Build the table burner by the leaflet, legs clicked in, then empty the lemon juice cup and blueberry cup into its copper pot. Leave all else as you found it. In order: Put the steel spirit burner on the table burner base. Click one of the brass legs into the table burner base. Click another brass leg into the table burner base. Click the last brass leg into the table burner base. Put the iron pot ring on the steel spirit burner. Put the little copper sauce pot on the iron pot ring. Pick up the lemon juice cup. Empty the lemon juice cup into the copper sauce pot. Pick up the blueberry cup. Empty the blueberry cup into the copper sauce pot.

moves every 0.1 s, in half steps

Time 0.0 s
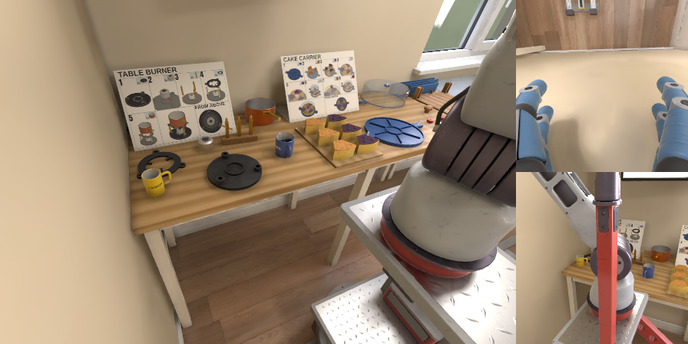C539 R479572232500600500539500408126t518426647i518574647m482574647r482426647e534453282

hold
R504500508
R511500520
R517502545500502500500
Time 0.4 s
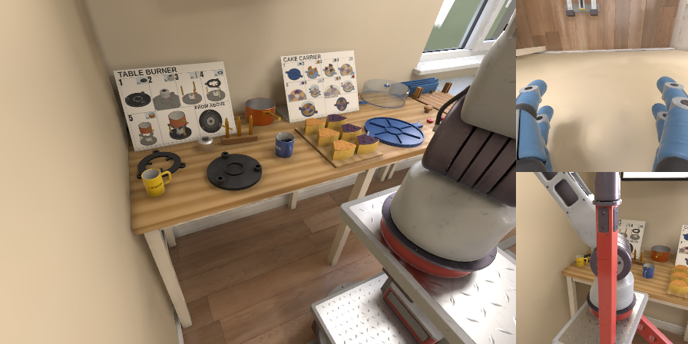C539 R481572234500600500539500408126t518426647i518574647m482574647r482426647e535453284

R518506569500504500500
R507510590500508500500
R495518602500512500500
R483524608500516500500
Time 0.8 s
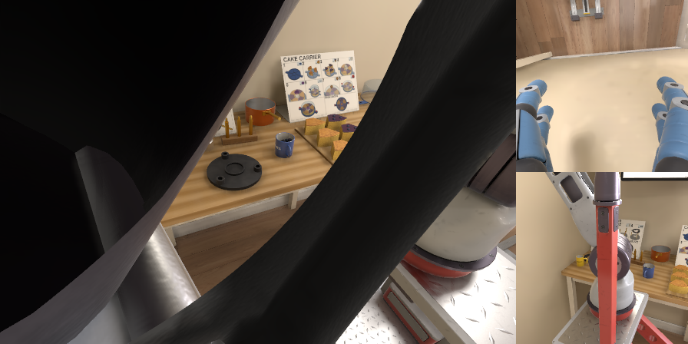C539 R481575252500600499533499405126t518426647i518574647m482574647r482426647e537449292

R475526607500518500500
R473524605502518500500
R473524599502516500500
R479520581502514500500
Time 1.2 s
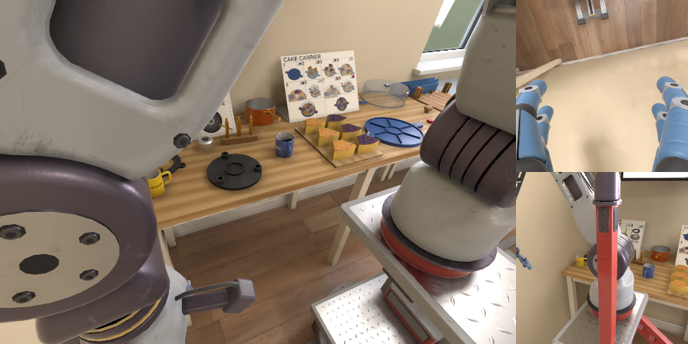C539 R476580273500600499521499402126t518426647i518574647m482574647r482426647e533448300

R484514558500510500500
R493508532
R498504514502502500500
hold
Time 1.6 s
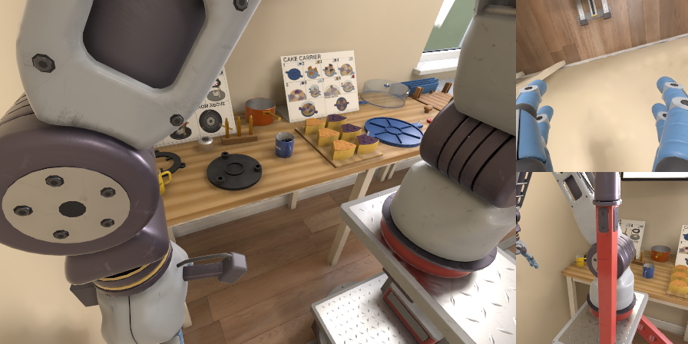C539 R474582279500600500518500402126t518426647i518574647m482574647r482426647e531448303

hold
hold
B500500496
B500500487
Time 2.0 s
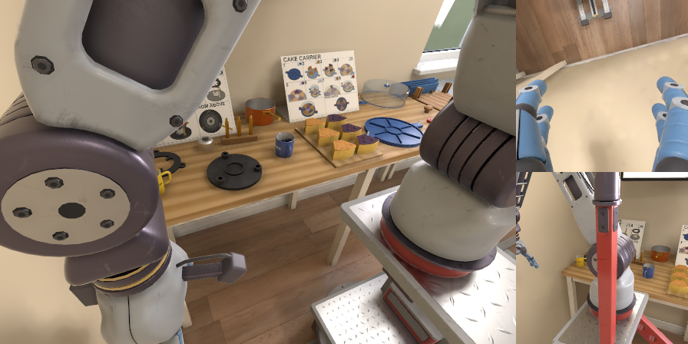C539 R474582280500600500517500401126t518426647i518574647m482574647r482426647e531448303

B500500474
B500500460
B500500448
B500500437
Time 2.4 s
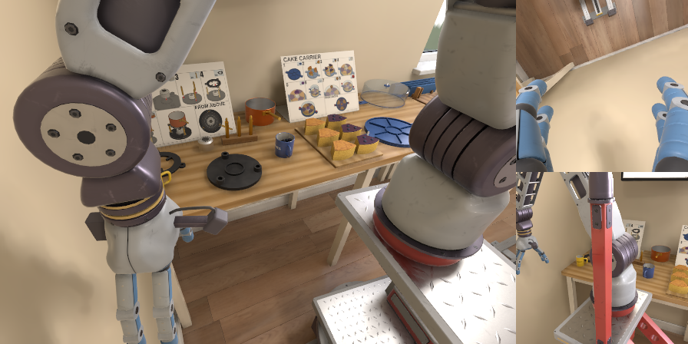C539 R468582298500600500505500400126t518426647i518574647m482574647r482426647e527448313

B500500429
B500500422
B500500419
B500500418
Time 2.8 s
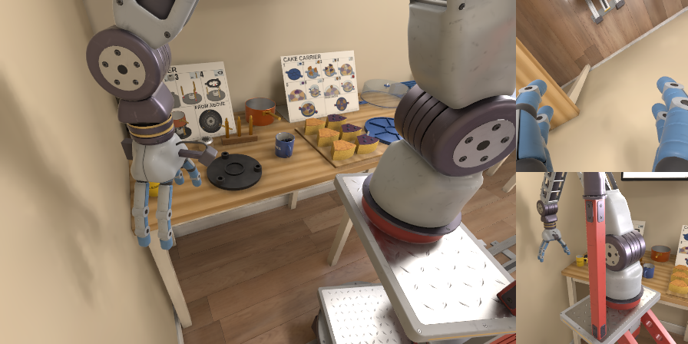C539 R462582334500600500484500401126t518426647i518574647m482574647r482426647e523448334

B500500419
B500500422
B500500428
B500500437
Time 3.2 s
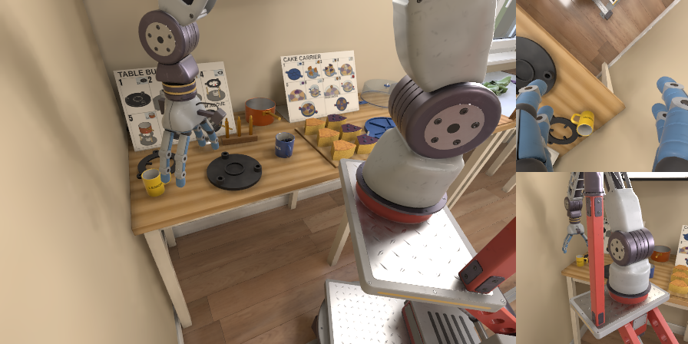C539 R464582369500600500463500407126t518426647i518574647m482574647r482426647e524448357

B500500447
B500500458
B500500471
B500500486
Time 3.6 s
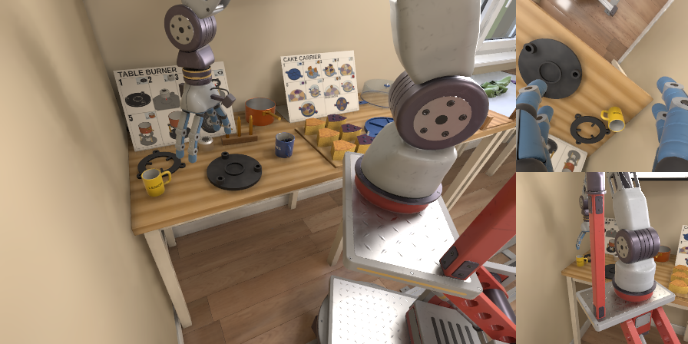C539 R467582386500600500453500412126t518426647i518574647m482574647r482426647e527448370

hold
hold
R498506514500498500500t500502500i500498500m500498500r500502500 B500500500
R493514532t500506500i500494500m500494500r500506500
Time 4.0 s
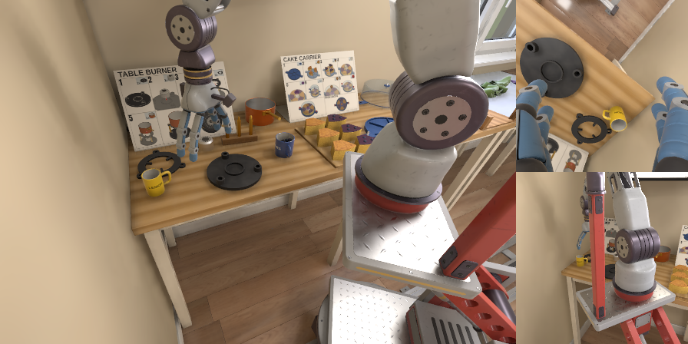C539 R467582388500600500454500411126t518427647i518572647m482572647r482428647e526449371

R486526558500496500500t500509500i500491500m500491500r500509500
R482534577500492500500t500510500i500490500m500490500r500510500
R477542595500490500500t500509500i500490500m500490500r500510500
R475544601500490500500t500507500i500490500m500490500r500510500
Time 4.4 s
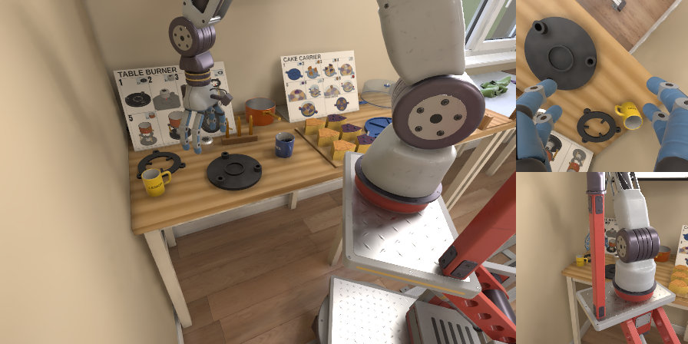C539 R463589404500600499458499409105t518440647i518560647m482560647r482440647e520454379

R475546603502490500500t500506500i500489500m500489500r500511500
R475546603502490500500t500505500i500490500m500490500r500510500
R477546603502490500500t500506500i500496500m500496500r500504500
R475546603500490502500t500507500i500496500m500496500r500504500
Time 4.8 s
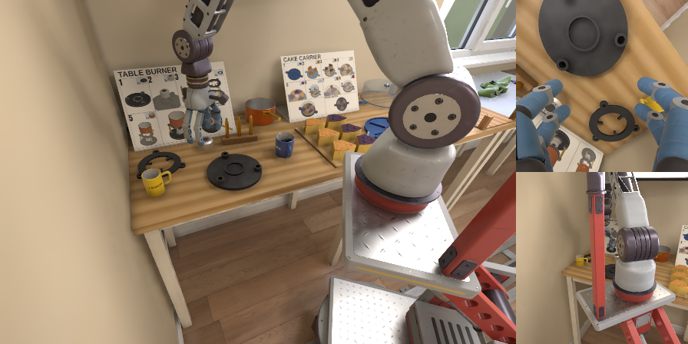C539 R458598425501600500465500406088t518447647i518550647m482550647r482450647e512464393

R475544603500490502500t500501500i500494500m500494500r500506500
R475546603502490500500t500513500i500474497m500474497r500526497
R477546603502490500500t500499500i500500499m500500499r500500499
R475546603502490500500t500501500i500506500m500506500r500494500
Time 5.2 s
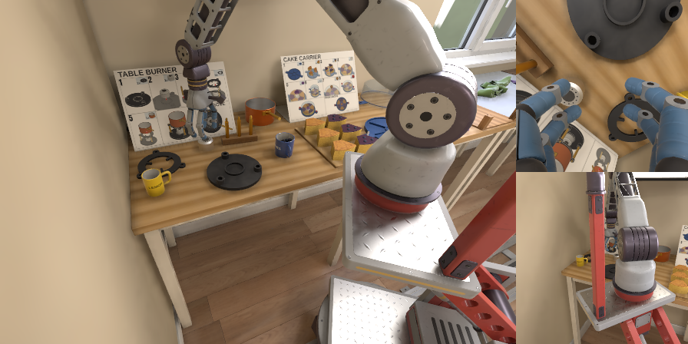C539 R452607446500600499472499404070t518453647i518539646m482539646r482462646e507477406

R477542599502492502500t500500499i500509501m500509501r500491501
R477538589502492502500t500500499i500506500m500506500r500494500
R484530568502494500500
R489520546502496500500
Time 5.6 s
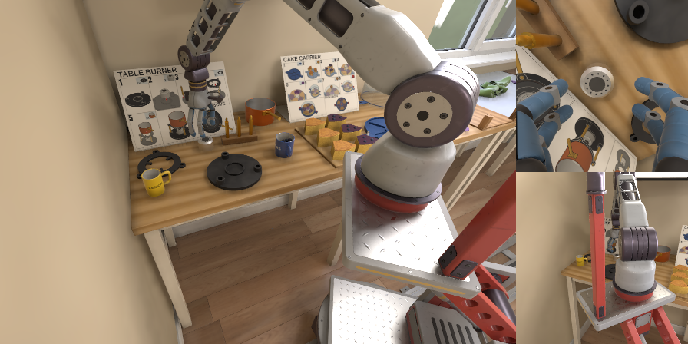C539 R448615462501600500477500403080t518452646i518547647m482547647r482453647e504491416

R495510522
hold
hold
hold
R500508498t500505500i500496500m500496500r500504500
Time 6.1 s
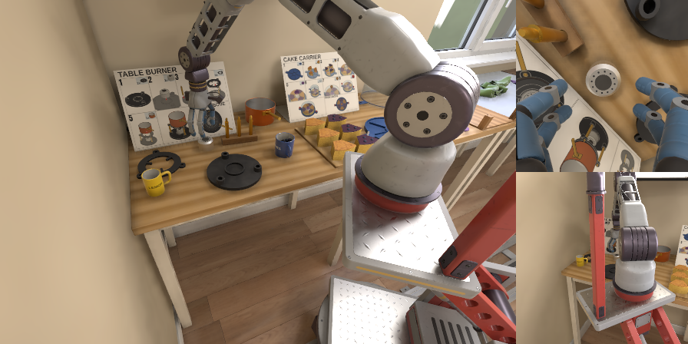C539 R448615464500600500477500403080t518452646i518548646m482548646r482452646e503493418

R500520498t500506500i500495500m500495500r500505500
R500536498t500506500i500495500m500495500r500505500
R502546498t500504500i500495500m500495500r500505500
R502552498t500509500i500486499m500486499r500514499
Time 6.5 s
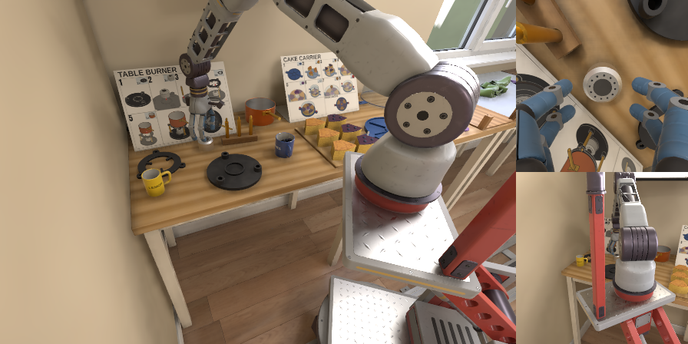C539 R448621463500600500477500403069t518458646i518543646m482543646r482457646e502497419

R502552498t500501500i500499500m500499500r500501500
R500542500t500502500i500498500m500498500r500502500
R500532500t500503500i500499500m500499500r500501500
R500522500t500508500i500493500m500493500r500507500
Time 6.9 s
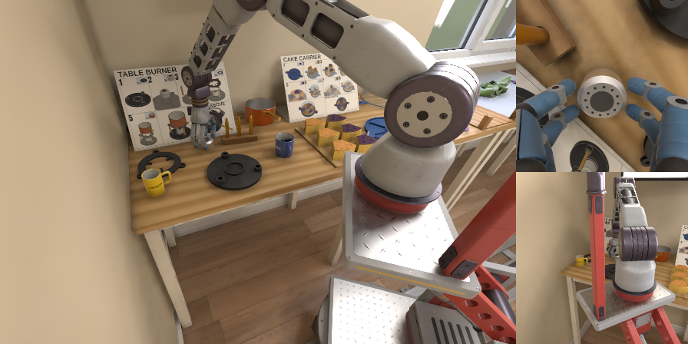C539 R448630463500600500477500403060t518462646i518538646m482538646r482462646e500502420

R500514498t500510500i500490500m500490500r500510500
R500506500t500506499i500491499m500491499r500509499
Rt500518495i500473492m500473492r500527492
Rt500531488i500456480m500458481r500542481
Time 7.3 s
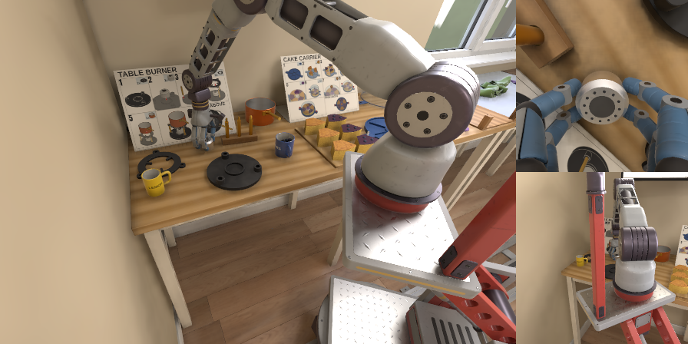C539 R448632463500600501477501403046t519469646i518531646m482529646r482471646e500504420

Rt500536484i500450474m500453475r500547475
Ri500452475m500455476r500546476
R500494500
R500482500t499534485
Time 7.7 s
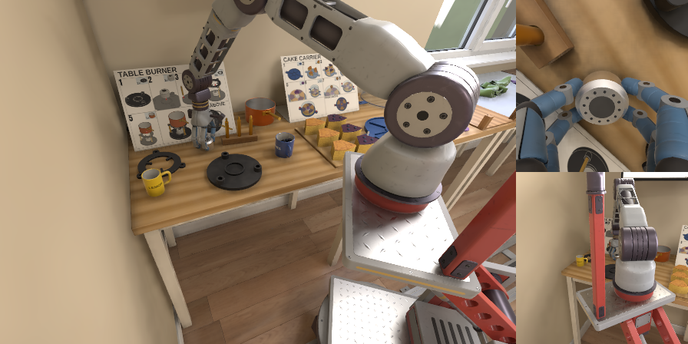C539 R448632463500600500477501403043t520471645i518530646m482528645r482473645e500504421

R504464494i500452475m500455476
R510446486
R523440471
R538448451
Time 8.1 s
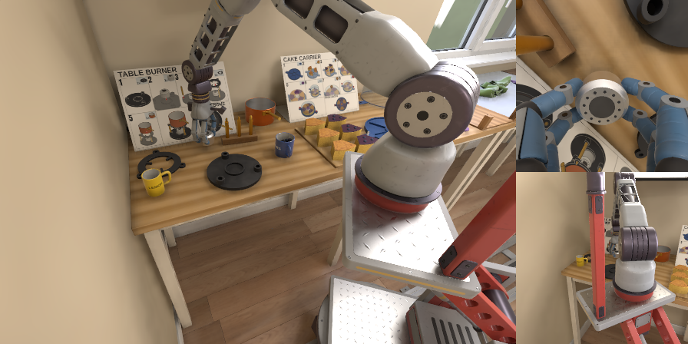C539 R450623460500600501477501403043t520471645i518530646m482528645r482473645e502495418

R554466432
R565484418
R571494410
R573498406498498500500
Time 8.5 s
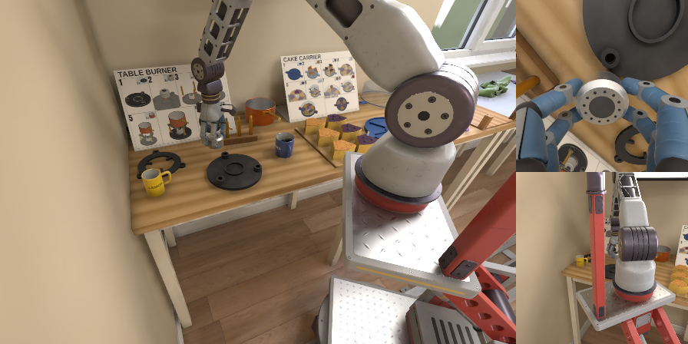C539 R463619445500600501477501403043t520471645i518530646m482528645r482473645e507481410

R573498410
R569500414
R556500428
R540500447
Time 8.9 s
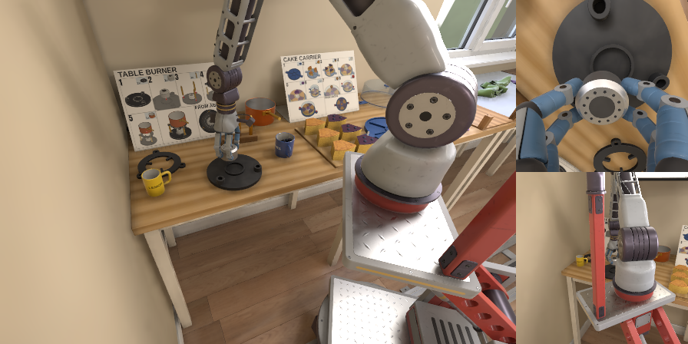C539 R477619428499600501478500403043t520471645i518530646m482528645r482473645e511472404

R523500471
R510498486
hold
hold
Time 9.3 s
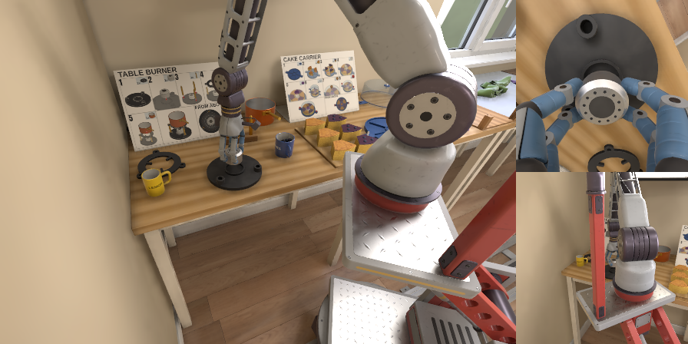C539 R480618424500600500478500403043t520471645i518530646m482528645r482473645e511470402

hold
R500508502
R500518502
R502532502
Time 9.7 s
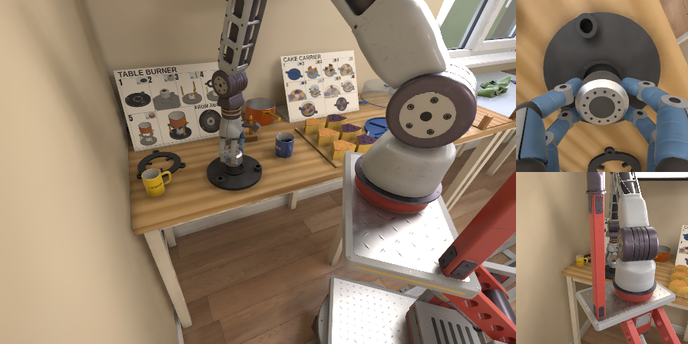C539 R480621424500600500478500403043t520471645i518530646m482528645r482473645e511472403

R502536500
R502538500
R502530500i501452474m501455476r501544476
R502522500i501452474m501455476r501544476
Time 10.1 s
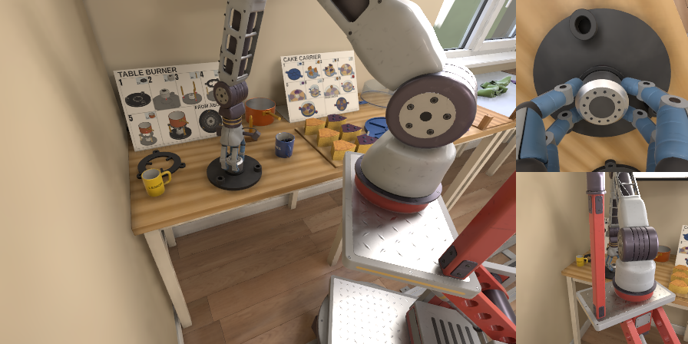C539 R480628424500600500478500403043t520471645i518530646m482528645r482473645e507477406

R500512502i501452474m501455476r501544476
Ri501452474m501455476r501544476
Ri501452474m501455476r501544476
Ri501452474m501455476r501544477
Ri501452474m501455476r501544477
Ri501452474m501455476r501544477
R500502500t499518494i501473491m501475491r501525491
R500504500t500501500i500499500m500499500r500501500
R500506500t500499500i500500501m500500501r500500501
Ri500500501m500501500r500499500
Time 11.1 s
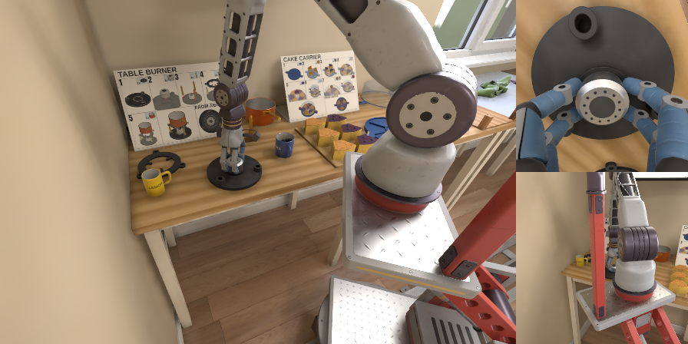C539 R480629425500600500478500403047t520470646i518532646m482530646r482471646e506478406

Rt500499500i500499500
Ri500499500
Rt500496500i500503499m500504500r500496500
Rt499492500i500507499m500509500r500490500
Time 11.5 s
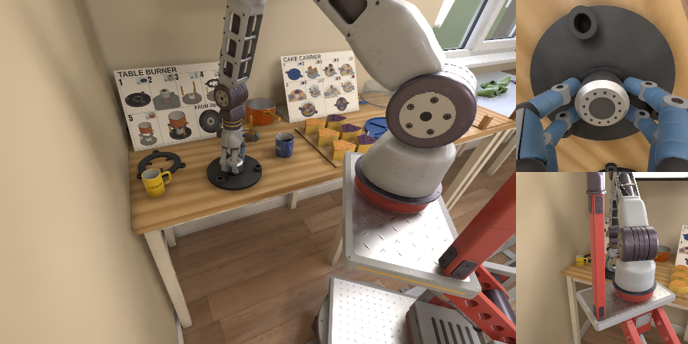C539 R480629425500600500478500403052t520467646i518534646m482532646r482468646e506479406

Rt499491501i500508500m500510501r500489501
Rt499496501i500508501m500507501r500493501
R500498500i500502501m500502501r500498501
R500488500i500499500r500501500
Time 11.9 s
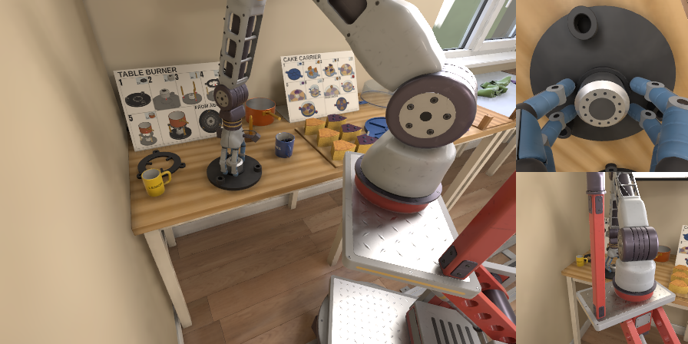C539 R480629425500600500478500403065t519461647i518541647m482540647r482460647e506479407

R498476500m500499500
R490460508500502500500
R475450519500504500500t500502500i500498500m500498500r500502500
R457450541500508500500t500505500i500495500m500495500r500505500
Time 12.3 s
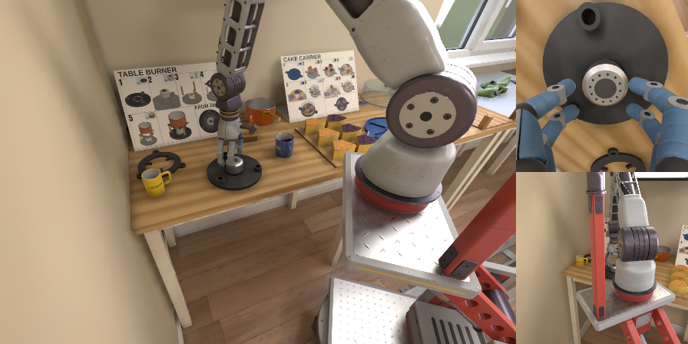C539 R477621427500600500476500403062t519462647i518539646m482539647r482461647e509474404

R440458556500510498500t500508500i500492500m500492500r500508500
R434464572500512498500t500510500i500490500m500489500r500510500
R435466582500512500500t500511500i500489500m500488500r500512500
R449466594500512502500t500507500i500488500m500489500r500511500
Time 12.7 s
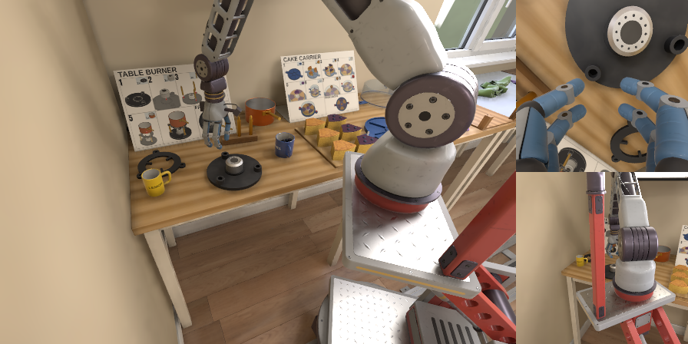C539 R464614442500600500468500405039t519474647i518528646m482527647r482473647e509476407

R465466601500512500500t500505500i500495500m500494500r500505500
R485466606500514500500t500504500i500495500m500496500r500504500
R501468606500514500500t500505499i500495499m500493498r500506498
R515470603502512500500t500512496i500483494m500482493r500518494
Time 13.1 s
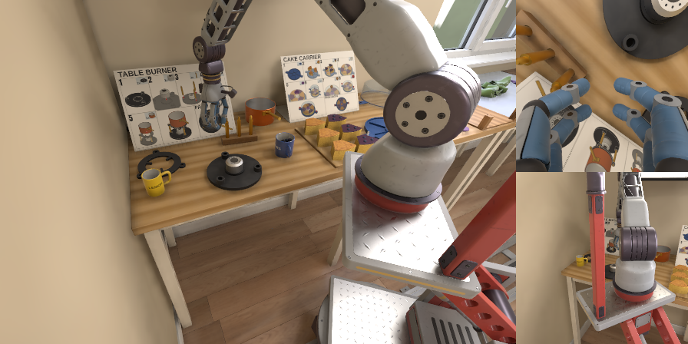C539 R462607463500600499459500409025t519480646i518521646m482519646r482480646e512480415

R521474595502512500500t500501500i500499500m500499500r500501500
R520480571t500497501m500505502r500496502
R514486548500506500500r500491503
R507494522m500505501
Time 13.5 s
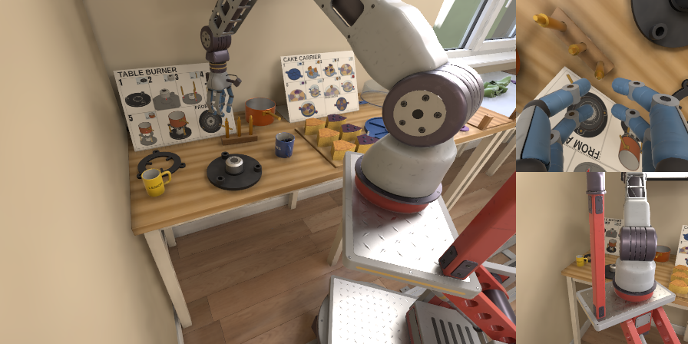C539 R465603476500600500455500411025t519479646i518520646m482520647r482480646e515483422

hold
R500500500
hold
hold
R500508498t500501500i500498500m500497500r500503500
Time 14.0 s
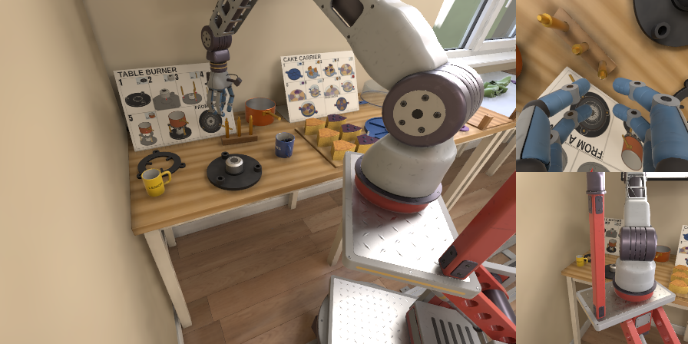C539 R465603476500600500454500411026t519479646i518521646m482521647r482479646e516483422

R500520498t500508497i500489496m500487496r500512496
R500534498t500502499i500497499m500497499r500503499
R500544498t500499501i500502501m500502501r500498501
R500546498
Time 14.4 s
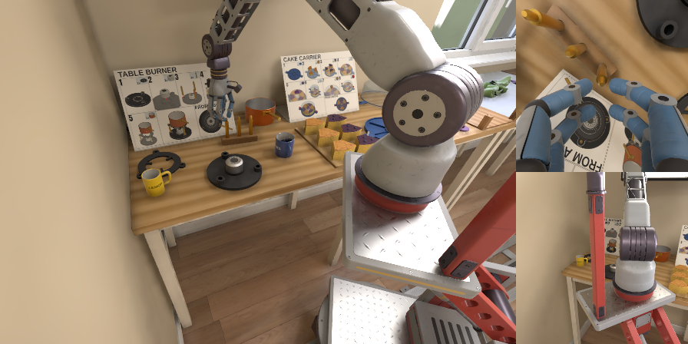C539 R465610476500600500454500411021t519481646i518518646m482517646r482482646e514487423

R500546498t500499501i500502501m500501501r500499501
R500536500t500504500i500496500m500495500r500504500
R500528500t500505500i500496500r500505500
R500516500t500505500i500496500m500495500r500505500
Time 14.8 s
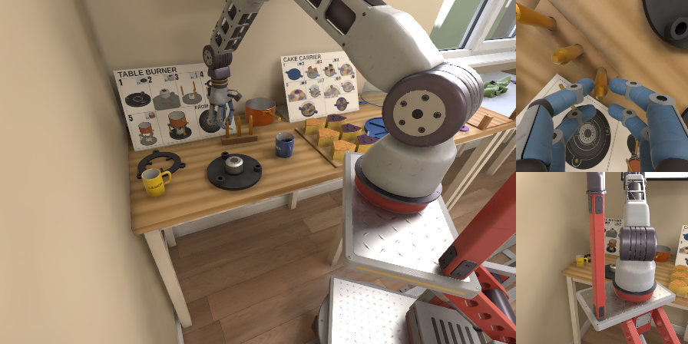C539 R465617476500600500454500411016t519484647i518516646m482514647r482485647e512491425

R500510500t500505500i500496500m500495500r500505500
R500506500t500505500i500496500m500495500r500505500
Rt499500500i500501500m500495500r500505500
Rt500499500m500495500r500505500
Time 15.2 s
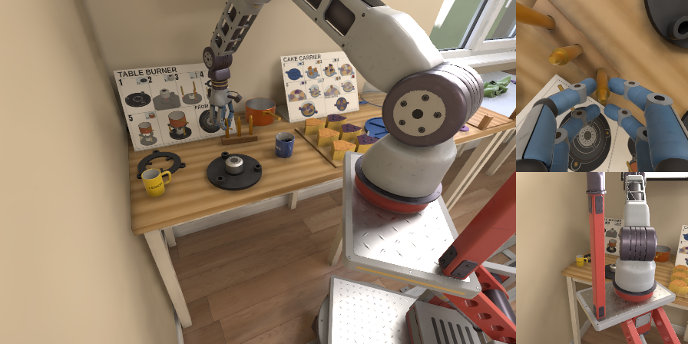C539 R465618476500600500454500411013t518486647i518515647m482509647r482490647e512492426

Rm500495500r500505500
Rm500496500r500505500
Rt500516493i500479491m500481489r500519489
Rt500528485i500462478m500465475r500535475
Rt500535477i500454466m500456461r500543462
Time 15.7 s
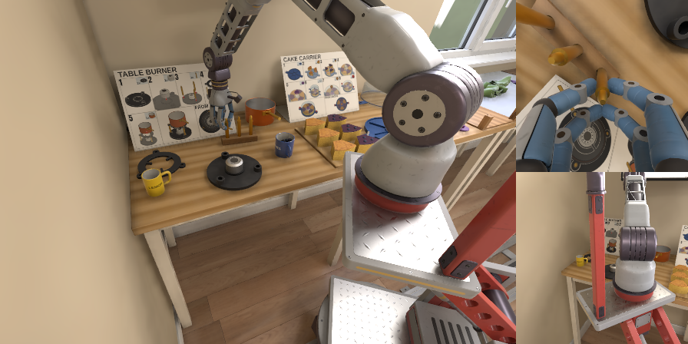C539 R465618476500600500454500411009t518488646i518513646m482505646r482495646e512492426

Ri500455467m500457463r500542464
Rt500533478m500458464
hold
Rt500532479
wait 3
R500498502
hold
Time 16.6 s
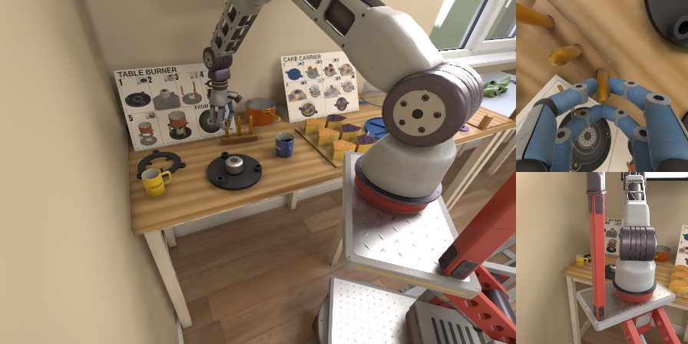C539 R465618476500600500454500411008t519489646i518513645m482504645r482495645e512492426

hold
hold
R500496500
R500492500
R500484500
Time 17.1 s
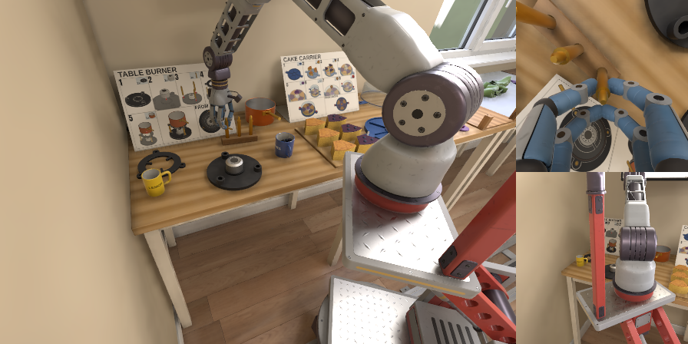C539 R465617476500600500454500411008t519489646i518513645m482504645r482495645e512492426

R500480500
R500470498
R496464494
R487462476
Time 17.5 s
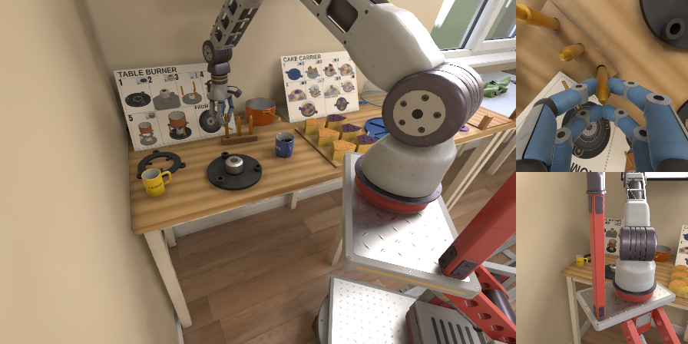C539 R465612476500600500454500411008t519489646i518513645m482504645r482495645e513488424

R475468453500500500500
R464476425
R457484407
R459490393
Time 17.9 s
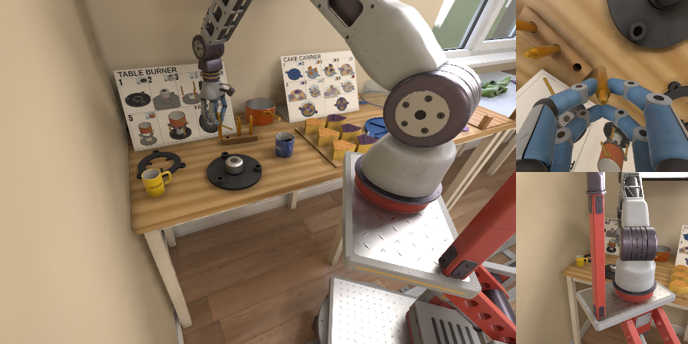C539 R459607462500600500454500411008t519489645i518513645m482504645r482495645e511482416

R468492387
R482492383
R494492384
R512492384
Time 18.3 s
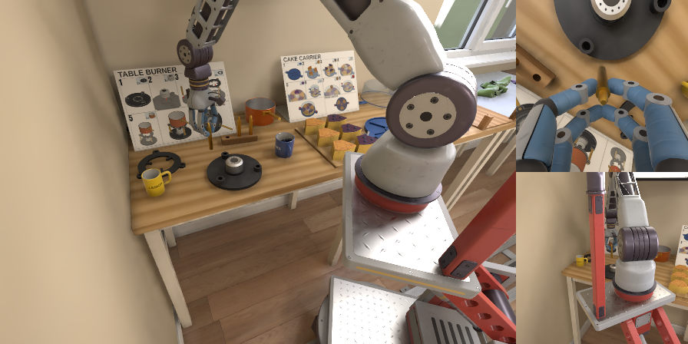C539 R454606439500600501454500411008t519489645i518513645m482504645r482495645e508475403

R526492387
R539492391
R545496397
R541506415
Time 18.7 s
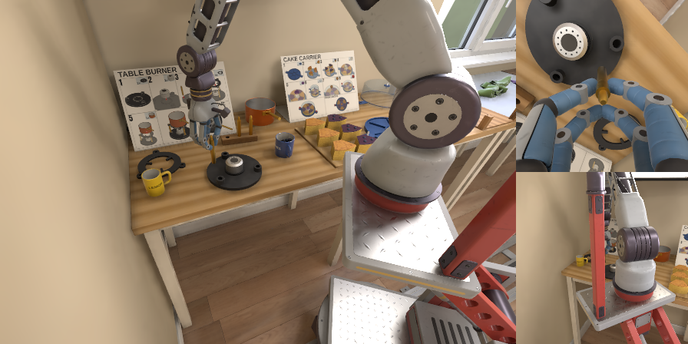C539 R461605417500600501454500411008t519489645i518513645m482504645r482495645e510466392

R532514439
R519520467
R509518484
R502512498
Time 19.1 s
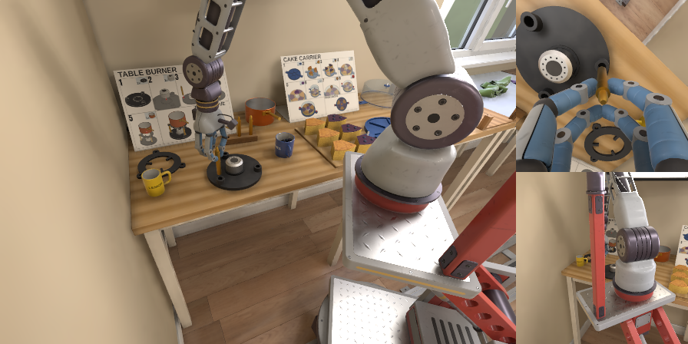C539 R466608409500600500454500411008t519489645i518513645m482504645r482495645e509465388

hold
hold
hold
R500500500
R500504500
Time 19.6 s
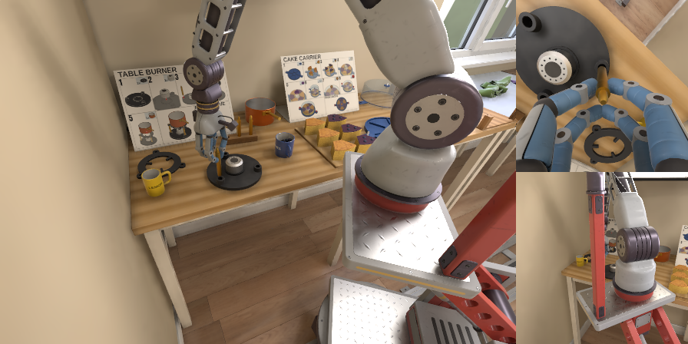C539 R466609409500600500454500411008t519489645i518513645m482504645r482495645e509465389

R500508500
R500512500
R500512500
R500512500
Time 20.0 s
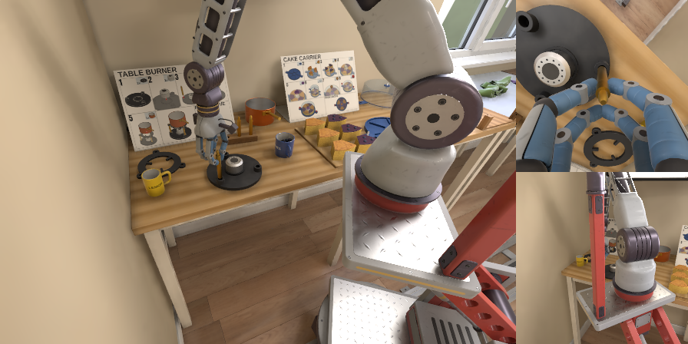C539 R466611409500600500454500411008t519489645i518513645m482504645r482495645e508467389

R500510500
R500510500
R500510500
R500512500
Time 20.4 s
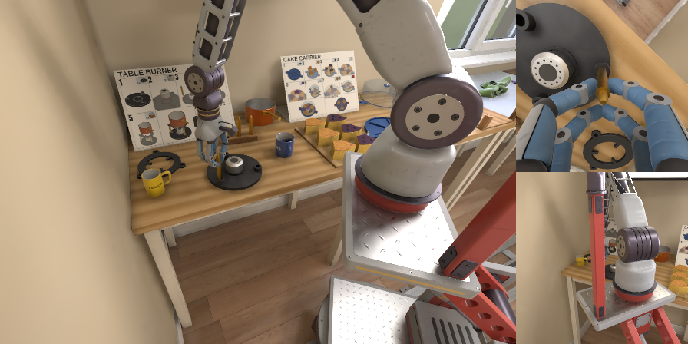C539 R466613409500600500454500411008t519489645i518513645m482504645r482495645e506468390

R500512500
R500510500
R500510500
R500510500
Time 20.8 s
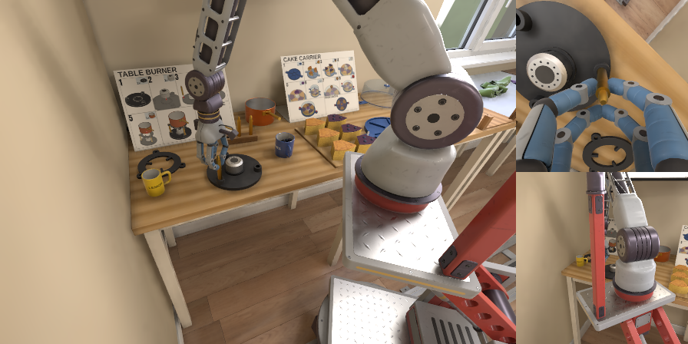C539 R466616409500600500454500411008t519489645i518513645m482504645r482495645e505470390

R500510500
R502510500
R502514500
R502516500t500531480i500455466
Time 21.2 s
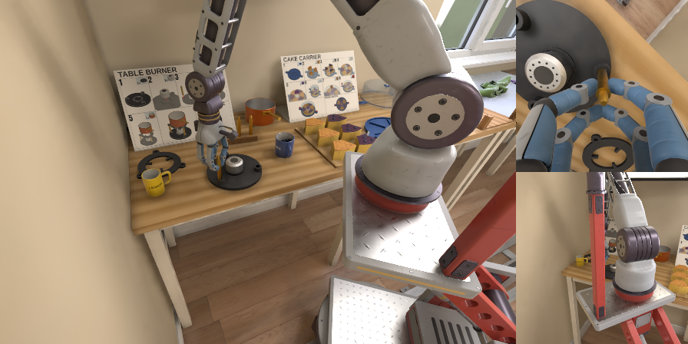C539 R466617409500600500454500411008t519490645i518513645m482504645r482495645e505471391

R500520500
R500520500t500532479i500456468
R500500500500500500500
hold
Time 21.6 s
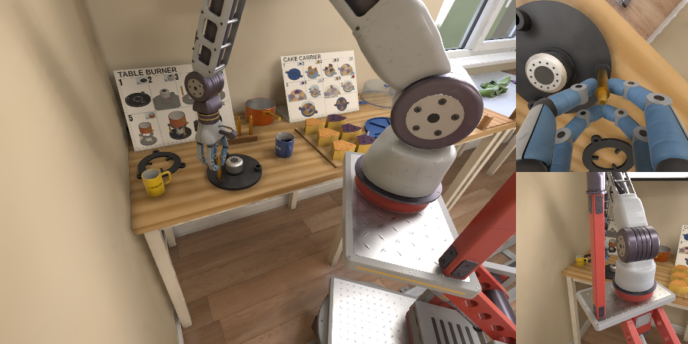C539 R466616409501600499455500411008t519489645i518513645m482504645r482495645e504471391

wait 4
R500498500
R500494500
R500494500
hold
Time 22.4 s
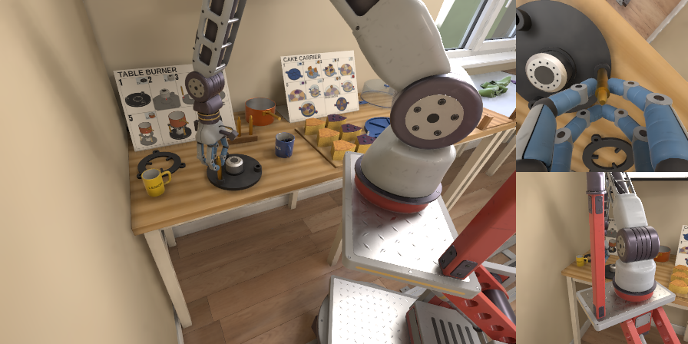C539 R466616409500600500454500411008t519489645i518513645m482504645r482495645e505470391

hold
R500498500t500518491i500474487m500475485r500524485
R500500500500500500500t500501500i500499500m500499500r500501500
Rt500499500i500500501m500501500r500499500
Ri500500499
Rt500500499i500500499m500500499r500500499
Rt500500499i500500499m500500499
Rt500496500i500504500m500504500r500496500
Rt500491500i500508500m500511500r500489500
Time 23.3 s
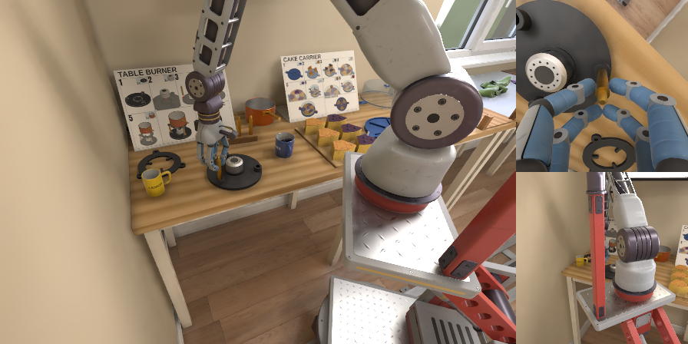C539 R466616409500600500454500411017t519484646i518517645m482509646r482491645e505470391

Rt500492501i500509501m500512501r500488501
Rt500496501i500505501
R500498500t500500501i500501501m500505501r500495501
R500488500i500498500
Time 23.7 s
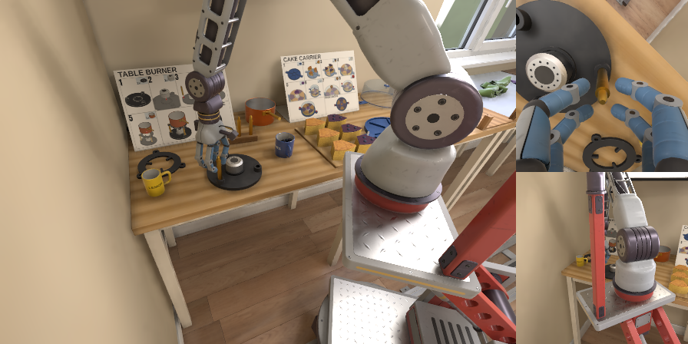C539 R466616409500600500454500411029t519479647i518523646m482519646r482481646e505470391

R500476500t500501500i500497500
R500458504m500501500
R496446512
R489446532
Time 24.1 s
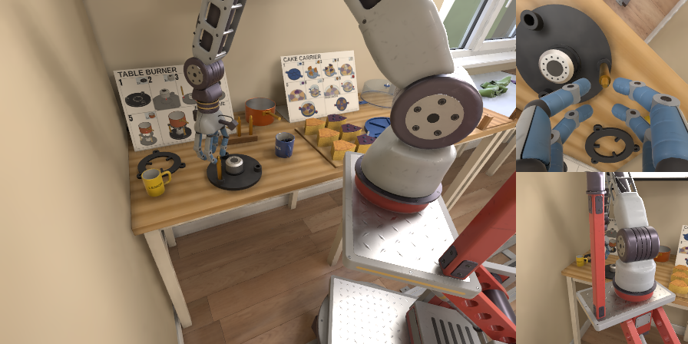C539 R466607410500600500455500411026t519479647i518521646m482520647r482480647e509466389

R482458553t500499500i500501500m500501500r500498500
R477476579500500500500m500501500
R475490595
R479500605
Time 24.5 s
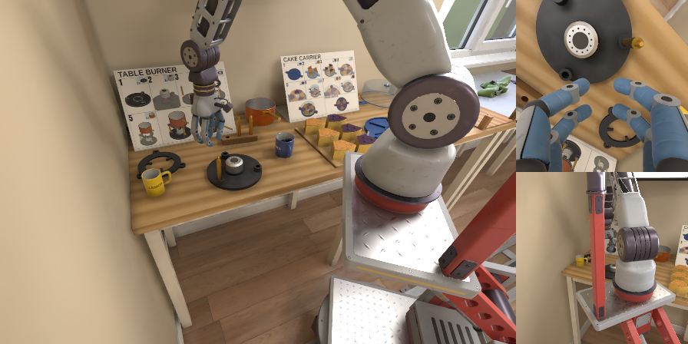C539 R461603427500600500455500411028t519478647i518522646m482521647r482478647e511466395

R487500608
R499500610
R507500608
R521502607
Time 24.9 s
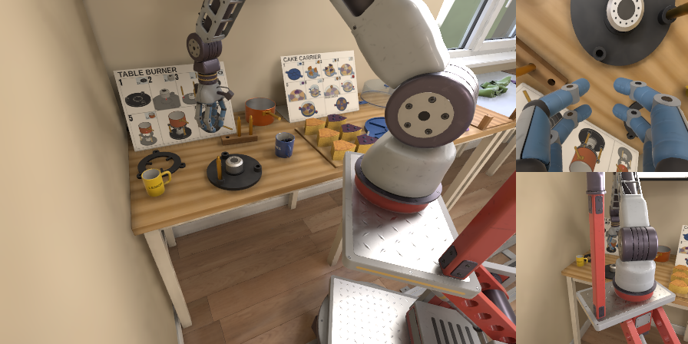C539 R461603448500600500455500411028t519478647i518522646m482521647r482478647e512473407

R531500603
R543500599
R549500596
R553500588
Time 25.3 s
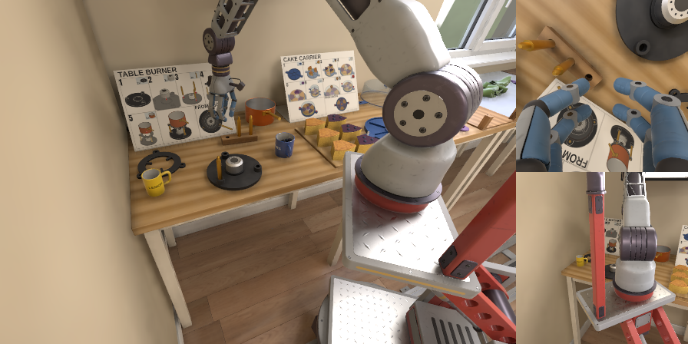C539 R469603468500600500454500411028t519478647i518522646m482521647r482478647e517477417

R552500578
R542500557
R529502539
R513500518
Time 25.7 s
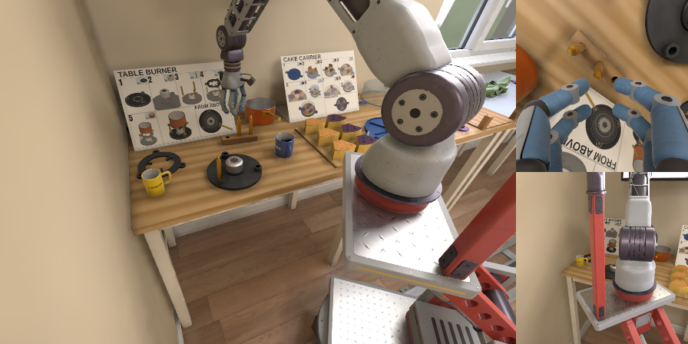C539 R477603479500600500455500411028t519478647i518522646m482521647r482478647e522479424

hold
hold
hold
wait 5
R500510500t500501500m500499500r500501500
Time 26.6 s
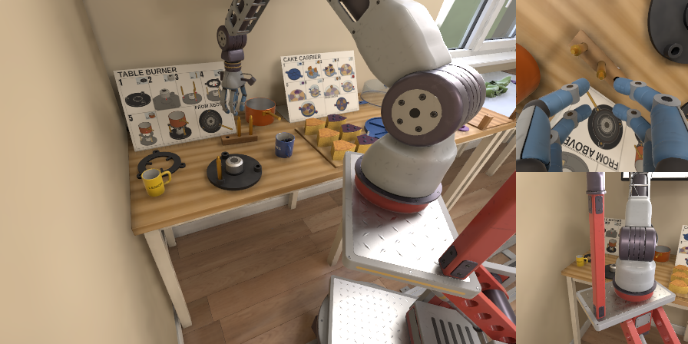C539 R477603479500600500455500411028t519478647i518522646m482521647r482478647e522480424

R500520498t500506498i500492498m500491497r500509497
R500534498t500502500i500499500m500499500r500501500
R500542500t500504499i500495499m500495499r500505499
R500548502t500498501i500502501m500503501r500497501
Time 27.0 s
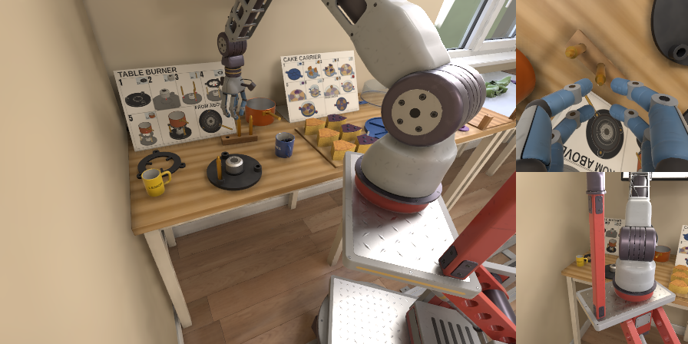C539 R477609479500600500455500411021t519482646i518518646m482517646r482482646e520483426

R500544500t500500501i500500501m500500501r500500501
R500538498t500503501i500497501m500497501r500502501
R500528500t500505500
R500518500t500506500i500495500m500495500r500505500
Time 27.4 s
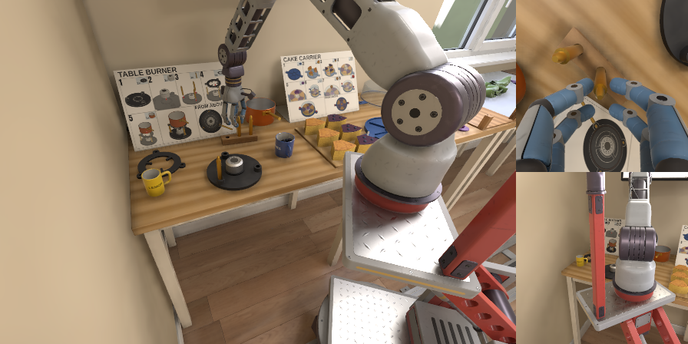C539 R477617479500600500455500411016t519484647i518516647m482515647r482483647e519488428

R500510500t500506500i500495500m500495500r500505500
R500506500t500501500i500495500m500495500r500505500
R500504500i500500499m500495500r500505500
Rt500499499i500500499m500494500r500505500
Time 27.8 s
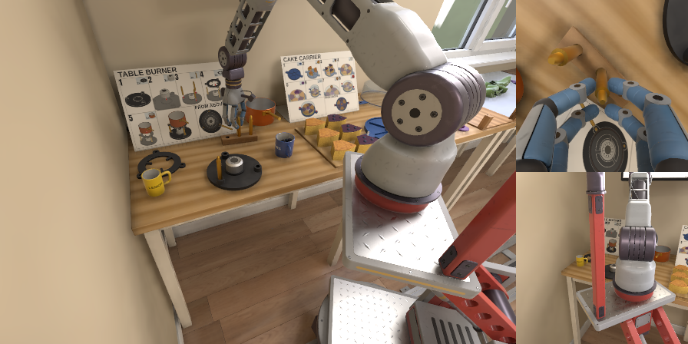C539 R477618479500600500455500411013t519486647i518514647m482510647r482489647e518488429

Rm500494500r500505500
Rr500505500
Rt500507498i500490497m500491496r500509496
Rt500521490i500472485m500473482r500527483
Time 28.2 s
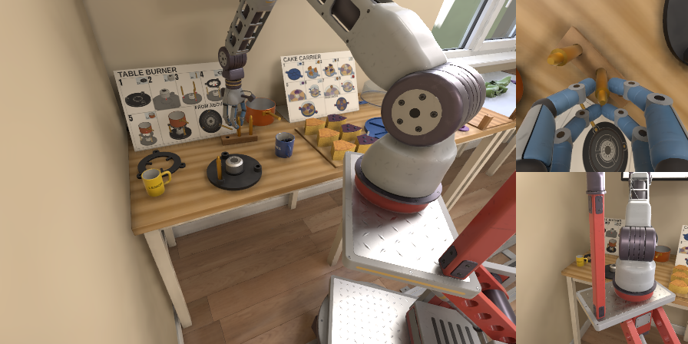C539 R477618479500600500455500411011t519487646i518514646m482505647r482493647e518489429

Rt500531481i500458471m500459466r500540467
Rt500533478i500455466m500457462r500543463
Rt500533478r500542464
Rt500532479r500542465
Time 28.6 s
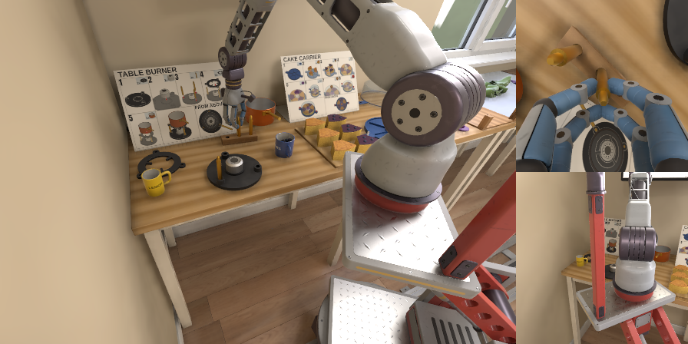C539 R477618479500600500455500411008t519489645i518513645m482504645r482495645e518489429

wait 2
R500496500
R500492500
R500486500
R500480500
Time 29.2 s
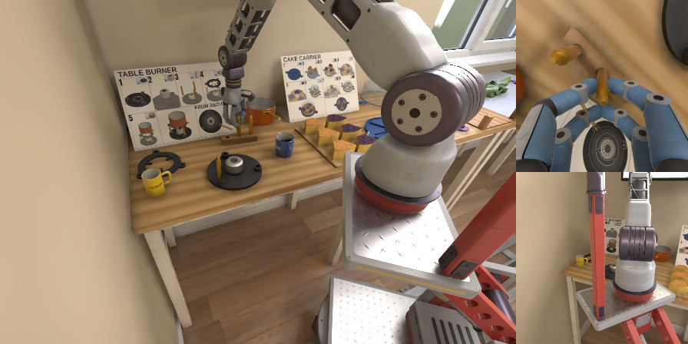C539 R477617479500600500454500411008t519489645i518513645m482504645r482495645e519488428

R500472500
R502466496
R507464478
R515464456
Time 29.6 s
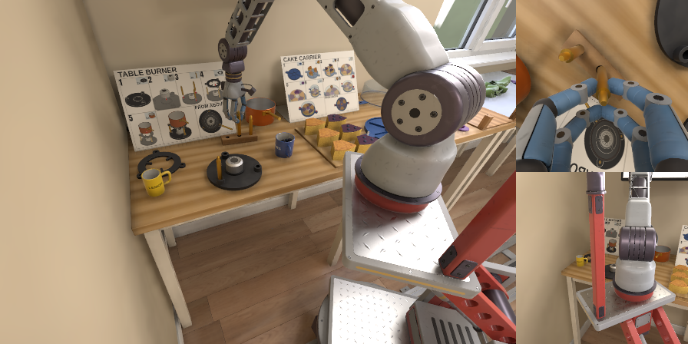C539 R478611478500600500454500411008t519489645i518513645m482504645r482495645e520483426

R524472431
R533482411
R537490397
R539492391
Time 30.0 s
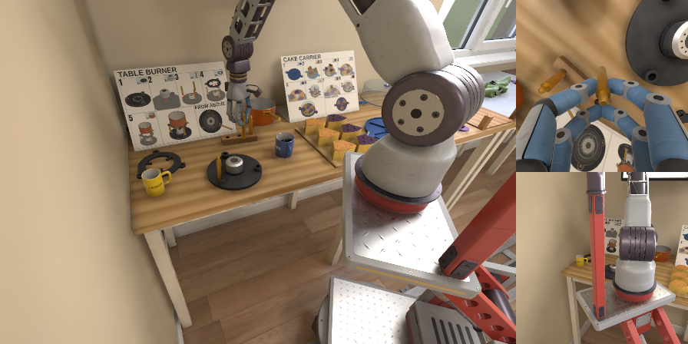C539 R484607461500600501454500411008t519489645i518513645m482504645r482495645e523472417

R539492391
R539492391
R539492393
R537496399
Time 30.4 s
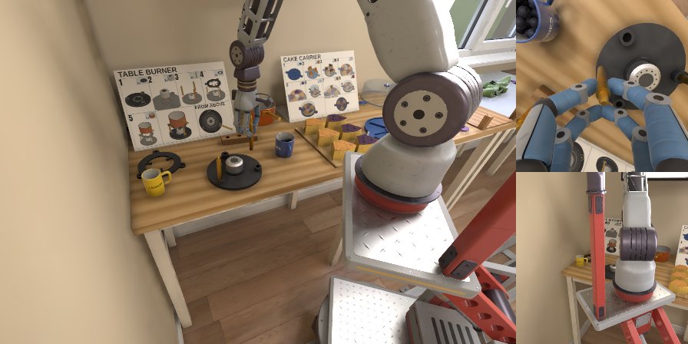C539 R492606439500600501454500411008t519489645i518513645m482504645r482495645e526462406

R531504417
R522514439
R513518466
R506518486
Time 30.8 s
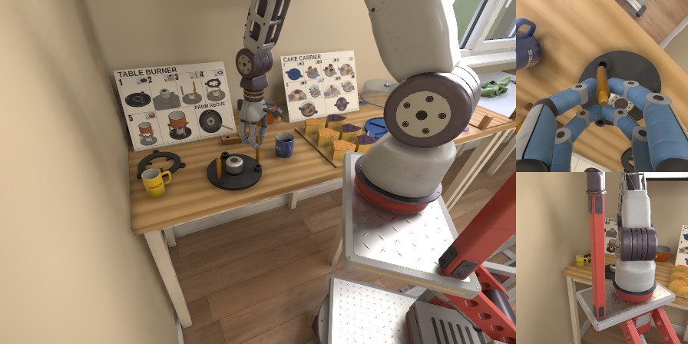C539 R497608426500600501454500411008t519489645i518513645m482504645r482495645e525459401

R502512498
hold
hold
hold
R500502500
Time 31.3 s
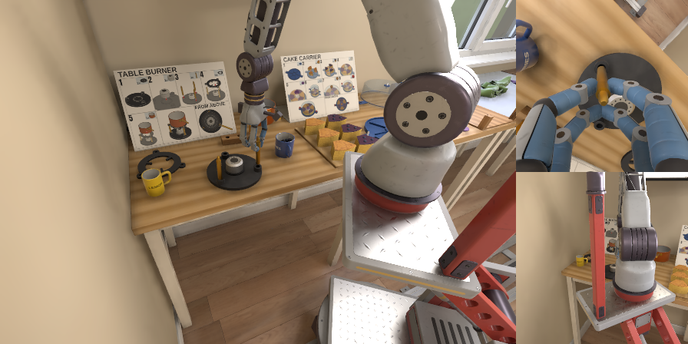C539 R497609426500600500454500411008t519489645i518513645m482504645r482495645e525460402

R498506502
R498510502
R498512500
R500512500
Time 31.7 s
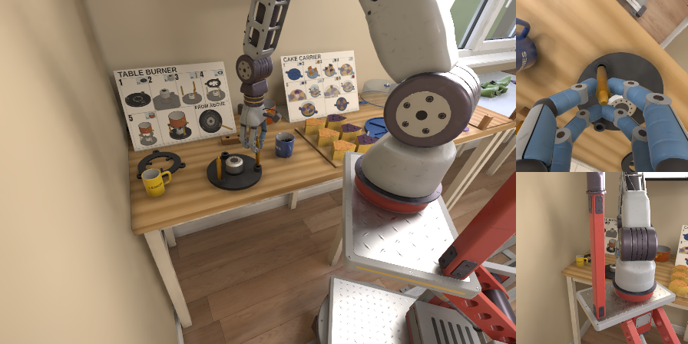C539 R497611426500600500454500411008t519489645i518513645m482504645r482495645e523462403

R500510500
R500510500
R500512500
R500512500
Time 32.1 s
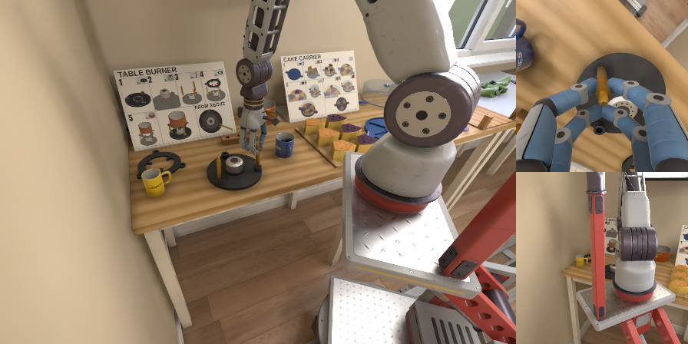C539 R497614426500600500454500411008t519489645i518513645m482504645r482495645e522463404

R502512500
R502510500
R500510502
R500510500
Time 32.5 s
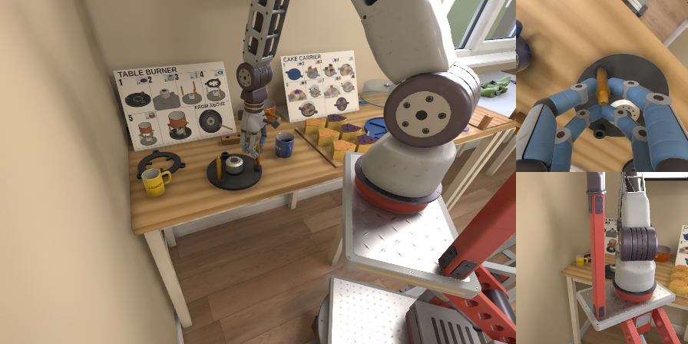C539 R497616426500600500454500411008t519489645i518513645m482504645r482495645e521465405

R500510500
R500510500
R500514500
R500516500
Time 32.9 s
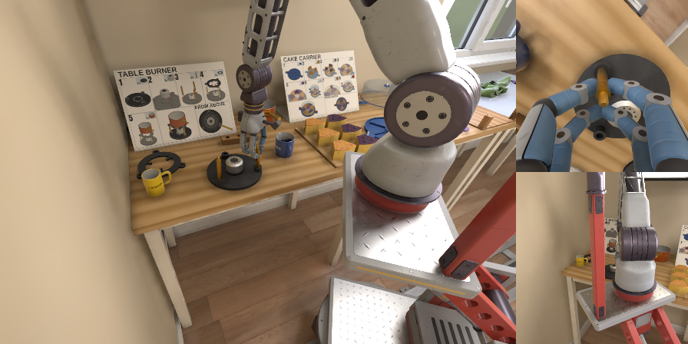C539 R497617426500600500454500411008t519490645i518513645m482504645r482495645e520466406

R500520500
R500522500
R500498500
hold
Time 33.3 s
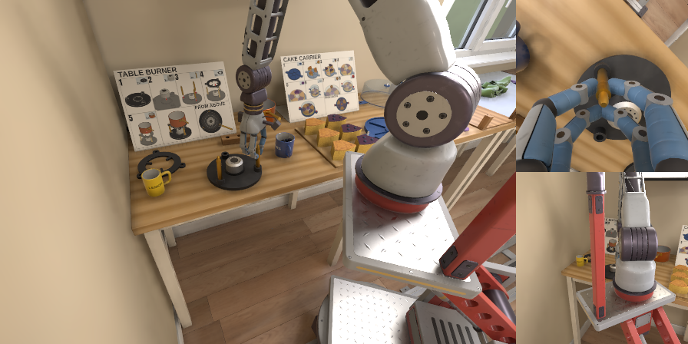C539 R497617426501600500455500411008t519490645i518513645m482504645r482495645e520466406

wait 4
R500498500
R500494500
R500494500
hold
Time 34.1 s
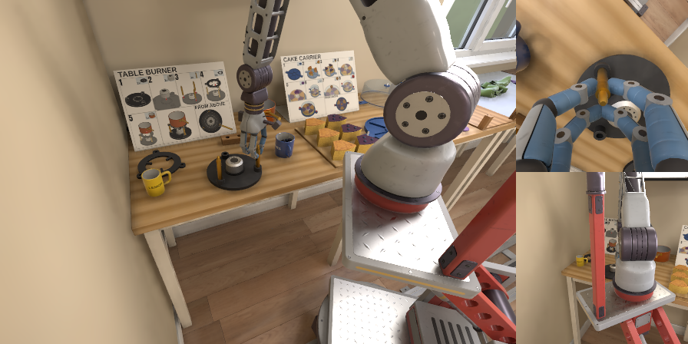C539 R497617426500600500454500411008t519489645i518513645m482504645r482495645e520466406

hold
R498498500t500518491i500474487m500475485r500524485
Rt500501500i500499500m500499500r500501500
Rt500499500i500501500m500501500r500499500
hold
R500502500t500500499i500500499m500500499r500500499
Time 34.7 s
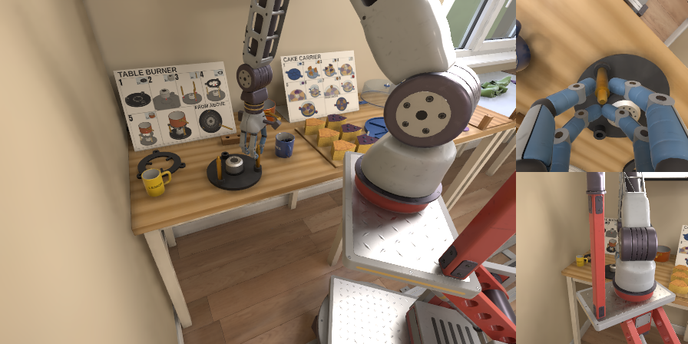C539 R497616426500600500454500411013t519487646i518515646m482506646r482492646e520465406

R500502500t500500499m500500499
Rt500496500i500504500m500504500r500496500
Rt500491500i500509500m500510500r500490500
Rt499491501i500509501m500513501r500489501
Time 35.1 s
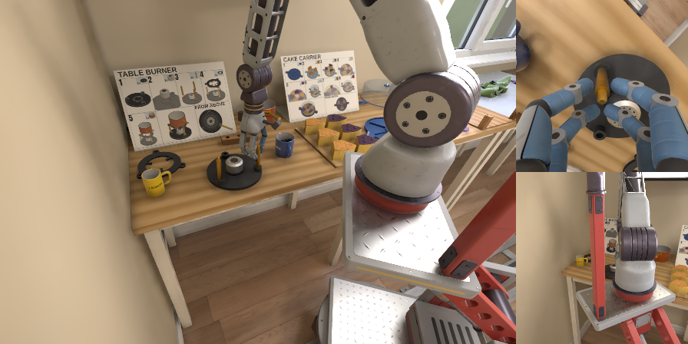C539 R497617426500600500454500411024t519481646i518520645m482512646r482487645e520466406

Rt499496501i500505501r500491501
R500494500t500500501i500500501
R500482500t500502500
R500464504i500497500
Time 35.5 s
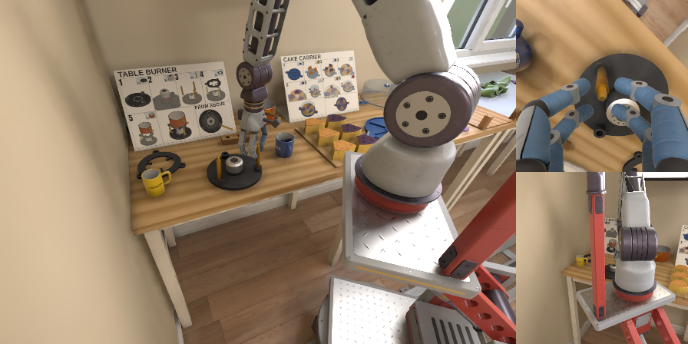C539 R497614426500600500454500411028t519479646i518522646m482520647r482481646e521465405

R500446510500502500500t500501500r500499500
R497440526500506500500t500499500i500499500m500501500r500498500
R494450552500510500500
R489470580500514500500m500501500
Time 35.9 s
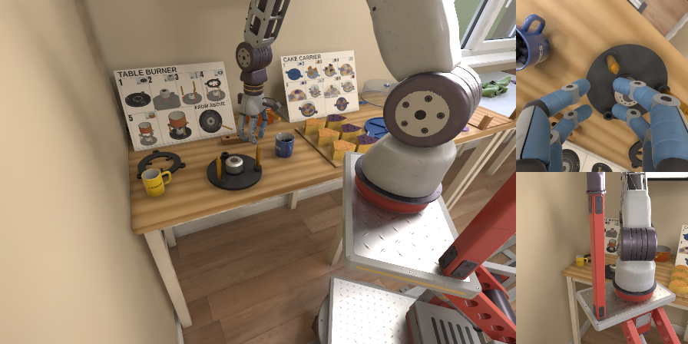C539 R496604433500600500450500413027t518479646i518521646m482521647r482479646e528459402

R489486600500518500500
R489496610500520500500
R488500614500520500500
R488502614500518500500
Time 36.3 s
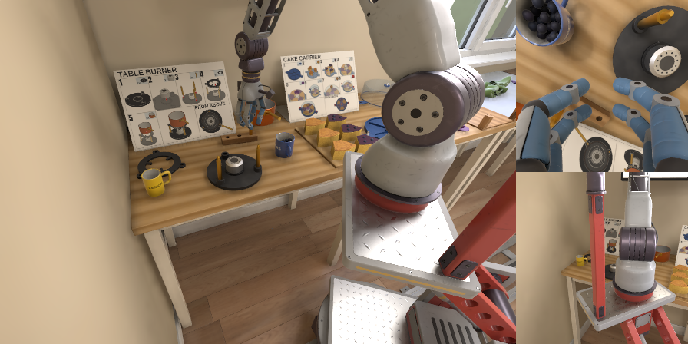C539 R493603455500600500439500421027t518478646i518521646m482521647r482479646e529464412

R488502616500518500500
R488500612502520500500
R489500606502520500500
R489500588502516500500
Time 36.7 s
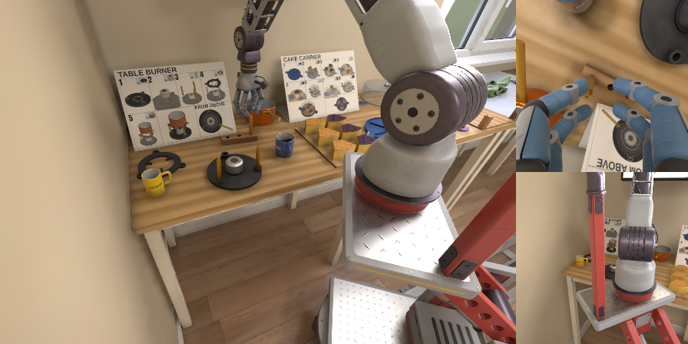C539 R491603477500600500429500429027t518478646i518521646m482521647r482479646e529473423

R492502566500510500500
R495500536
R499500516502502500500
hold
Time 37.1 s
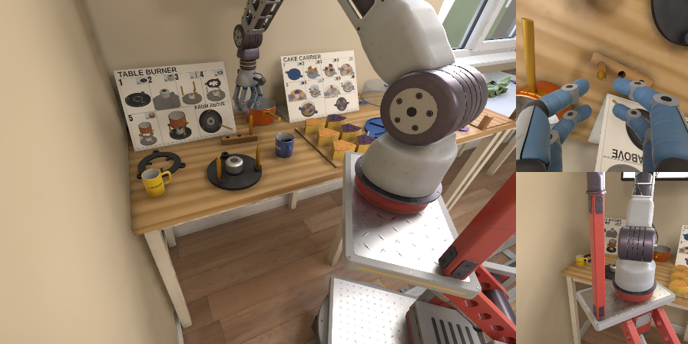C539 R490603484500600500427500432027t518478646i518521646m482521647r482479646e529477427

hold
R500500500500500500500
R500502500t500501500i500499500m500499500r500501500
R500510500t500503499i500496499m500495498r500504499
R498520500t500510497i500485495m500484494r500515495
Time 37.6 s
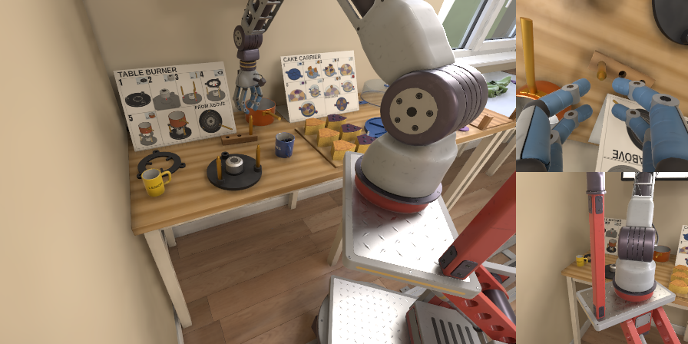C539 R490604484500600500427500432023t518480646i518519646m482518646r482481646e529478427

R498534500t500501500i500498500m500498500r500502500
R500542500t500507498i500490497m500490497r500510497
R500546500t500495502i500508503m500508503r500493503
R500544500t500498501i500503502m500503502r500497502
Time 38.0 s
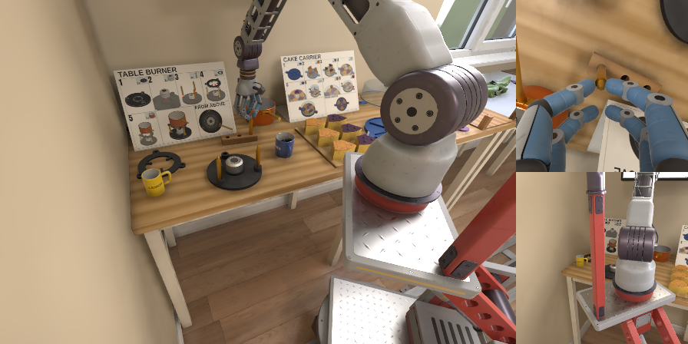C539 R490612484500600500427500432015t518484645i518514645m482513645r482486645e527482430

R500538500t500500502i500501503m500501503r500499503
R500528500i500497501r500503501
R500518500t500504500i500495500m500495500r500505500
R500510500t500505500i500494500m500494500r500506500
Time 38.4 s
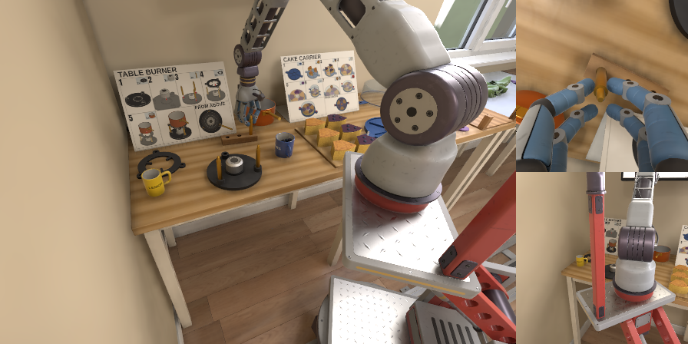C539 R490617484500600500427500432013t518485647i518514647m482512647r482487647e526486432

R500506500t500501500i500499500m500494500r500506500
Rm500495500r500506500
Rm500495500r500506500
Rt500515494i500478490m500482490r500518490
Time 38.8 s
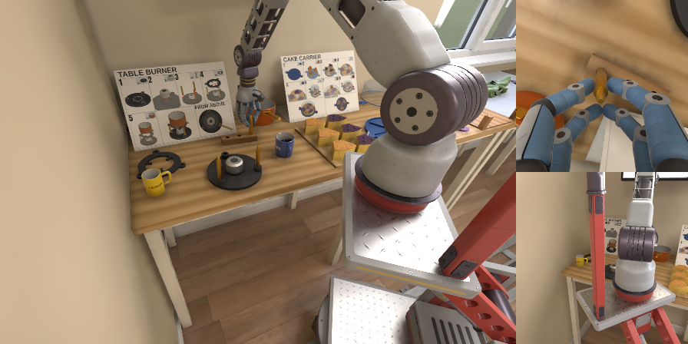C539 R490618484500600500427500432013t518485647i518514647m482507647r482493647e525486432

Rt500528485i500461476m500466476r500534476
R500498500t500536477i500452463m500457462r500543462
R500494500r500542464
R500490500m500458464
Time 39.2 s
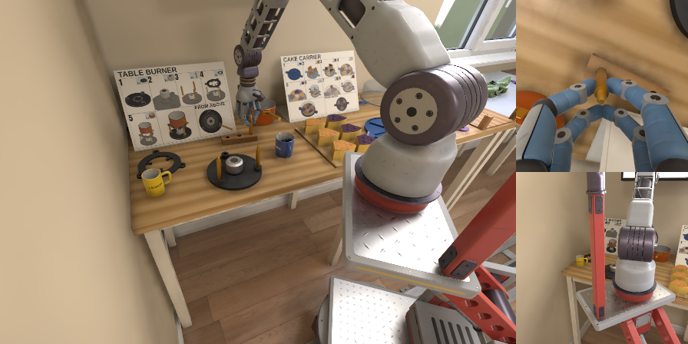C539 R490617484500600500427500432008t518488646i518512647m482504645r482495645e525486432

R500484500
R500476500
R500468500
R494464490
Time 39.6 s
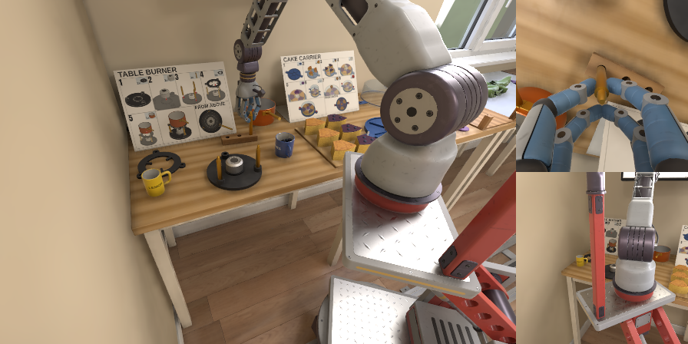C539 R490612484500600500427500432008t518488646i518512647m482504645r482495645e526483431

R483462471
R468466449
R456476427
R447484410
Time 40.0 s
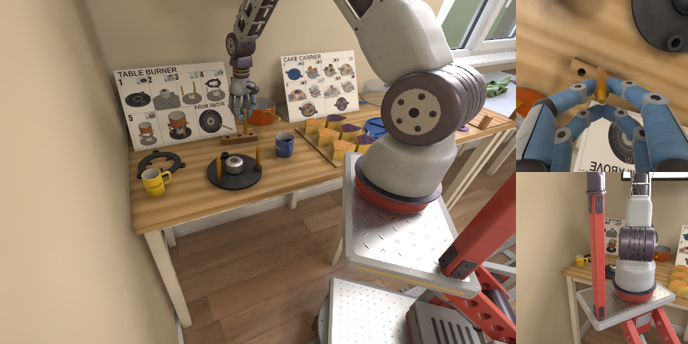C539 R483607473500600500427500432008t518488646i518512647m482504645r482495645e524477424

R443488402
R441490402
R443492404
R451498414
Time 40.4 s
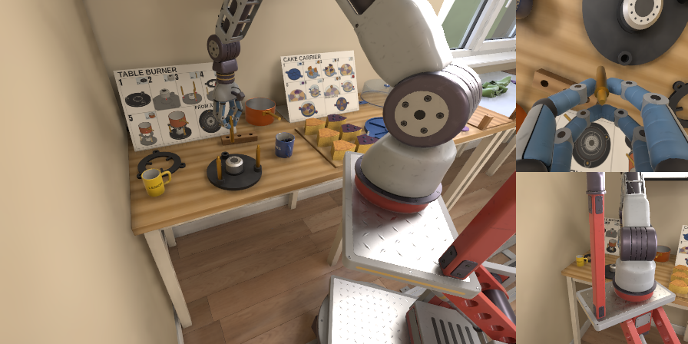C539 R472605453500600501427500432008t518488646i518512647m482504645r482495645e518472413

R460508433
R473516457
R487518480
R498516494
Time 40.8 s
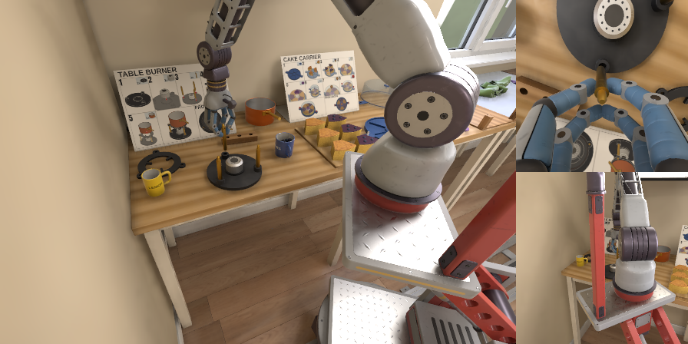C539 R467608446500600500427500432008t518488646i518512647m482504645r482495645e513473408

hold
hold
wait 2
R498502498
R496506496
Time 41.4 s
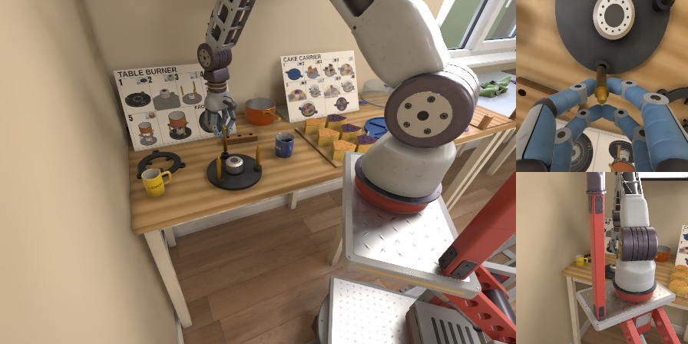C539 R467609445500600500427500432008t518488646i518512647m482504645r482495645e513473408

R496510496
R498512498
R500512500
R500512500
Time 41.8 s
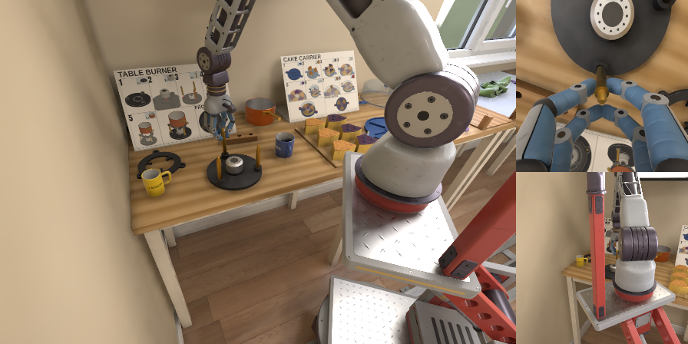C539 R467611445500600500427500432008t518488646i518512647m482504645r482495645e512475409

R500510500
R500510500
R500510500
R500512502
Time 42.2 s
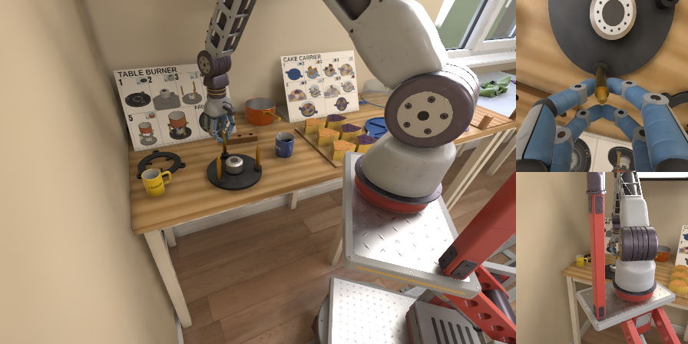C539 R467614445500600500427500432008t518488646i518512647m482504645r482495645e511476410

R502510502
R502510500
R500510500
R500510500
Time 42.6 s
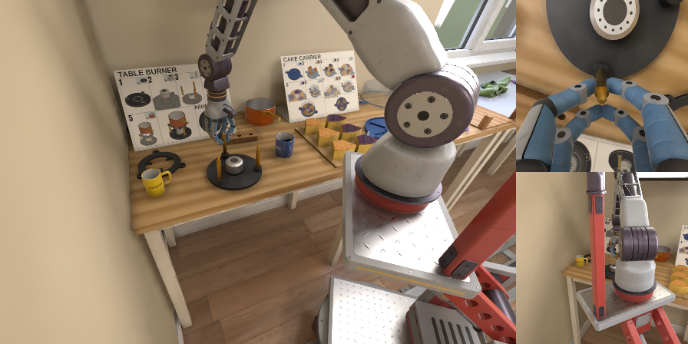C539 R467616445500600500427500432008t518488646i518512646m482504645r482495645e510478410

R500510500
R502514498
R500516498
R502520498t500533479
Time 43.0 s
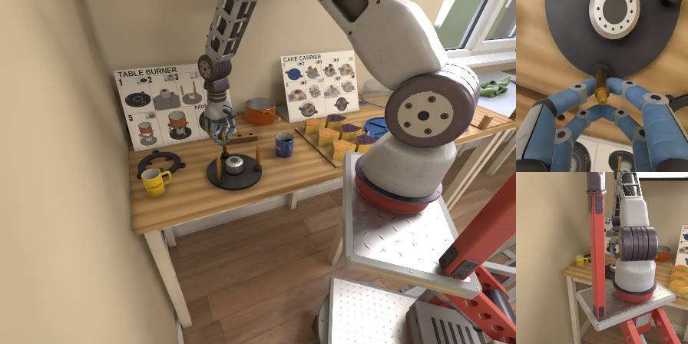C539 R467616445500600500427500432008t518488645i518512646m482504645r482495645e510478411

R502522498
R500500500
hold
hold
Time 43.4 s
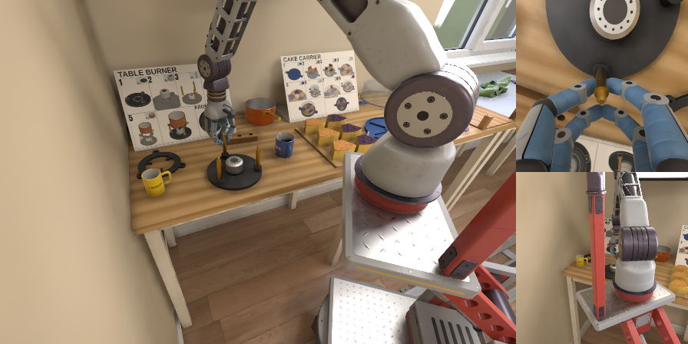C539 R467616445500600500427500432008t519488646i518512646m482504645r482495645e510478411

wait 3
R500498498
R500494498
hold
hold
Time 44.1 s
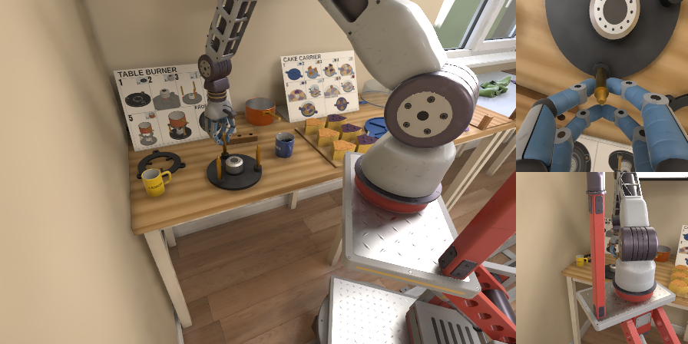C539 R467616445500600500427500432008t518488646i518511646m482504645r482495645e510478411

R500498500t500527485i500461475m500466476r500534476
Rt500510496i500485494m500487494r500513494
R500500500t500499500i500500501m500499500r500501500
Ri500501500m500500499r500499500
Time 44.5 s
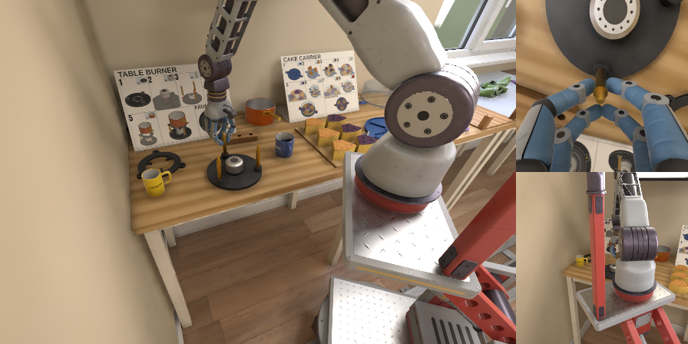C539 R467616445500600500427500432011t518485647i518512647m482506646r482494646e510478410

Rt500500499m500500499
Rt500500499i500501499m500500499r500500499
Rt500499499i500502499m500502499r500498499
Rt500494500i500507499m500508500r500492500
Rt500491500i500507500m500512501r500488501
Rt500493501
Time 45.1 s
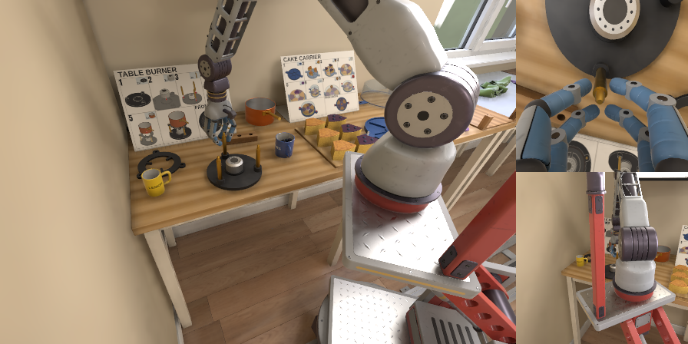C539 R467616445500600500427500432023t518479646i518518646m482513646r482487646e510478411

Rt500498501m500507501
R500492500t500502500r500497500
R500480500t500503500m500502500
R498460498500502500500
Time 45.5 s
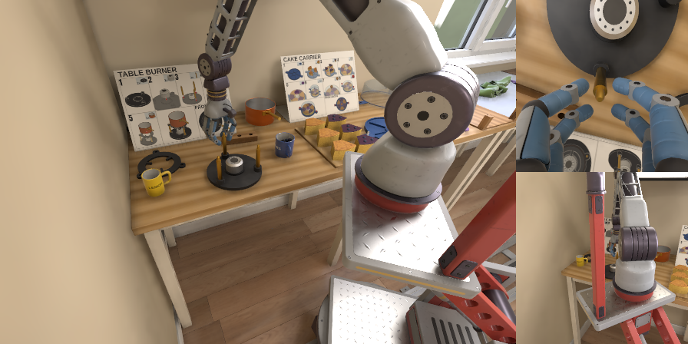C539 R467614445500600500427500432027t518478646i518521646m482520647r482480647e511477410

R496440498500506500500
R484426497500514500500t500501500
R470424495500526500500t500499500i500501500m500501500r500499500
R448438488500538500500t500496500i500504500m500505500r500495500
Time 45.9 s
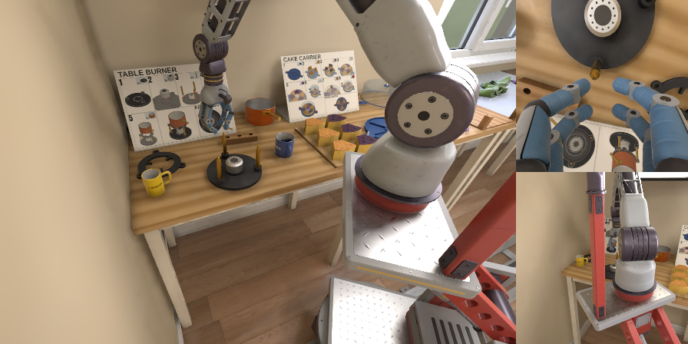C539 R464601444500600500420500439026t518479647i518521646m482520646r482480647e514470405

R428458484500548500500t500492500i500508500m500508500r500492500
R411478481500554500500t500490500i500510500m500511500r500489500
R401492479500556500500t500489500i500512500m500511500r500488500
R397500477500554500500t500489500i500512500m500512500r500488500
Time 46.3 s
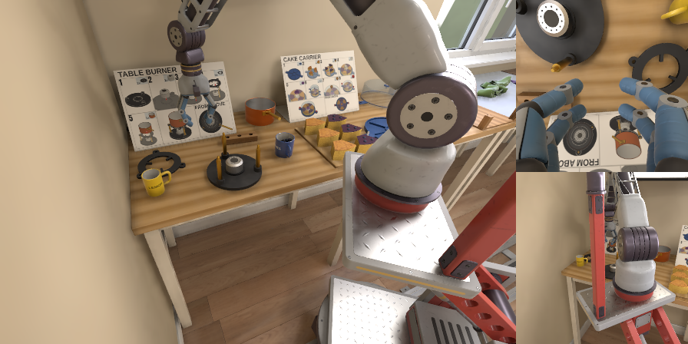C539 R447595441500600500404500471046t518469647i518530647m482531647r482469647e508473401

R395502477500554500500t500489500i500512500m500512500r500488500
R399506477500554502500t500489500i500512500m500512500r500488500
R403512479500554502500t500489500i500512500m500512500r500488500
R415530481500554502500t500489500i500512500m500512500r500488500
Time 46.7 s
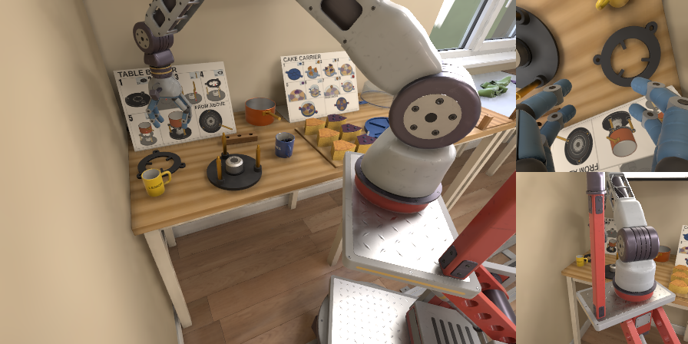C539 R427596436500600500400500508074t518455647i518545647m482544647r482455647e497484399

R426550484500554500500t500489500i500512500m500512500r500488500
R442568486500552500500t500489500i500512500m500512500r500488500
R454578489500550502500t500489500i500512500m500512500r500488500
R468568493502540502500t500488500i500511500m500512500r500489500
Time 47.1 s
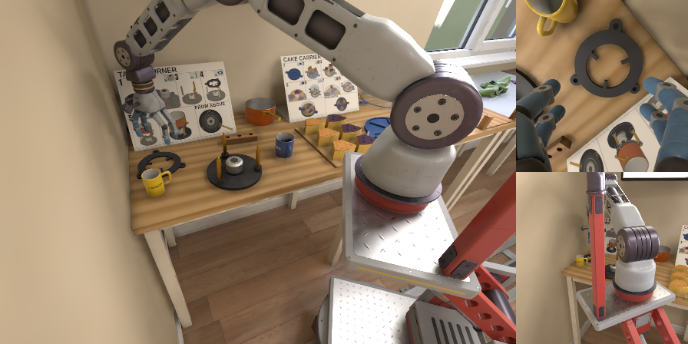C539 R414608433501600500410501544103t518441647i518559647m482559647r482441647e488499399

R480550497502528502500t500487500i500511500m500511500r500489500
R488526498500514502500t500489500i500511500m500511500r500489500
hold
hold
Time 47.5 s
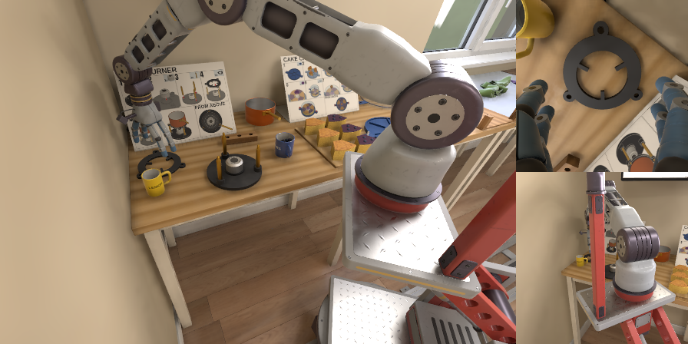C539 R411615433500600500417500555126t518427647i518573647m482573647r482427647e485506399

Rr500499500
hold
Rt500499499i500501499m500501499r500499499
Rt500494497i500506497m500506497r500494497
Rt500484490i500516491m500516491r500484491
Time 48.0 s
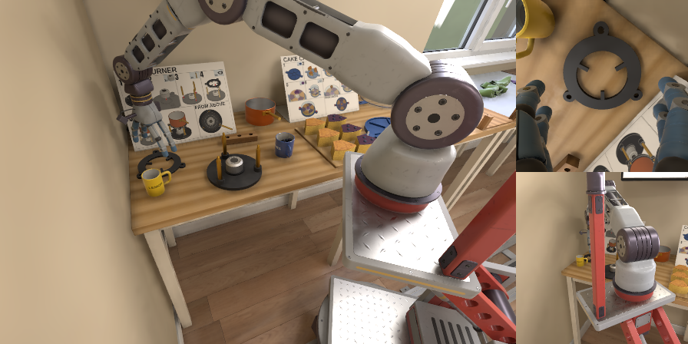C539 R411615432500600500416500555126t518423645i518577645m482577645r482423645e485505399

Rt500478484i500524485m500524485r500476485
Rt500480484i500523485m500523485r500478485
Ri500515489m500515489r500485489
hold
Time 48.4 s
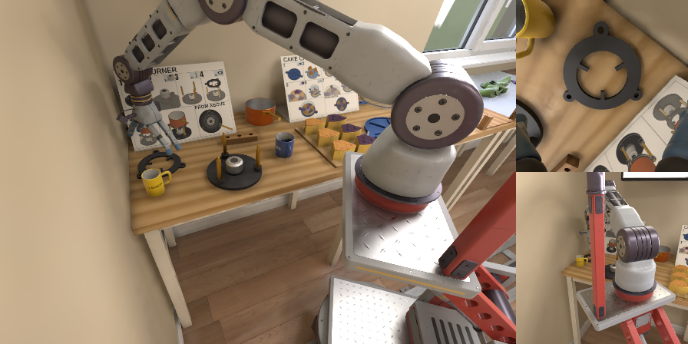C539 R411615432500600500416500555126t518400628i518601630m482601630r482399630e485505399

Rt500498498
hold
R500504500t500503502i500498501m500497501r500503501
R500512500t500506506i500493504m500493504r500507504
R500526500t500509508i500490506m500490506r500510506
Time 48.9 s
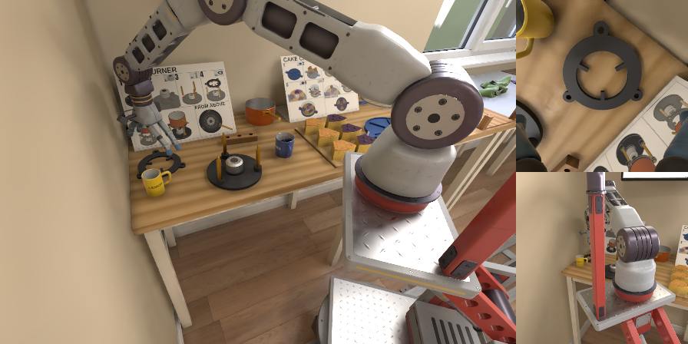C539 R411616432500600500416500555126t518402629i518599631m482598631r482401631e485506399

R500546500t500511509i500489507m500490507r500511507
R502562500t500506505i500495503m500495503r500505503
R502568500t500505503i500496502m500496502r500504502
R500560502i500496502m500496502r500503502
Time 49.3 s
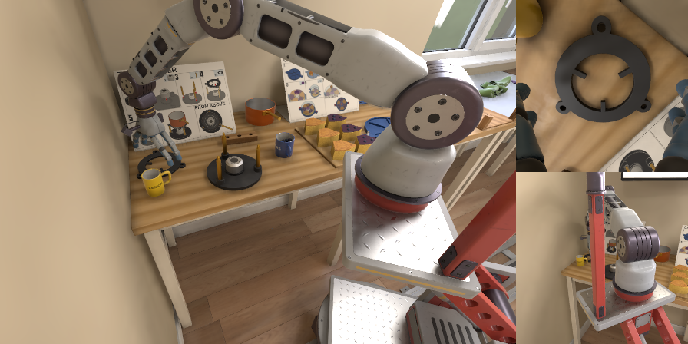C539 R411627432500600500416500555126t518411638i518590636m482590636r482410636e483513400

R500548502t500504502i500493504m500492505r500507504
R500536500t500498499i500501500m500501500r500499500
R500526500t500501501i500499501m500499501r500501501
R500522500t500504504i500497503m500497503r500503503
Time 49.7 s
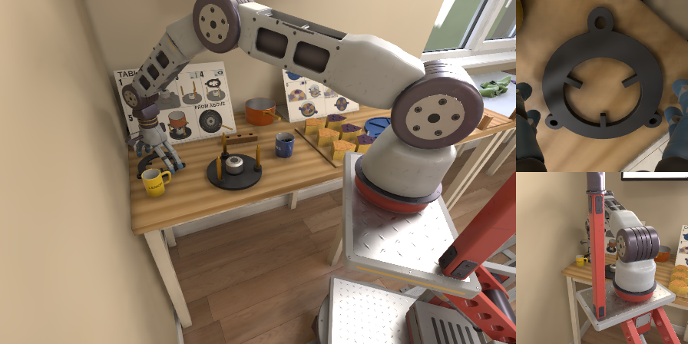C539 R411635433500600500416500555126t518413638i518588638m482587638r482412638e482519401

R500516500t500509506i500492505m500492505r500509505
R500510500t500511507i500489507m500489507r500511507
Rt500512505i500488506m500488506r500512506
Rt500511504i500488505m500486505r500512505
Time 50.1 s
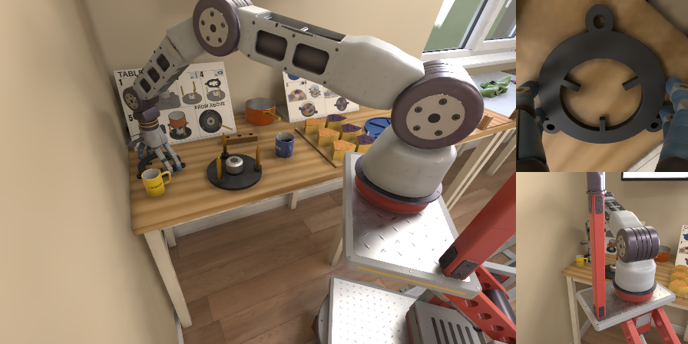C539 R411636433500600500416500555126t518420644i518580643m482581643r482420643e481520401

Rt500503500i500492502m500485503r500505501
Rt500503501i500492504m500490504r500509504
Rt500513505i500478507m500477508r500524508
Rt500524507i500464508m500464509r500540509
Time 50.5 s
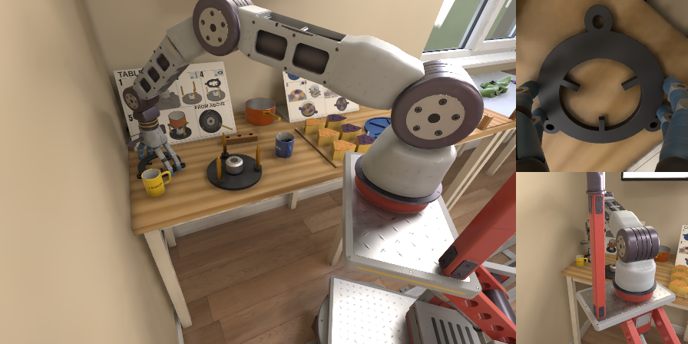C539 R411636433499600500416499555126t518420643i518578644m482577644r482420643e481520401

R502510498t500526507i500462508m500461508r500542509
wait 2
R502508498
R502502498
R502490498
R504472498
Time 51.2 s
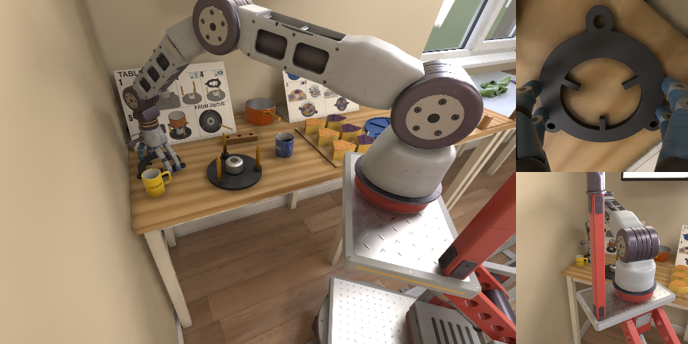C539 R411636433500600500416500555126t519422644i518577644m482577645r482422644e481519401

R508444498
R514420500
R526402499
R536394497500498500500
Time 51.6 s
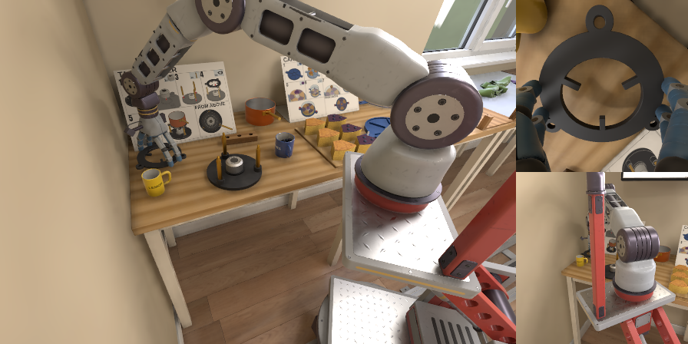C539 R414623432500600500416500555126t519422644i518577644m482577645r482422644e485507400

R544392495
R548402494500498498500
R560420492500498498500
R574440490
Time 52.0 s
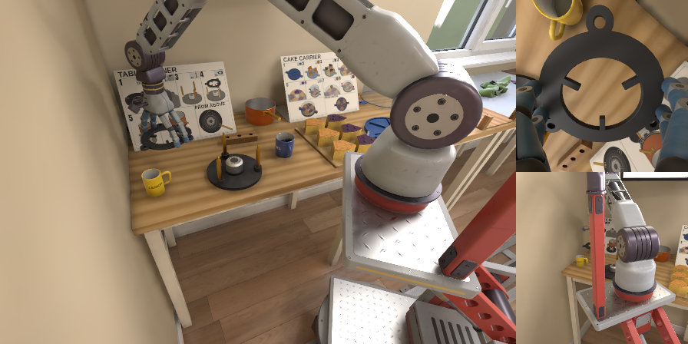C539 R424604431500600500416499554126t519422644i518577644m482577645r482423644e494488397

R592464489
R602482487500498500500
R611494485
R611496485498498498500
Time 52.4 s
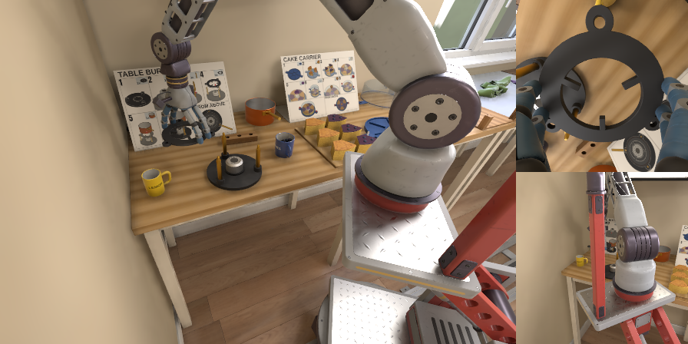C539 R445600429499600501415499553126t519422644i518577644m482577645r482423644e505473396

R611494485498498498500
R611494485
R609496485500498498500
R600500487
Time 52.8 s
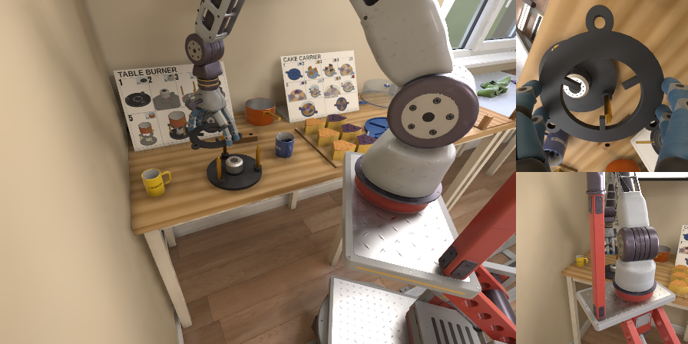C539 R467600426499600500414499552126t519422644i518577644m482577645r482422644e516463395

R582506491
R560512492t499525507r501540508
R532516495
R512512498
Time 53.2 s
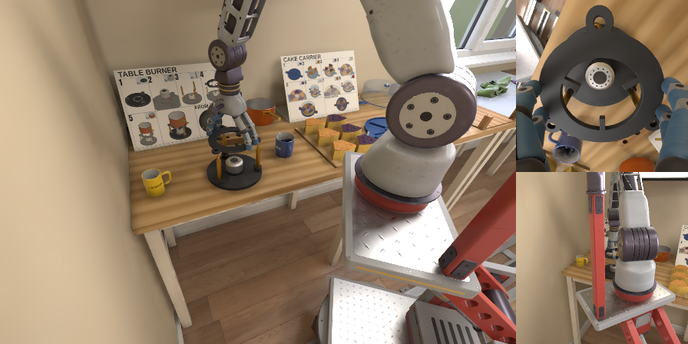C539 R480603424500600500414500551126t519422644i518577644m482577645r482422644e520460396

hold
R500500500
hold
hold
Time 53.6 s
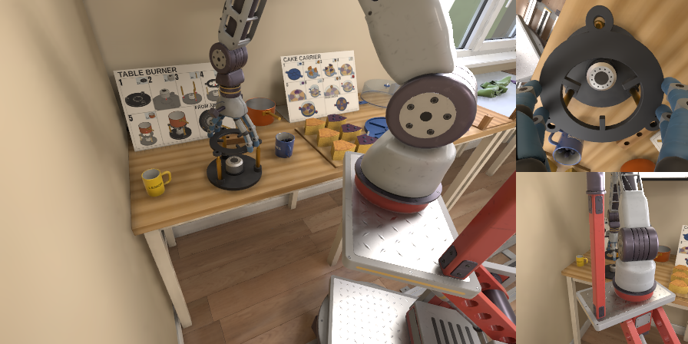C539 R480604424500600500414500551126t519422644i518577644m482577645r482422644e519461397

hold
R500498500500498500500
R500502500
R500506500
R500508500
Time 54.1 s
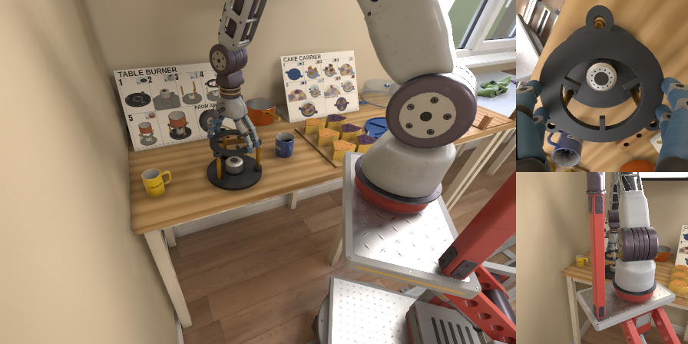C539 R480605424500600500414500551126t519422644i518577644m482577645r482422644e519462397

R500506500
R500506500
R500506500
R500510500
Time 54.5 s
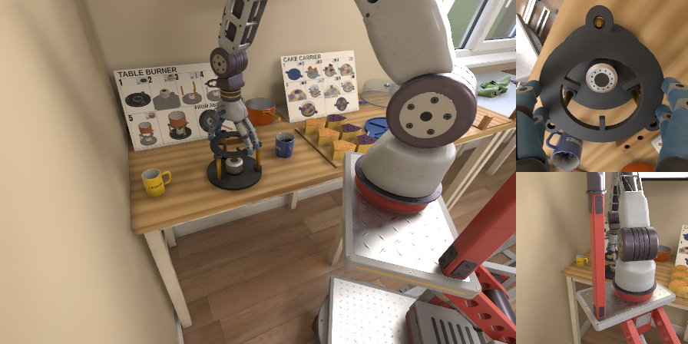C539 R480607424500600500414500551126t519422644i518577644m482577645r482422644e518463398

R498510500
R498510500
R498508500
R498508500
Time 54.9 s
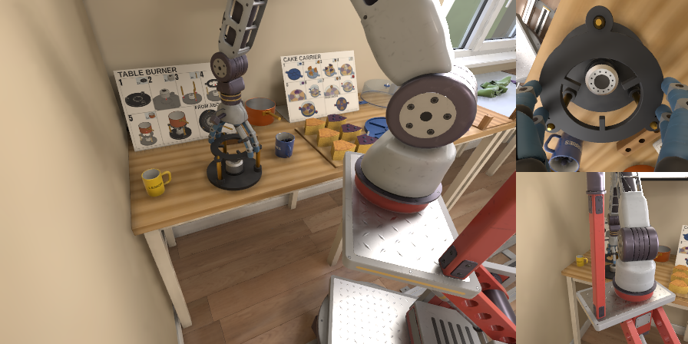C539 R480609424501600500414500551126t519422644i518577645m482577645r482422644e516464399

R498506500
R500496500
hold
hold
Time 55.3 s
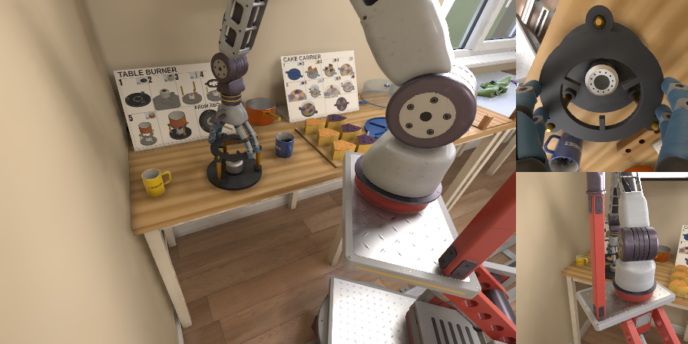C539 R480610424500600500414500551126t519422644i518577644m482577645r482422644e516464399

hold
Rt499526506i501464507m501462507r501540507
Ri501464507m501462507r501540507
R498500500t499521505i501471507m501470507r501532507
R498502500t500508503i500489504m500489504r500512504
R498504500t500499500i500501500m500501500r500499500
hold
Ri500501499m500501499r500500499
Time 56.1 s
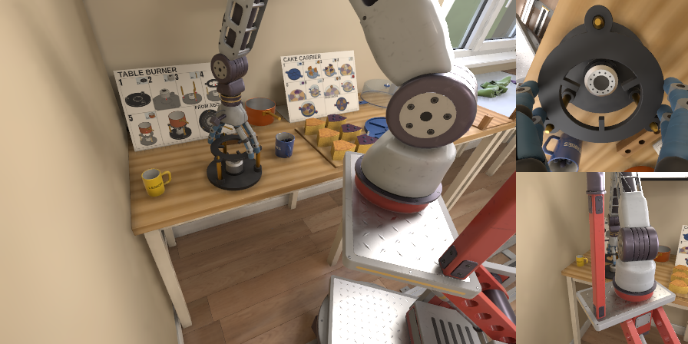C539 R480610424500600500414500551126t519419643i518579644m482579644r482419643e516465399

Rt500501500r500501500
Rt500499499i500502498m500502498r500499499
Rt500494495i500507495m500507495r500495496
Rt500490492i500510493m500510493r500490493
Rt500493495i500508495m500508495r500492494
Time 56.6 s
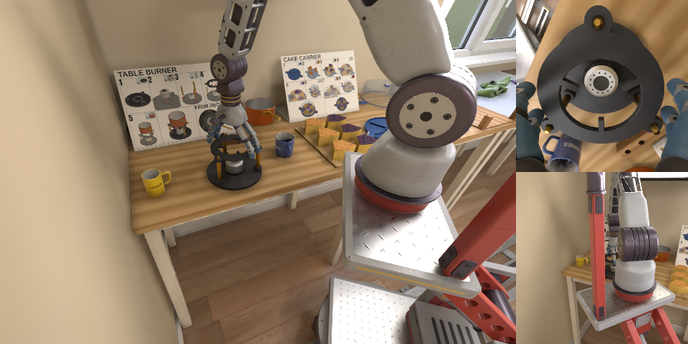C539 R480610424500600500414500551126t519414639i518584640m482584640r482415640e516465399

Rt500498499i500504498m500504498r500496498
R500496500r500500501
R500486500
R502474506500498500500
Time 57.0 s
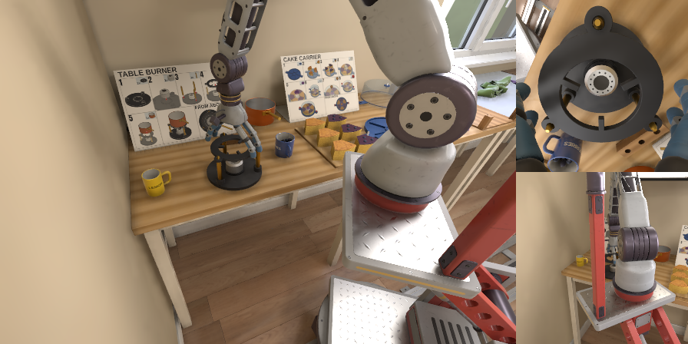C539 R480609424500600500414500551126t519412638i518589637m482588638r482411638e516464399

R505464520500494500500r500501500
R511464542500488500500t500502501i500498501m500498501r500504502
R518474571500482500500t500506503i500492504m500492504r500509505
R523488593500478500500t500501501i500498501m500498501r500502501
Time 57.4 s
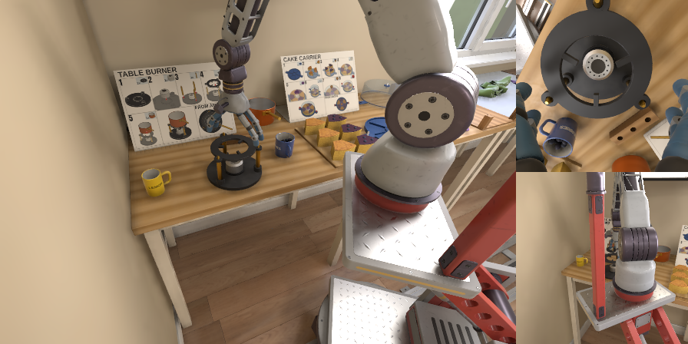C539 R482603432500600500410500544126t519414639i518586639m482586639r482415640e522461400

R525498605500474500500t500505503i500492504m500492504r500508504
R525500609500472500500t500498499i500502499m500503499r500497498
R527500611500472500500
R529500611500472500500i500504498r500495497
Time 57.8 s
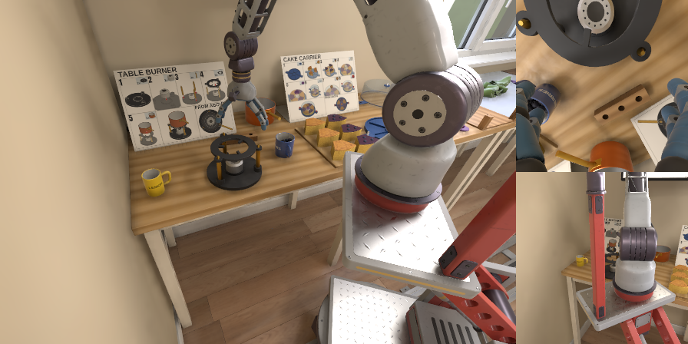C539 R487602454500600500403500526126t519415639i518584640m482585640r482416640e526466412

R529500611500472500500
R526500613502472500500
R527500611502472500500
R527500611502472500500
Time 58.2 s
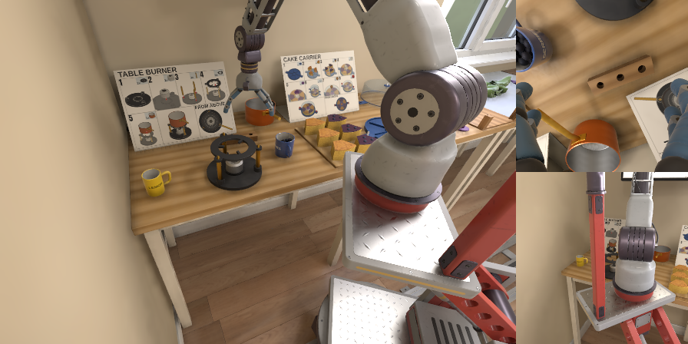C539 R492602476500600500400500506126t519413639i518586639m482586639r482414639e530472423

R527502611500472500500
R527502611500472500500
R527502611502472500500
R527500611502472500500
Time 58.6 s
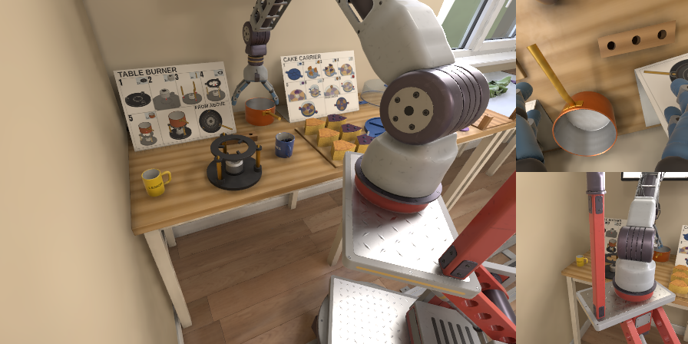C539 R497602499500600499401500486126t519413639i518586639m482586639r482414639e533482434

R527500611502472500500
R525504605500474500500
R523508597502474500500
R520516579502478500500
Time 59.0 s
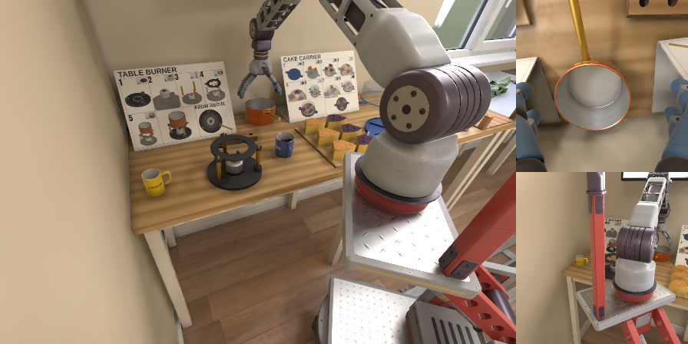C539 R502603520500600499405500468126t519413639i518586639m482586639r482414639e537497445

R512516554502484500500
R507514528500490500500
R502508512
hold
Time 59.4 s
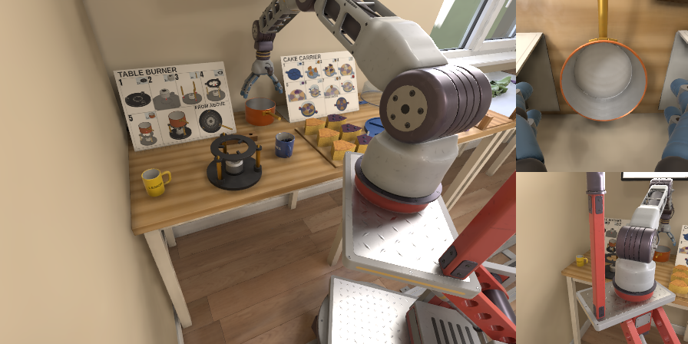C539 R504605528500600499408500460126t519413639i518586639m482586639r482414639e538505449

hold
hold
R498510500t500502501m500498501
R498524500i500499501m500496502r500502501
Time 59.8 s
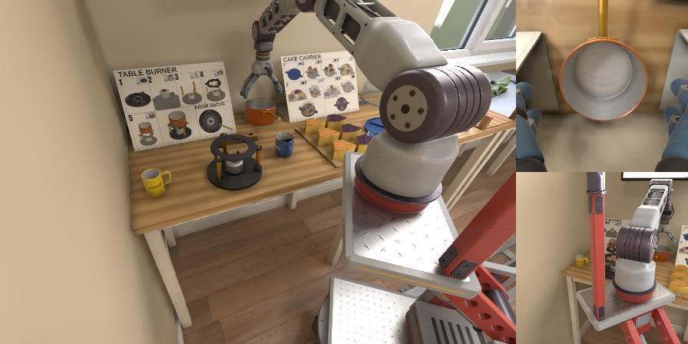C539 R504606528500600500408500460126t519414639i518586639m482586639r482414639e537505449

R496542500t500509505i500487506m500484507r500513506
R496550500t500502501i500499501m500498501r500501501
R496552500t500504503i500497502m500498502r500502502
R498542502t500504503i500498502m500499502r500502502
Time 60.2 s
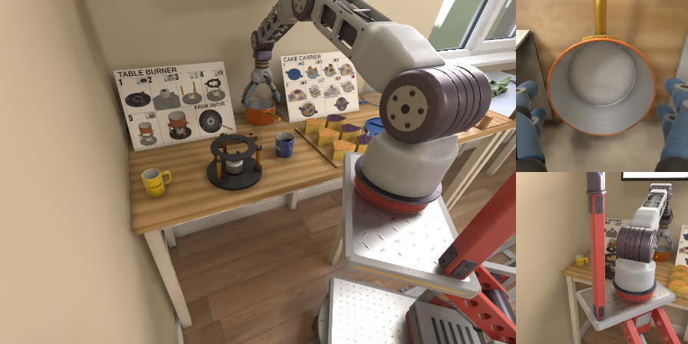C539 R503615528500600500408500460126t519419642i518581642m482580643r482418641e536511451

R500530502t500508505i500493505m500493504r500508505
R500518500t500510503i500490504m500489503r500510504
R500508500t500505501i500490503m500495501r500510503
R500506498t500504501i500490503m500489504r500509503
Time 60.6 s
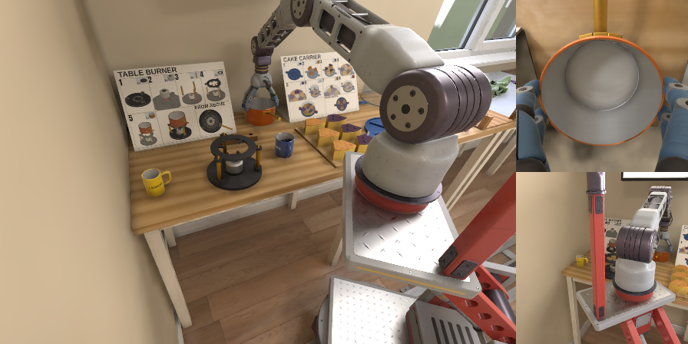C539 R503619528500600500408500460126t519424645i518576645m482576644r482423644e536514451

Rt500520506i500466508m500465508r500533508
Rt500537507i500443505m500440505r500557506
Rt499542506i500436502m500434502r500565503
R502502498m500436501
R502496498t499542505
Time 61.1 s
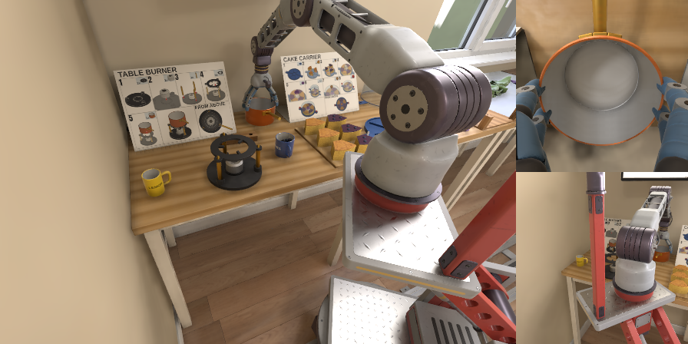C539 R503619528500600500408500460126t520425645i518573646m482573646r482425645e536514451

R504478496500502500500
R506454492500504500500
R514426484502508500500
R527406471500512500500
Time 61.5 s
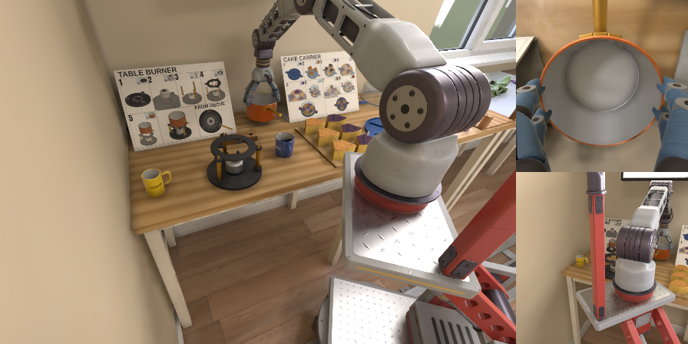C539 R505610525500600500407500463126t520425645i518573646m482573646r482425645e537507449

R537398459500514500500
R544396451500518500500
R546404445498520500500
R550414442498520500500
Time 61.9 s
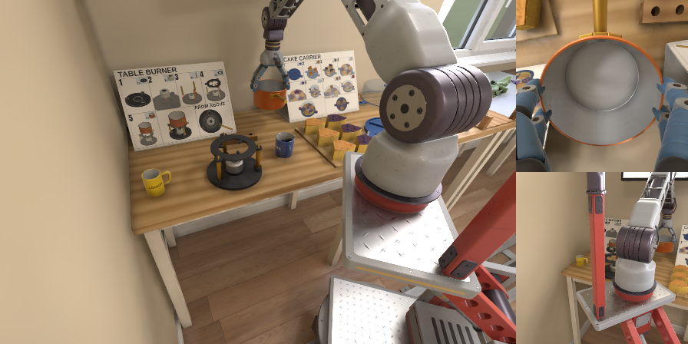C539 R514591515500600501403500476126t520425645i518573646m482573646r482425645e543485440

R554432434498518500500
R558454424498518500500
R561474414498520500500
R563488408498520498500t498542505i501438501m501436501r501563502
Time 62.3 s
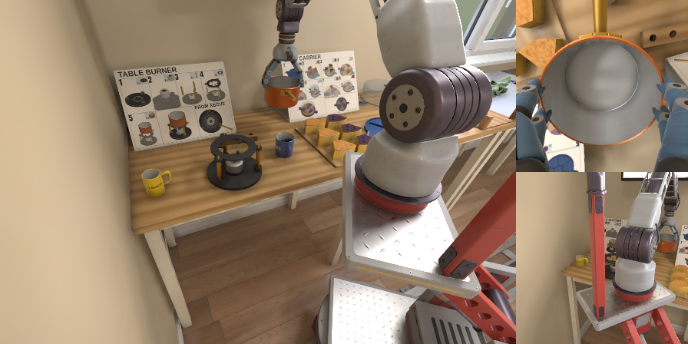C539 R526584500499600501401499489126t520425645i518573646m482573646r482425645e550468429

R561492402498520498500
R551494398498520500500
R539494393498520500500i501438501m501436501r501563502
R525494391498518500500i501438501m501436501r501563502
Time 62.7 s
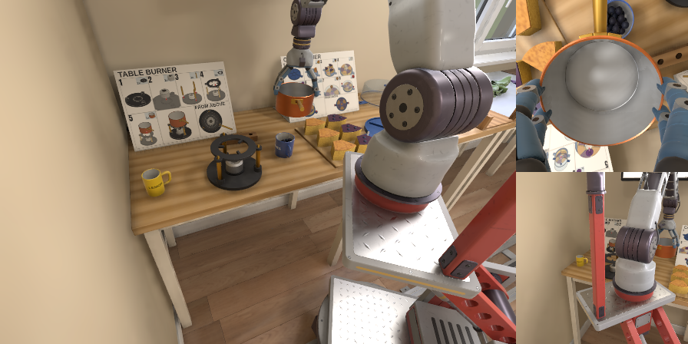C539 R536584479500600501400500503126t520425645i518573646m482573646r482425645e556456417

R505494390498518498500i501438501m501436501r501563502
R485494391498520500500i501438502m501436501r501563502
R463494397498520500500i501438502m501436501r501563502
R445494404498520500500i501438502m501436501r501563502
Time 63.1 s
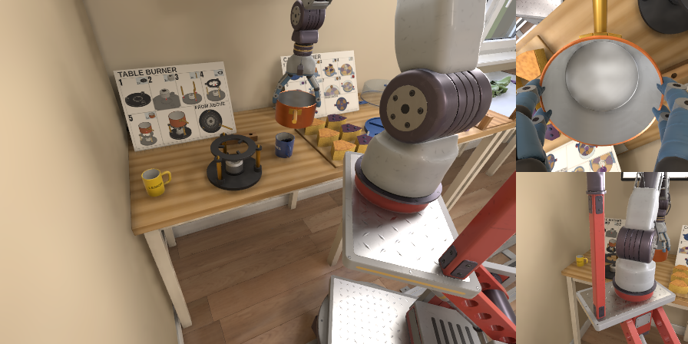C539 R532584457500600501401500517126t520425645i518573646m482573646r482425645e556449405

R429494414498518500500i502439502m502436501r501563502
R416496421500518500500i502439502m502436501r502563502
R408496429500520500500i502439502m502436501r502563502
R402496435498520500500i502439502m502436501r502563502
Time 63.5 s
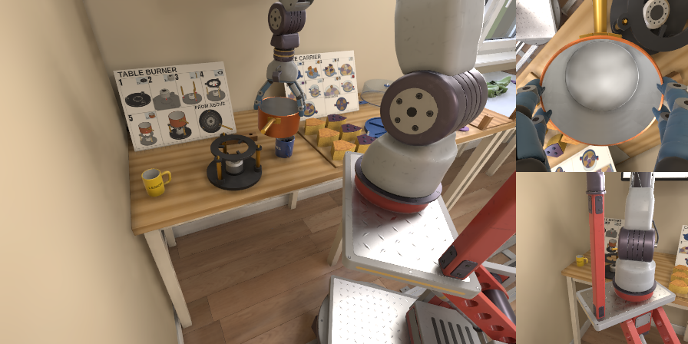C539 R515584442501600501405500531126t520425645i518573646m482574646r482425645e549447396

R398496441498518502500i502439502m502436501r502563502
R396496447498518502500t497542505i502439502m502436501r502563502
R394494451498520502500i502439502m502436501r502563502
R395496453498520502500i502439502m502436501r502563502
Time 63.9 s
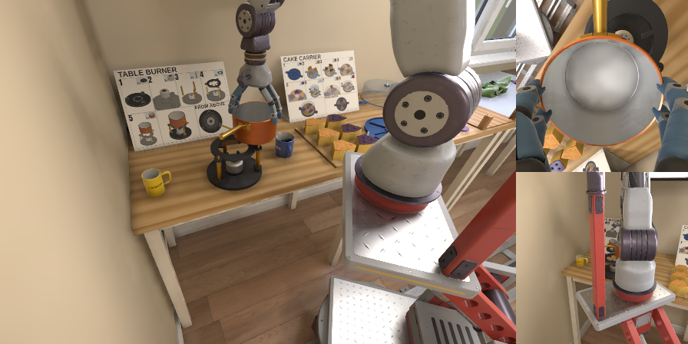C539 R495584431501600500410500544126t519425645i518573646m482574646r482425645e539448391

R403500457500516502500i502439502m502436501r502563502
R423506466500512502500i502439502m502435501r502563502
R449510478498508502500i502439502m502435501r502563502
R474510489498504502500i502439502m502435501r502563502
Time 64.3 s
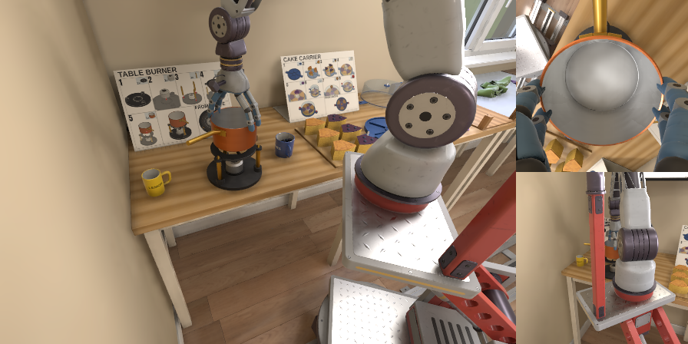C539 R481586424500600500414500551126t519425645i518573646m482574646r482425645e530451389

R490506498i502439502m502435501r502563502
R498502500500500500500i502439502m502435501r502563502
Rt498543505i502439502m502435501r502563502
Ri502439502m502435501r502563502
Ri502439502m502435501r502563502
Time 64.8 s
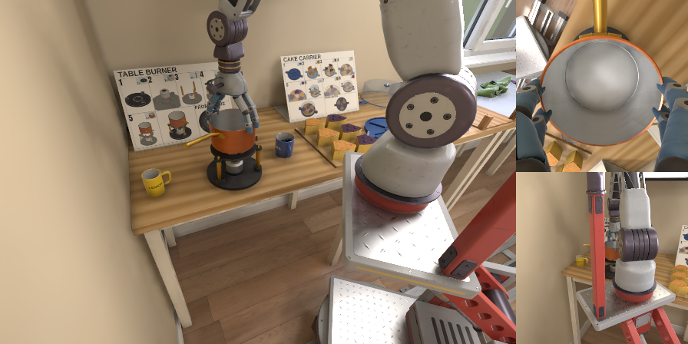C539 R480587424500600500414500551126t519425645i518573646m482574646r482425645e529452390

R500494500498500502500i502439502m502435501r502562502
R500498500496500502500i502439502m502435501r502562502
R502502500496500504500i502439502m502435501r502562502
R502506500i502439502m502435501r502562502
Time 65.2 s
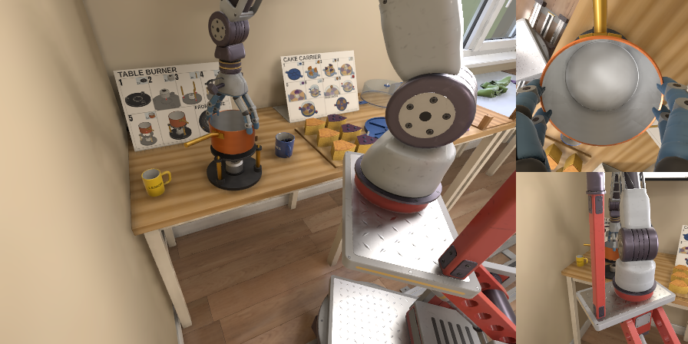C539 R480588424499600499414500551126t519425645i518573646m482574646r482425645e529453391

R502504500498500502500i502439502m502435501r502562502
R498506500i502440502m502435501r502562502
R500506500i502440502m502435501r502562502
R500506500i503440502m502435501r502562502
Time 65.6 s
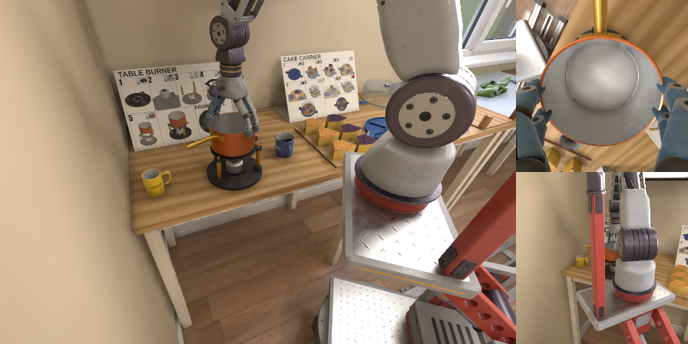C539 R480590424498600498414500551126t519425645i518573646m482574646r482425645e528454392

R502504500i503440502m503435501r503562502
R500506500i503440502m503435501r503562502
R500506500i503440502m503435501r503562502
R500494500i503440502m503435501r503562502
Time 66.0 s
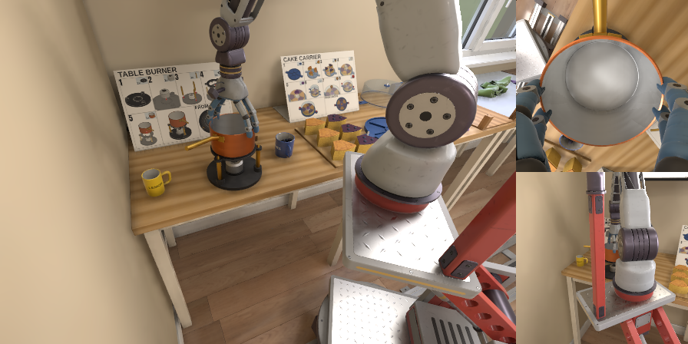C539 R480591424499600498414500551126t519425645i518573646m482574646r482425645e527454392

Ri503440502m503435501r503562502
Ri503440502m503435501r503562502
Rt497543505i503440502m503435501r503562502
Ri503440502m503435501r503562502
Ri503440502m503435501r503562502
R500500500500500500500t498535506i502452505m502448505r502550505
R500502500t499513504i501482505m501480505r501519505
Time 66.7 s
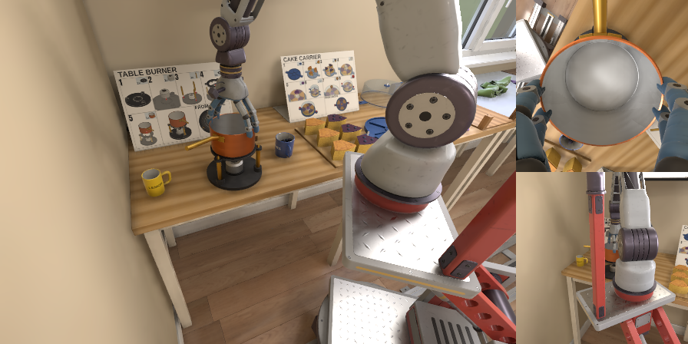C539 R480591424499600498414500551126t519425645i518573646m482574646r482425645e527454392

R500504500t500499500i500500501m500500501r500500501
Rr500500501
Ri500500501m500500501r500500501
Rt500500501i500499501m500499501r500501501
Rt500499500i500501500m500501500r500500501
Rt500496498i500504497m500504497r500497498
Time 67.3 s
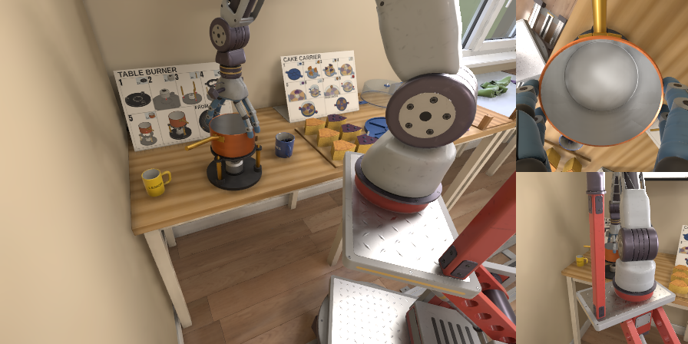C539 R480591424499600498414500551126t519421645i518578645m482578645r482420644e527454392

Rt499494496i500507495m500507495r500495496
Rt499492495i500509493m500509494r500492494
Rt499496496i500506496m500505496r500495496
Rt500499499m500502499r500498499
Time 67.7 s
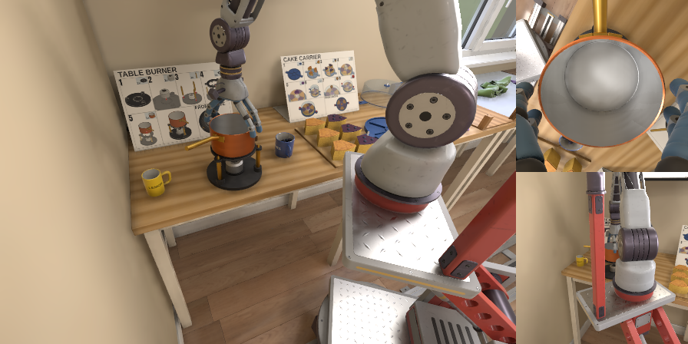C539 R480591424499600498414500551126t518414639i518586639m482585639r482414639e527454392

R500498500
R500488500i500499501
R500474500
R496450500498500502500m500499500
R488432498492500504500t500503502i500499501m500497502r500503502
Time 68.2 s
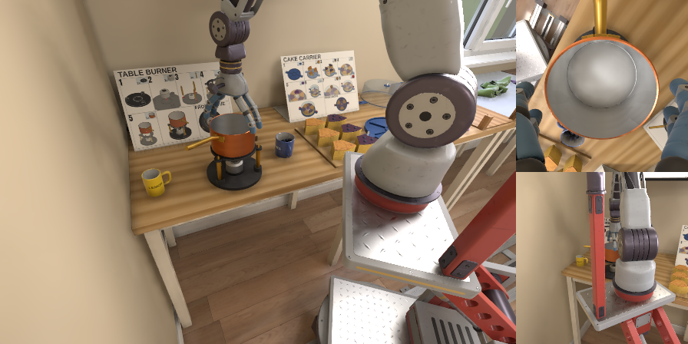C539 R480586424498600498414500551126t519415640i518585640m482585640r482415640e530452390

R468426493484500509500t500506504i500495503m500494504r500507504
R446436490478500513500t500509506i500492505m500491506r500510506
R420458483474500515500t500511505i500490506m500489505r500511505
R403480479469500517500t500511503i500489504m500488503r500512503
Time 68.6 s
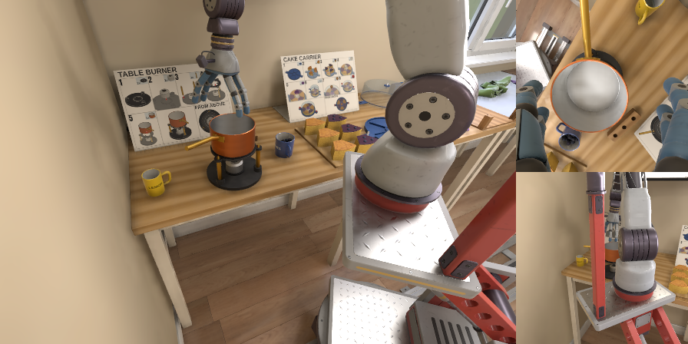C539 R470574422490598484414500551126t519424646i518578644m482577645r482423645e532450390

R393496477467500519500t500508501i500488503m500488502r500512502
R393504477467500521500i500489501m500490501r500510501
R399522477467500521500t500502500i500490500m500490500r500509500
R411542481467500521500t500503500i500490500m500490500r500510500
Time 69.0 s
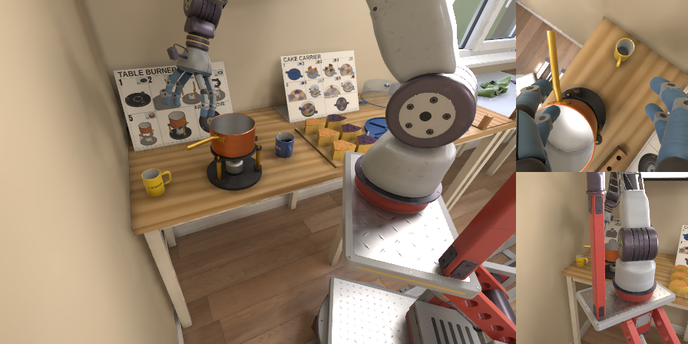C539 R448574416479590463414500551116t519432647i518564647m482563647r482437647e522459396

R428570486467500521500t500506500i500490500m500489500r500511500
R444592490467502521500t500509500i500489500m500489500r500511500
R454608491467502519500t500510500i500489500m500489500r500511500
R458614491469502519500t500510500i500489500m500489500r500510500
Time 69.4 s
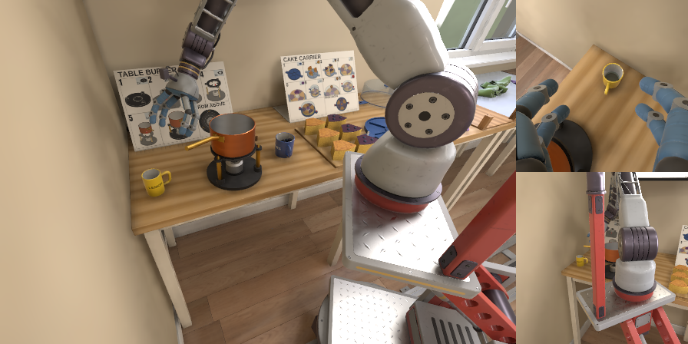C539 R435589413468577445414500551094t519442647i518551647m482550647r482450647e509476408

R460612491469500519500t500509500i500496500m500496500r500504500
R464602493471500519500t500509500i500496500m500496500r500504500
R472580495478502515500t500509500i500497500
R482554495486502510500t500501500i500493500m500493500r500507500
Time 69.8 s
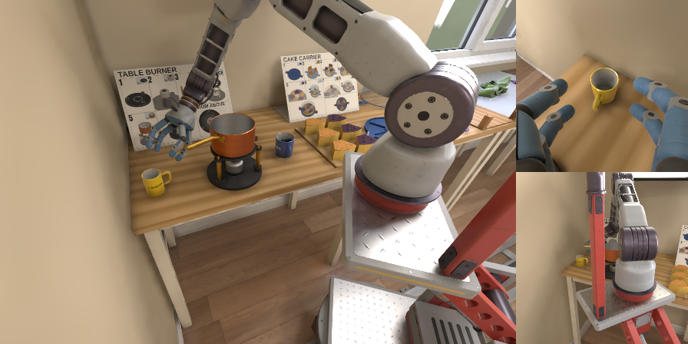C539 R427609411460560431414500551076t519453647i518545647m482544647r482456647e500499417

R492528498t500513499i500475496m500475496r500525496
R498512500498500502500t500499500i500499500m500500499r500500499
Rt500502499i500505500m500506500r500494500
R500500500
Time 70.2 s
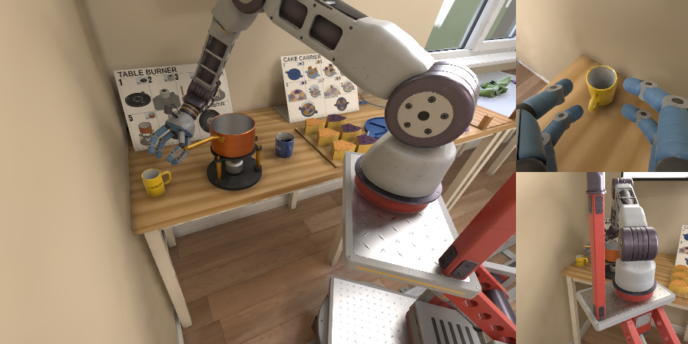C539 R426612411458557430414500551064t519457647i518537647m482536646r482464646e499503419

hold
R498504496
R494512490
R487526480
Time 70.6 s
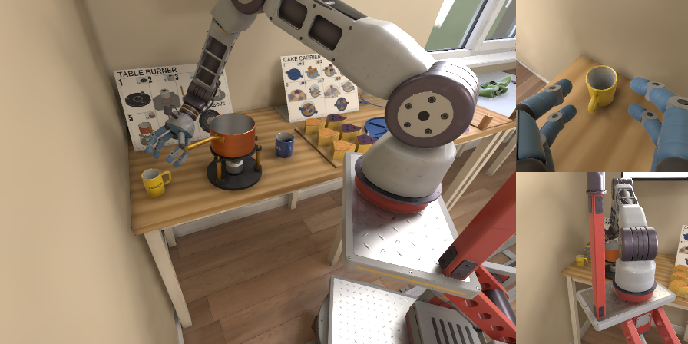C539 R426613410458557430414500551069t519457646i518542647m482542646r482458647e498504418

R481540467
R477550461
R477550459
R481544465t500504500i500496500m500496500r500504500
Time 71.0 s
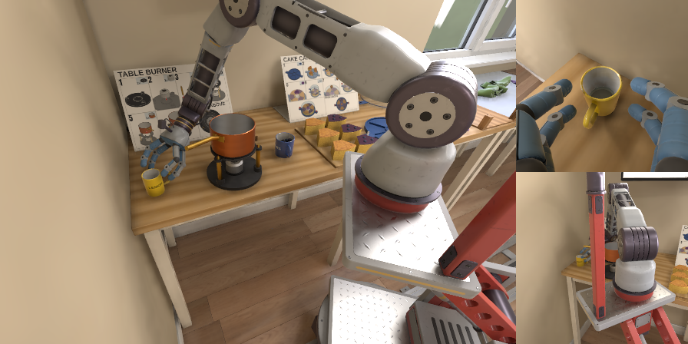C539 R422622403458558430414500551069t519457646i518542647m482542646r482458647e493510416

R485534472t500507500i500493500m500493500r500507500
R489526482t500510500i500490500m500490500r500510500
R492518488t500511500i500489500m500489500r500511500
R496510494t500511500i500488500m500488500r500512500
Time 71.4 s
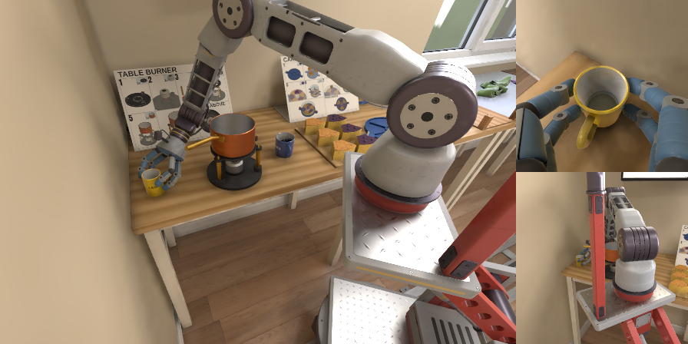C539 R419628399458557430414500551050t519467646i518533647m482533647r482467647e490515414

R498504496t500503500i500494499m500494499r500506499
Rt500516495i500475492m500475492r500525492
Rt500530488i500458480m500458480r500542480
Rt500536484i500451474m500451474r500550474
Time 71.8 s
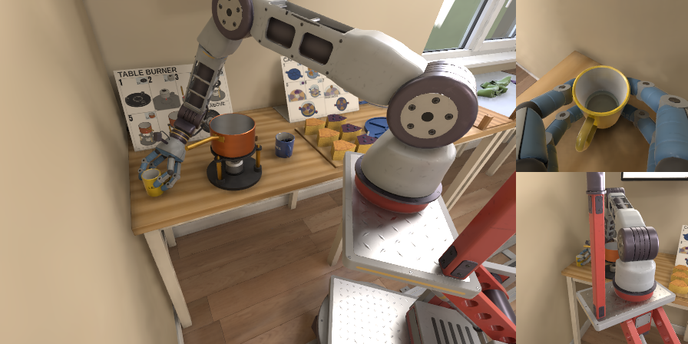C539 R419628398458558430414500551044t519470646i518530646m482530646r482469646e490515414

R500500500
R500494500t499533485
R502482500
R506462500t499530487i500456477m500451474r500549474
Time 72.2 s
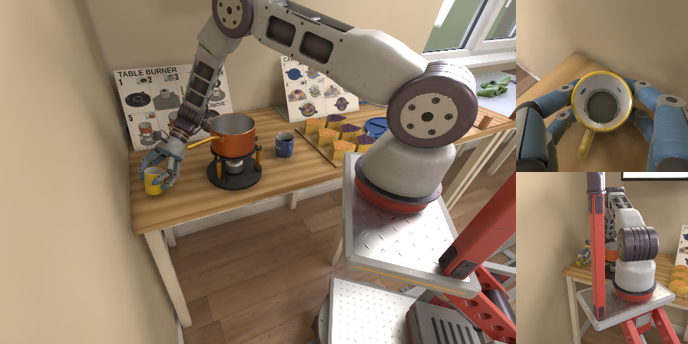C539 R419626398458558430414500551034t519475644i518525645m482530646r482470646e490514413

R510440504
R520418513500496500500
R529408519500494500500
R537406525500494500500
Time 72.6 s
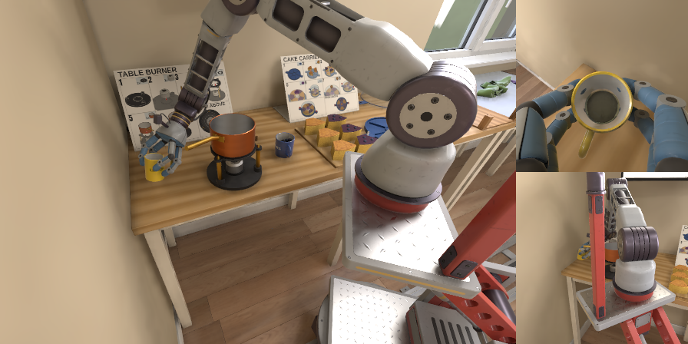C539 R423612400459558429413500549035t519475644i518525645m482530646r482470646e495501413

R541406525498492500500
R543406525498492500500
R545406525500492500500
R545406527500492498500
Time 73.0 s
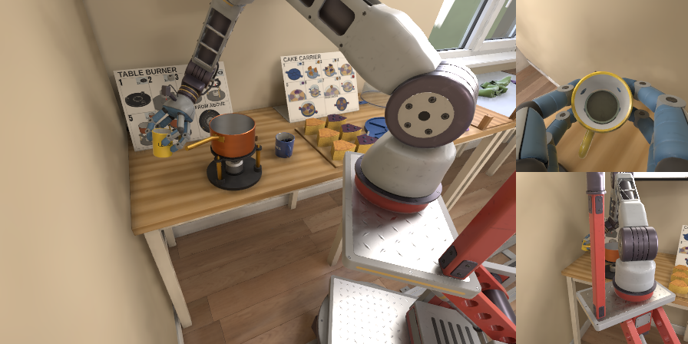C539 R432593405462557427411499545034t519475644i518525645m482530646r482470646e504487413

R545408529500492498500
R551420532502490496500
R561436536506490494500
R573458542510490490500
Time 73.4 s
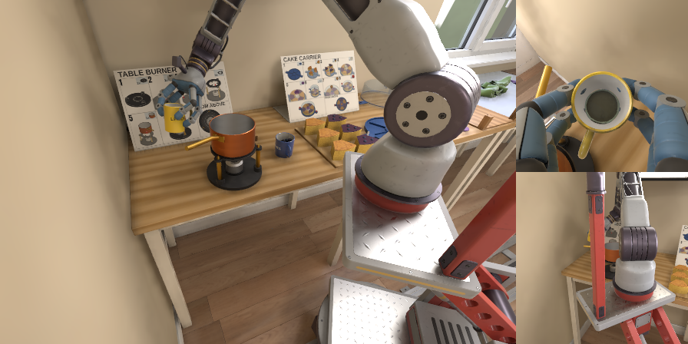C539 R442577412468560426408501540034t519475644i518525645m482530646r482470646e514476412

R585472549512490488500t500527488i500458478m500450473r500550473
R588482551514490486500
R590486551516490485500
R588488549521492483500
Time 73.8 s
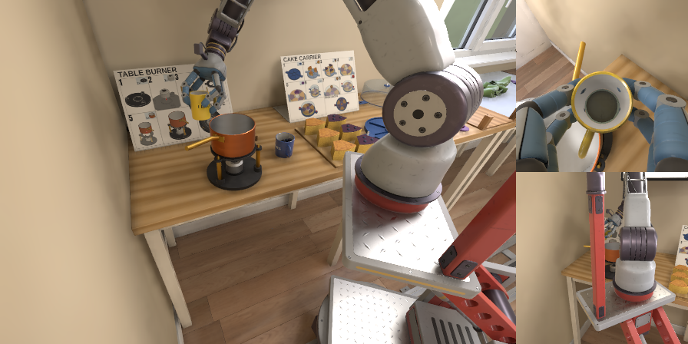C539 R460573421478569431406505535034t519475644i518525645m482530646r482470646e523469413

R586490549523492481500
R585494549525494477500
R581496549527494475500
R581498545529494475500
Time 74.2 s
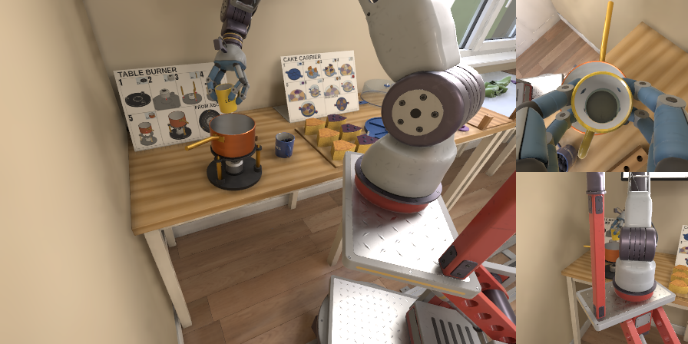C539 R477572432492582443406513532034t519475644i518525645m482530646r482470646e530463411

R577500542531494475500
R561502534531496473500
R543506523531498473500
R520510511531498473500
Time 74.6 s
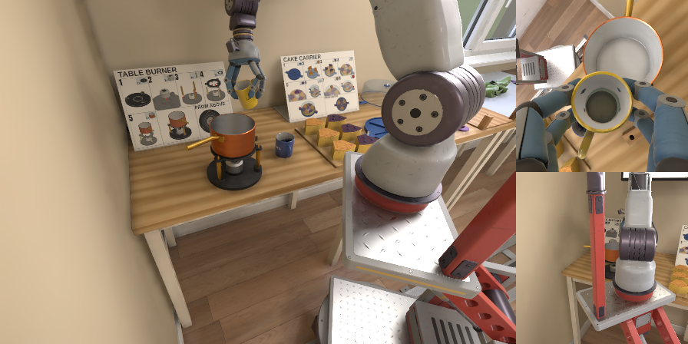C539 R491573439508592460409523534034t519475644i518525645m482530646r482470646e534458407

R504512500533498475500
R494512494533498475500
R492510492531500477500
R490510492529500479500
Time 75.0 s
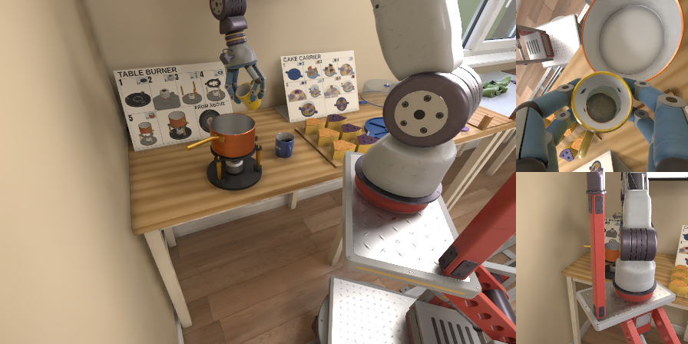C539 R492575439524595481413530539034t519475644i518525645m482530646r482470646e530457401

R490508492527500479500
R492506492527500479500
R492506490527500481500
R492504488525500481500
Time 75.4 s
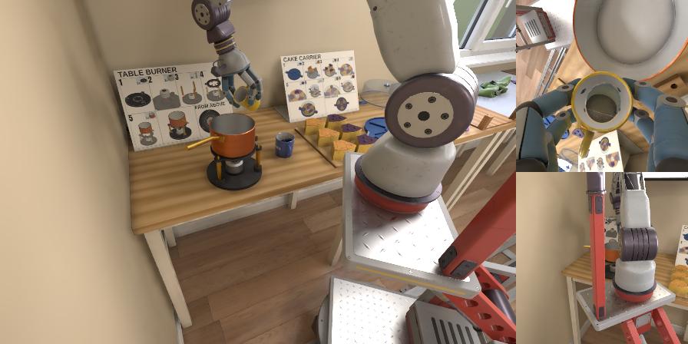C539 R491577438537593498417534545034t519475644i518525645m482530646r482470646e524458396

R490506490525500481500t499527489i501458478m501450472r501550472
R490508490525500481500
R492508490525500481500
R492508490525500481500
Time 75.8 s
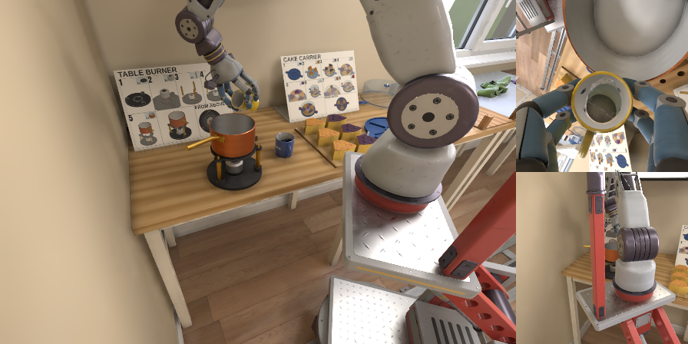C539 R489578436549586513422537551034t519475644i518525645m482530646r482470646e517461392

R490506488525500481500i501458478m501451472r501550472
R490506488525498481500i501458478m501451472r501550472
R490504488525500481500
R490504488525500481500i501458478m501450472r501550472
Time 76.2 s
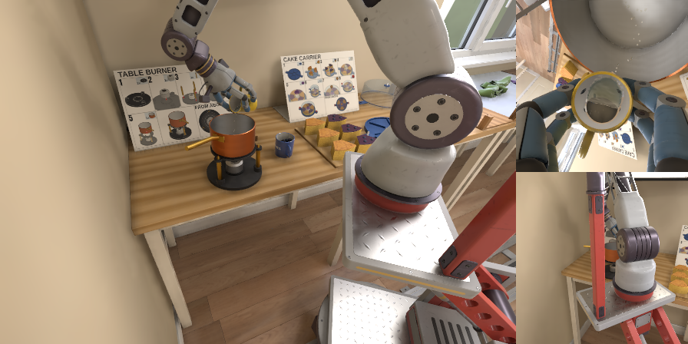C539 R488579435560575528427537557034t519475644i518525645m482530646r482470646e510465389

R488502486527500481500i501458478m501450472r501550472
R488500486525500481500i501458479m501451473r501550473
R488498486525500481500i501458479m501451473r501550473
R490496488525500481500i501458478m501450472r501550472
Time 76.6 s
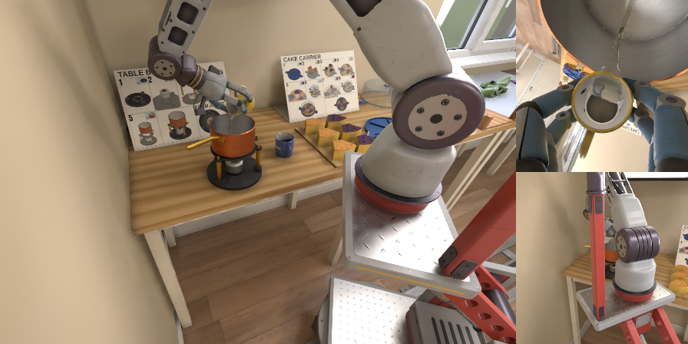C539 R486578432569561539432536564034t519475644i518525645m482530646r482470646e502471385

R490498486525500481500i501458478m501450472r501550472
R492498488521500483500i501458478m501450472r501550472
R492500490516500487500i501458479m501451473r501549473
R496500496510500490500i501458479m501451473r501549473
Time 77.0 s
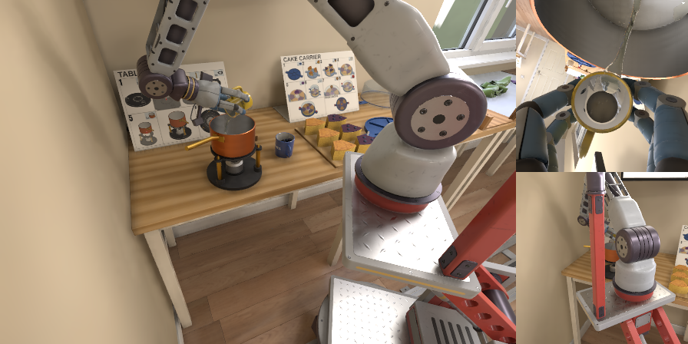C539 R485577430575546547436534569034t519475644i518525645m482530646r482470646e495477383

R498500498t499526490i501458479m501450472r501550472
R500500498502500498500i501458479m501450472r501550472
Ri501459479m501450472r501550473
R500500500t499527489i502459479m501450472r501549473
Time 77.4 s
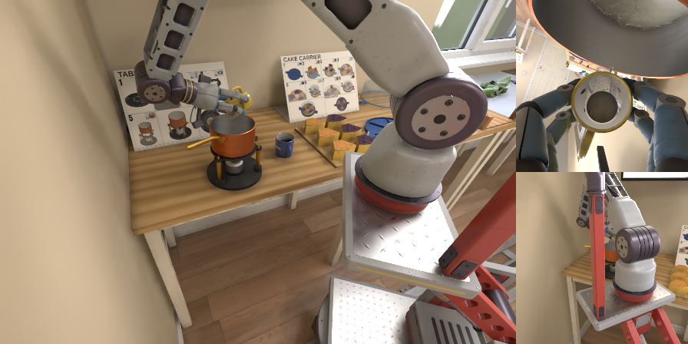C539 R484577430576543548437534570034t519475644i518525645m482530646r482470646e494479382

Ri502459479m501450472r501549473
Ri502459479m501450472r501550472
Ri502459479m501451472r501550472
Ri502459479m501451472r501550472
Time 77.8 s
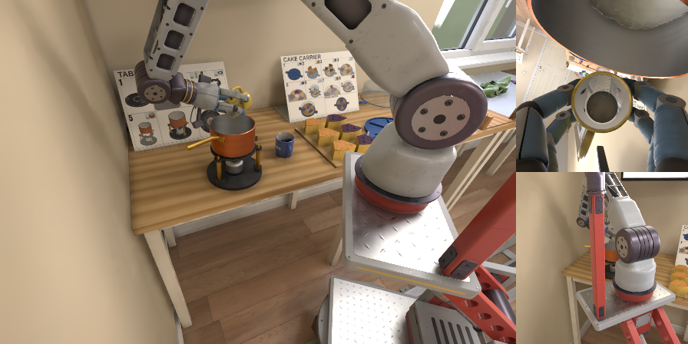C539 R484577430576543548437534570034t519475644i518525645m482530646r482470646e494479382

Ri502459479m502451473r502549473
Ri502459479m502450472r502549472
Ri502459479m502450472r502550472
Ri502459479m502450472r502550472
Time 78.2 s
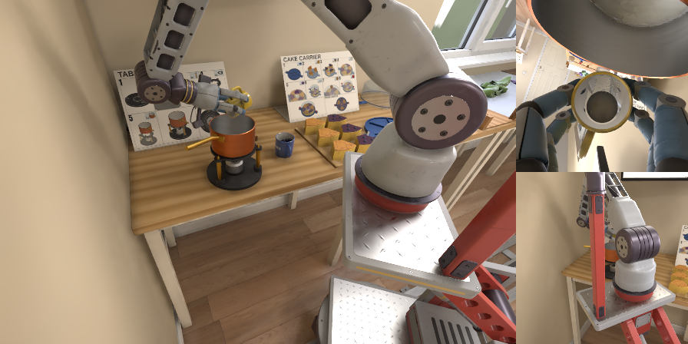C539 R484577430576543548437534570034t519475644i518525645m482530646r482470646e494479382

Ri502459479m502451472r502549473
Ri502459479m502451472r502549473
Ri502459479m502451472r502549473
Ri502459479m502450472r502549472
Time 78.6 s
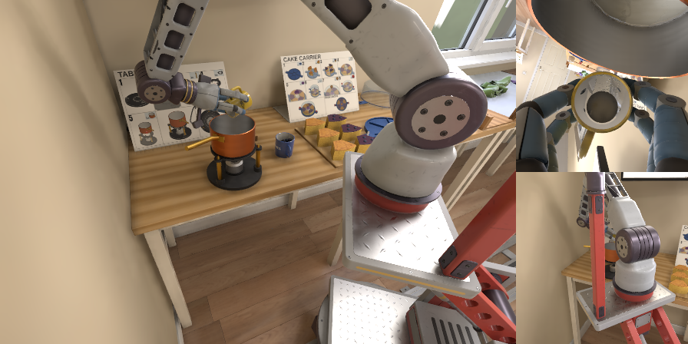C539 R484577430576543548437534570034t519475644i518525645m482530646r482470646e494479382

Ri502459479m502450472r502549472
Ri502459479m502451472r502549472
Ri502459479m502451472r502549473
Ri502459479m502451472r502549473
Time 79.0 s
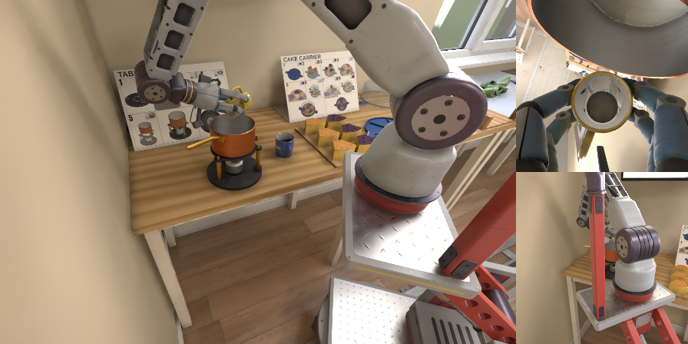C539 R484577430576543548437534570034t519475644i518525645m482530646r482470645e494479382

Ri502459479m502451472r502549473
Rt499526490i502459479m502451472r502549473
Ri502459479m502451472r502549473
Ri502459479m502451472r502549473
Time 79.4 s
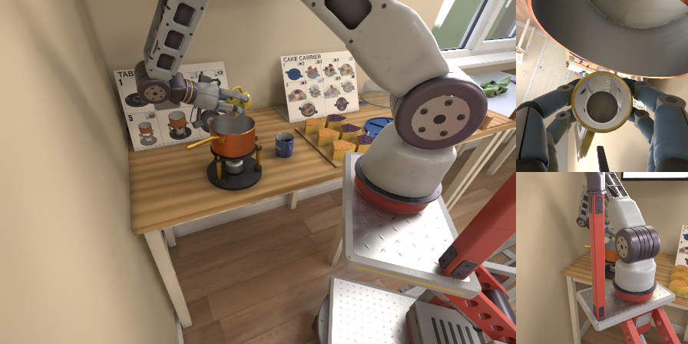C539 R484577430576543548437534570035t519475644i518525645m482530646r482470646e494479382

R504502504496498502500i502459479m502450472r502549473
R508504508492494506500i502459479m502450472r502549473
R516506514482490511500i502459479m502451472r502549473
R521506523469484519500i502459479m502451472r502549473
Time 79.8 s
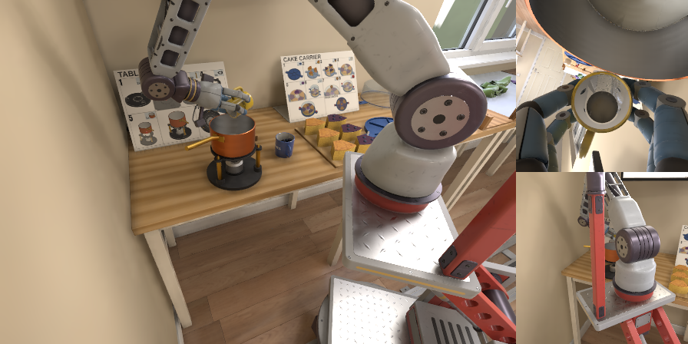C539 R486579431573549548433535565035t519475645i518525645m482530646r482470646e497476383

R525502527461486527500i502459479m502451472r502549473
R523494525457490533500i502459480m502451472r502549473
R517490521455496535500i502459480m502450472r502549473
R515484518453498537500i502459480m502450472r502549473
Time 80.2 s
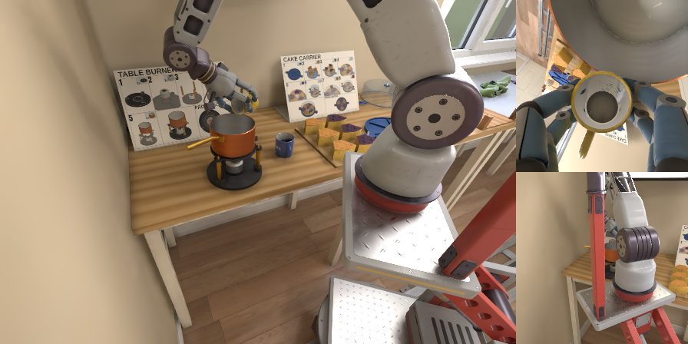C539 R490579436557574535421537549035t519475645i518525645m482530646r482470646e511463387

R513482516453500537500i502459480m502451472r502549473
R511480516453500537500i502459480m502451472r502549473
R510482514453500537500i502459480m502451472r502549473
R508480512453500537500i502459480m502450472r502549473
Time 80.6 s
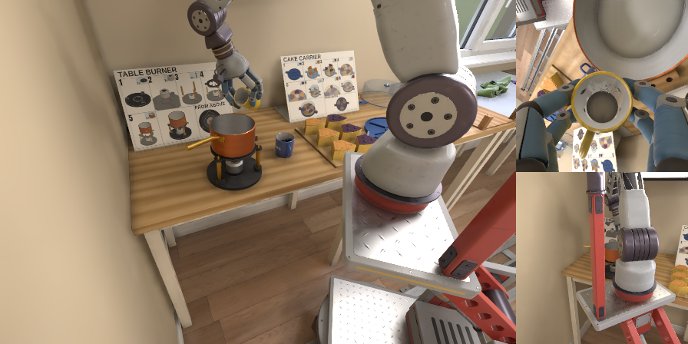C539 R491576438535593508412530538035t519475645i518525645m482530646r482470646e526455393

R496480502455502537500i502459480m502450472r502549473
R478484491457502535500i502459480m502450472r502549473
R453490476461502533500i502459480m502451472r502549473
R431494464463504531500i502459480m502451472r502549473
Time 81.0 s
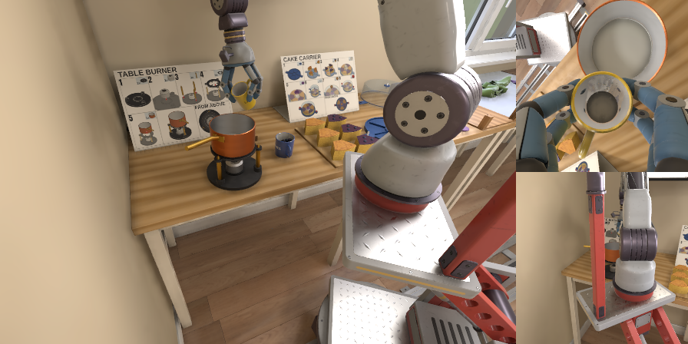C539 R487573436512597479407518532034t519475645i518525645m482530646r482470646e532454398

R414498451465506529500i502459480m502450472r502549473
R406502447467506527500i502459480m502450472r502549473
R402504443469506525500i502459480m502450472r502549473
R400508443473508523500i502459480m502451472r502549473
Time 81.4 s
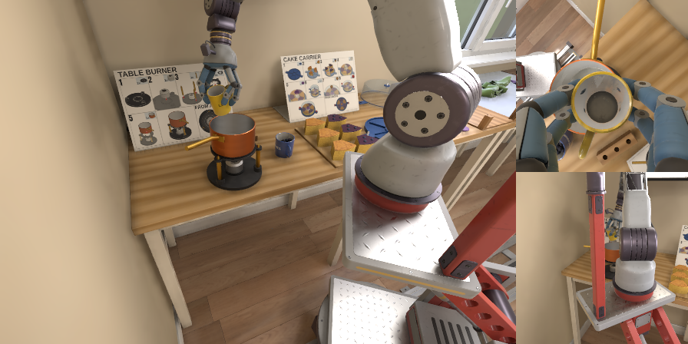C539 R468573425493591458406507532034t519475645i518525645m482530646r482470646e527459402

R402510443475508521500i502459480m502451472r502549473
R400514443479508519500i502459480m502450472r502549473
R406522443482510515500i502459480m502450471r502549473
R410532445484510511500i502459480m502450472r502549473
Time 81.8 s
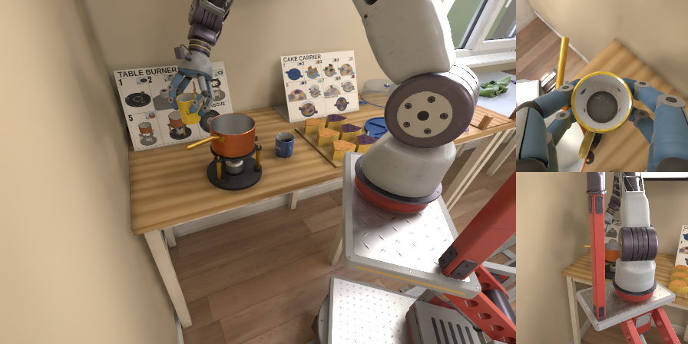C539 R448575414478582447407500537034t519475645i518525645m482530646r482470646e519465403

R421550451488510510500i502459480m502451472r502549473
R431572458492510506500i502459480m502451472r502549473
R443588462496508504500i502459480m502450471r502549473
R447598466498508500500i502459480m502450471r502549473
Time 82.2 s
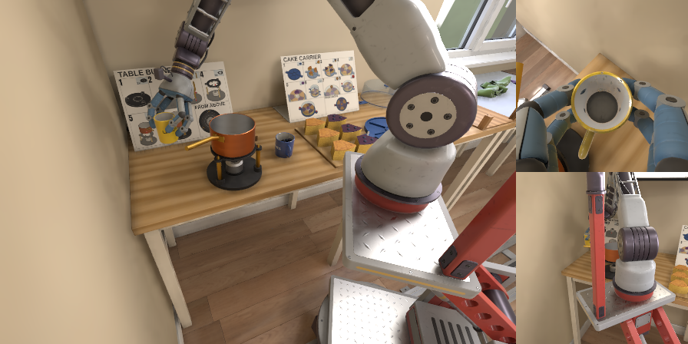C539 R433587406471577443410498543034t519475645i518525645m482530646r482470646e508475403

R451602468500508500500i502459480m502450471r502549473
R451606468500508500500i502459480m502451472r502549473
R455602471500508500500i502459480m502451472r502549473
R459600471500508500500i502459480m502450471r502549473
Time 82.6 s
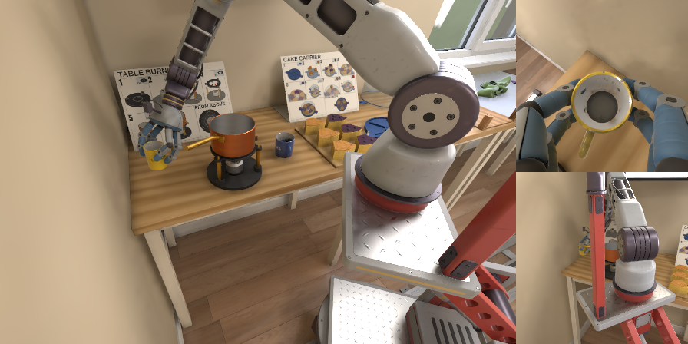C539 R423607400468577445412498548034t519475645i518525645m482530646r482470646e497489404

R467590477500506500500i502459480m502450471r502549473
R479580483500504500500i502459480m502450471r502549473
R488562492i502459480m502450471r502549473
R496546496i502459480m502451471r502549473
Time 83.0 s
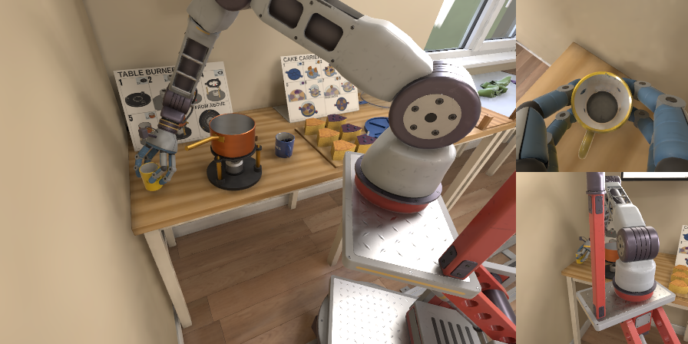C539 R418624397467577446414499551034t519475645i518525645m482530646r482470646e490501404

R500528498i502459480m502450471r502549473
R500516500i502459480m502450471r502549473
R500506500i502459480m502450471r502549473
Ri502459480m502451471r502549473
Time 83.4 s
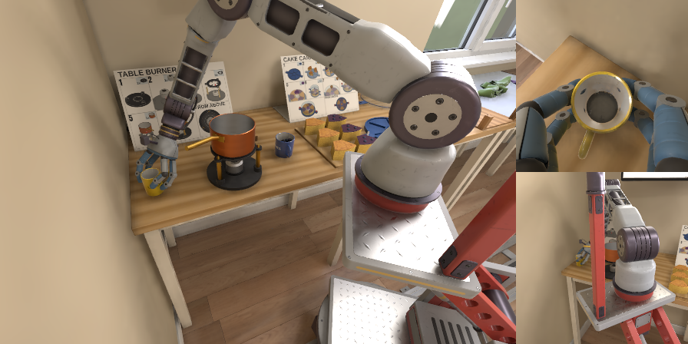C539 R418628397467577446414498551034t519475645i518525645m482530646r482470646e488505405

Ri502460480m502451471r502549473
Ri502460480m502450471r502549473
Ri502460480m502451471r502549473
R500500500t499519494i502470488m502462483r502537484
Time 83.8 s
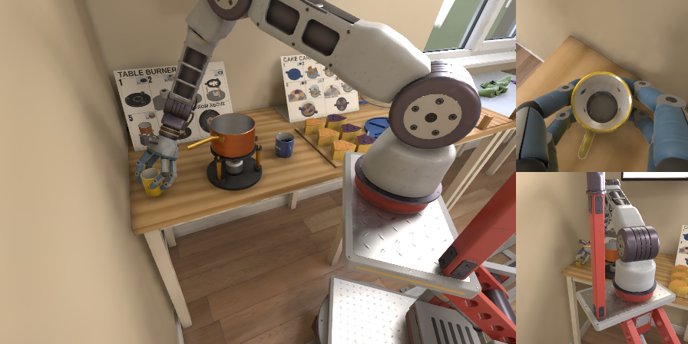C539 R418628397467577446414498551034t519475645i518525645m482530646r482470645e488504405

R500502500t500506499i501491498m501488498r501512498
R500504500t500499500i500500501m500500501r500500501
Rm500501500
Rt500500499i500500499r500500499
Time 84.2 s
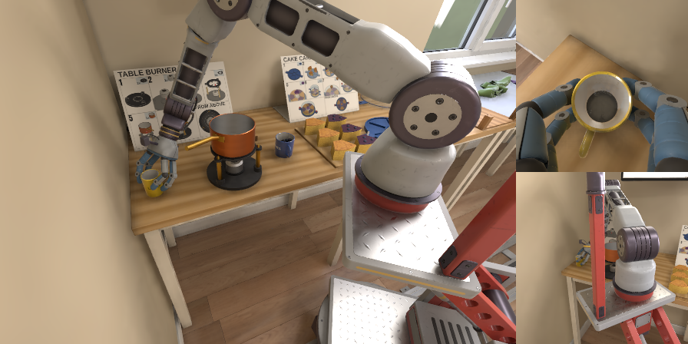C539 R418628397467577446414498551039t519472645i518527646m482532647r482467647e488505405

Rt500500499i500500499m500500499r500500499
Rt500498499i500502499m500502499r500498499
Rt500491501i500509500m500507500r500494500
Rt499485502i500515501m500511501r500489501
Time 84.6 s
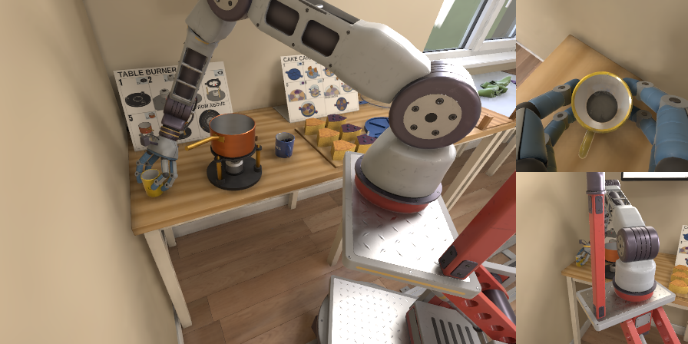C539 R418628397467577446414498551045t519470645i518530645m482535646r482465646e488505405

hold
Rt500493501i500508501m500504501r500495501
Rm500501500r500499500
R502494502
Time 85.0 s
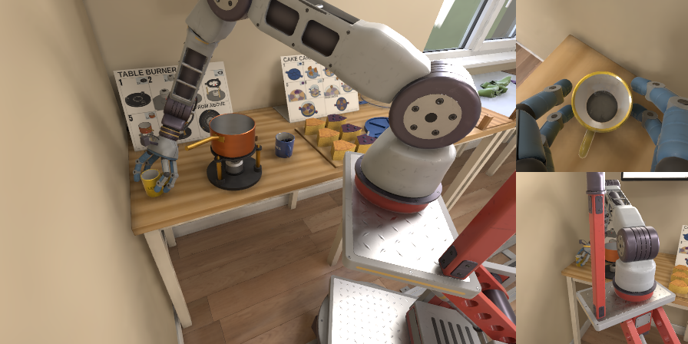C539 R418628397467577446414498551070t519457647i518542647m482543647r482457647e488505405

R504486506
R508466514
R511448522
R515428534
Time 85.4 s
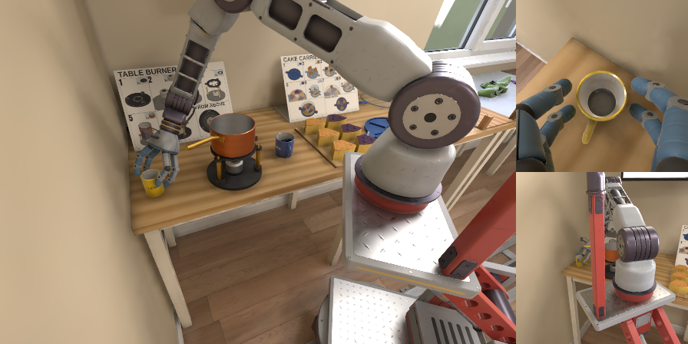C539 R419622399466577446414498551070t519457647i518543647m482543647r482457647e491500405

R519422545502500502500t500499500i500501500m500501500r500499500
R514430564504498504500t500496500i500505500m500505500r500496500
R511448584504496508500t500492500i500508500m500508500r500492500
R513468600504494510500i500508500
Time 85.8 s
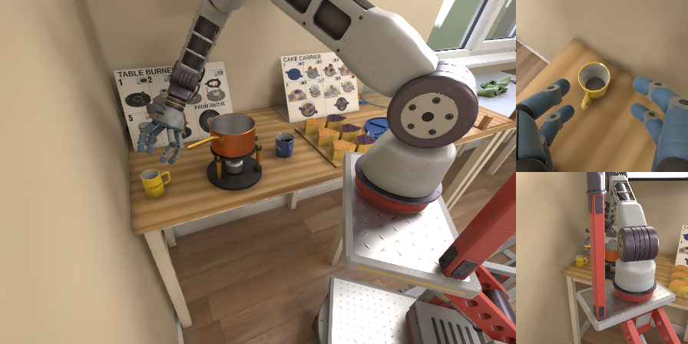C539 R422609412465577447413494550078t519453647i518547647m482547647r482454647e498492409

R519482609504494510500i500505500m500505500r500495500
R529490611506494508500
R537496609506494506500
R549496606506496506500
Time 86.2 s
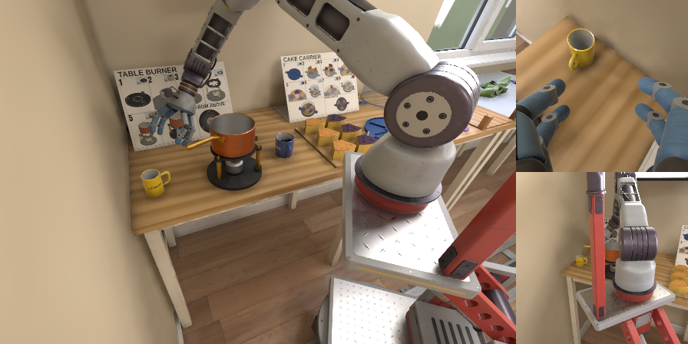C539 R427605434462577448412487546086t519449647i518551647m482551647r482449647e504496420

R557502602504496504500
R567500596504496504500
R571504590502496502500
R579506585500496502500
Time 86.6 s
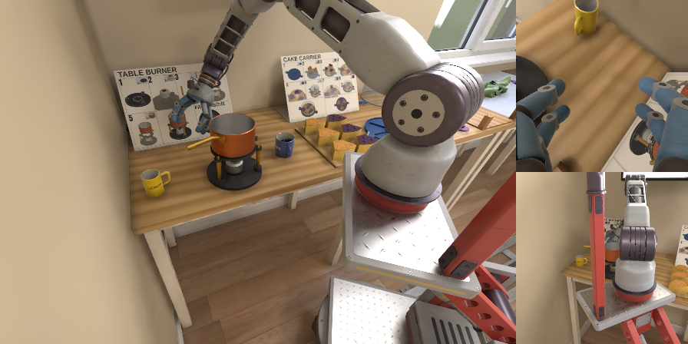C539 R440606453461577449411484543086t519449647i518551647m482551647r482449647e512499431

R586508579500496500500
R594508571
R598508563498498498500
R602510553494498498500
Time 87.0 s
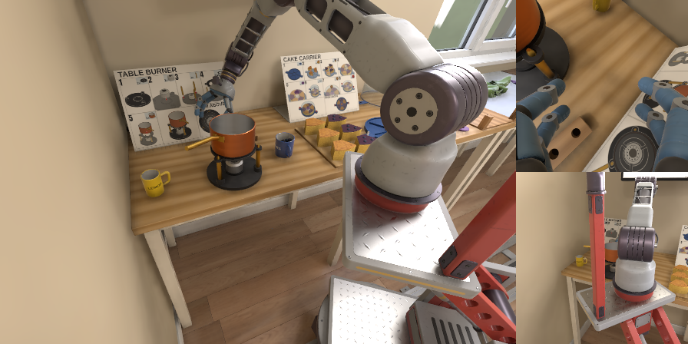C539 R458607468462576448410484541086t519449647i518551647m482551647r482449647e522502440

R607510545494496498500
R609510537492498498500
R611510532492498496500
R613510522490498496500
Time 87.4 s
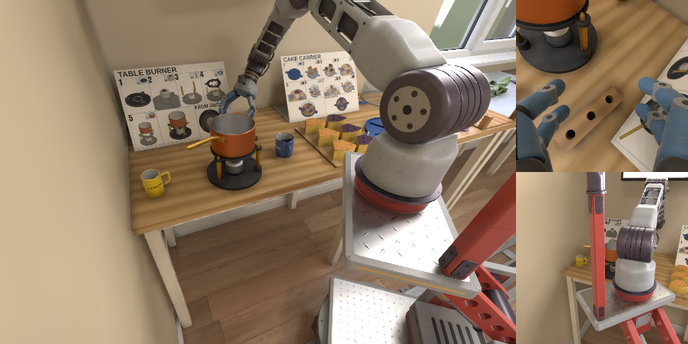C539 R480609476464574443410487541086t519449647i518551647m482551647r482449647e534503447

R616508514488498498500
R618508506486500498500
R616508498486500498500
R616506488484500497500
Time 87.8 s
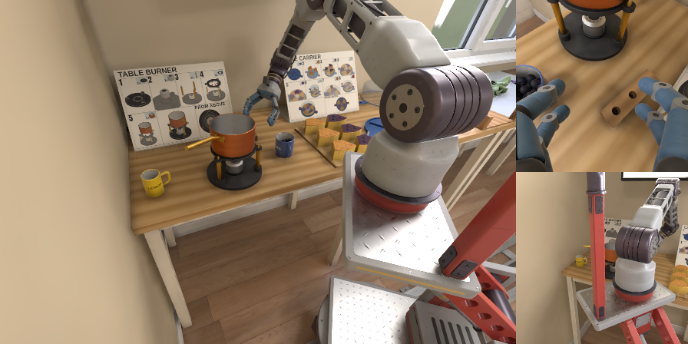C539 R504611478465569437409492541086t519449647i518551647m482551647r482449647e546504452

R615506482482500497500
R609504475482500499500
R601504471482500499500
R579502472484500499500
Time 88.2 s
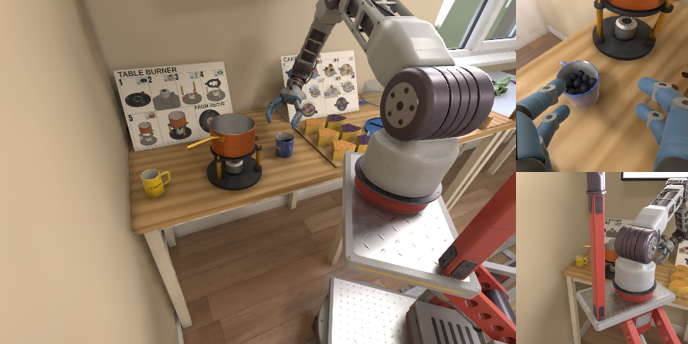C539 R526611473465561429410497543086t519449647i518551647m482551647r482449647e559504455

R555502478488500500500
R526500487
hold
hold
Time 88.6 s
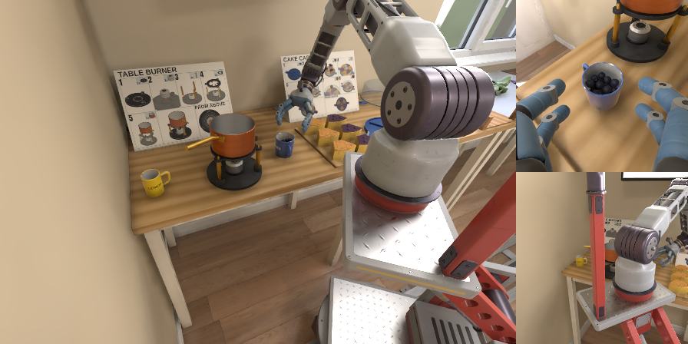C539 R533611470465558426410500543086t519449647i518551647m482551647r482449647e563505456

R500500500
hold
R498502498
R496510492
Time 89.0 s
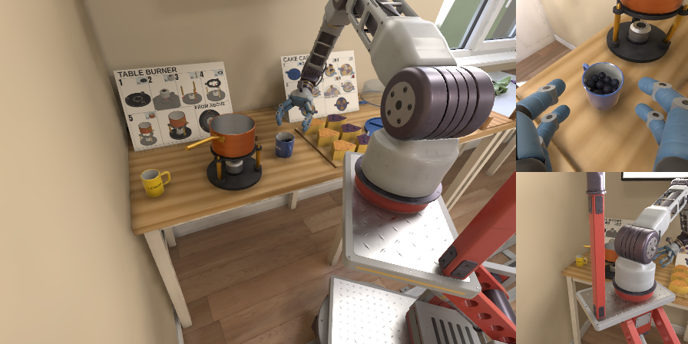C539 R533612470465558426410500543086t519449647i518551647m482551647r482449647e563505456

R491522482
R483538469
R479548461
R479550459
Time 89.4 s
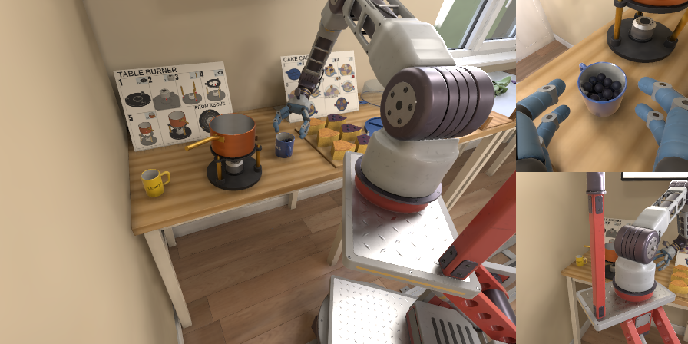C539 R530618464465558426410500543086t519449647i518551647m482551647r482449647e561507456

R481546463500500500500t500505500i500498500m500498500r500502500
R485538472t500509500i500494500m500494500r500506500
R489528480t500512500i500491500m500491500r500509500
R492518486i500489500m500489500r500511500
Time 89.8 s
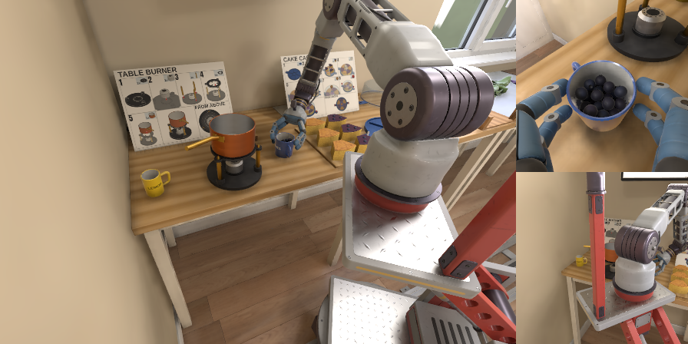C539 R527626458465557426410500543074t519457647i518546647m482547647r482454647e558510457

R496512492t500495500i500488500m500489500r500511500
Rt500495500i500494500m500494500r500505500
R500502498t500512498i500475495m500475495r500525495
Rt500531493i500456485m500456485r500544485
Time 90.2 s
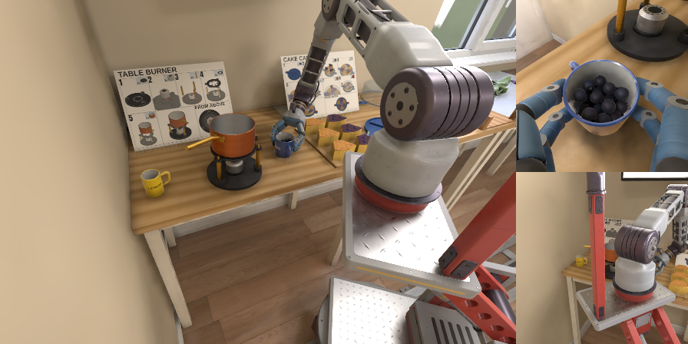C539 R526627457465558426410500543067t519457647i518540647m482540647r482459647e557511457

Rt500536490i500448478m500448478r500554478
Rt500539487i500445474m500444475r500558474
hold
Ri500445474
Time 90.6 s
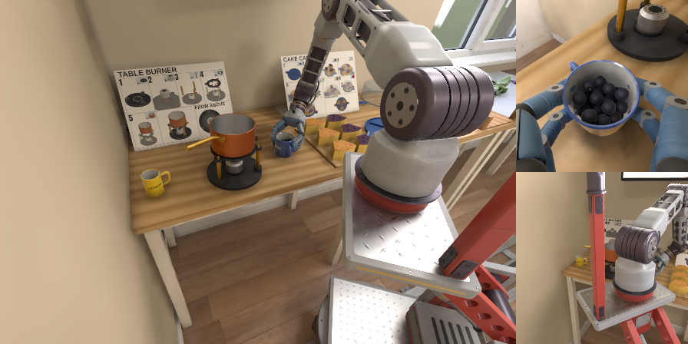C539 R526627457465558426410500543061t519461646i518538646m482539646r482460646e557511457

hold
hold
hold
hold
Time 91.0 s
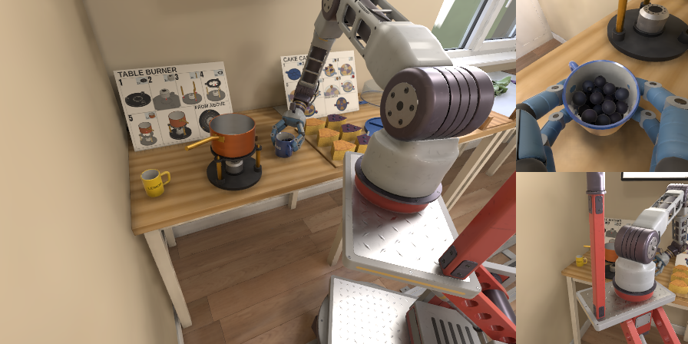C539 R526627457465558426410500543061t519462646i518538646m482539646r482460646e557511457

hold
R500494500
R500482500
R498460500
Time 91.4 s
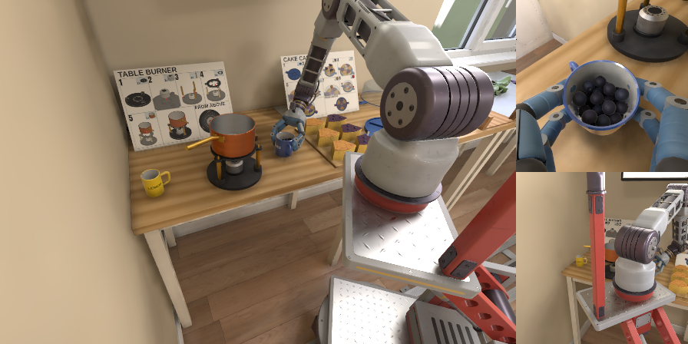C539 R526626457465558426410500543061t519462645i518538646m482539646r482460646e557510456

R494438498
R486416496500498500500
R480404491
R474398489498498500500
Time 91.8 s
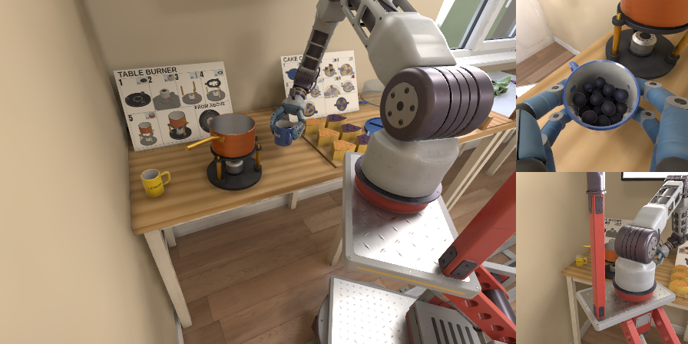C539 R524611456466558426409500542061t519462645i518538646m482539646r482460646e557497451

R472398487498498500500
R470396487498496500500
R470396485
R468400485500498500500
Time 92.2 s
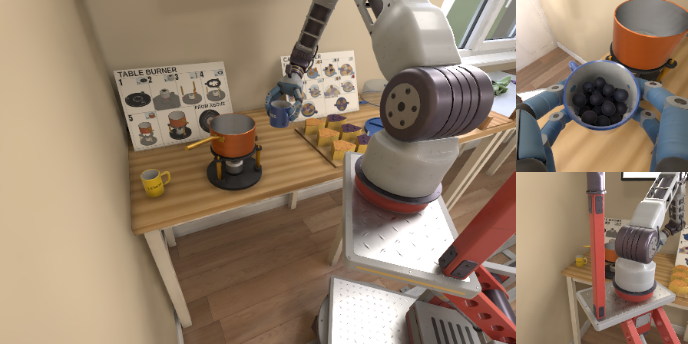C539 R518591453467558425409500540061t519462645i518538646m482539646r482460646e554482442

R467404483502496498500
R459418481508496494500
R449434474512496486500
R443454470521496481500
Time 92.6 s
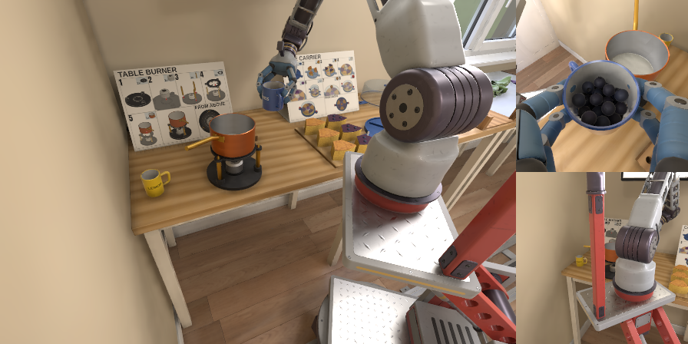C539 R511574449472563428408503538061t519462645i518538646m482539646r482460646e550470431

R439468470525494475500
R445482472529496473500
R451490474529498473500
R459494477529498473500
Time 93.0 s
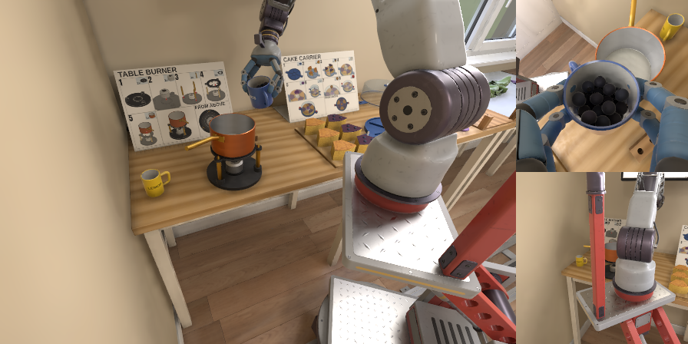C539 R500571443487579441408512537061t519462645i518538646m482539646r482460646e543461418

R463496481529498473500
R472496485531498473500
R480498487531500473500
R486500492531500473500
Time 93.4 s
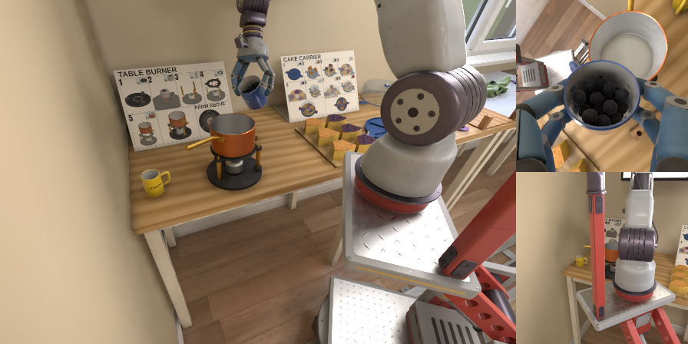C539 R495571440503591458411522540061t519462645i518538646m482539646r482460646e537457408

R490506492531500473500
R492508492531500473500
R490510490529500471500
R488510490529500471500
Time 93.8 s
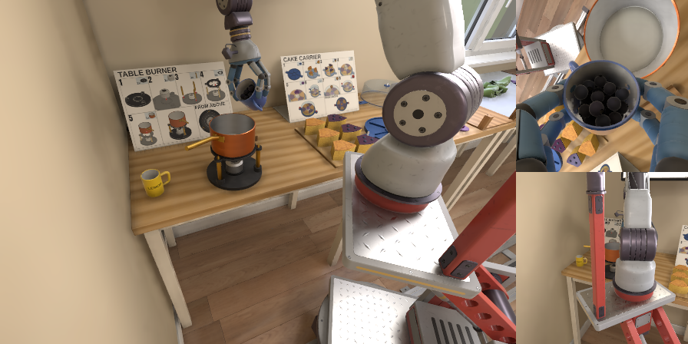C539 R494573439521595478416529545061t519462645i518538646m482539646r482460646e532455401

R488510488531500473500
R488508488531500473500
R486508488531500473500
R486508486531500471500
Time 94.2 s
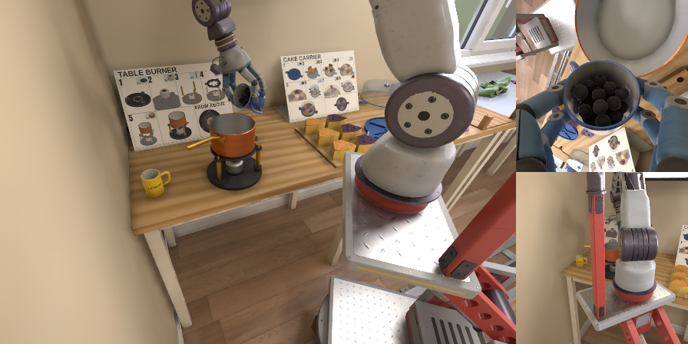C539 R492575438539592498422535552061t519462645i518538646m482539646r482460646e524457396

R487508484531498473500
R486508486529498475500
R486508486527500475500
R488506488523500477500
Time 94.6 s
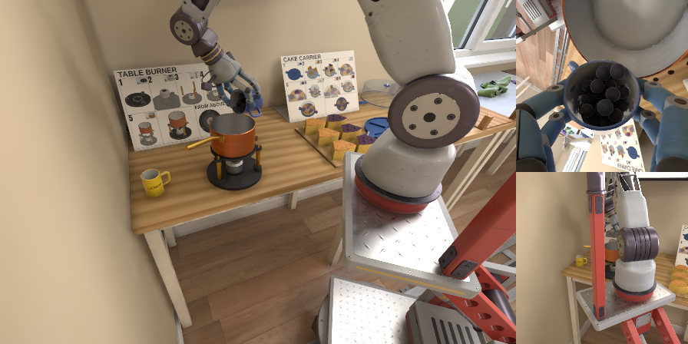C539 R490576435555582516428537559061t519462645i518538646m482539646r482460646e515462391

R488506488521500481500
R490504488519500483500
R490502488519500483500
R490500488519500483500
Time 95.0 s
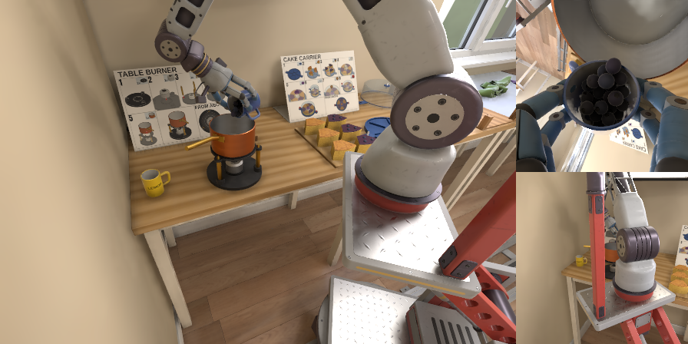C539 R488577433565571526433537564061t519462645i518538646m482539646r482460646e508467389

R490498490521500483500
R488498488519500483500
R488498488519500483500
R490498488519500483500
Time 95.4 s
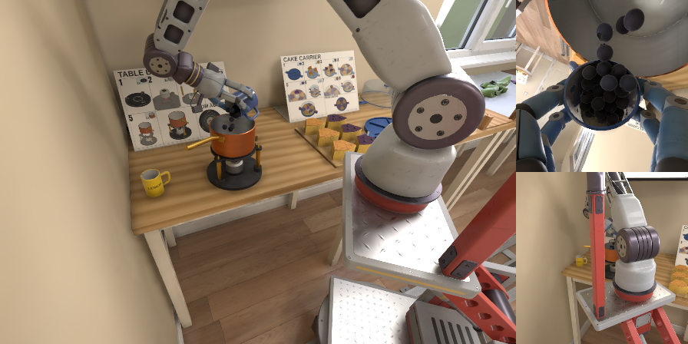C539 R486576431573559535438536569061t519462645i518538646m482539646r482460646e501472386

R490498490519500483500
R490498488519500483500
R490500488519500483500
R488500488519500483500
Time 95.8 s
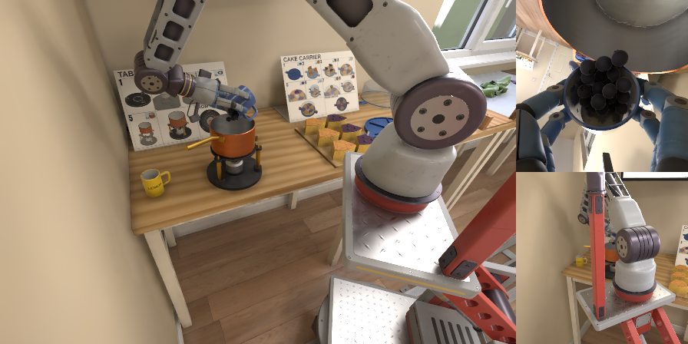C539 R484575429579545542442534574061t519462645i518538646m482539646r482460646e495478384

R490502490519500483500
R490502490519500483500
R492502490519500483500
R492502492516500485500
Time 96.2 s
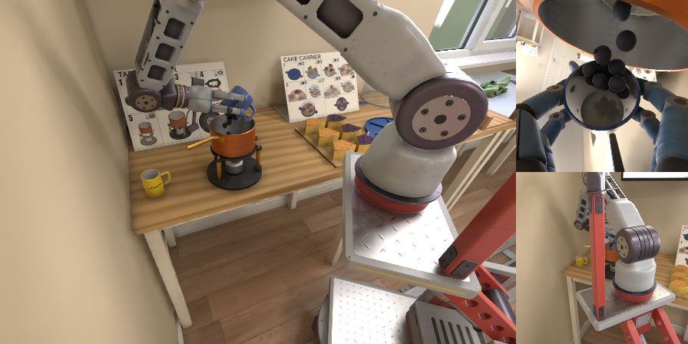C539 R482575427584529546446531578061t519462645i518538646m482539646r482460646e489486382

R494502494512500488500
R496500496508500492500
hold
hold
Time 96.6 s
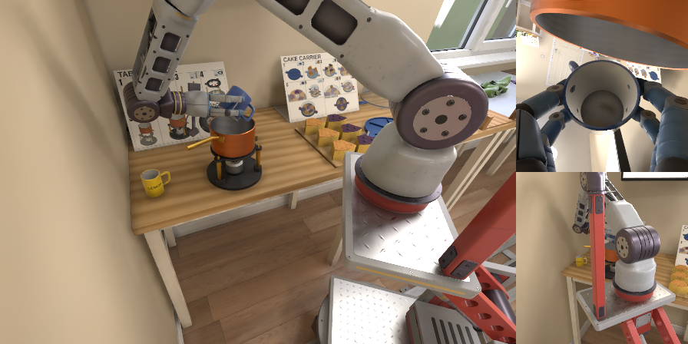C539 R482575426585521548448529580061t519462645i518538646m482539646r482460646e486490381

hold
hold
hold
hold
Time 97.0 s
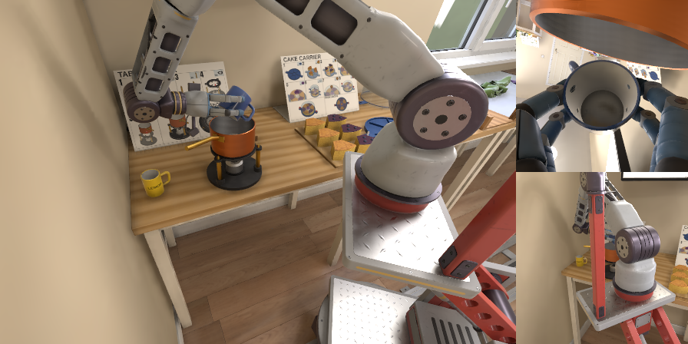C539 R482575426585521548448529580061t519462645i518538646m482539646r482460646e486490381

R504500502494498504500
R508500508486498512500
R515498516475496521500
R519496523465496529500
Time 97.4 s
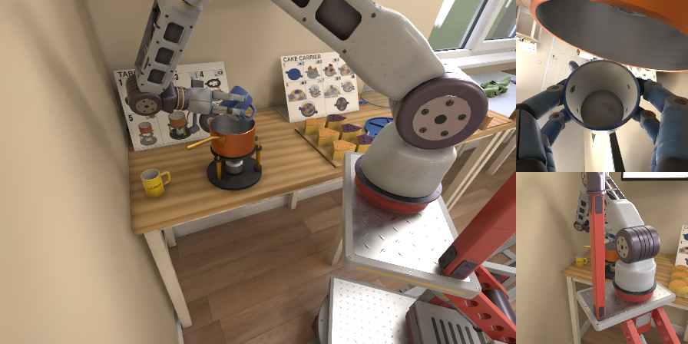C539 R483576428582532547444532577061t519462645i518538646m482539646r482460646e490485382

R523496525459498537500
R523498527455498541500
R525498527455500541500
R523494527455500541500
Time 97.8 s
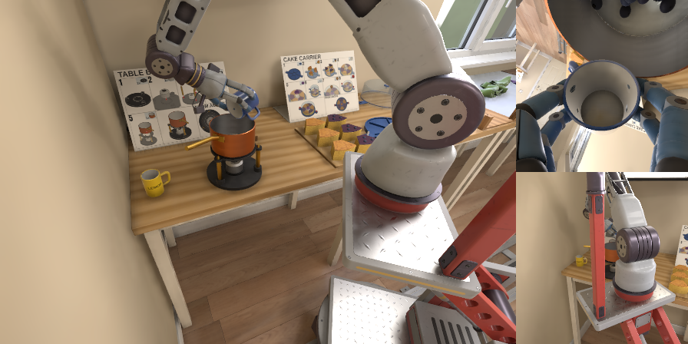C539 R488576432569564533434537565061t519462645i518538646m482539646r482460646e504469387

R521490527455500541500
R521484525455500543500
R521484523455500543500
R521484523455500541500
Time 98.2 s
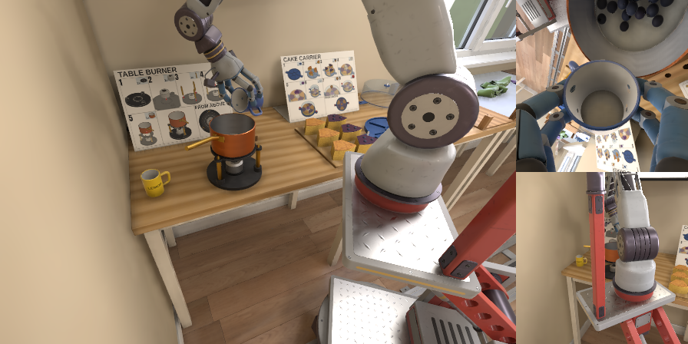C539 R491575437547588509423535553061t519462645i518538646m482539646r482460646e521458393

R519486521455500541500
R517488519455500541500
R515488516455500541500
R514488514455500541500
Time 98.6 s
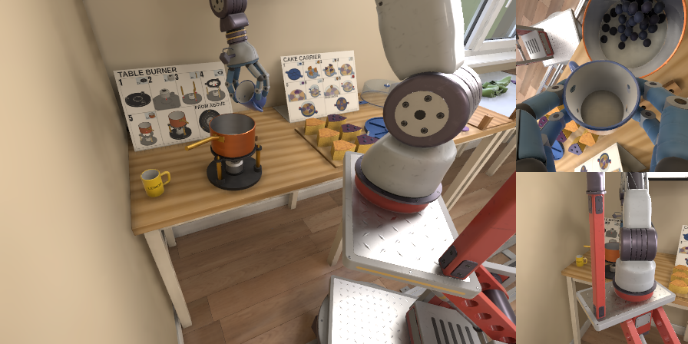C539 R494573439521596480414527543061t519462645i518538646m482539646r482460646e533455400

R518488515455502541500
R525490517455502541500
R541496525455502541500
R555504530455502543500
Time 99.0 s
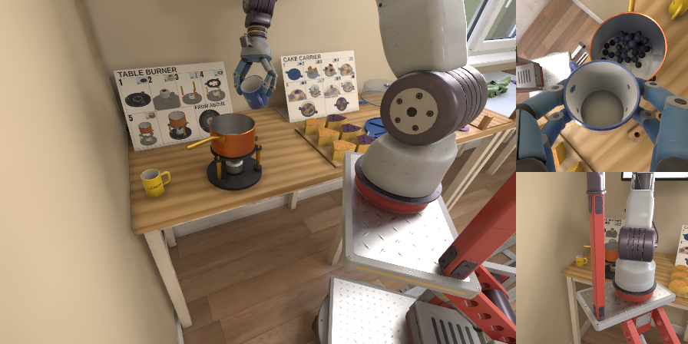C539 R498570442494587451408515537061t519462645i518538646m482539646r482460646e541458411

R569516536457504541500
R575528538461506537500
R573552538469506529500
R565574532479504519500
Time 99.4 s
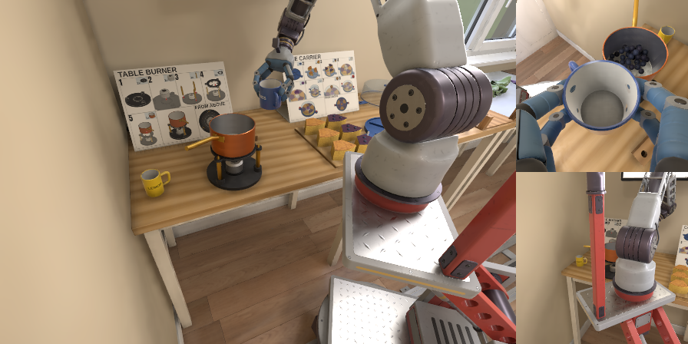C539 R511575449472567431408501539061t519462645i518538646m482539646r482460646e551468429

R553594526490504510500
R541606519
R535612517498502500500
R534612515500502500500
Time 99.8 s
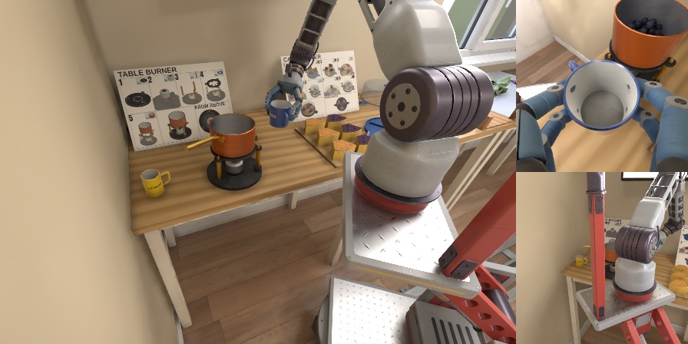C539 R520596454467561428409499541061t519462645i518538646m482539646r482460646e555484443

R534610515
R530606515502504498500
R522596511
R514580506
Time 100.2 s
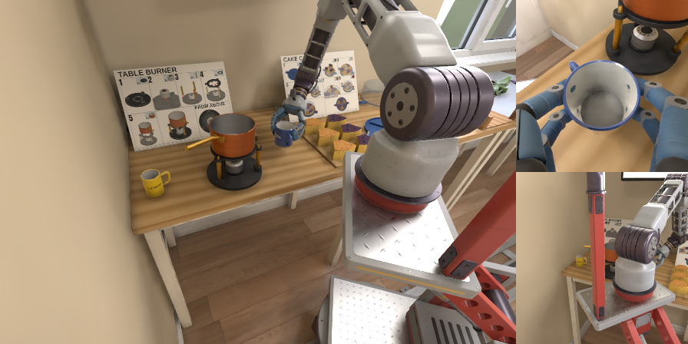C539 R526617457466561429410499543061t519462645i518538646m482539646r482460646e557500453

R506560502
R504540500
R500522500
R500512500
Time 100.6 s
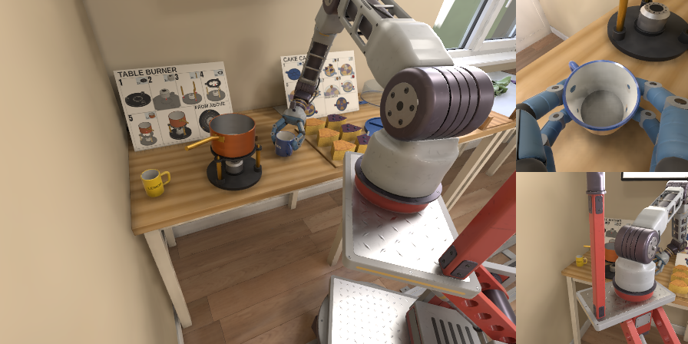C539 R527626457466562429410499543061t519462645i518538646m482539646r482460646e557507455

R500504500
hold
hold
R500502500t500520496i500469492m500468492r500532492
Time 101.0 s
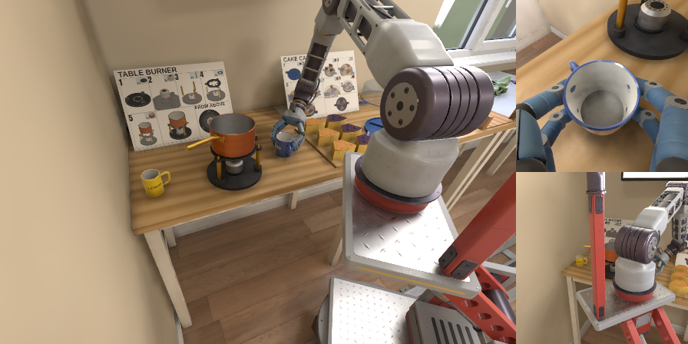C539 R527627457466562429410499543061t519462645i518538646m482539646r482460646e557507456

R500504500t500499500i500499500m500499500r500501500
Ri500500501m500501500r500500501
Ri500500501r500499500
Rt500501500i500499500
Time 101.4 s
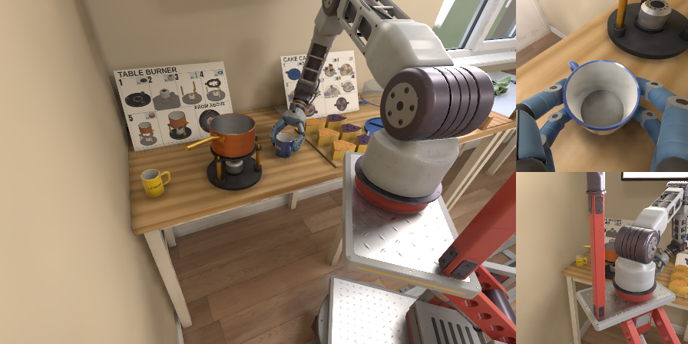C539 R527628457466562429410499543066t519459646i518541647m482542646r482458647e557508456

Rt500499500i500500499m500499500
Rt500495500i500504499m500504500r500496500
Rt499491500i500509499m500508500r500492500
Rt499490501i500512500m500512500r500488500
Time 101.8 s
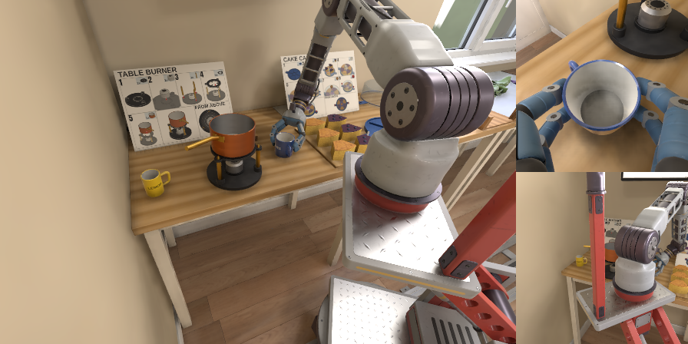C539 R527628457466562429410499543074t519455646i518544646m482545646r482455647e557508456

Ri500508500m500507500r500493500
Rt500497501i500503500r500498500
hold
R502496502r500501500
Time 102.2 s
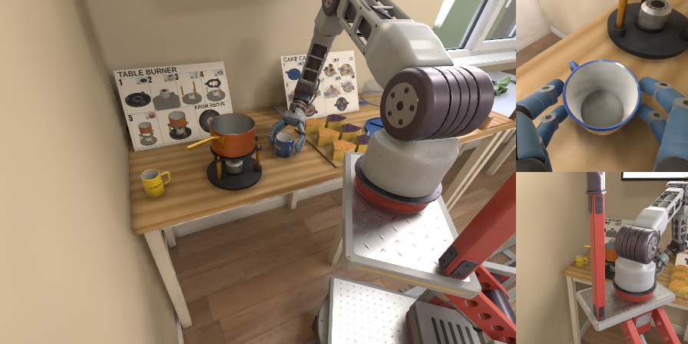C539 R527628457466562429410499543088t519448647i518552646m482552646r482448647e557508456

R504490506
R508476514
R511464524
R517446535
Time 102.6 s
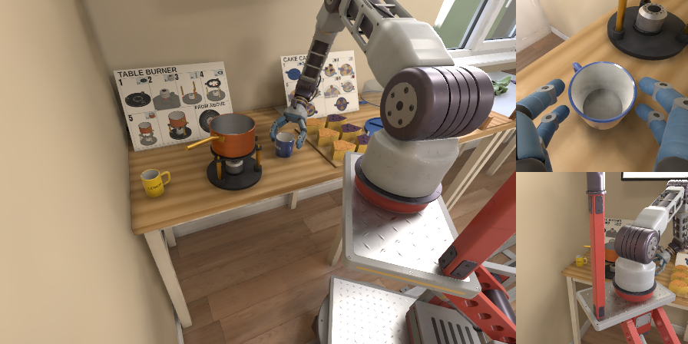C539 R528623460466562429410499543088t519448647i518552646m482552646r482448647e559505455

R519434541
R519420539
R515412532t500499500i500501500m500501500r500499500
R511410520t500496500i500505500m500504500r500495500
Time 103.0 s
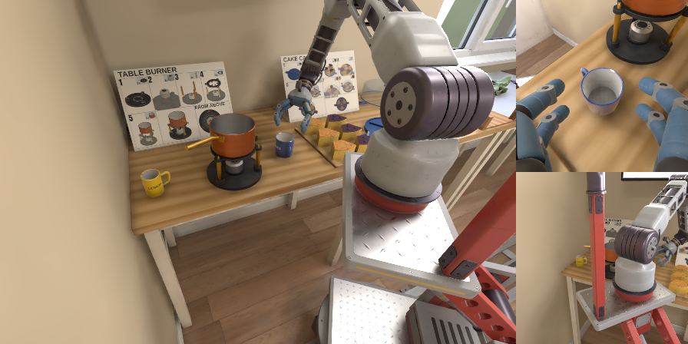C539 R531608467466562430410499543088t519448647i518552646m482552646r482448647e562497452

R506416510t500492500i500508500m500508500r500492500
R500432502t500490500i500511500m500510500r500490500
R498452500t500489500i500511500m500511500r500489500
R500476500t500489500i500511500m500511500r500489500
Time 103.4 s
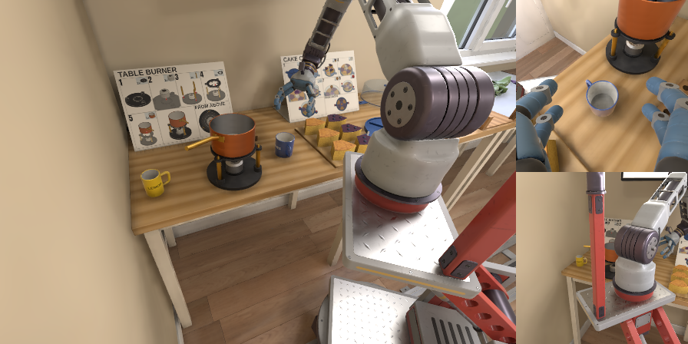C539 R532594468466562430410499543109t519437647i518563647m482562647r482438647e563488448

R500492500t500492500i500508500m500508500r500492500
hold
hold
hold
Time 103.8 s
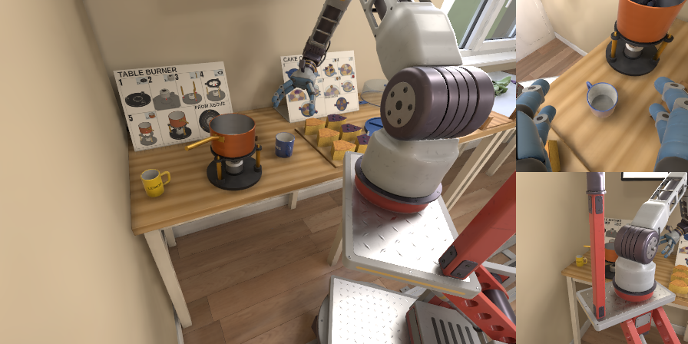C539 R532593468466562429410499543126t519429647i518571646m482570647r482430647e563488448

hold
hold
hold
hold
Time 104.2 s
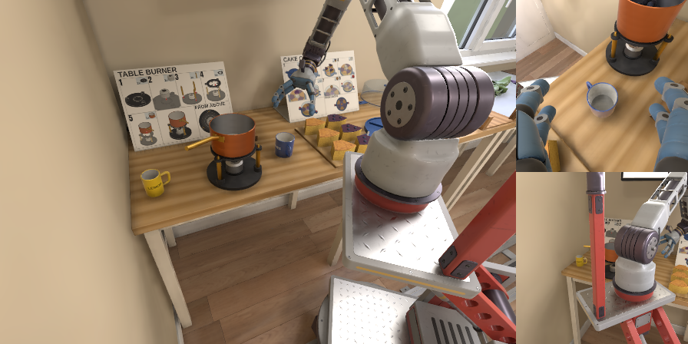C539 R532593468466562429410499543126t519429647i518571646m482570647r482430647e563488448

hold
hold
hold
hold
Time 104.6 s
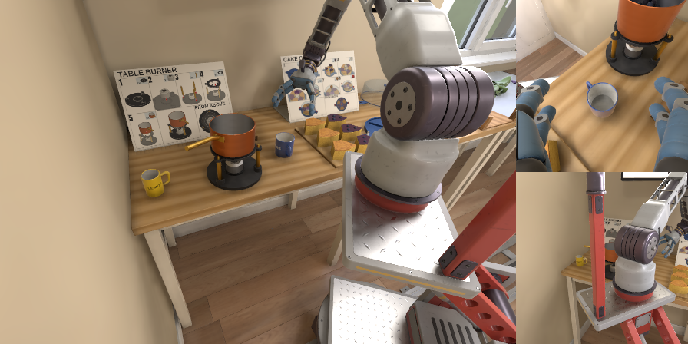C539 R532593468466562429410499543126t519429647i518571646m482570647r482430647e563488448

hold
hold
hold
hold
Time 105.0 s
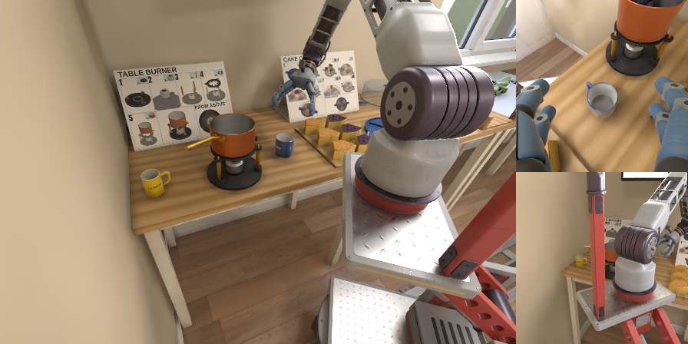C539 R532593468466562429410499543126t519429647i518571646m482570647r482430647e563488448

done
